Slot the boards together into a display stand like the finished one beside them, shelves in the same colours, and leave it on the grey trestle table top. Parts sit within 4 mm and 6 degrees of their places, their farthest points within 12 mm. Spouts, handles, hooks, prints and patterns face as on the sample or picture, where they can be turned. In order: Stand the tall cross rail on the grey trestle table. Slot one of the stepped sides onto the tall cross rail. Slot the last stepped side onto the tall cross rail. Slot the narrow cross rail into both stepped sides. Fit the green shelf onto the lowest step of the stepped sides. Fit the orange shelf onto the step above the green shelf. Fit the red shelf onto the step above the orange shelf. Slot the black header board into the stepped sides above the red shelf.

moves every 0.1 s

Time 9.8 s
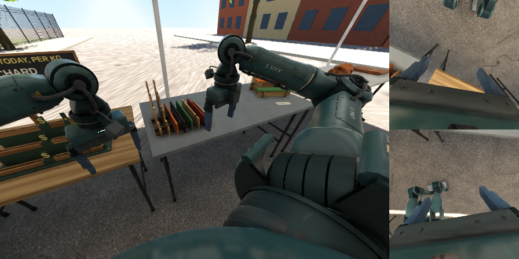C539 R522566344500600500575500567110e591535329 L445574310500600500426500433110e401527250 E458538

hold
R500497500 L500497500
R500490500e500491500 L500490500e500491500
R500482500e500482500 L500481500e500482500
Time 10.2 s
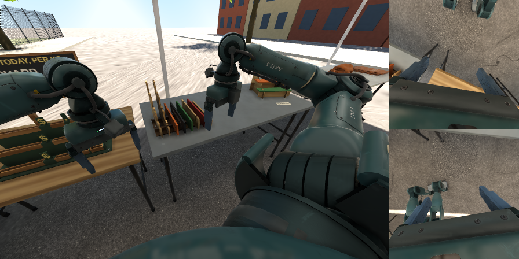C539 R522565344500600500575500567110e591536329 L445573310500600500426500433110e401528250 E458539

R500476500e500476500 L500476500e500476500
R500475500e500476500 L500475500e500476500
R500477500e500477500 L500477500e500477500
R500483500e501480499 L500482500e500480500
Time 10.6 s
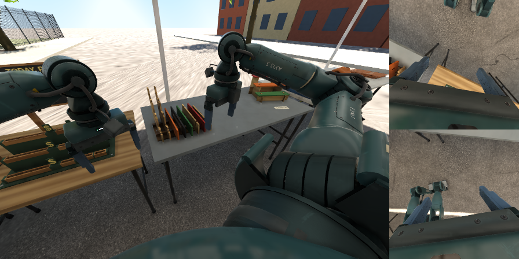C539 R522565344500600500574500567110e591536329 L445572310500600500426500433110e401528250 E458538

R500492500 L500492500e500489500
hold
R500500500
hold
hold
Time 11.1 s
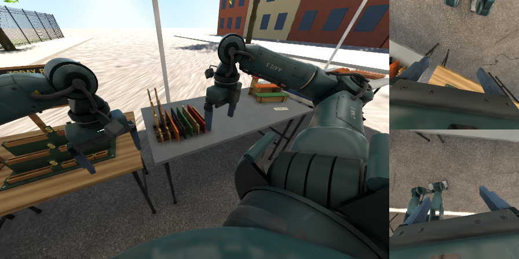C539 R522566344500600500574500567110e591534329 L445573310500600500426500433110e401527250 E458538

hold
B500499500
B501497499
B502495498
B503493497
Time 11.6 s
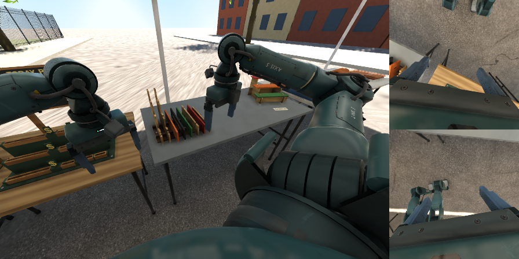C539 R522566344500600500575500567110e591534329 L445573310500600500426500433110e401527250 E458538

B504490496
B505487495
B506485495
B507484494
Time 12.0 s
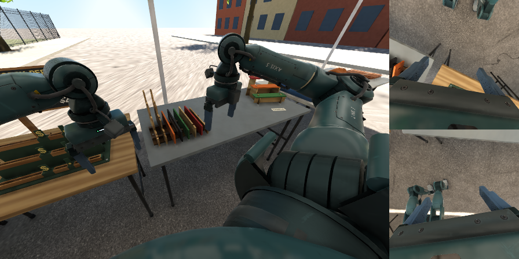C539 R522566344500600500574500567110e591534329 L445573310500600500426500433110e401527250 E458538

B508482493
B509480492
B509477492
B510475491
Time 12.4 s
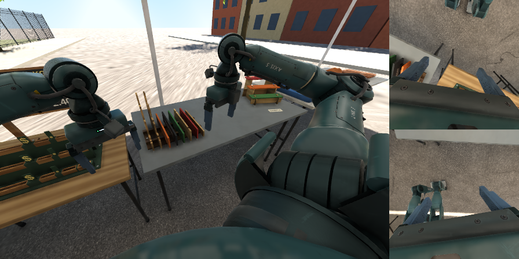C539 R522566344500600500574500567110e591534329 L445573310500600500426500433110e401527250 E458538

B510473490
B511472489
B512470489
B513469488
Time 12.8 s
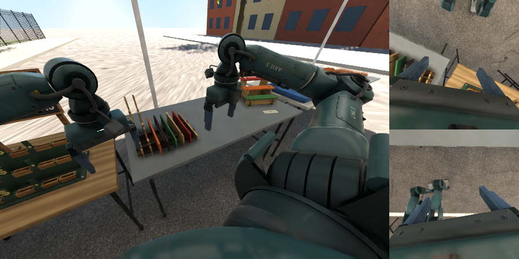C539 R522566344500600500574500567110e591534329 L445573310500600500426500433110e401527250 E458538

B514467488
B514465487
B514464487
B514463486
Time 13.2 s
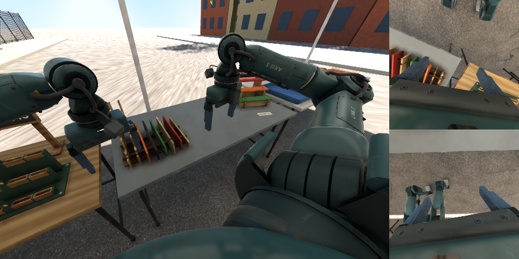C539 R522566344500600500575500567110e591534329 L445573310500600500426500433110e401526250 E458538

B515462486
B516461485
B516460485
B516459485
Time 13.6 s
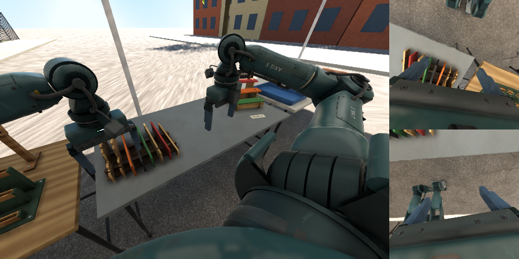C539 R522566344500600500575500567110e591534329 L445573310500600500426500433110e401526250 E458538

B516459485
B517458484
B517457484
B517457484
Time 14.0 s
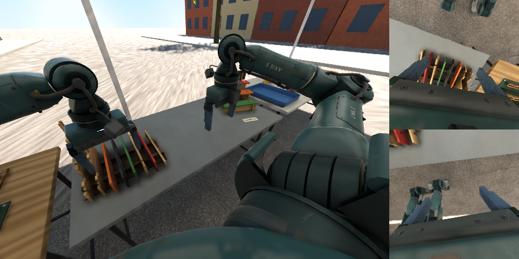C539 R522566344500600500575500567110e591534329 L445573310500600500426500433110e401526250 E458538

B517458484
B517458484
L500500500 B517458485
B517458485
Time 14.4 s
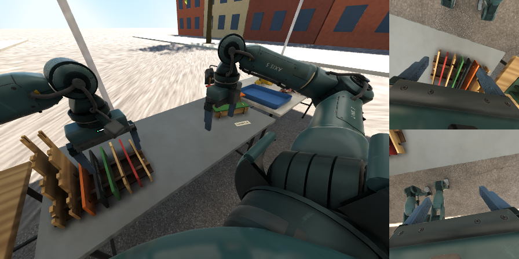C539 R522566344500600500575500567110e591534329 L445573310500600500426500433110e401526250 E458538

B516458485
B516459484
B516459485
B516461485
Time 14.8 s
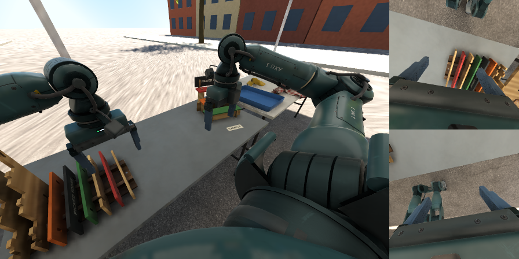C539 R522566344500600500574500567110e591534329 L445573310500600500426500433110e401526250 E458538

B516461486
B515462486
B514463486
B514465486
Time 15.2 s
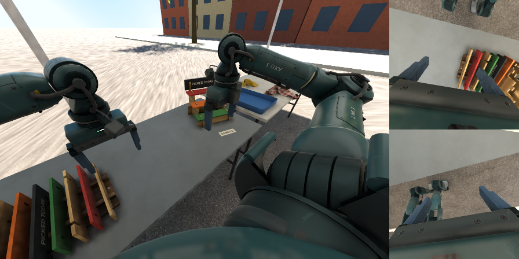C539 R522566344500600500575500567110e591534329 L445573310500600500426500433110e401526250 E458538

B514466487
B513467488
B512469489
B512471489
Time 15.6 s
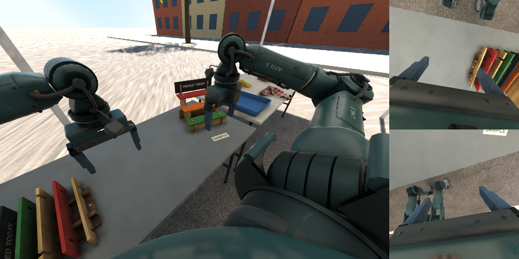C539 R522566344500600500575500567110e591534329 L445573310500600500426500433110e401526250 E458538

B511472490
B511474490
B510476491
B509478492
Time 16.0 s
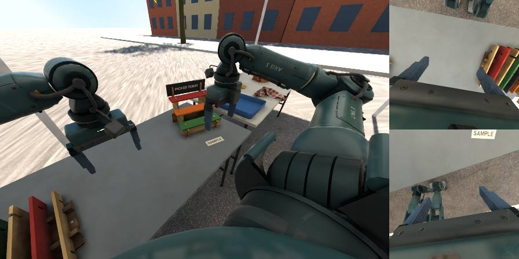C539 R522566344500600500574500567110e591534329 L445573310500600500426500433110e401526250 E458538

B508480493
B507482493
B506484494
B506486495
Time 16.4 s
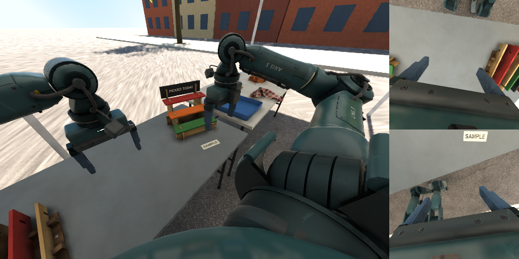C539 R522566344500600500575500567110e591534329 L445573310500600500426500433110e401526250 E458538

B505489496
B504491496
B502493497
B502495498
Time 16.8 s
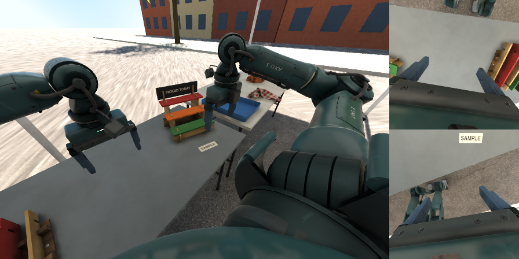C539 R522566344500600500575500567110e591534329 L445573310500600500426500433110e401526250 E458538

hold
hold
hold
hold
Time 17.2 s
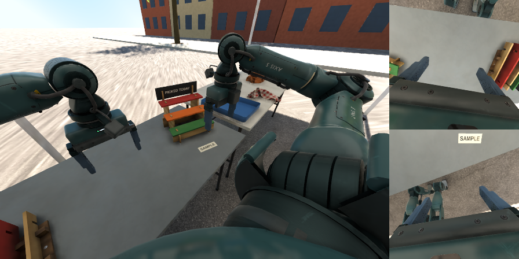C539 R522566344500600500575500567110e591534329 L445573310500600500426500433110e401526250 E458538

hold
hold
E512501
E538504
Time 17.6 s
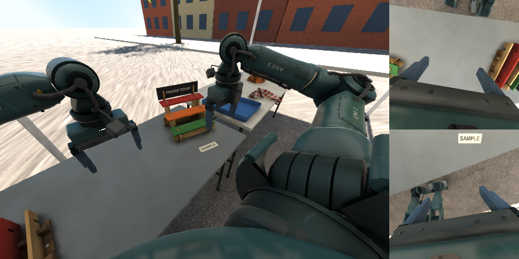C539 R524566344500600500576500565110e593534327 L447573311500600500425500434110e401526252 E459539

E572507
E604511
E623513
E625513
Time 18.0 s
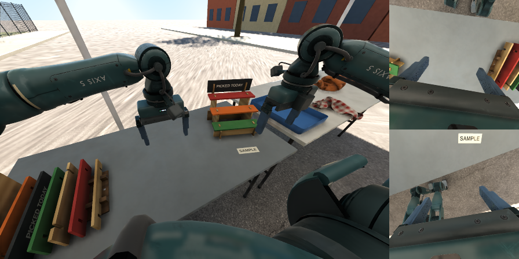C541 R568565325500600500596500529110e625534281 L484572326500600500405500470110e419526290 E483541

E608511
E575508
hold
hold
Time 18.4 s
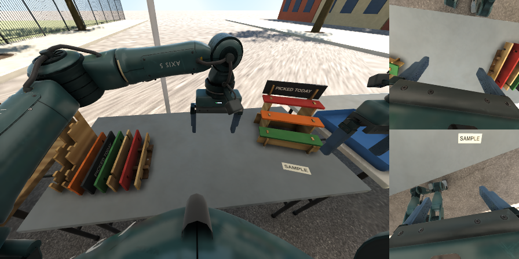C543 R595564299500600500600500498110e634533240 L515571327500600500400500501110e442525313 E501543

hold
hold
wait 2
R500500501500500500460 L499500500500500500460
R497500505500502500460 L492503501500499500460
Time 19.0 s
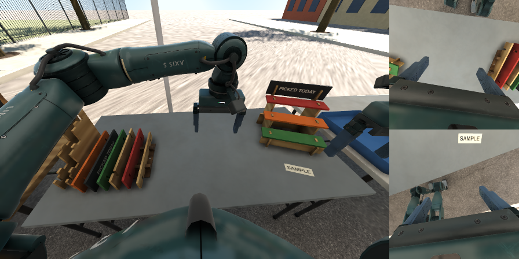C543 R595564298500600500600500497106e634533239 L516571326500600500400500503109e442525313 E502543

R494500509500504500460 L484506503500497500460
R491500514500508500460 L476509505500491499460
R490500517500512500460 L473511505500486499460
R488500519500516500461 L474510505500482498460
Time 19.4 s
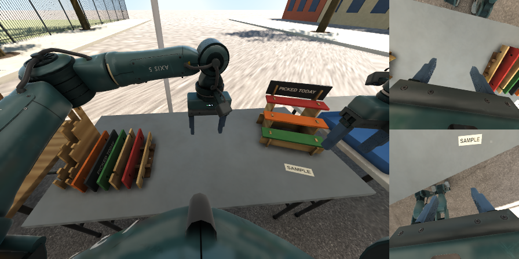C543 R592564303501600500599499486070e633527243 L507575328501600500400501491073e434527313 E502543

R487500520500518500500 L478509504500481498463
R486500520500518501500 L480508504500480498500
R486500520501517501500 L481508504500481499500
R487500521501518500500 L481507504500481499500
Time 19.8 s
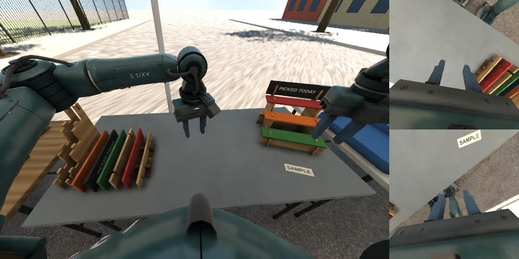C543 R587564312500600500592500461040e630519251 L498578330504600501407504464037e424529312 E502543

R487501521500518500500 L480507504500480498500
R488501520500516500500 L480508504500480498500
R489500518500514500500 L481508504500481498500
R491500516501511500500 L481507504500481499500
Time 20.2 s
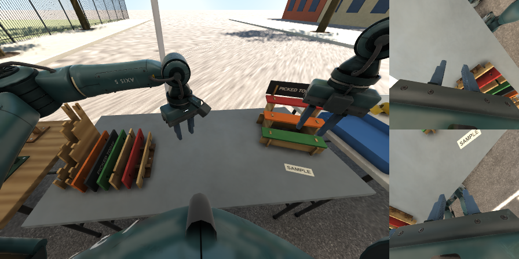C543 R582564320500600500580499440040e626513260 L490581331506600503421506439036e415531309 E502543

R492500513501507501500 L481507504500480499500
L481508504500480498500
R498500502 L481508504500480498500
R500500500 L481508504500481498500
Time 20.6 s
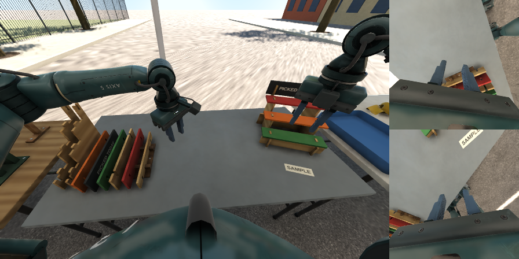C543 R579564323500600500576501435040e624511262 L482585333507600505442508419036e407533306 E502543

L481507504500481498500
L481507505500481498500
L480507505500480499500e484499490
L480508504500480499500
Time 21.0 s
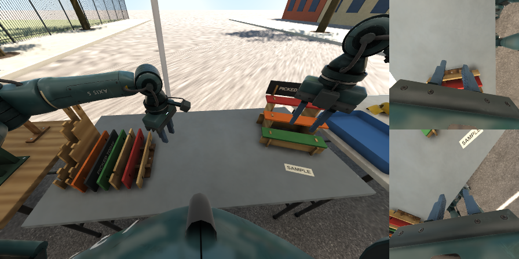C543 R579564323500600500577501436040e624511262 L474588335508599507467509406036e400534302 E502543

L481507504500481498500
L481507504500481498500
L480507505500480498500
L480507505500480499500
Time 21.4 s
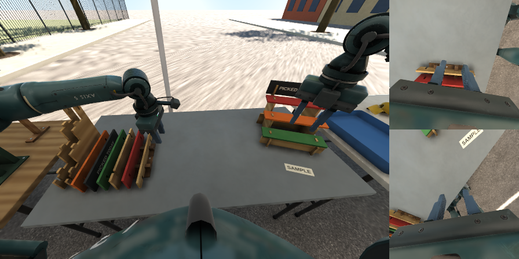C543 R579564323499600500577501436040e624511262 L466590336509599509495510401036e394535298 E502543

L480507504500481499500
L481507504500481498500
L480507505500481498500
L480507505500480498500
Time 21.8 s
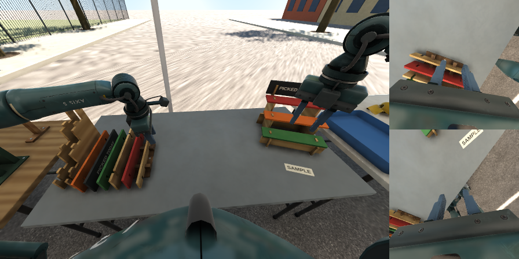C543 R579564323500600500577501436040e624511262 L457593338508599512523509403036e389537293 E502543

L480507505500480499500
L480507504500480499500
L480506504500481498500
L480506505500481498500
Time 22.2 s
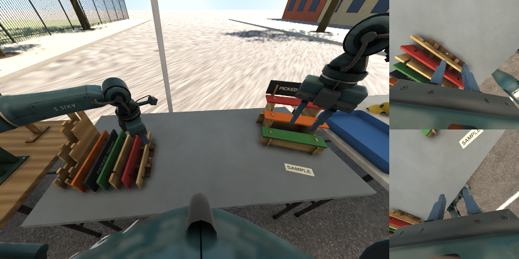C543 R579564323499600500577501436040e624511262 L449596340507599514550508414036e385539289 E502543

L480506505500481498500
L481507505500481499500
L480507504500480499500
L480507504500480499500e493498492
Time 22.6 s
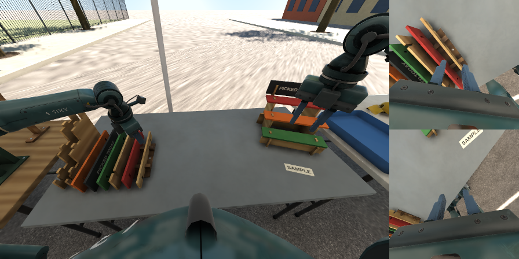C543 R579564323499600500577501436040e624511262 L441599342505599515572507431036e381540285 E502543

L480507505500480498500
L480507505501481498500
L480509504500481498500
L480508504500481499500
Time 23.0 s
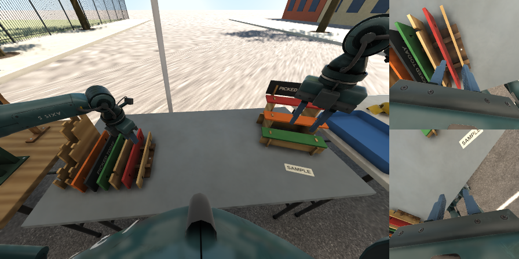C543 R579564323500600500577501436040e624511262 L432602344503599517589505454036e379541281 E502543

L481508504500480499500
L482510504500480498500
L481511504500481498500
L481513504500481498500
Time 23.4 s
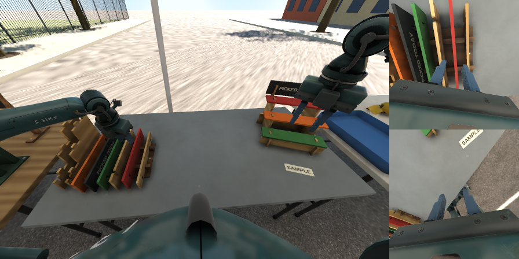C543 R579564323500600500577501436040e624511262 L424606345501598517598502481036e377542278 E502543

L482516504500481499500
L483522504500483499500
L485529503500486499500
L490534502500491499500
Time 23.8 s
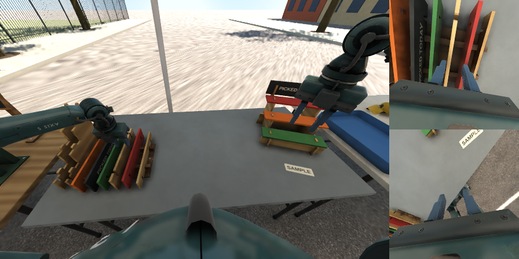C543 R579564323500600500577501436040e624511262 L417615347499599517600500506036e376545277 E502543

L496536501
L500530500
L501521500
L500510500
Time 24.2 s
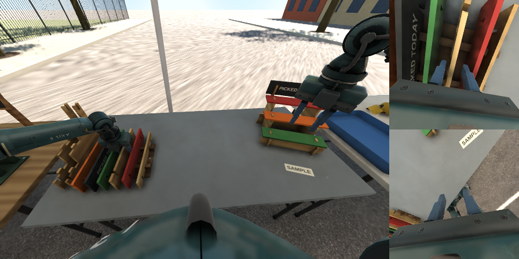C543 R579564323500600500577501436040e624511262 L416628347498599517600500509036e378549279 E502543

L500503500
hold
hold
L497500499500500500464
L494500499
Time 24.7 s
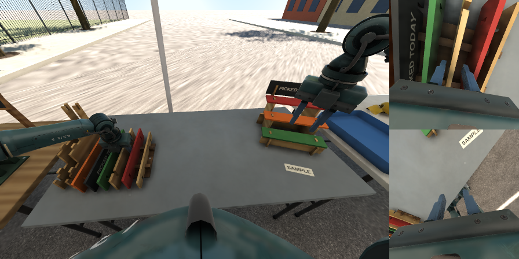C543 R579564323500600500577501436040e624511262 L416629347498599517600500509036e378550278 E502543

hold
hold
hold
L500499500
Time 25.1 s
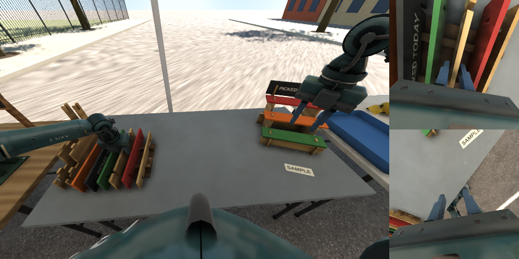C543 R579564323500600500577501436040e624511262 L414629347498599517600500509018e377550278 E502543

L500492500e499494500
L500482500e498489499
L501468500501502500500e495488494
L502457499500504500500e495486494
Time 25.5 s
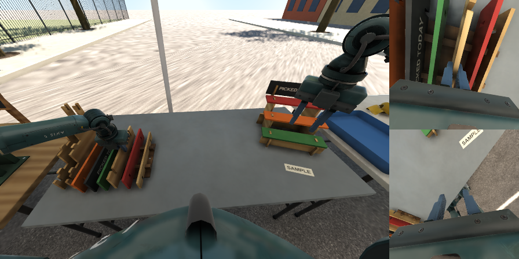C543 R579564323500600500577501436040e624511262 L415622346499598517600500508009e376546277 E502543

L505452498500510500500
L510452496500515500500
L518459494500518500500
L526466494500519500500
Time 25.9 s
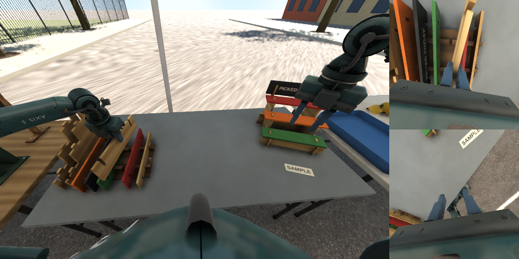C543 R579564323500600500577501436040e624511262 L419603345502598518599500489008e375541275 E502543

L535479496500520500500
L540490498500520500500
L544499502500520500500
L544505504500519500500
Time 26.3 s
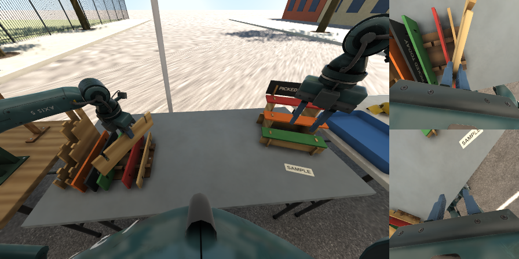C543 R579564323500600500577501436040e624511262 L435597344507598516592500461008e379540282 E502543

L543510506500519500500
L542512507500519500500e522501526
L541512507500519500500e524502525
L541511508500519500500
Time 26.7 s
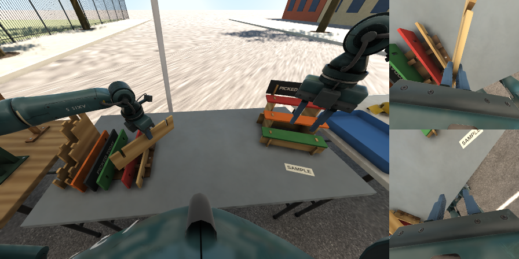C543 R579564323500600500577501436040e624511262 L452601347510599514578500438008e389541293 E502543

L542512507500520499500
L542513507500520499500
L541511506500519500500
L542511505500519500500
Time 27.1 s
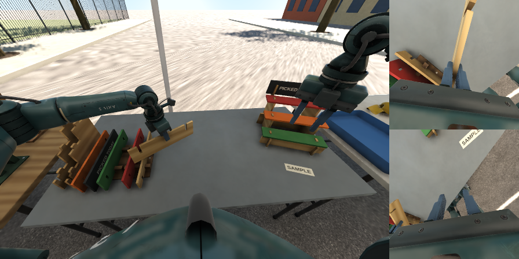C543 R579564323500600500577501436040e624511262 L470607350514599509557500418008e401544303 E502543

L542511503501519500500
L542512502501519500500
L541512500500519500500
L541514499500519499500
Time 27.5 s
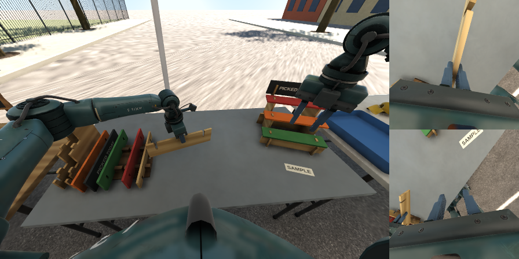C543 R579564323500600500577501436040e624511262 L487612351516599505532500405008e416548309 E502543

L540518497500518499500
L536522495500516500500
L526522496500510500500
L515521497501505500500
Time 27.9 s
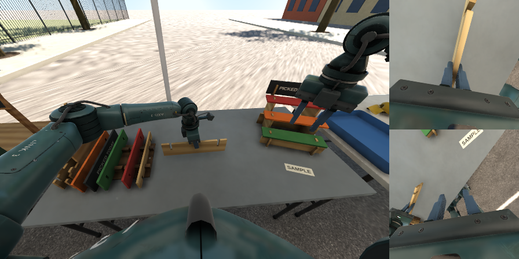C543 R579564323500600500577501436040e624511262 L502621350517599501510500401008e429553312 E502543

R500500500 L506516499
L502511499
L500505500
hold
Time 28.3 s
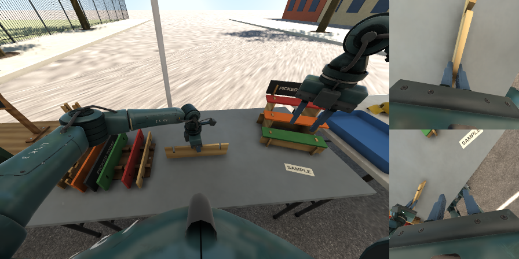C543 R579564323500600500577501436040e624511262 L504626350517599502509500400008e431556312 E502543

hold
hold
hold
L500504500
L500508500
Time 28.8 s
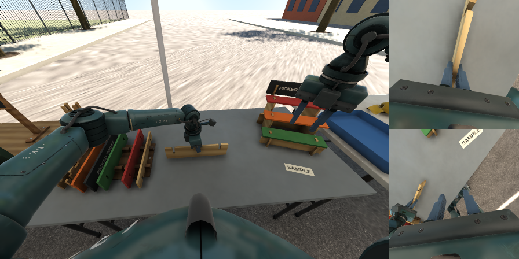C543 R579564324500600500577501436040e624511262 L504627350517599502509500400008e431556312 E502543

L500510500
L500509500
L500507500
L500504500
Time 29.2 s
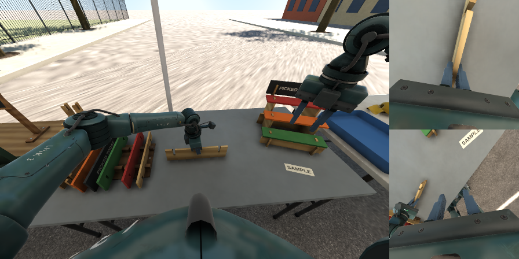C543 R579564323500600500577501436040e624511262 L504630350517599502509501400009e432558312 E502543

L500502500499500500500
hold
hold
hold
L500502499500500500522
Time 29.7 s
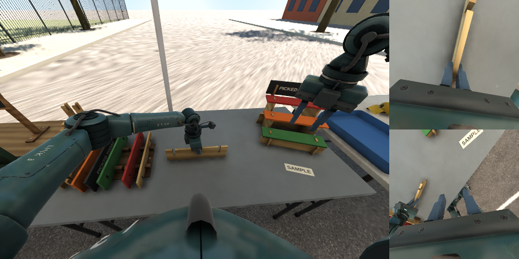C543 R579564324500600500577501436040e624511262 L504630350517599501509500400008e432558312 E502543

hold
hold
hold
hold
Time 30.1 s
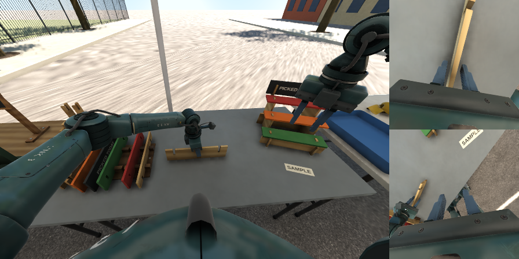C543 R579564323500600500577501436040e624511262 L504631350517599501509500400030e432558312 E502543

hold
L500495500
L500487500
L499476501
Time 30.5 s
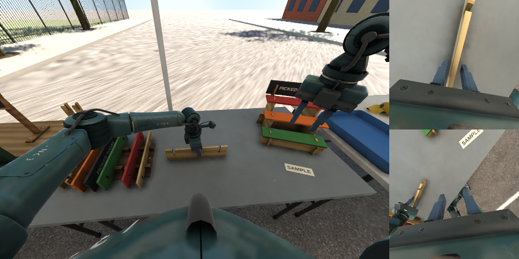C543 R579564323500600500577501436040e624511262 L504629349517599501509500400030e432557312 E502543

L496465501
L487460502500497500500
L473463503500493500500e472478497
L459470505501488499500e462479493
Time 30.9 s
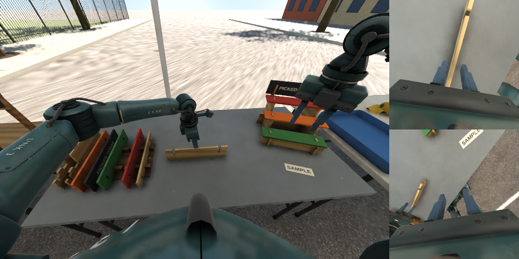C543 R579564324499600500577501436040e624511262 L498614350517599503514500401030e424550312 E502543

L451477506501484499500
L448482507501481499500
L448485507501481499500
L447487507501481499500
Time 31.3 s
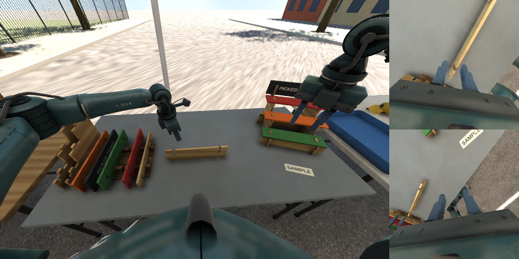C543 R579564323499600500577501436040e624511262 L477606353517598509538502408030e406544306 E502543

L445488507501480499500
L445488507501480499500
L445488507501480499500
L446488507501480500500
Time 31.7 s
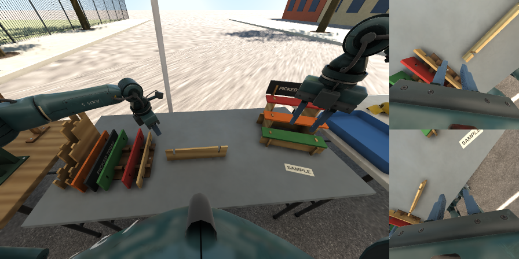C543 R579564324499600500577501436040e624511262 L454600356516598516563502422030e392542295 E502543

L446488506501480500500
L446488506501481499500
L445488506501481499500
L445488506501480499500e481494477
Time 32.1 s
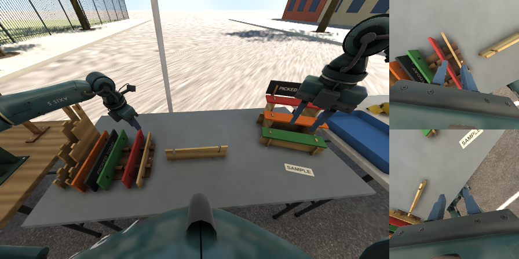C543 R579564324499600500577501436040e624511262 L431595358512597521582502443030e382541285 E502543

L445488506502480499500e484494478
L445488505502480499500e487494480
L445489505501480499500
L445491505501480499500
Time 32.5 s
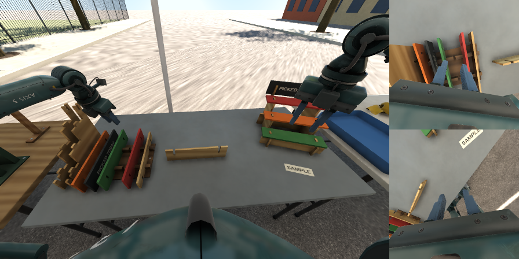C543 R579564324500600500577501436040e624511262 L408590360507596526595501469030e376538277 E502543

L444492505501481500500
L443494505501481500500
L444495505501481499500
L445499505501483499500
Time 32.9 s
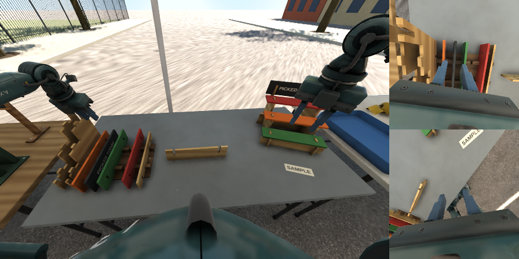C543 R579564323500600500577501436040e624511262 L385588362501596528600500497030e374538272 E502543

L449502504501488500500
L459506503501493500500
L475509502
L489517501
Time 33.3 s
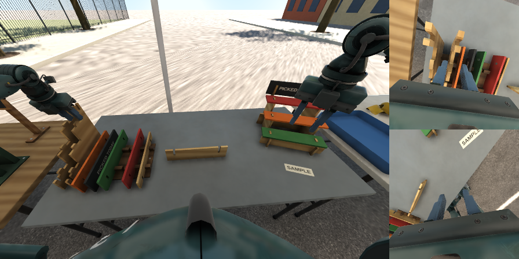C543 R579564324500600500577501436040e624511262 L368590363498596529600499509030e374539272 E502543

L497527501500500501500
L500531501
L500526500
L500516500
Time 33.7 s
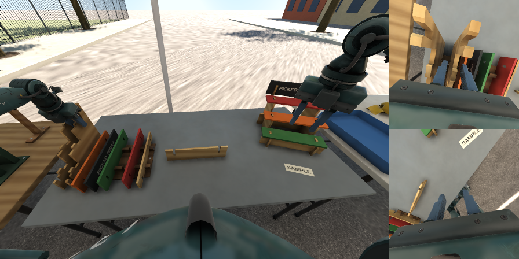C543 R579564323500600500577501436040e624511262 L367601363497596529600500509030e374542273 E502543

hold
hold
hold
L500500500500500500469
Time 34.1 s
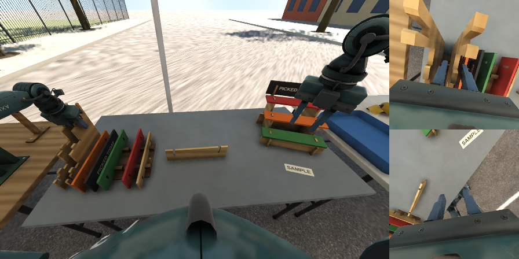C543 R579564324500600500577501436040e624511262 L367602363497596529600500509030e374543273 E502543

hold
hold
hold
hold
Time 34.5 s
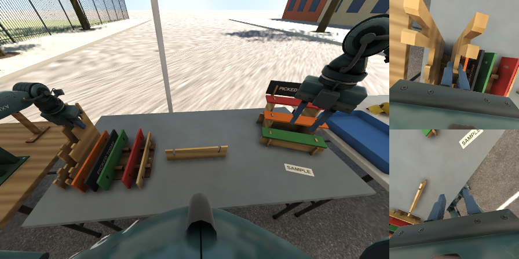C543 R579564324500600500577501436040e624511262 L367602363497596529600500509009e374543273 E502543

hold
L500496500
L500488499
L501475500e498489498
L504462500
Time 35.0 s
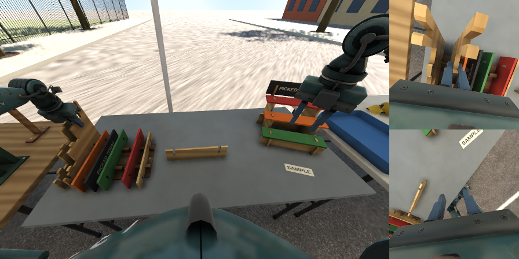C543 R579564323500600500577501436040e624511262 L367598363497596529600500509009e374541272 E502543

L512454499
L524454498
L536462498
L546471497
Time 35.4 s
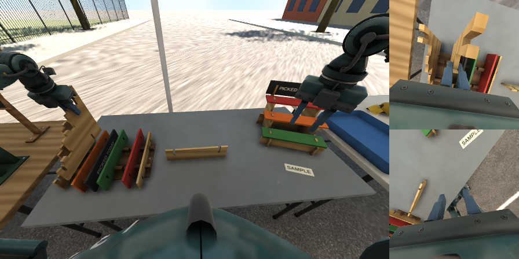C543 R579564324500600500577501436040e624511262 L376580362497596529600500509009e374536272 E502543

L551480497
L554486496
L554491496
L555495496
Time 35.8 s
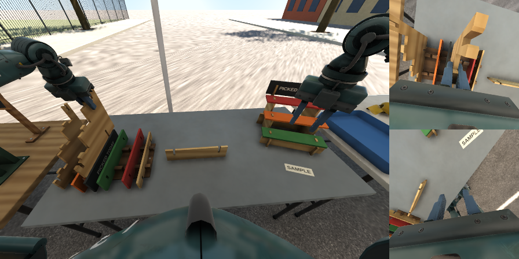C543 R579564324500600500577501436040e624511262 L398574361497596529600500509009e375534275 E502543

L555498496e511494517
L556499496e513493519
L556500496
L556501495
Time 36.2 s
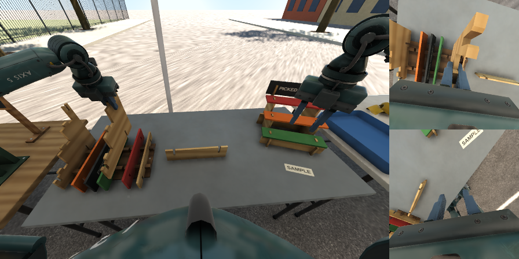C543 R579564324500600500577501436040e624511262 L421573360497596529600500509009e381532283 E502543

L555503495
L555502496
L555503496
L555504496
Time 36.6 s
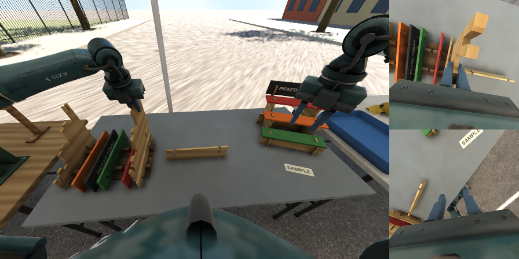C543 R579564323500600500577501436040e624511262 L444575358497596529600500509009e390532293 E502543

L555504496e533495526
L555504496e534494524
L555504496
L555504496
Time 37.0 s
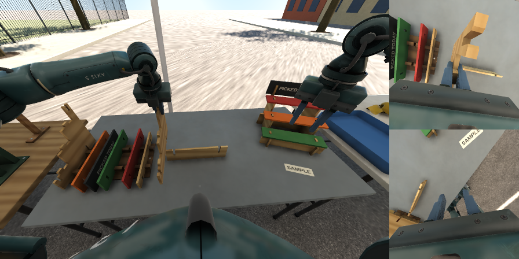C543 R579564323500600500577501436040e624511262 L467577357497596529600500509009e404530304 E502543

L555504496
L555504496
L556504496
L556503497
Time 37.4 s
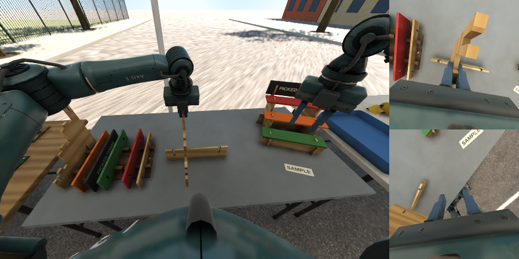C543 R579564323500600500577501436040e624511262 L491579355497596529600500509009e423530312 E502543

L555502497
L554502497
L554502497
L552501497
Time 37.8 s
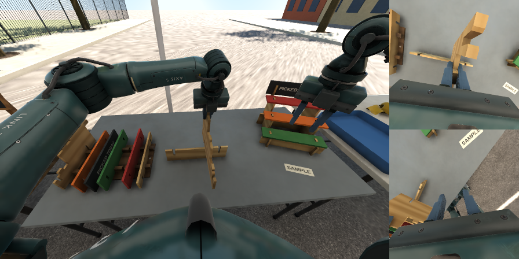C543 R579564323500600500577501436040e624511262 L514580354497596529600500509009e445531314 E502543

L545500497
L534500498
L520502499
L510504500
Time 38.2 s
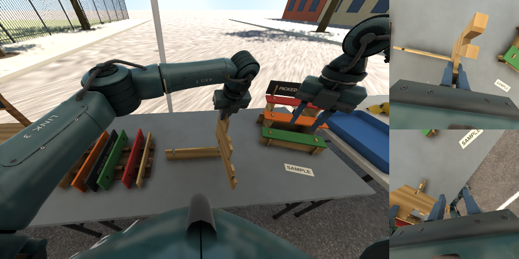C543 R579564324500600500577501436040e624511262 L528580354497596529600500509009e460531312 E502543

L504504500
hold
hold
hold
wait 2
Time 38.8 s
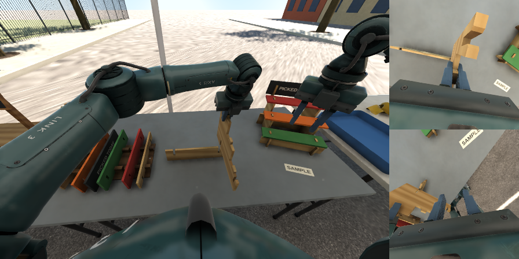C543 R579564323500600500577501436040e624511262 L530582354498596529600500509009e461532312 E502543

L498502502
L496504504
L496507503
L498509501
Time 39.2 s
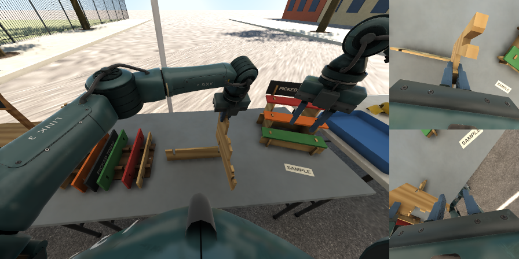C543 R579564323500600500577501436040e624511262 L528584355498596529600500509009e460532313 E502543

L500512500
L501515500
L501519500
L501524500499500500500
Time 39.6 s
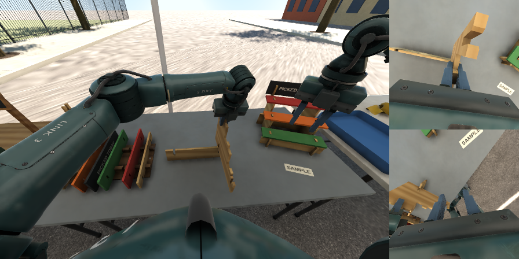C543 R579564324500600501577501436040e624511263 L529590355497596529600500509009e460535313 E502543

L500527500
L500527500
L500527500
L500525500
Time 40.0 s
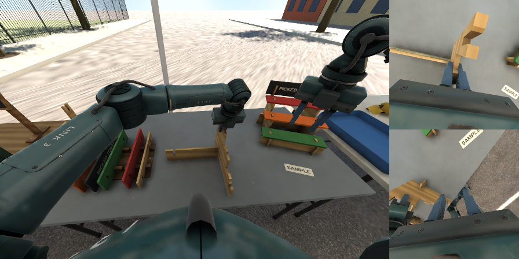C543 R579564324500600501577501436040e624511263 L529599355497596529600500509009e460540313 E502543

L500524500
L499520500
L499517500
L499513500
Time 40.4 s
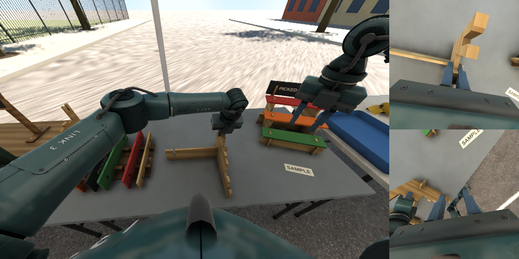C543 R579564324500600501577501436040e624511263 L529605355498596529600500509009e461544313 E502543

L500505500
L500501500
hold
L499500500
hold
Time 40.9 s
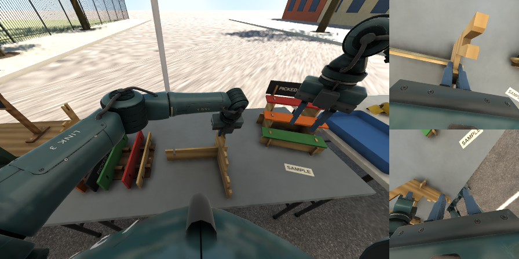C543 R579564323500600500577501436040e624511262 L528605355497596529600500509009e460543313 E502543

hold
L500501500500500500522
hold
hold
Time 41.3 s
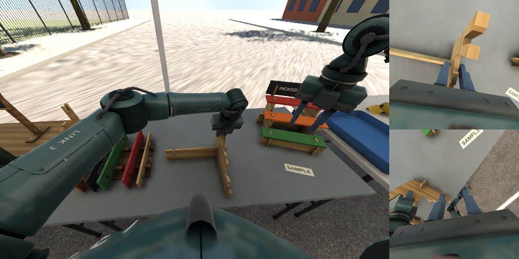C543 R579564324500600500577501436040e624511262 L528605355498596529600500509026e460544313 E502543

hold
hold
hold
L500495500
L500487500
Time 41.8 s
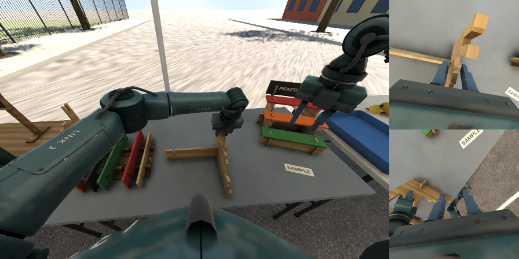C543 R579564323500600500577501436040e624511262 L529604355498596529600500509031e460543313 E502543

L500477500
L499467500
L494466500
L484474500
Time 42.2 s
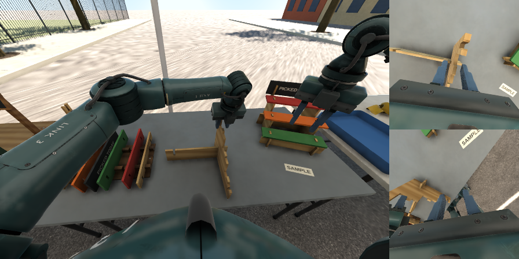C543 R579564324500600500577501436040e624511262 L527591355498596529600500509031e459537313 E502543

L469483500
L455489500
L446493501
L443496501
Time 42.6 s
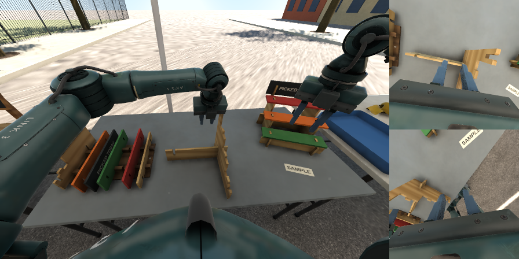C543 R579564323499600500577501436040e624511262 L508587355498596529600499509031e441534315 E502543

L443497502
L443498503
L443499503
L443499503e452497484
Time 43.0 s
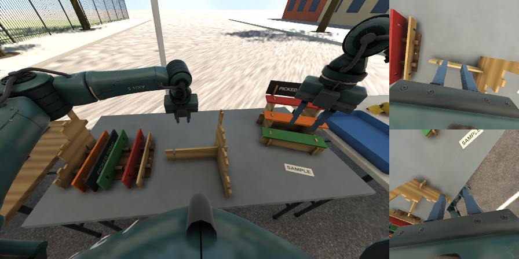C543 R579564323499600500577501436040e624511262 L484586356498596529600499509031e419534311 E502543

L444498503
L444498504
L443499504
L443499504
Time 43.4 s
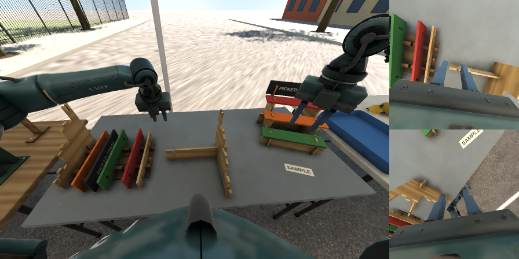C543 R579564323499600500577501436040e624511262 L460585357498596529600500509031e401534302 E502543

L443498504
L444499504
L444499504
L443499504e475499474
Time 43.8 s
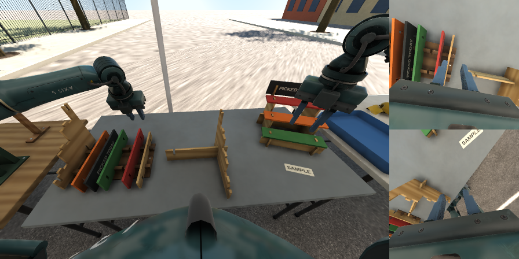C543 R579564324499600500577501436040e624511262 L437584359498596529600500509031e387535291 E502543

L443499504
L443499504
L443500503
L444500503
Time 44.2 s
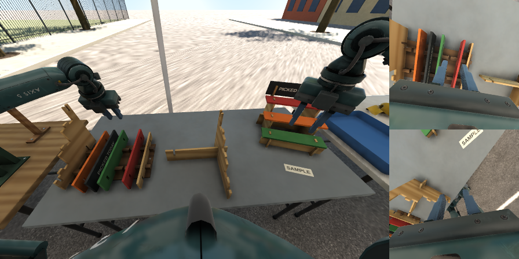C543 R579565323500600500577501436040e624512262 L413585360498596529600500509031e378536280 E502543

L444500503
L444501503
L443501503
L443502503
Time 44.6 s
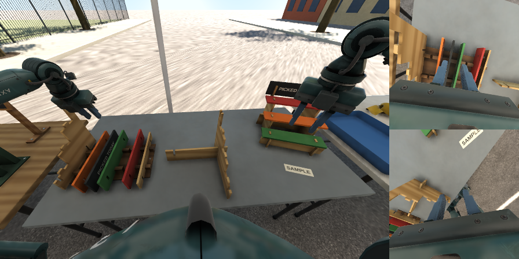C543 R579565323500600500577501436040e624512262 L389585361498596529600500509031e374538273 E502543

L444503502
L444504502
L444505502
L447507501
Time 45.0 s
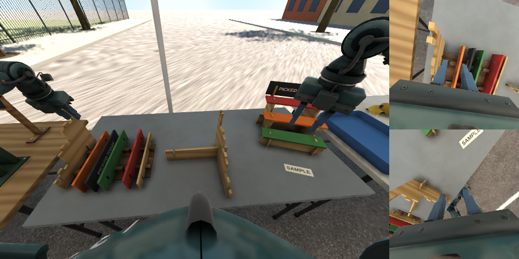C543 R579565324500600500577501436040e624512262 L366587361498596529600500509031e373539271 E502543

L457511500
L473514500
L487519501
L496528501
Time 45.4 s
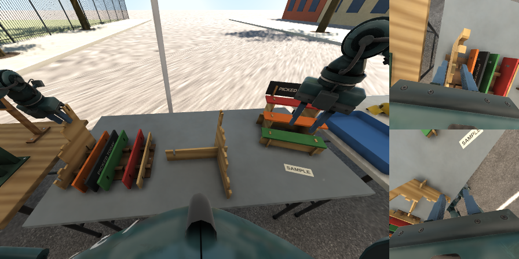C543 R579565324500600500577501436040e624512262 L355594361497596529600500509031e374541272 E502543

L500531501e500505502
L501526500
L500515500
hold
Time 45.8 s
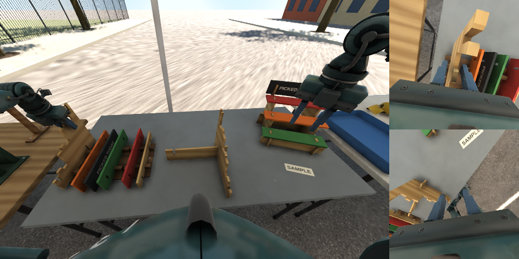C543 R579564324499600501577501436040e624511262 L355602361497596529600500509031e374542273 E502543

hold
hold
L500500500500500500469
hold
hold
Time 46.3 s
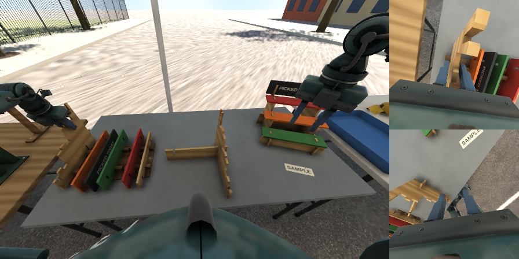C543 R579564324500600500577501436040e624511262 L355602361497596529600500509019e374542273 E502543

hold
hold
hold
L500496500
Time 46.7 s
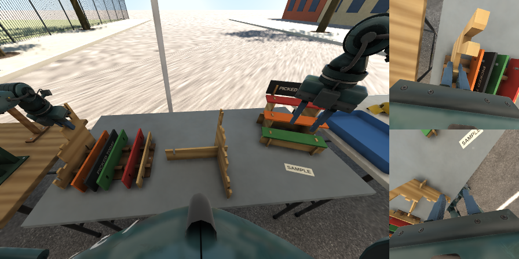C543 R579564323500600500577501436040e624511262 L355602361497596529600500509009e374542273 E502543

L500488500
L502477499
L506466499
L516461498
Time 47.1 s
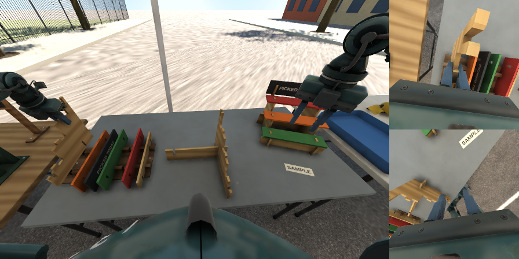C543 R579564323500600500577501436040e624511262 L357592361497596529600500509009e373539272 E502543

L530462496
L541467494
L548473493
L551480493
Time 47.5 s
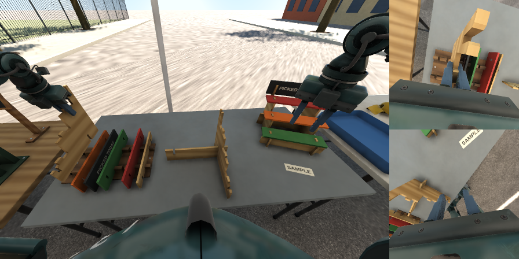C543 R579564324500600500577501436040e624511262 L374579359497596529600500509009e372536269 E502543

L553485493
L554489494
L555492494
L555496494e506495512
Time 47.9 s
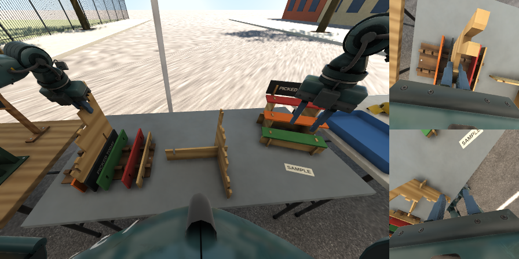C543 R579564324500600500577501436040e624511262 L397575356497596529600500509009e373535270 E502543

L556498494e508494515
L555500494e509494516
L556502494
L556502495
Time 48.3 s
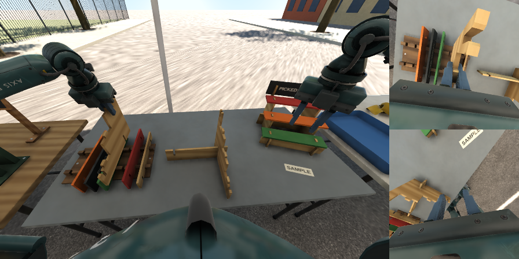C543 R579565323500600500577501436040e624511262 L420576354497596529600500509009e377533277 E502543

L556504495
L555504495
L556504495
L555504495e528494529
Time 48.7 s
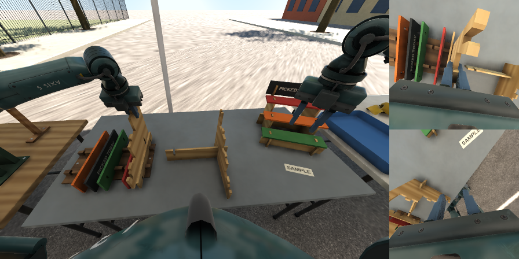C543 R579565323500600500577501436040e624511262 L444578352497596529600500509009e385533289 E502543

L555504495e531495529
L554503496e532494527
L553502496
L545501496
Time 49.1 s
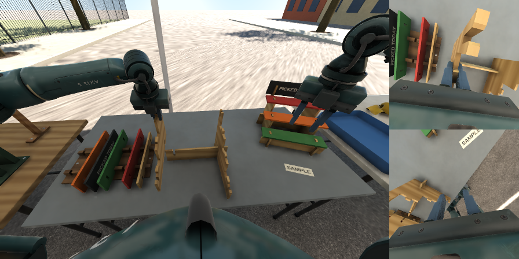C543 R579564324500600500577501436040e624511262 L466579351497596529600500509009e399530300 E502543

L533501497
L521502498
L510504499
L504504499
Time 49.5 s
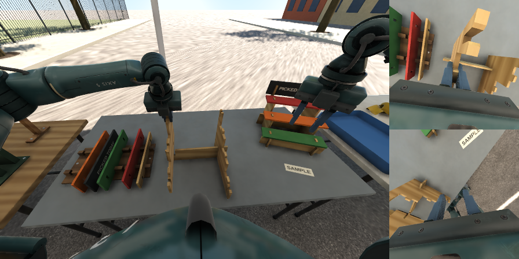C543 R579564323500600500577501436040e624511262 L474581350498596529600500509009e406530305 E502543

hold
hold
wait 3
L500503499
L501506497
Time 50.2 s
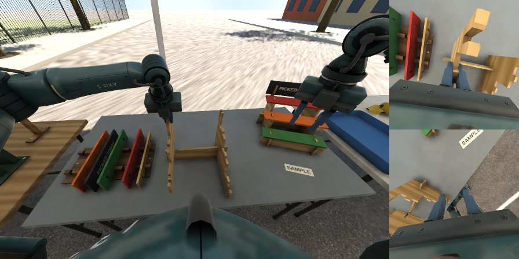C543 R579564323500600500577501436040e624511262 L474582350498596529600500509009e406531305 E502543

L501509497
L500510498
L499512500
L500515500
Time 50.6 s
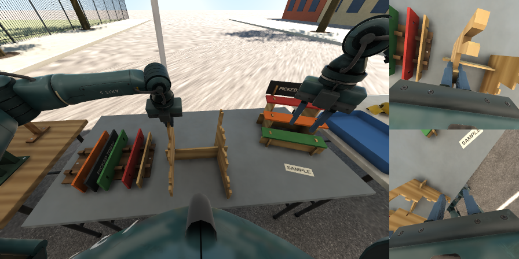C543 R579564323500600500577501436040e624511262 L474586350498596529600500509009e406533305 E502543

L500518500
L500523499
L500526500
L500527500
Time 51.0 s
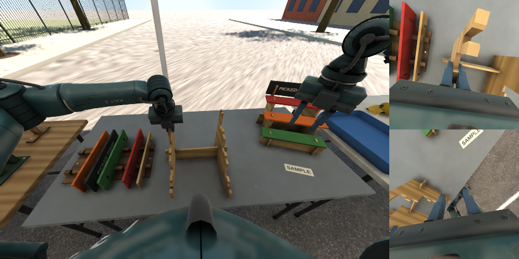C543 R579565324500600501577501436040e624511263 L474594350497596530600500509009e406537306 E502543

L500527500
L500527499
L500525499
L500521499
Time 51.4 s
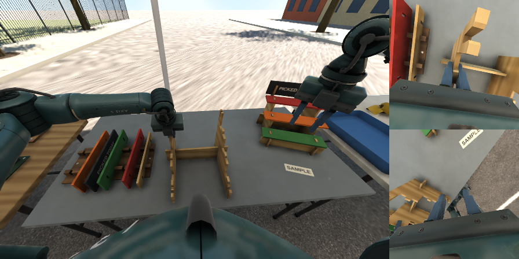C543 R579565324500600500577501436040e624511263 L474603350497595530600500509009e406541306 E502543

L500517499
L500514500
L500505500
L500501500
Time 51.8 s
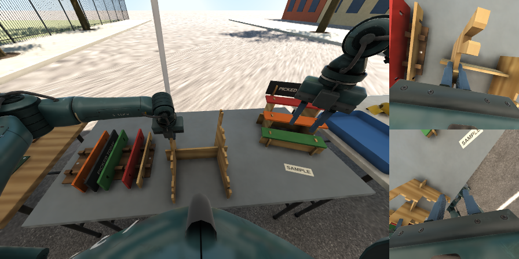C543 R579564324500600501577501436040e624511263 L474605350497595530600500509009e407543306 E502543

L500500500
hold
hold
L500500500499500500522
hold
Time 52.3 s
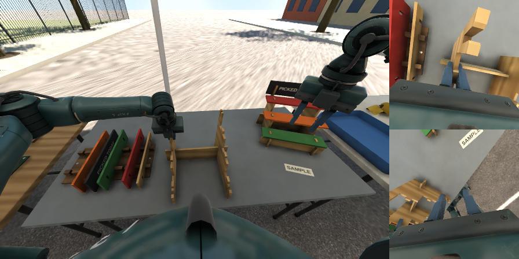C543 R579564324500600500577501436040e624511262 L474605350497596529600500509013e407543306 E502543

hold
hold
hold
hold
L500496500
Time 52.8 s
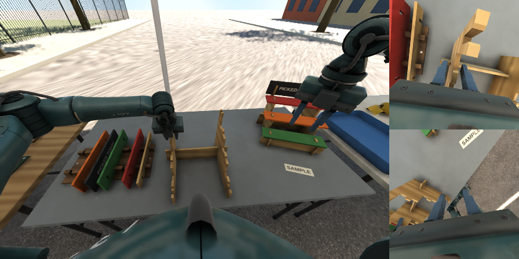C543 R579564324500600500577501436040e624511262 L474605350497596529600500509031e407543306 E502543

L500488500
L500476500e498486500
Re500499499 L500467499e499481499
L494467499
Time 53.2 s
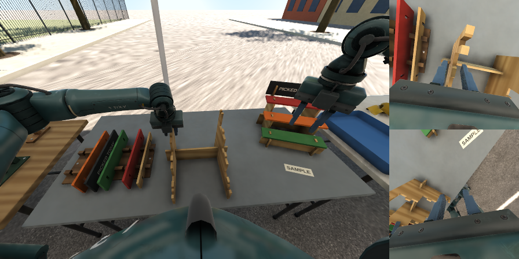C543 R579565323500600500577501436040e624511262 L474596349497596529600500509031e406538306 E502543

L483476499499500500500
L469490499498500500500
L457506498497500500500
L454522498496500500500
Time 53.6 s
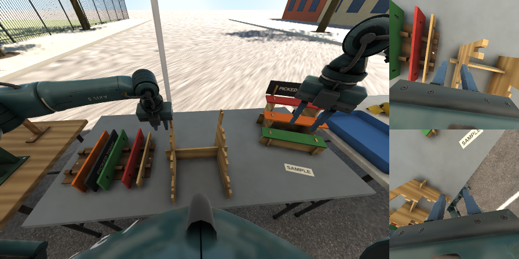C543 R579564324499600500577501436040e624511262 L463591349498596527600500509031e397536300 E502543

L458536498496500499500
L464544499496500500500
L466548499496500500500e486516486
Re500502502 L469549499496500500500e488515488
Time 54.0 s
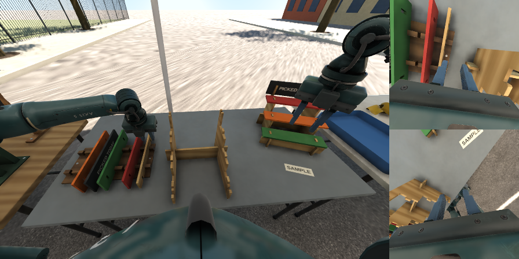C543 R579565323499600500577501436040e624511262 L446608348498598521600500509031e388543292 E502543

L471549498497499499500e491517489
L479548498497500500500e496516494
L489543499499500500500
L498536500
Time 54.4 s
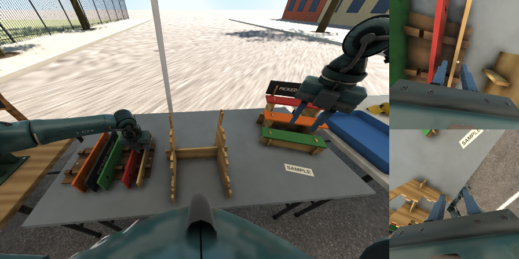C543 R579564324500600500577501436040e624512262 L437628347499599517600500509031e387549290 E502543

L500527500
L500515500
L500506500
hold
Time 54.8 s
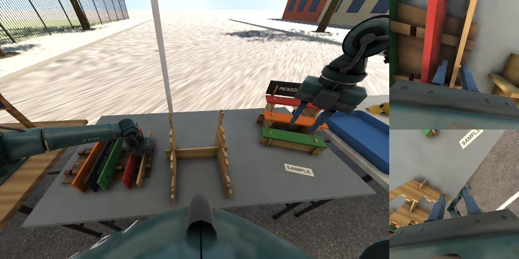C543 R579564324500600500577501436040e624512262 L437635347499598517600500509031e388553290 E502543

hold
hold
L500500500500500500469
hold
hold
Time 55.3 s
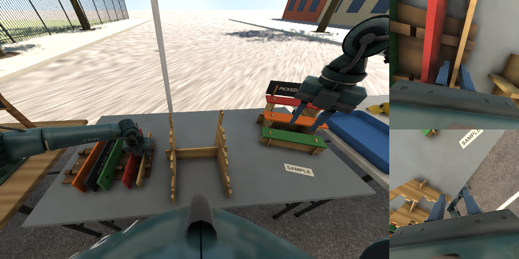C543 R579564324500600500577501436040e624512262 L437635347499598517600500509018e388553290 E502543

hold
hold
hold
L500495500
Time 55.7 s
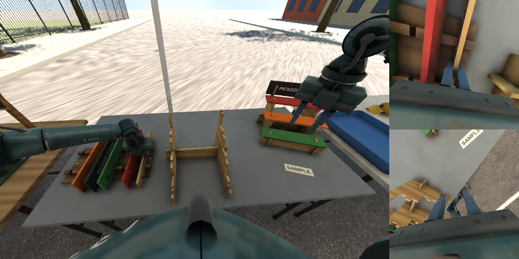C543 R579564323500600500577501436040e624512262 L437635347499598517600500509008e388553290 E502543

L499487500
L499474499500501500500
L499461498500502500500
R496500501 L499452493500506500500
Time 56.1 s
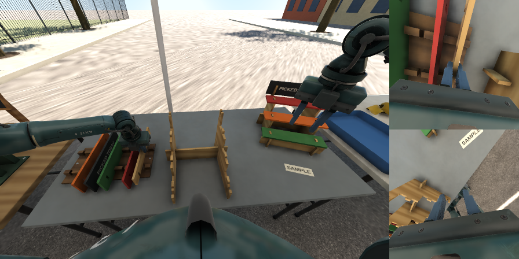C543 R579564324500600500577501436040e624512262 L437623347499598518600500507008e386549289 E502543

R489501504 L500448487500512500500
R477503509500499499500 L500450481500516500500
R463504514500497499500 L501452477499519500500
R453505518502494499500 L504456474499520501500
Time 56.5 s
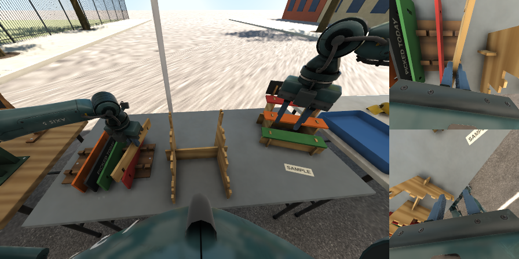C543 R568566328501600501578500438040e619508270 L438602338503598517599500483008e379542282 E502543

R449506519503491500500e469486533 L508458471500520500500e490483485
R449505519504489500500e466487532 L514462469500520500500
R448505520504487499500e463490532 L520466468499520500500
R447505521505487499500e462493531 L528472469499520500500
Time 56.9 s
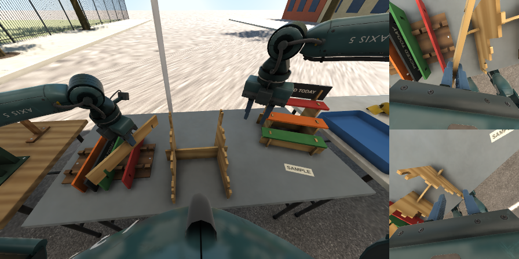C543 R546568336502600506588501452040e604503284 L444587326508598516590500456008e377535277 E502543

R448505520505487499500e461497529 L536479471500520500500
R449503519505487499500e460498526 L543486475500520500500
R448504520504487499500e457500524 L547493479500520500500
R448504521504487499500 L549500484499519500500
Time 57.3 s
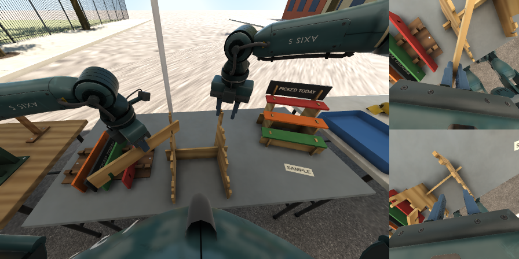C543 R524569345502599512595502469040e587502295 L462582316511598513573501432008e383532286 E502543

R447504520505487499500 L550505486499519499500
R447503520505487499500 L551510488500520499500
R448504520505487499500 L550513489500520499500
R448505520505487499500 L548517490500520500500e541503529
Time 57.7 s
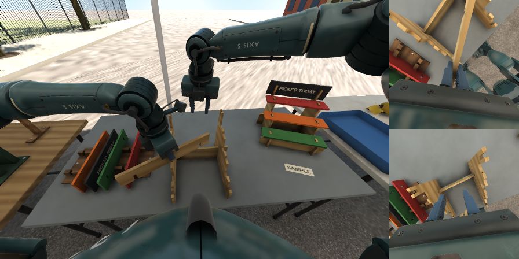C543 R502571353501598519599501488040e567505303 L483586311515599508551500414008e398532300 E502543

R449505521505487499500 L546520489500520500500
R449506520504487499500 L543525489500519499500
R449509520504488499500e447518502 L539531488500519499500
R456513518504491500500 L532537488500519499500
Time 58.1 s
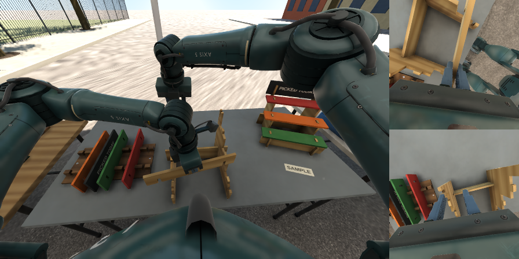C543 R480574361499597524600500506040e546512306 L501598306517599504525500403008e415537310 E502543

R468517513503495500500 L524543489500517499500
R483523508 L515542492500512499500
R494529504501499500500 L507534496500507500500
R500529502 L502524498500503500500
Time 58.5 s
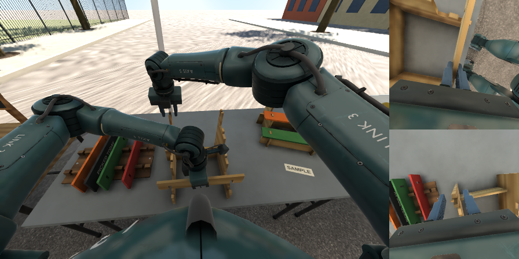C543 R474585363498597525600500509040e535520306 L506614303517598501509500400008e423547312 E502543

R501524501 L501516500
R500515500 L500509500
hold
hold
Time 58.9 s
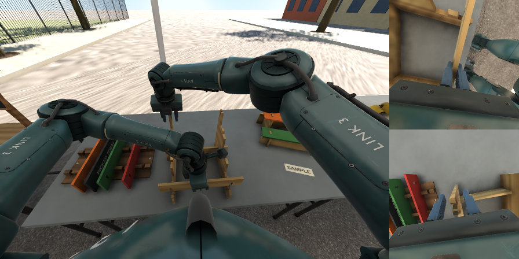C543 R474590363498597526600500509040e536524307 L506617303517598501509500400008e424549312 E502543

hold
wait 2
R501500500500500500460 L500503500
L501507499501501500500
L501511498
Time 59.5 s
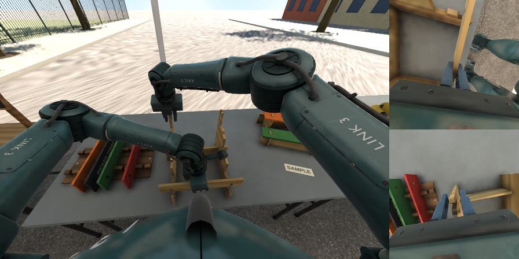C543 R474590364498597526600500509023e536524307 L507619303518598502508500400008e424550312 E502543

L501511498
L500511499
L500512500
L500515500
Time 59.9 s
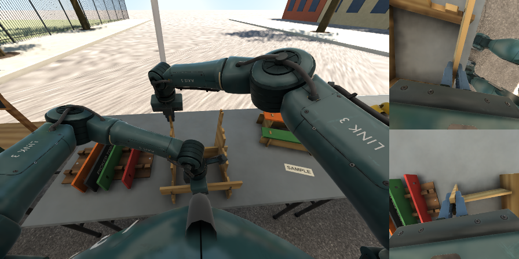C543 R474590364498597526600500509009e536524307 L507624303518598502508500400008e425553311 E502543

L500518500
R499500500 L499523500
L499525500e504509499
L499522500e505508499
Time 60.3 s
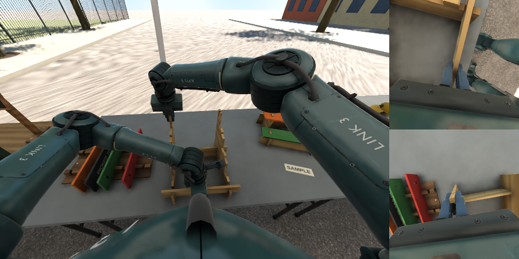C543 R474590364498597526600500509009e536524307 L507632303518598502508501400009e426557311 E502543

L500518500
R500500500 L500516500
L500513500
L500506500
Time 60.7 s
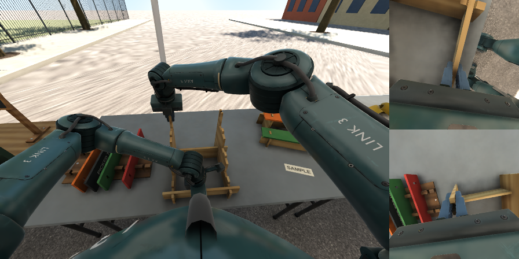C543 R474590364498597526600500509009e535524307 L507635303518598502509501400009e426559311 E502543

L499501500
hold
hold
R500500500500500500522 L499501500500500501523
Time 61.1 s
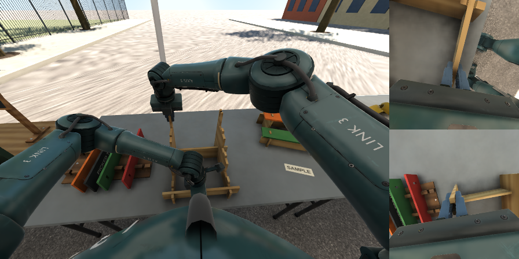C543 R474590364498597526600500509009e535524307 L507635303518598502508501400008e426559310 E502543

hold
hold
hold
L500499500
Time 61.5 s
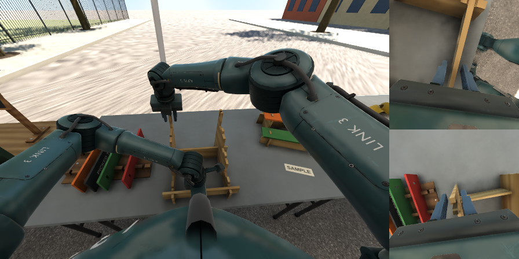C543 R474590363498597526600500509031e535524307 L507635303517598502509501400031e426559310 E502543

hold
L500498500
L500492500
L500483500
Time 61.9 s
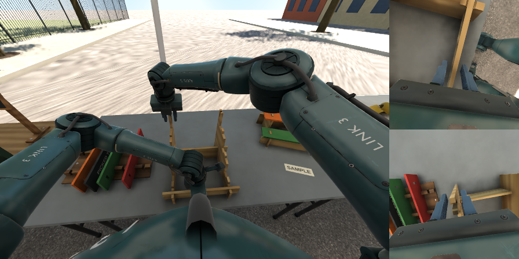C543 R474590364498597526600500509031e535524307 L507633303517598502508501400031e426558311 E502543

L497471501500499500500
L493462503500497500500
L484459507501492500500
L475462510501486499500
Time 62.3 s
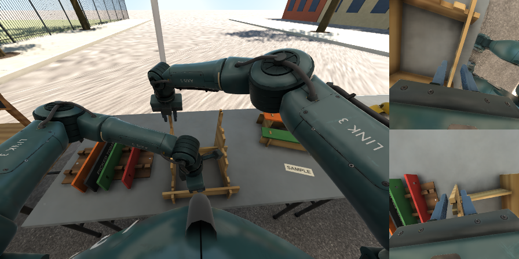C543 R474590364498597526600500509031e535524307 L502617305517598505516502401031e421550311 E502543

L468468513501482498500
L465475514501481498500
L462482514502481499500e462487482
L460488514502480499500e462490479
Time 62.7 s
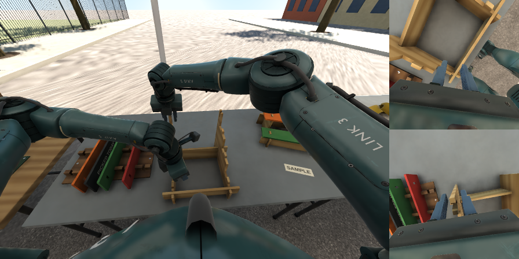C543 R474591364498597526600500509031e535525307 L487608310518598512543503410031e405545305 E502543

L458493515502480499500e463493476
L458497515501480499500e462498473
L458499515502481499500e464497471
L457502513502481499500
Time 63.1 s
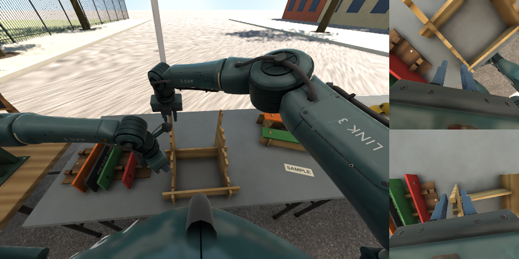C543 R474590364498597526600500509031e535524307 L469607316516597519567504425031e390542294 E502543

L457504513502480499500
L457504514502480498500
L457505514502480498500
L456506513502480499500
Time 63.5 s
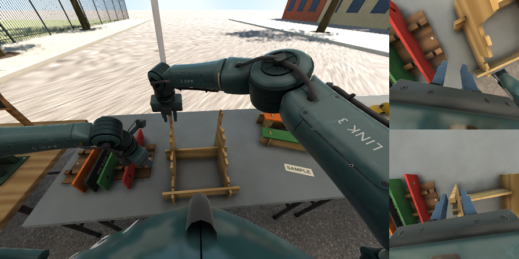C543 R474590364498597526600500509031e535524307 L451608322512596526585503448031e378543280 E502543

L457507512501481499500
L457507512501481498500
L457507512502480498500
L456507512502480499500
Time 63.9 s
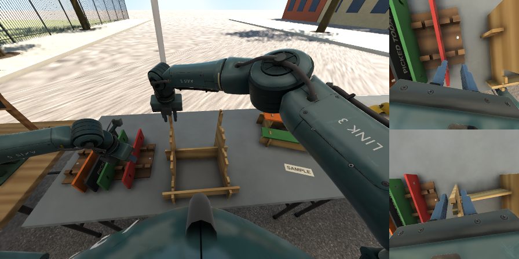C543 R474590364498597526600500509031e535524307 L433611326506595530597502474031e371544267 E502543

L456508512502480499500
L455508512502480499500
L455509512502482499500
L454510512502484499500
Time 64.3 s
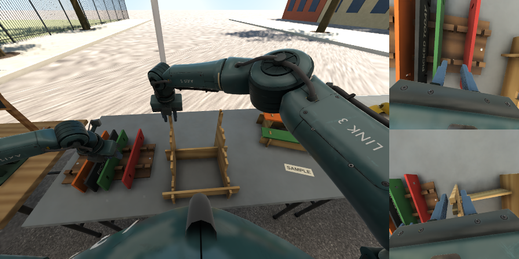C543 R474590364498597526600500509031e535524307 L414615331499594533600501501031e368543259 E502543

L461510510501489499500
L473512507500494499500
L486518504500498500500
L495525501
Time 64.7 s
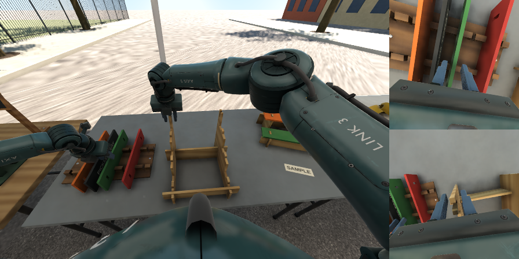C543 R474590364498597526600500509031e535524307 L404621334497594534600500509031e367544256 E502543

L500525500e501502507
L501519500e502502507
L500509500e501500504
L501504499
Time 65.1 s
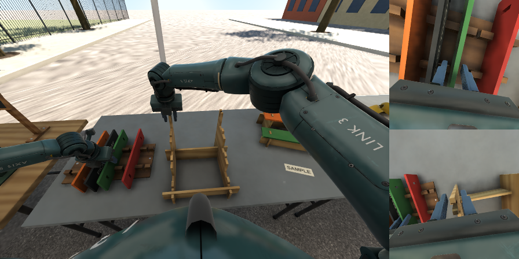C543 R474590364498597526600500509031e535524307 L404628333497594534600500509031e368545258 E502543

hold
hold
R500493500500500500540 L500500500500500500468
R500485500500500500540
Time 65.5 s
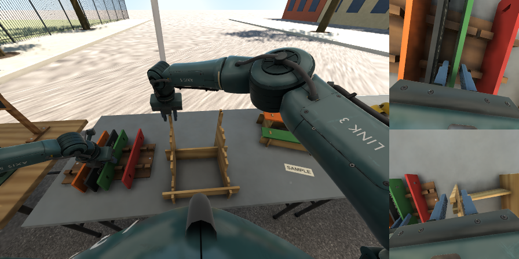C543 R474588363498597526600500509038e535524307 L404628333497594534600500509022e368545258 E502543

R501476499500501500540
R502473497499502500540
R507475490498505501540
R513480482497509501540 L500498500
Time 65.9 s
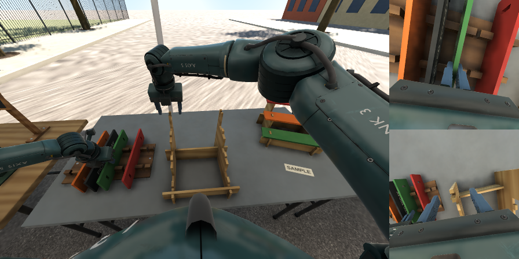C543 R476578361499597524600501504074e537518306 L404628334497594534600500509009e368545258 E502543

R519483474495513501537 L500491500
R522486469494515501500 L501481501
R525489467493517502500 L504469501500500499500
R525492467493517502500e528480494 L509460501499501497500
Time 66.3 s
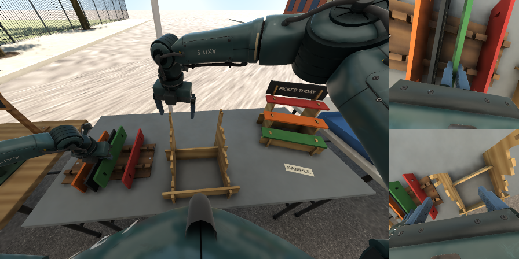C543 R485573348501599516598502481106e549509305 L405619334498594533600499509008e368543257 E502543

R525494467493517501500e527482493 L517454501498503491500
R525495466493517501500 L523453501497505486500
R526496467493517502500 L526456501496506483500
R526497468493517502500 L527458501495507482500
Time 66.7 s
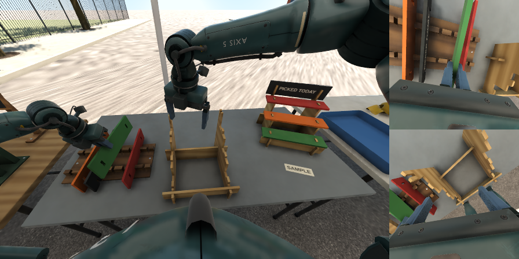C543 R496571334501600507591502458106e561502302 L415600334519594528598479502008e367540254 E502543

R524497469493516501500 L527460499495507482500
R521497471494514501500 L527460498495506482500
R516497477496509501500 L528460497495506482500
R512498483498504500500 L529460497495506481500
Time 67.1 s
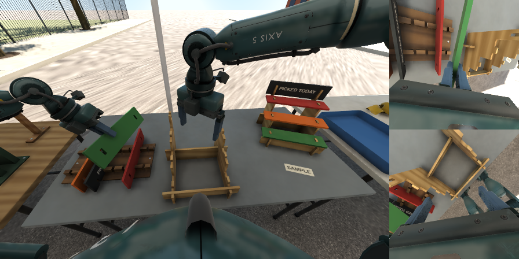C543 R503569324500600500582500443106e572499299 L426583333545587518589455496008e367539256 E502543

R507499491 L530461496496506481500
L530462494496506482500
L532463492495507482500e504495509
L534466490495507482500e503495509
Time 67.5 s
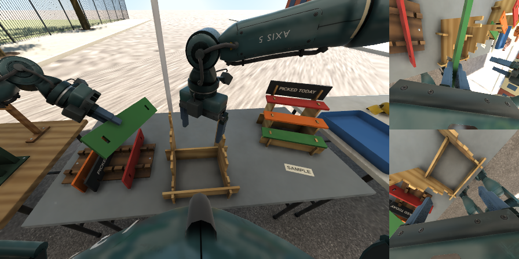C543 R505569322500600500582500443106e574499298 L439568331568573507573432492008e369538260 E502543

L538473487495506482500
L541481484495506481500
R500500500500501500500 L542494483495506481500
L541506483495507481500
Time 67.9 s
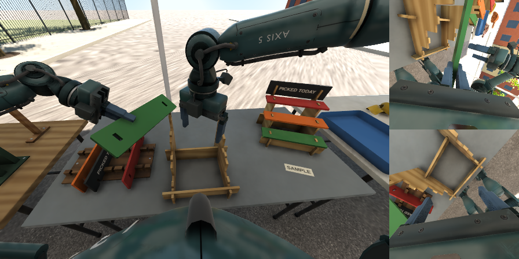C543 R505569322500600500582500442106e574499298 L456562324585553496552415492008e370538263 E502543

L540515485495507482500
L537519487495506482500
L537522489495506481500
L536522491495506481500
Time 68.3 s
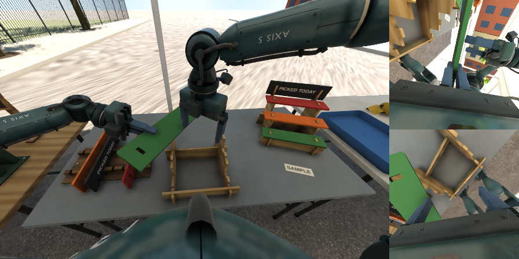C543 R505569322500600500582500442106e574499298 L472570319595527484527404494008e372545269 E502543

L538520493495506482500e516525525
L539516493495506483500e520525527
L541511494496505485500
L540506494497504489500
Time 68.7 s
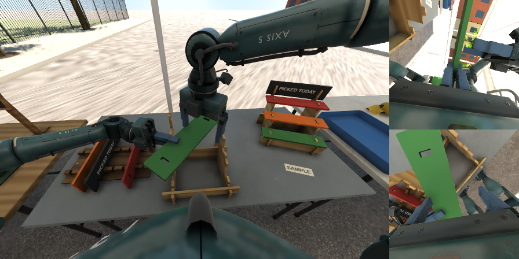C543 R505569322500600500582500442106e574498298 L489576317597504476504400499008e380556280 E502543

R500505500 L532500495498502494500
R500511500e498501501 L521496497499501497500
R500518499 L510497498
R499521499
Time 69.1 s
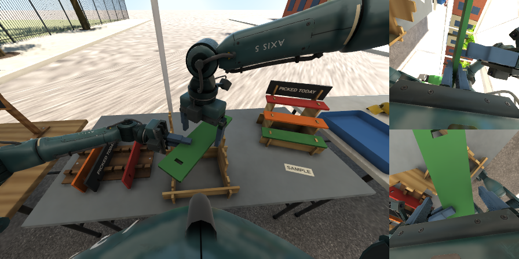C543 R505574322500600500582500442106e573499298 L497576316597500474500400501008e386560285 E502543

R500520500
R500515500
R500507500
hold
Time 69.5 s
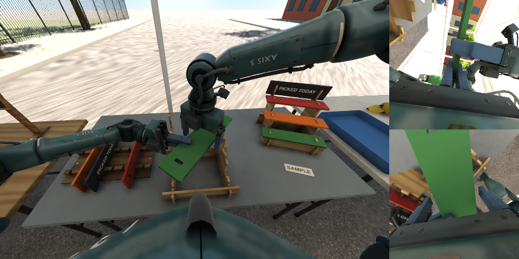C543 R505580322500600500582500442106e573502300 L497576316597500474500400501008e386560285 E502543

R500500500
hold
R500500500500500500460
R501500499500500500460
R502500499500500500460
R502500499500500500460
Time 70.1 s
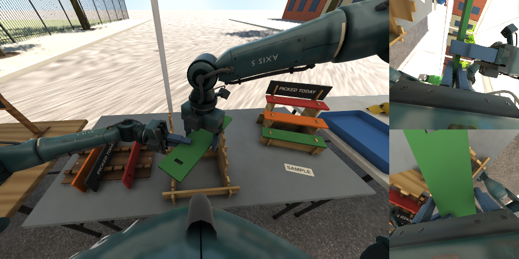C543 R505580322500600500582500442083e573502300 L497576316597500474500400501008e386560285 E502543

R501500500500500500460
R500500500500500500460
R500500500500500500490
R500500500500500500490
R500500500500500500490
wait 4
L500500500501500500522
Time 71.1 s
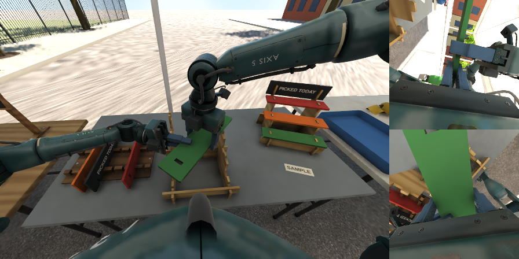C543 R505580322500600500582500442077e573502300 L497576316597500474500400501008e386560285 E502543

hold
hold
hold
hold
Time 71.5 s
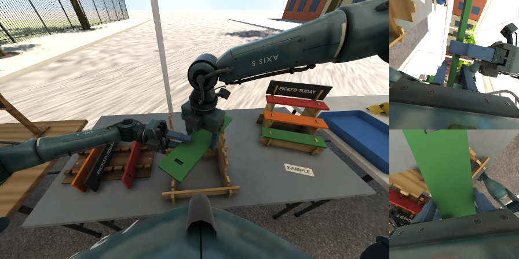C543 R505580322500600500582500442077e573502300 L497576316597500474500400500030e386560285 E502543

hold
L496500501
L488500503
L479500506
L472501508
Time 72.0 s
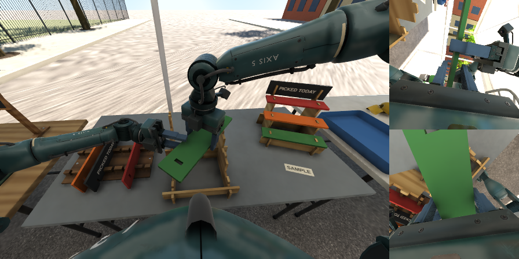C543 R505580322500600500582500442077e573502300 L492576317597500474500400500030e384560283 E502543

R500503498 L465503508500499503500
R501510495500502500500 L459508507502497507500
R501518492500506500500 L457511506503496511500
R501523489500512500500 L460513505504495515500
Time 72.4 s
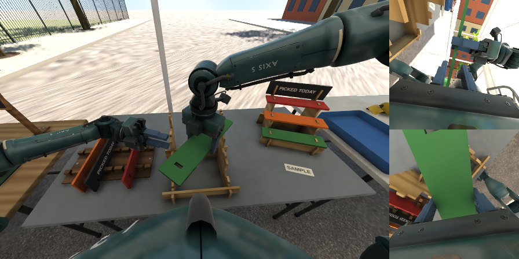C543 R505584320500600500579500439077e573503301 L476578320597509478509400498030e377555275 E502543

R502526485500516500500 L463513505505494517500
R503526482500518500500e494499501 L464514505505494517500
R503526480500518500500e493499501 L463514505504494517500
R503525479500519500500e492498501 L462514505504494518500
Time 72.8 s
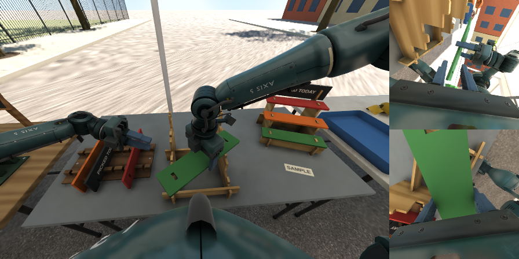C543 R506595313500600500562500422077e571503301 L460584322593534488533406493030e371548266 E502543

R503525479500519500500e491501502 L462515505505494518500
R503524480500519500500e489500502 L462514505505494518500
R502526482499519500500e486503503 L462514505505494518500
R501528485500520500500 L461513505505494518500
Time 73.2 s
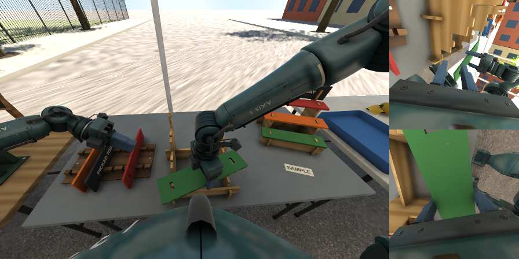C543 R507606305500600500538500408077e566504302 L444590324582557499557418492030e368544258 E502543

R499530491500519500500 L461512505505494517500
R498530499500518500500 L460511506505494517500
R497527506500515500500 L460511506504494518500
R497522510500511500500 L460511506504494518500
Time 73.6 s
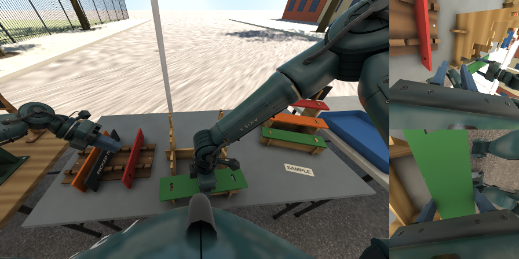C543 R507618304500600500514500401077e559509305 L427595326565575509576436493030e366542251 E502543

R498516509500506500500e501518507 L460510506505494518500
R500511505e506517506 L459511506505494518500
R500507502e505512504 L460511506505494518500
L460512505505494517500
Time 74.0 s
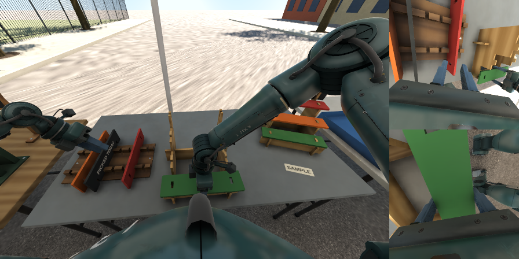C543 R506624306500600500509500400077e560516308 L410599328542589520591458496030e366540246 E502543

L460513505505494517500
L460514505505493518500
L461515506505493518500
L463518505505494517500
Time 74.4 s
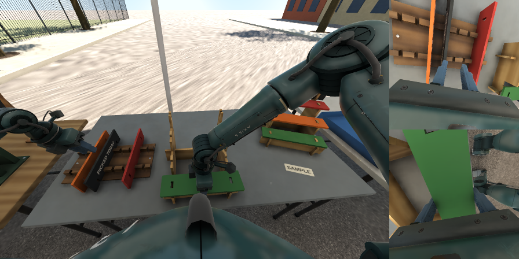C543 R506624306500600500509500400077e560516308 L394605330517594529598481503030e365540243 E502543

L466524504504495515500
L471530504503496513500
L480535503502497508500
L490537501501498504500
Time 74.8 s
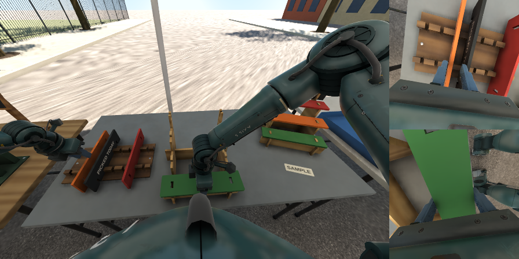C543 R506624306500600500509500400077e560516308 L382616332498594533600499509030e366541244 E502543

L498533500
L500525500
L500515500
L500506500
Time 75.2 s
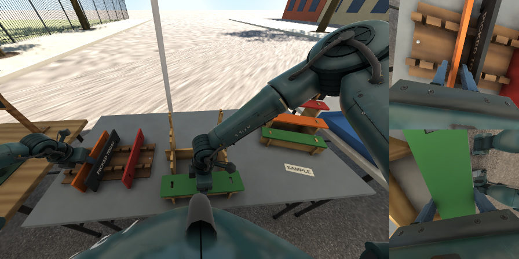C543 R506624306500600500509500400077e560516308 L381627332497594534600500509030e366543248 E502543

hold
hold
R500502503e504506502
R499504506501500501500e507510503
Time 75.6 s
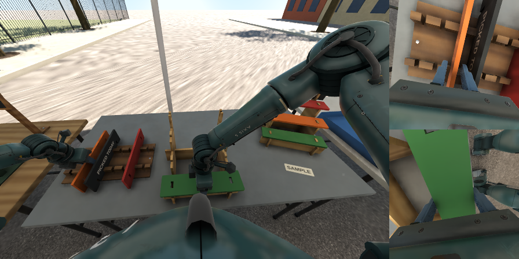C543 R506624307500600500509500400077e560517308 L381628332497594534600500509030e366543248 E502543

R499505508501500502500e509512503
R499505507e508510502
R500504506500500501500
R500504503500500501500
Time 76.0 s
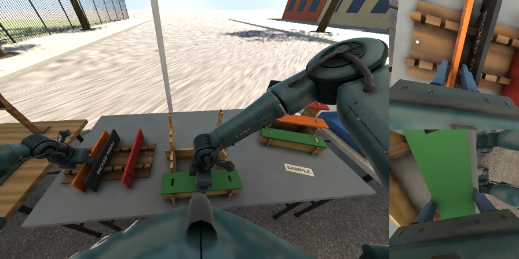C543 R506626309498600501509501400077e563521309 L381628332497594534600500509030e366543248 E502543

R499503501
R498502500
R497501500
R497502500500500500500
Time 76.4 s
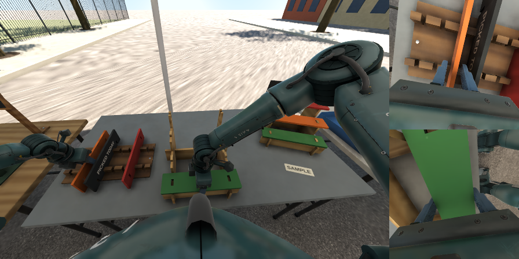C543 R505627310498600501509501400077e563522309 L381628332497594534600500509030e366543248 E502543

R499502501500500499500
R501501501500500499500
R503501501
R504502500
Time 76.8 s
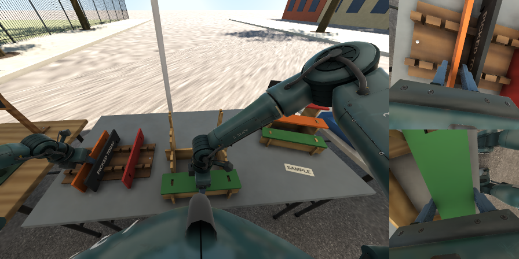C543 R506627310499600501509501400077e562522309 L381628332497594534600500509030e366543248 E502543

hold
R500501499500500499500
R498501500
R498501500
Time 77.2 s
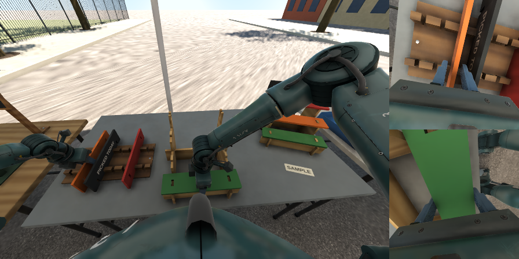C543 R506628310499600501509501400077e562522309 L381628332497594534600500509030e366543248 E502543

R499502500500500499500
hold
R500502500
hold
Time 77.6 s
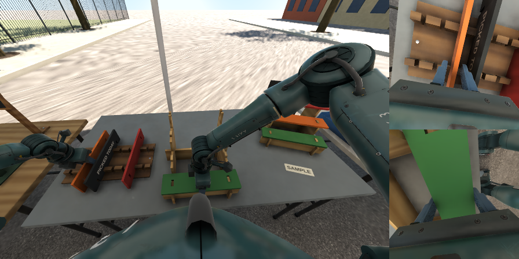C543 R506628310500600501509501400077e561523310 L381628332497594534600500509030e366543248 E502543

hold
hold
R500503500
R500506500e503510502
R500509500e506515503
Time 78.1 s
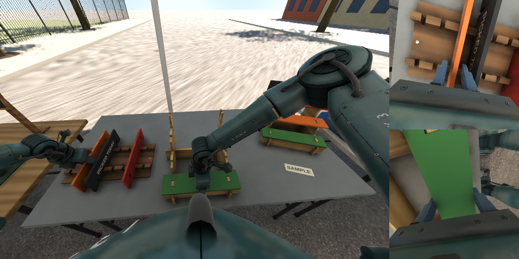C543 R506630310500600501509501400078e561524310 L381628332497594534600500509030e366543248 E502543

R500509500e504514502
R500509500e500510501
R500510500e499508501
R500510500e498506501
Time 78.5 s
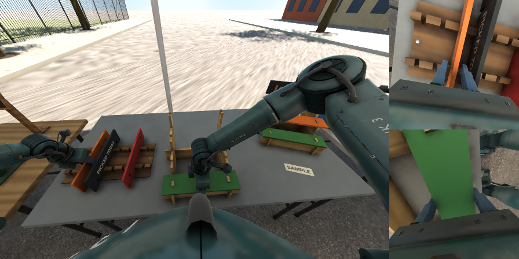C543 R506631310500600501509501400077e563527311 L381627332497594534600500509030e366543248 E502543

R500509500e498505501
R500505500e501505501
R501501500e500500500
R500500500e500499500
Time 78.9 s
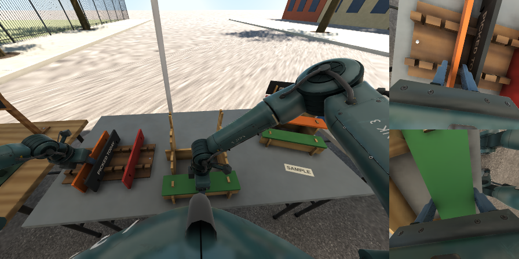C543 R505632310500600501509501400077e563528310 L381628332497594534600500509030e366543248 E502543

hold
hold
hold
R500500500500500500529 L500500500500500500469
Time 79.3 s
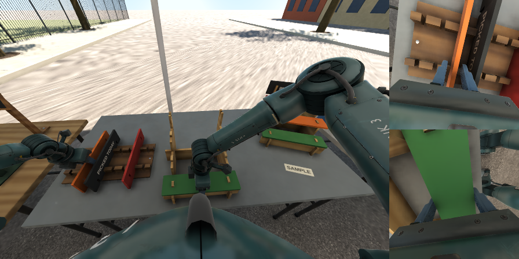C543 R506632310500600501509501400077e563528310 L381628332497594534600500509030e366543248 E502543

hold
hold
hold
hold
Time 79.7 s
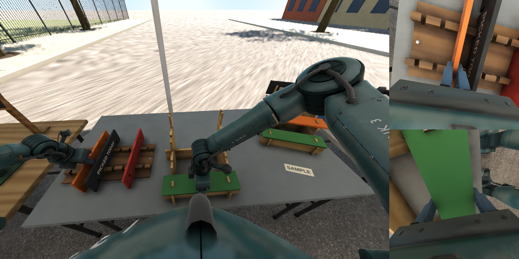C543 R506632310500600501509501400080e563528310 L381628332497594534600500509009e366543248 E502543

hold
hold
hold
R500499500 L500499500
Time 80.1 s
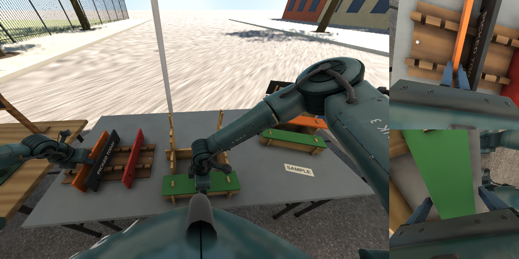C543 R506632310500600501509501400106e563528310 L381628332497594534600500509008e366543248 E502543

R500492500 L500492500
R500483500 L500481500
R501471500500498500500 L503466499500501499500
R501463500500495500500 L506455497500502496500
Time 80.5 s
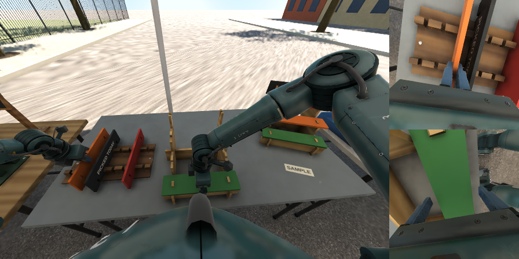C543 R506625310500600501510501400106e565524309 L382621331497594533600500509008e366542245 E502543

R500460500500490500500 L514449493498503491500
R500461501500484500500 L521449490497505487500
R500462502500481500500 L528453488496506484500
R500462503499481500500 L532457486495506482500e499500492
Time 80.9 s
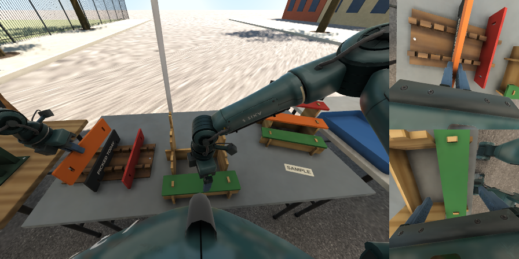C543 R506608310500600501529501404106e570515306 L389600328515594529599483503008e365539239 E502543

R500462504499481500500e509483491 L535460485495507481500e500502495
R500462507500481500500 L537463485495507481500
R499462510500480500500 L540464485495507481500
R499465512500480500500 L542468484494506481500
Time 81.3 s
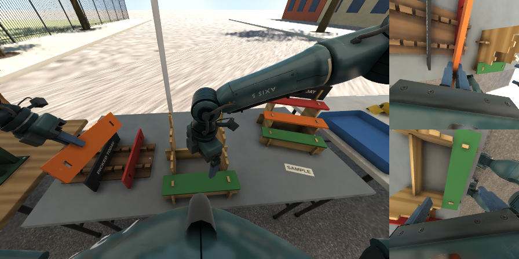C543 R506592313500600500554501416106e575508303 L405584322542588520590458496008e365539238 E502543

R499466515500480500500 L545470485495506481500
R499467517500481500500 L547473485495507481500
R498467515500482500500 L549476486495507481500
R497469511500484500500 L550480487495507481500
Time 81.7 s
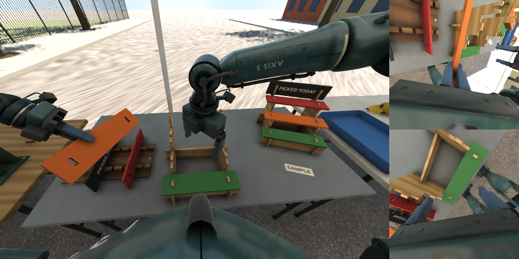C543 R505578319500600500575500434106e576506301 L424572315566575509575435492008e365539240 E502543

R498474509500489500500e497491497 L551486488495506482500
R498480507500494500500 L552491490495506482500
R499489505 L553497493495506481500
L551503497495507481500
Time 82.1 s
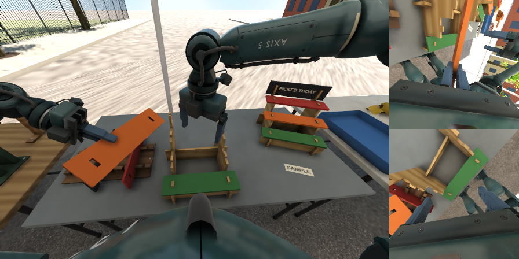C543 R504569322500600500582500443106e576504300 L446569312583555497555417491008e366540247 E502543

L550509501495507481500e506508535
L548513504495506481500e510510540
L546516507495506482500
L545518509495506482500
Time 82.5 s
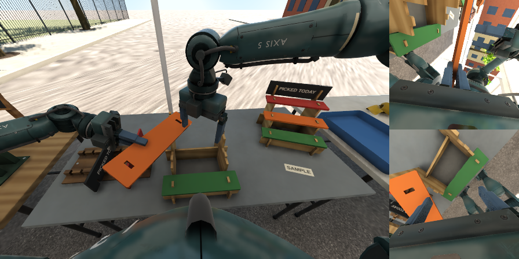C543 R504569322500600500582500443106e576504300 L467573313594530485529405494008e370544263 E502543

L546516509495506482500
L547511508495506482500
L546502505496504486500
R500501500 L544495502498503490500e524518528
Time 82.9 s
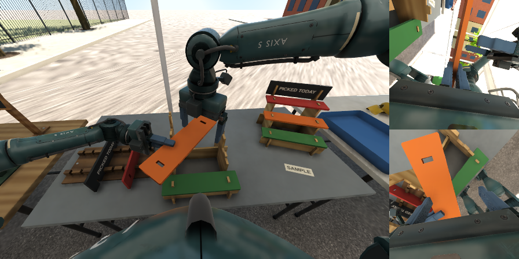C543 R504569322500600500582500443106e576504300 L486578316597505476505400499008e380556280 E502543

R500505499 L534493499499501494500e518509520
R500510500 L521494499
R500518500 L509497499500500499500
R500522500
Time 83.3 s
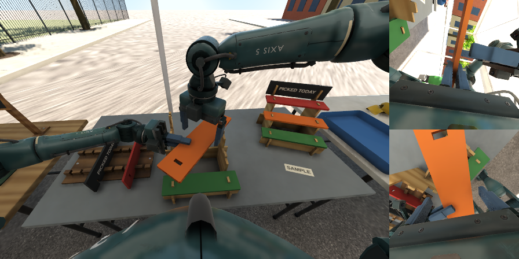C543 R504574322500600500582500442106e575505301 L496576316597500474500400500008e385559286 E502543

R500520499
R500514500
R500507500
hold
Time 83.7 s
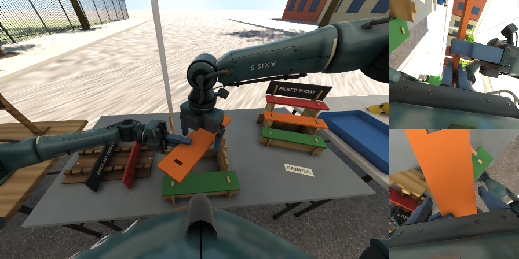C543 R504580322500600500582500443106e575508303 L496576316597500474500400500008e385559286 E502543

hold
R500500500
R500500500500500500460
R500500500500500500460
R500500500500500500460
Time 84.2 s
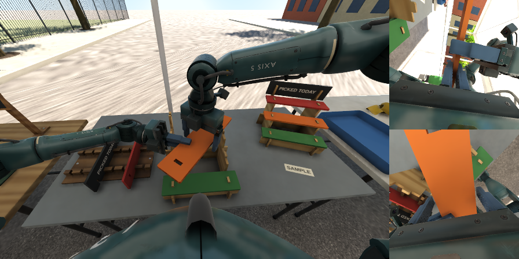C543 R504580322500600500582500443092e575508303 L496576316597500474500400500008e385559286 E502543

R500500500500500500460
R500500500500500500460
R499500500500500500460
R499499500500500500490 L501499499
R499499500500500500490
R499500500500500500490
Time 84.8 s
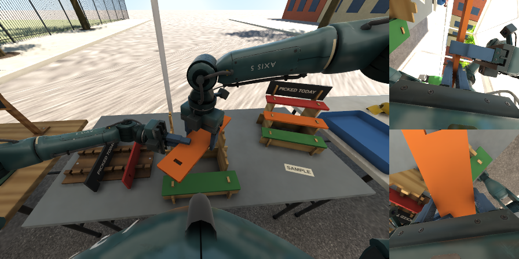C543 R504580322500600500582500443077e575508303 L496576316597500475500400500008e385559286 E502543

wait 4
L501500499500500500522
hold
hold
hold
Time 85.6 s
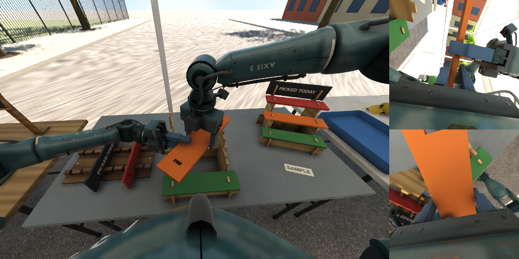C543 R504580322500600500582500443077e575508303 L496576316597500475500400500027e385559286 E502543

hold
R500499500
L496500501
L488500503
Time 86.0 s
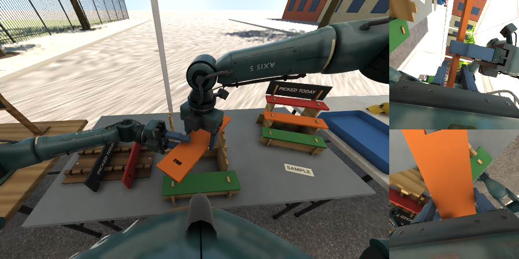C543 R504580322500600500582500443077e575508303 L495576316597500475500400500030e385559285 E502543

L477500507501500501500
L466501510501500502500
R501502500500501500500 L462502511502498506500
R502508499500503500500 L466505510503496512500
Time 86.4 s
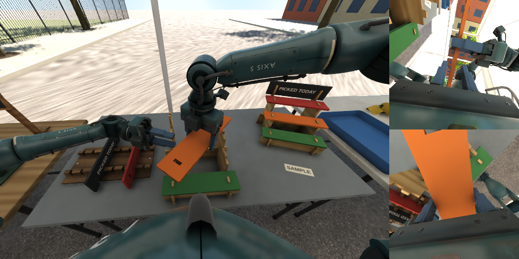C543 R505581322500600500581500442077e575509303 L481576320597506477506400498030e380555280 E502543

R503514496500507500500 L473507509504495516500
R504517494500512500500 L476509509505494518500
R505518493500516500500 L476509508505493518500
R506518493500518500500 L475510508505493518500
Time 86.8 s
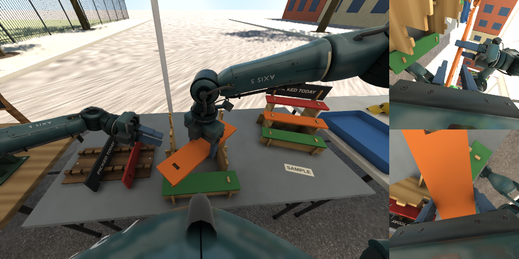C543 R506588320500600500569500428077e576510303 L471580323594532487531405494030e375548274 E502543

R507520492500518500500e502500499 L475511508505494518500
R506520493500518500500 L476513508505494518500
R505520495500518500500 L476514507505494518500
R503521498500519500500 L476514507505494518500
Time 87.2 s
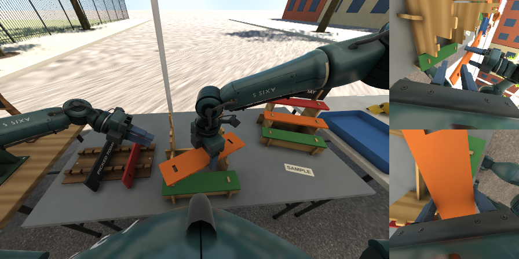C543 R509596317500600500548500412077e576511303 L461585326583555498555417491030e372543269 E502543

R501521503500519500500 L476515507505494518500
R498519508500519500500 L477517507505494518500
R495515512500518500500 L477518507505493518500
R492512514500517500500 L478519507505493518500e498493497
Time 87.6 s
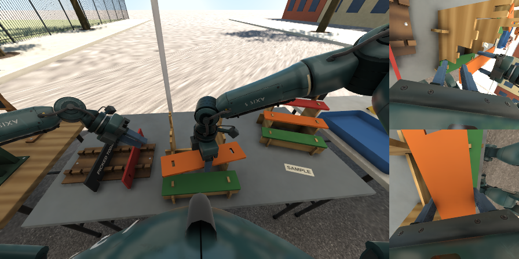C543 R507604321500600500522500403077e573515306 L451592329566575509575434492030e370540265 E502543

R491510515500515500500 L478519507505494518500e500494498
R492509514500511500500 L479519507505494518500e501495500
R495508510500506500500 L478518507505493518500
R497507505 L476515507505493519500
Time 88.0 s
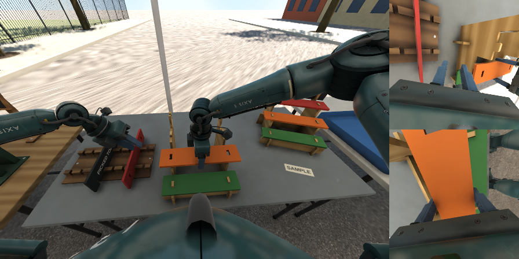C543 R505608326500600500509500400077e569518307 L442600332544588520590456496030e370539265 E502543

R499505501 L475515507505494519500
L477516507505494518500
R500500500 L479518505505494518500
L481520504505493518500
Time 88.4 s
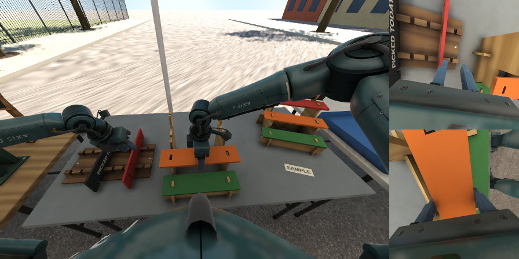C543 R504609326500600500509500400077e568519308 L432607334517594529598481503030e371538267 E502543

L483522504504494517500
L486526504504495515500
L490530502503496510500
L495534501502498505500e506507512
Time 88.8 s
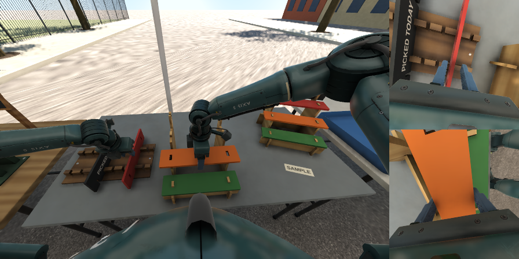C543 R504609326500600500509500400077e568519308 L427618336498594534600499509030e373541272 E502543

L498532500
L500525500
L500515499
L500507500
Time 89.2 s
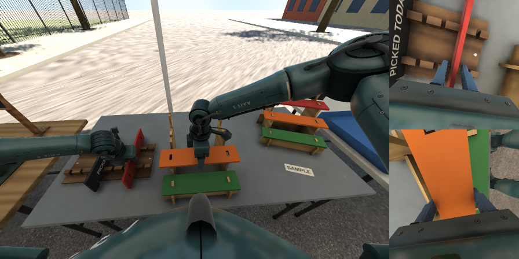C543 R504609326500600500509500400077e568519308 L427627336497594534600500509030e375543275 E502543

hold
L500500500
hold
R500501502
R500503505500500501500
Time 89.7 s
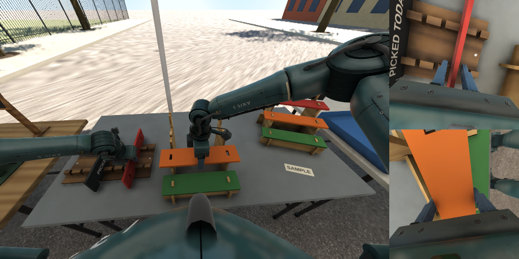C543 R504609327500600500509500400077e568519308 L427627336497594534600500509030e375543275 E502543

R500504507501501502500
R500504508
R500505506501500501500
R500505504
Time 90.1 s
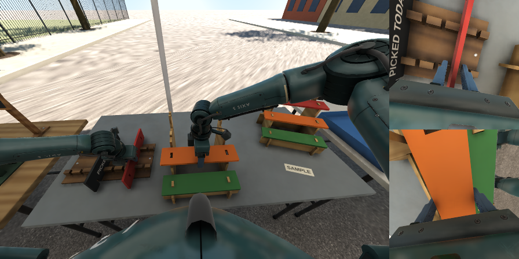C543 R505611329498600501508501400077e569521308 L427627336497594534600500509030e375543275 E502543

R500503502500500501500
R499501501
R498501500
R497502500500500500500
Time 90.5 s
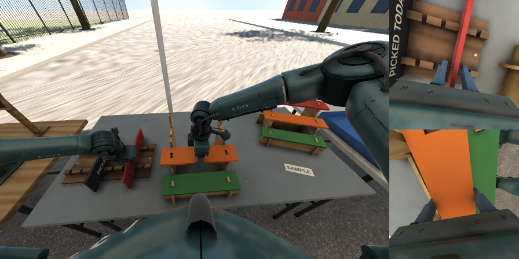C543 R504612330498600501508501400077e569522309 L427627336497594534600500509030e375543275 E502543

R498502500500500499500
R501502500
R502501500
R503501500500500499500
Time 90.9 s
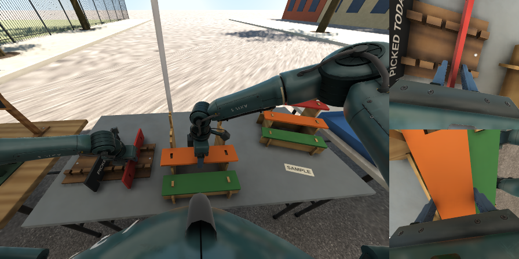C543 R504613330499600501508501400077e568522309 L427627336497594534600500509030e375543275 E502543

R503501500
R501501500
R500501500
R498502500
hold
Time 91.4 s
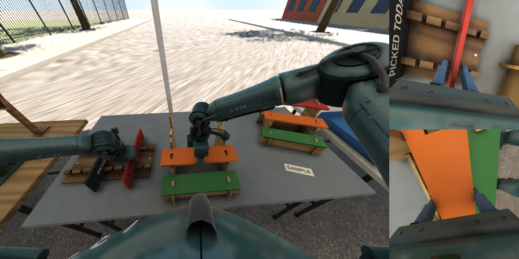C543 R504613330499600501508501400077e567522309 L427627336497594534600500509030e375543275 E502543

R499502500
R500502501500500499500
hold
hold
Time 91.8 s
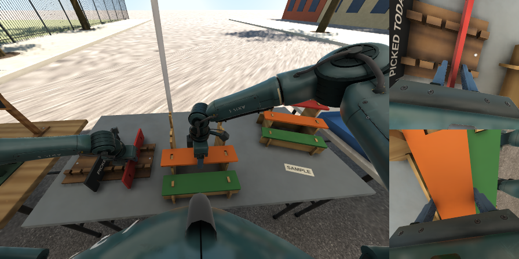C543 R504614330501600501508501400077e567522309 L427627336497594534600500509030e375543275 E502543

hold
R500503500
R499507500500500500500
R499510500 L500500500
R500510500
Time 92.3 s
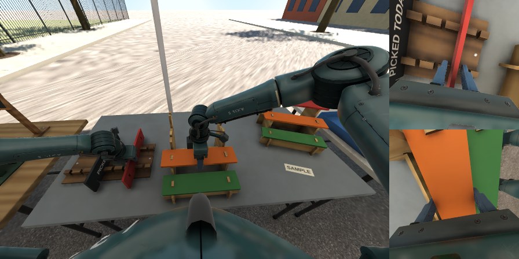C543 R504616330501600501508501400078e566523309 L427627336497594534600500509030e375543275 E502543

R500510500
R500511500
hold
hold
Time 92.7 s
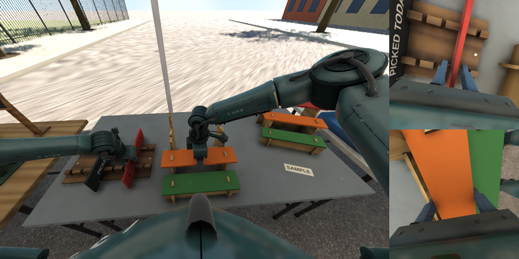C543 R504616330501600501508501400078e566524310 L427627336497594534600500509030e375544276 E502543

R501506500
R501502500e498498500
Re497498500
hold
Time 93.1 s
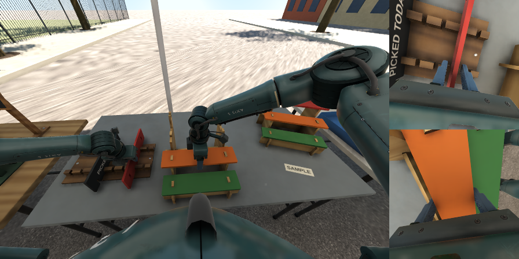C543 R504616330501600501508501400077e566523309 L427627336497594534600500509030e375543275 E502543

hold
hold
R501501500500500500529 L500500500500500500469
hold
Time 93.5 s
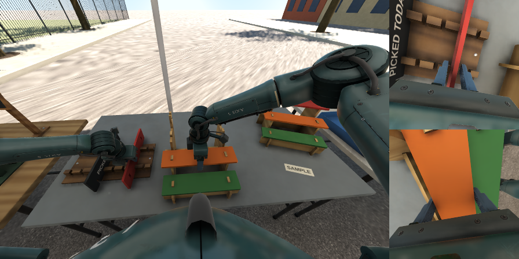C543 R504616330500600501508501400085e566523309 L427627336497594534600500509023e375543275 E502543

R500501500
hold
R500500500
hold
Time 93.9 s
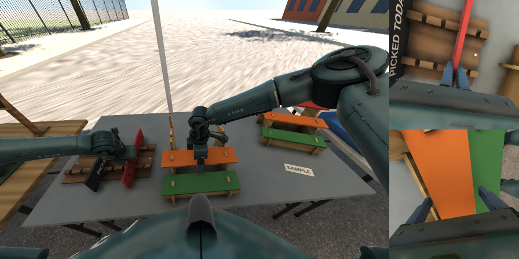C543 R504617330501600501508501400106e566523309 L427627336497594534600500509009e375543275 E502543

R500496500 L500496500
R500488500 L500488500
R500478500500499500500 L500475501500500499500
R501470500500497500500 L501461501499501498500
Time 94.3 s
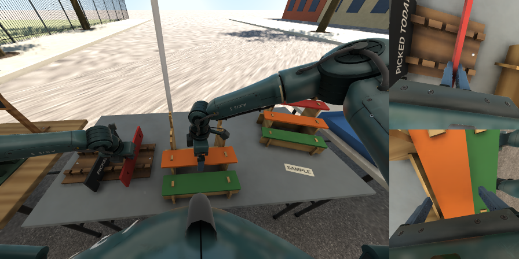C543 R504610330500600501509501400106e567521309 L427621336498594534600499509008e374542274 E502543

R500467500500493500500 L503453500498503494500
R500470499499487500500 L507452499497505488500
R500473499499483500500 L509455499496505484500
R500474499500481500500 L510457499495506482500
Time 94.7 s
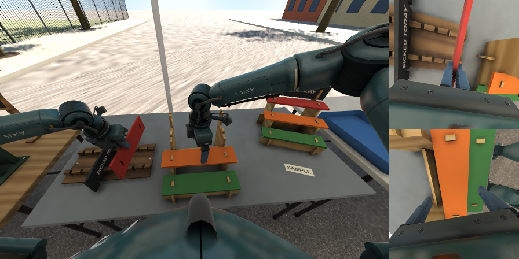C543 R504598330500600501528501404106e570515307 L430601335517594528598482503008e371538266 E502543

R500474498500481500500 L512458499495506482500e496493488
R500473498500481500500 L513458498496506482500e497493490
R500474496500481500500 L514458498496506482500e499494495
R501476492500481500500 L516459498495507482500
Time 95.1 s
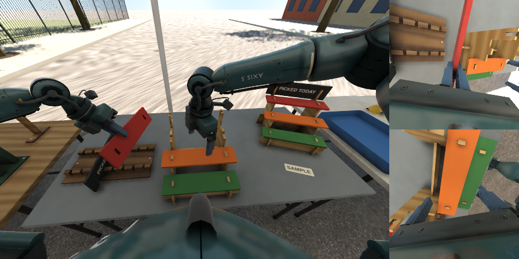C543 R504587328500600501554501416106e572511305 L435584335543588520590457496008e369535262 E502543

R502475490500481500500 L518459498495507481500
R502475490499481500500e506488493 L520460497495506481500
R502475491499481500500 L523462496495506482500
R501476493500483500500 L527465494495506482500
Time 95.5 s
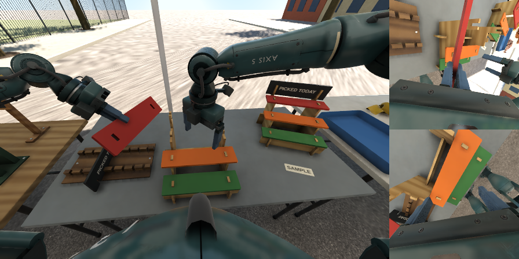C543 R505576324500600500575500433106e575507302 L444567333566575509575434492008e370534264 E502543

R500478494500486500500 L532473492495506482500
R499481494500491499500 L537485490495506482500
R498487495500495500500 L539498488495507482500
L538509487495507482500
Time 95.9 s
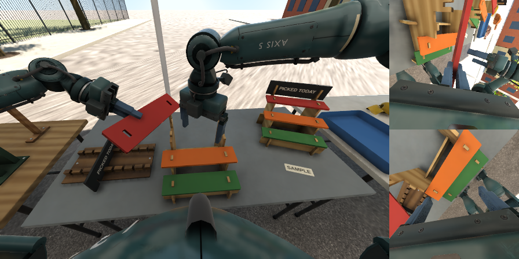C543 R505569322500600500582501443106e576504300 L460562329583555497555417491008e372535268 E502543

R500499500 L536516487495506481500e505510510
L533519487495506481500e506513512
L531520487495506482500e508519514
L531520487495506482500e509524515
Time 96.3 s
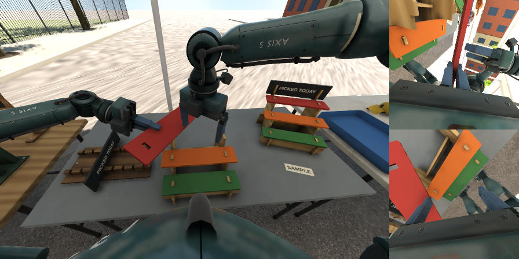C543 R505569322500600500582501443106e576504300 L473571324594531486530405494008e374542274 E502543

L532518487495506482500
L533517487495506482500
L535512487496506484500
L536506487497505487500
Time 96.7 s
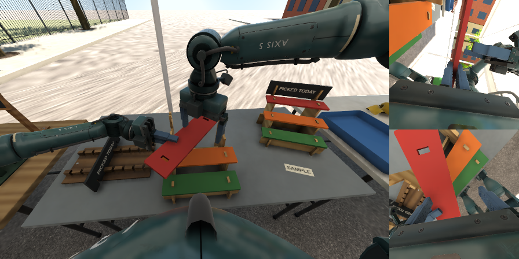C543 R505570322500600500582500443106e576504300 L488577318597506476506400498008e381553281 E502543

R500502500 L532500488498503491500
R500507500 L524496492498501495500
R500514499 L513495496
R500521499 L505497499
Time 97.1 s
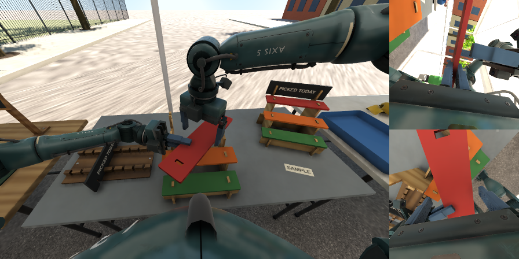C543 R505573322500600500582501443106e576506301 L497576316597500474500400501008e385559286 E502543

R500522500 L501499499
R500518500
R500510500
R500505500
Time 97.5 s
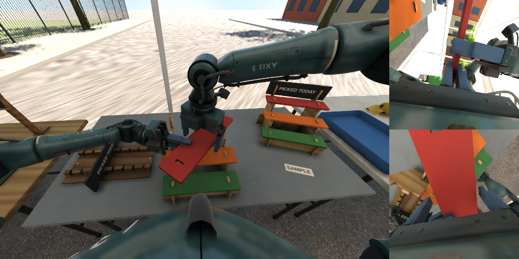C543 R505580322500600500582500443106e576509303 L497576315597500474500400501008e385558286 E502543

hold
hold
hold
R502500498500500500460
R504500497500500500460
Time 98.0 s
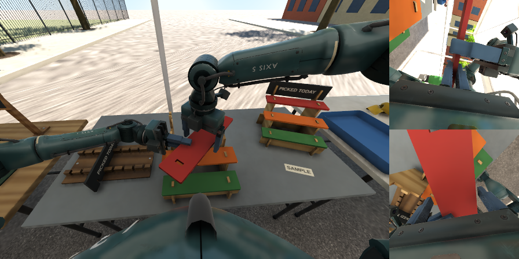C543 R505580322500600500582500443098e576509303 L497576316597500474500400501008e385558286 E502543

R504500498500500500460
R502500499500500500460
R500500500500500500460
R500500500499500499490
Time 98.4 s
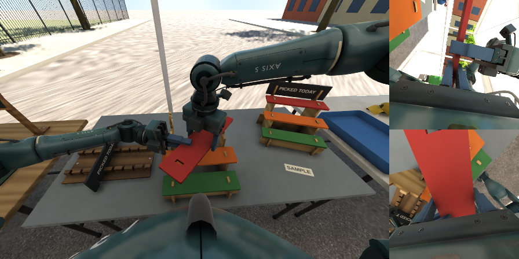C543 R506580321500600500582500443078e577509302 L497576315597500474500400501008e385558286 E502543

R500500500499500500490
R500500500500500500490 L500500500501500500500
hold
L500499500
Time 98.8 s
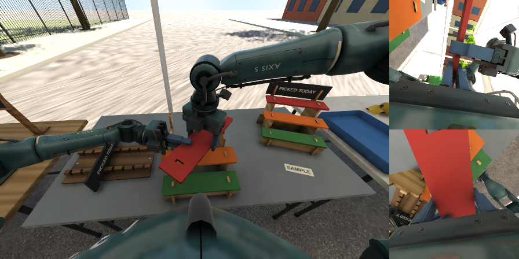C543 R506580322500600500582500443077e577509302 L497576316597500474500400500008e385558286 E502543

hold
hold
L500500500500500500522
hold
hold
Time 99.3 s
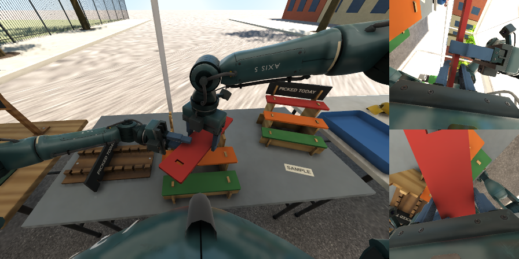C543 R506580321500600500582500443077e577509303 L497576316597500474500400500028e385558286 E502543

hold
hold
hold
L496500501
L489500503
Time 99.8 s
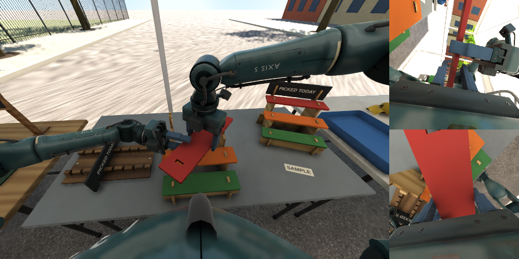C543 R506580321500600500582500443077e577509303 L495576316597500474500400500030e385558286 E502543

L476500507
L462501511501500502500e486489486
R499502501500501500500 L454504513501499506500e483484483
R498507502500503500500 L455507513502497511500e483480482
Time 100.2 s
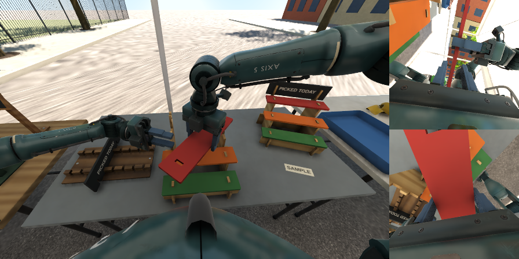C543 R506581322500600500581500442077e577509303 L480577320597506476506400499030e380554280 E502543

R498512503500507500500 L460510512503496516500
R498516504500512500500 L463511512504495518500
R500517506500516500500 L465513511503495519500
R502516510500518500500e495503502 L465515511503495519500
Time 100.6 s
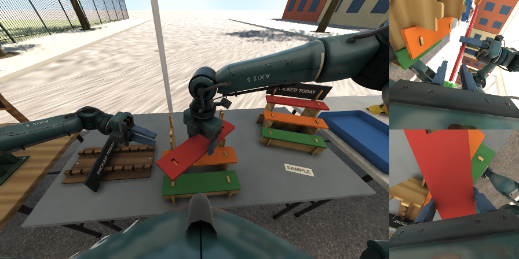C543 R505587324500600500569500428077e575512304 L464582325594531483531405496030e375547273 E502543

R502511515500519500500 L465516511503496518500
R501507519500519500500 L464516510503496518500
R500503521500518500500 L464516509503495519500
R499502521500518500500 L464514509504495519500
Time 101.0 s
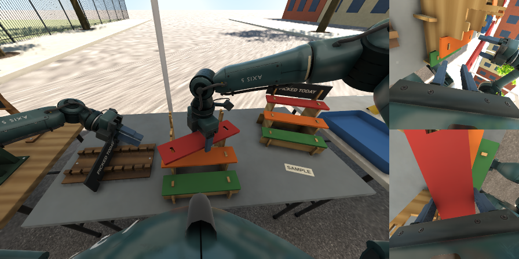C543 R506590332500600500548500412077e573513305 L449588329583556491555417495030e372543268 E502543

R498501520500519500500 L463512509504495519500
R497501520500519500500 L462511509503495518500
R496501520500518500500 L461511509503495518500
R496502520500517500500 L462512509504496519500
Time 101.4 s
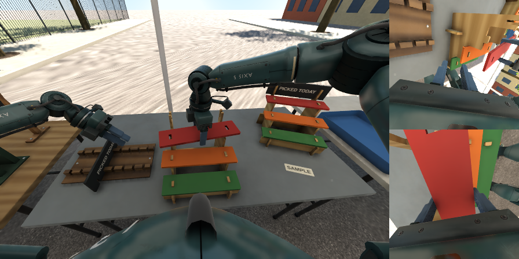C543 R504591340500600499522499402077e569515306 L433593332566575500575434496030e370540264 E502543

R496503518500515500500 L462512509504496519500
R496504515501511500500 L462512510503495519500
R496505511501506500500 L462514510503495519500e499496498
R498506506 L462515510503495518500e500496499
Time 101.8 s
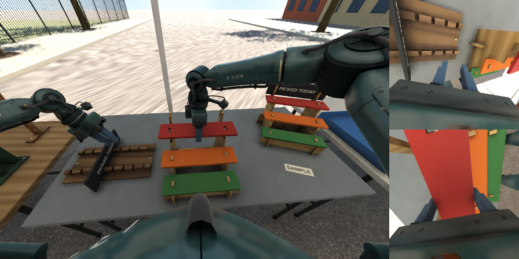C543 R503593346500600500509500400077e565517308 L417599336543590507590457499030e369540262 E502543

R499505502 L463516509504495518500e500497499
R500503500500500500500 L463517509504495519500
L465519509504495519500
L466522509503495519500
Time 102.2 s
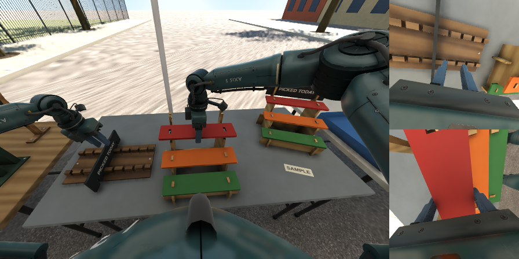C543 R503595346500600500509500400077e564518308 L402607340517598514598482505030e369540262 E502543

L469526508503496517500
L473532507503497514500
L481537504502497509500
L491538502
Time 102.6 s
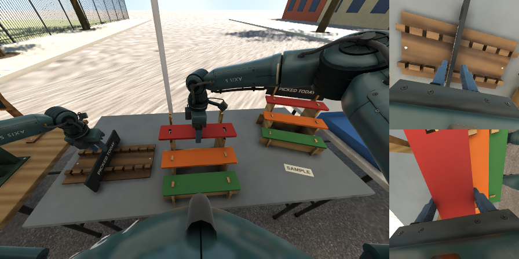C543 R503595346500600500509500400077e564518308 L392620342499599517600499509030e370542265 E502543

L498533501
L501525500e503503508
L500515500500500501500
L500505500
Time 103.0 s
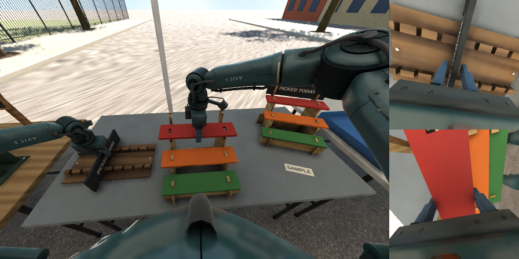C543 R503594346500600500509500400077e564518308 L392628343498599517600500509030e372543268 E502543

L500501500500500500500
hold
L500500500
R500501502
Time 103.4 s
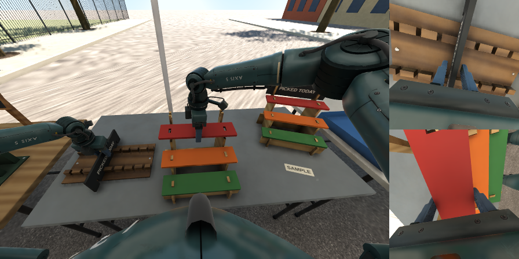C543 R503594346500600500509500400077e564518308 L392629342499599517600500509030e372543268 E502543

R500502504
R500504507501499501500
R500504508
R501504507501499501500
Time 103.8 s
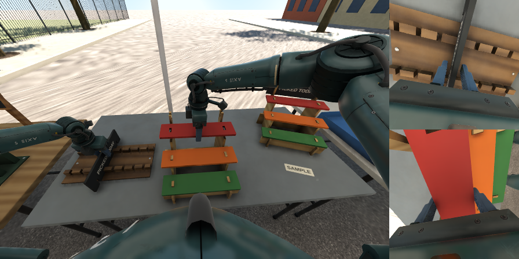C543 R503596349499600501510501400077e564519308 L392629342499599517600500509030e372543268 E502543

R500504504
R499503501
R498502500
R498501501
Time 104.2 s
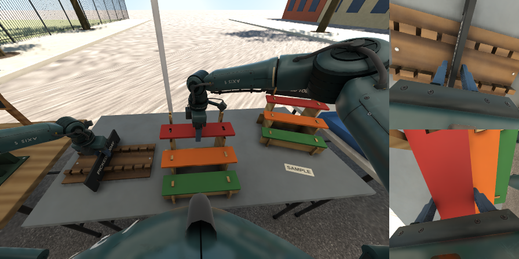C543 R502597349499600501510501401077e563520309 L392629342499599517600500509030e372543268 E502543

R498501501
R499501501
R501502500501500499500
R503502500
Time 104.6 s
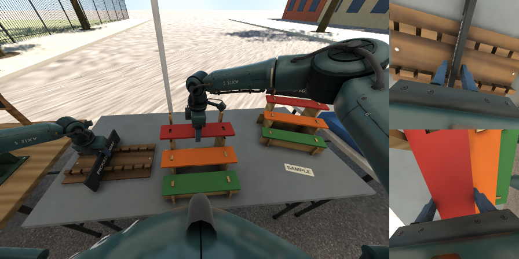C543 R502597350500600502510502400077e563521309 L392629342499599517600500509030e372543268 E502543

R503501500500500499500
R503501500
R501501500
R499501500
R498501500
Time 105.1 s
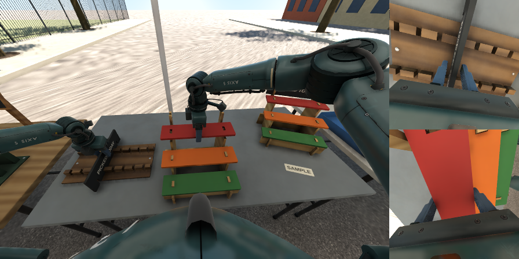C543 R503598350501600502510502400077e563521309 L392629342499599517600500509030e372543269 E502543

R498501500
R499501500
hold
R500501500
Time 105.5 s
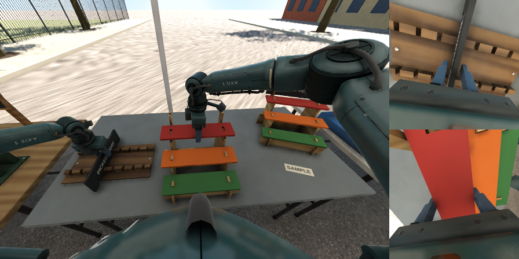C543 R503598350501600502510502400077e562521309 L392629342499599517600500509030e372543268 E502543

hold
hold
R499504500
R499507500
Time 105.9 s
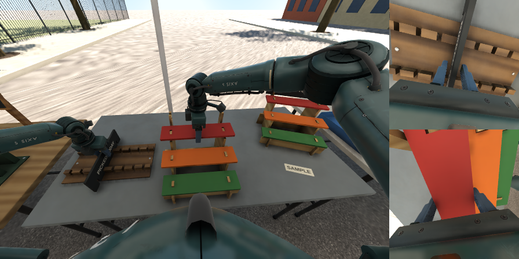C543 R503599350501600502510502400078e562521309 L392629342499599517600500509030e372543269 E502543

R499509500
R499510500
R500510499
R500511500
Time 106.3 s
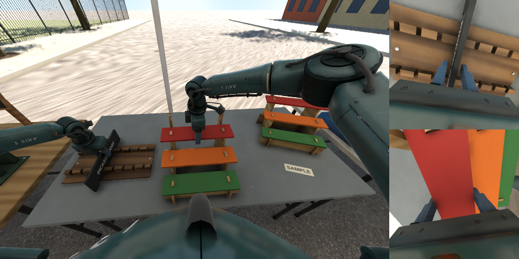C543 R502601350501600502510502400077e562523310 L392629343499598517600500509030e372543269 E502543

R500510500
R500509500
R500506500
R500502500
hold
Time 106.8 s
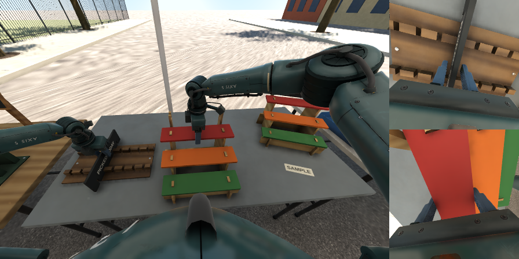C543 R502601350500600502510502400077e562523310 L392629342499599517600500509030e372543269 E502543

hold
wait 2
R500501500500500499521 L500500500500500500469
Re497498500
hold
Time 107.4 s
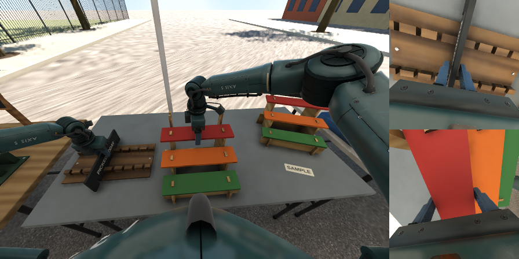C543 R502601350501600502510502400088e561522309 L392629342499599517600500509019e372543268 E502543

hold
hold
hold
R500499500 L500499500
R500492500 L500492500
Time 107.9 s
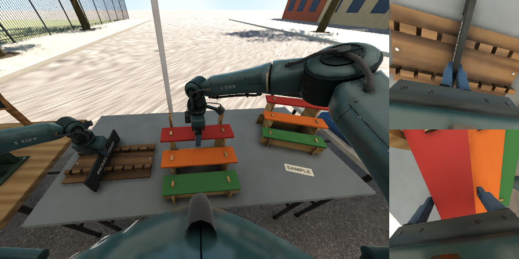C543 R502601350501600502510502400098e561522309 L392629342498599517600500509009e372543268 E502543

R501484500 L501482500
R502478499 L504469501500501500500
R505478498 L510461503500503500500
R518479494500498500500 L522458506500509500500
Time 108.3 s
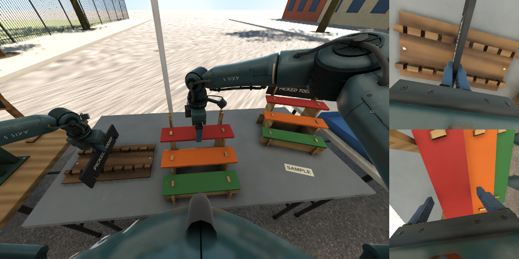C543 R503593349501600502510502400098e563518308 L394618343499599517600500507009e371541266 E502543

R532481489500495500500 L531458509500514500500
R544480485499490500500e544482485 L538461512500518500500
R549480482499485500500e548484481 L538464513500519500500
R551481482499483500500e550487477 L538467514500520500500
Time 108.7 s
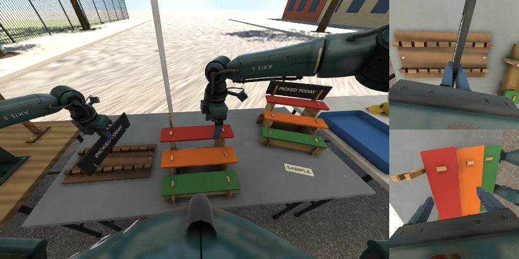C543 R519585344501600502523501403098e580511303 L408601347503599517599500484008e373537272 E502543

R552482481499482500500 L538467515500520500500
R552482482499482500500 L539468516500520500500
R552482482500483500500 L539469516500520500500e519485526
R552482481500483500500 L540470515500520500500
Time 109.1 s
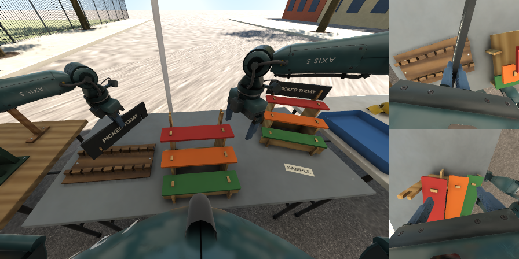C543 R541577336500600501546501411098e601509291 L424588354508599515590500456008e380532282 E502543

R552483481499483500500 L540471515501519500500
R552483482499482499500 L541472515501519499500
R552483482499483499500e533508463 L542473515500520499500
R549483483499484499500e529508463 L543475513500520500500
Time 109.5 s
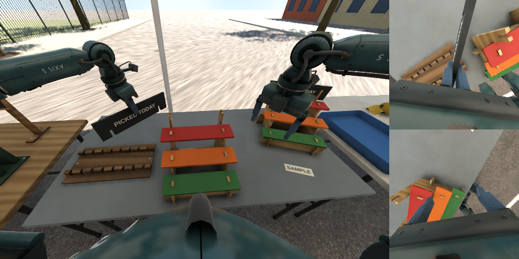C543 R563570328500600501567501426098e617512276 L441576360512598512574499432008e390527293 E502543

R546485484499487500500e524510466 L545476511500520500500
R536489488500492500500 L546478510501520500500
R524492492500496499500 L547480509501520500500
R512496497 L549483506500520500500
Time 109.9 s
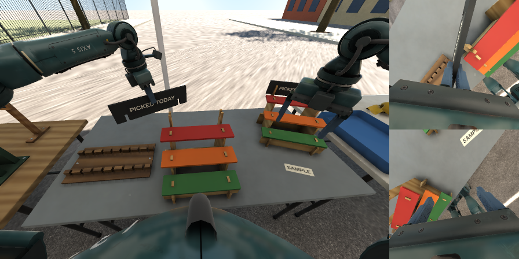C543 R578565323499600500576501436098e625516264 L460567365515598509551500414008e405523303 E502543

L550486504500519500500
L550490502500519500500
R500500500 L551492499500519499500
L551497496500518500500
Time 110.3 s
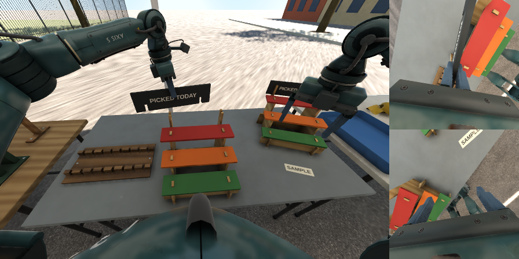C543 R579565323500600500577500436098e625516264 L481562366517598504525500403008e422521310 E502543

L550500495501515500500e539498508
L542502494501510500500e532497505
L530503495500505499500
L516505497
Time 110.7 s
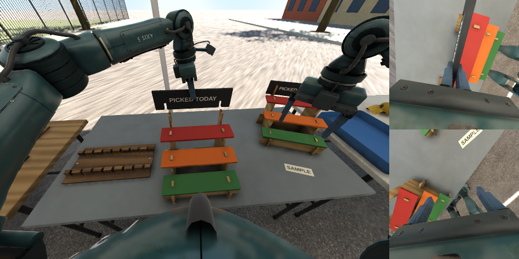C543 R579565323500600500577500436098e625516264 L499563364517599502509500400008e435520312 E502543

L507506498
L501504500
L500501500
hold
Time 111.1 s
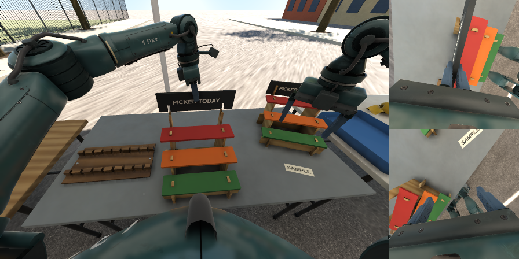C543 R579565323500600500577500436098e625516264 L501565363518598501509500400008e436521312 E502543

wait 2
L499503500
L499507500500500501500
L499510500
L500511500
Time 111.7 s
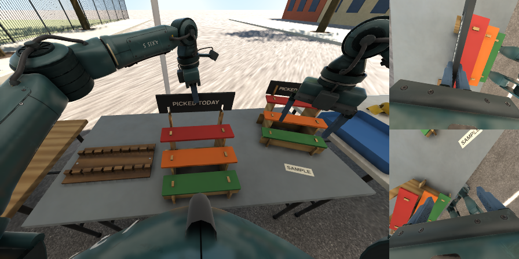C543 R579565323500600500576500436098e625516264 L500567363517599501509500400008e436522313 E502543

L500513500
L500515500
L499519500
L499524500
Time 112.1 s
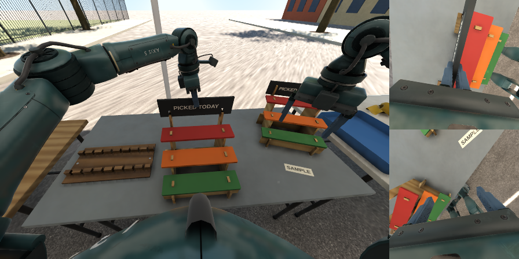C543 R579565323500600500576500436098e625516264 L500572364517598503509501400009e435525313 E502543

L499527500
L500526500
R500500500 L499525500
L500522500
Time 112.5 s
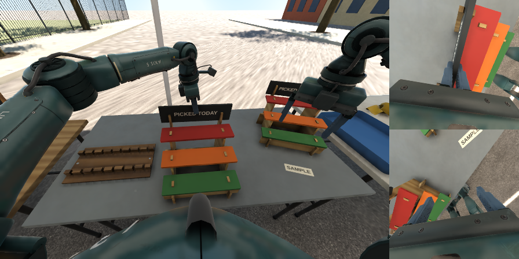C543 R579565323500600500577500436098e625516264 L500580364517599502509500400009e435529314 E502543

L500519500
L500515500
L500507500
L500502500
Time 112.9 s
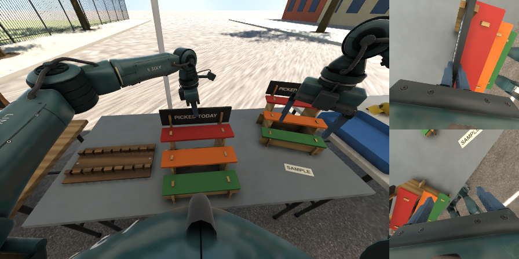C543 R579565323500600500577500436098e625516264 L500583364517598502509500400009e434531314 E502543

L500501500
hold
hold
L500502500500500500536
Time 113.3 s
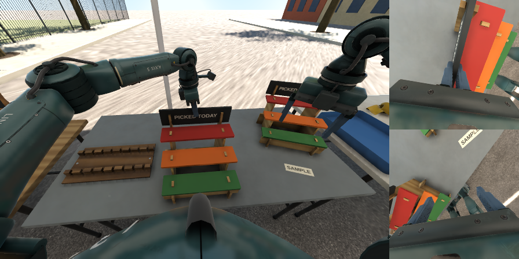C543 R579565323500600500576500436098e625516264 L500583364517598502509500400010e434530314 E502543

hold
hold
L500499500
hold
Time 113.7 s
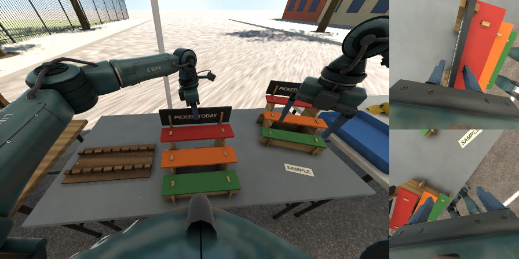C543 R579565323500600500576500436098e625516264 L500584363517598502509500400044e434531314 E502543

hold
L500495500
L500487500
L498474499
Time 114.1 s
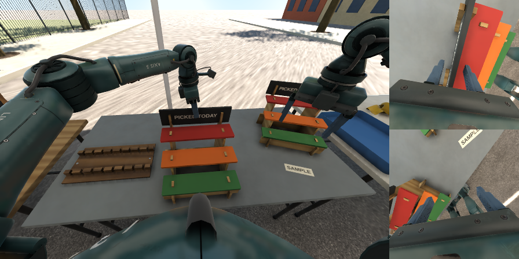C543 R579565323500600500577500436098e625516264 L500580363517598502509500400044e434529314 E502543

L494461497
L482461490
L466474481
L453488475
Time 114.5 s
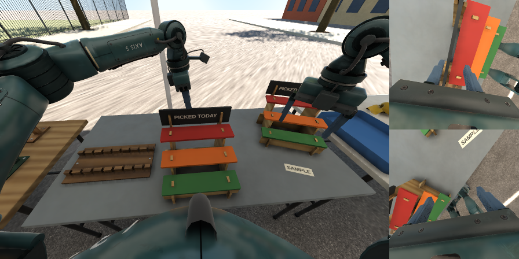C543 R579565323500600500577500436098e625516264 L490567358517598502509501400044e426523311 E502543

L450493473e446494481
L458495476
L470496483
L482499490
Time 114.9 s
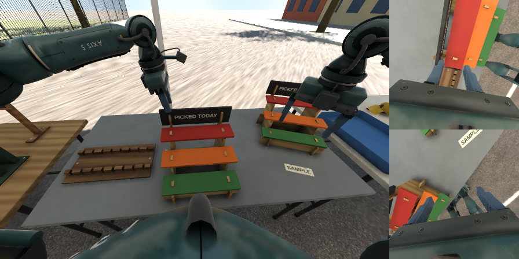C543 R579565323500600500576500436098e625516264 L475565349518598502509501400044e407521304 E502543

L492500496
hold
hold
hold
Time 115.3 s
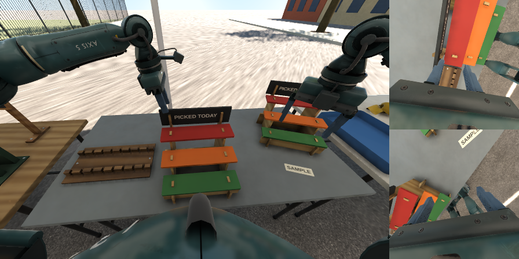C543 R579565323500600500576500436098e625516264 L474565349517598502509500400044e405521303 E502543

hold
hold
hold
hold
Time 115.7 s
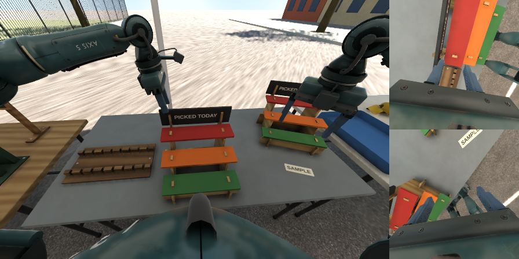C543 R579565323500600500577500436098e625516264 L474565349517598502509500400044e406521303 E502543

hold
hold
hold
hold
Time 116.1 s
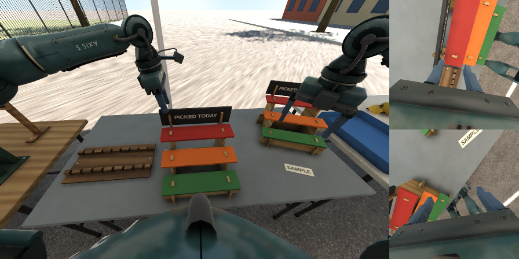C543 R579565323500600500577500436098e625516264 L474565349517598502509500400044e406521303 E502543

done
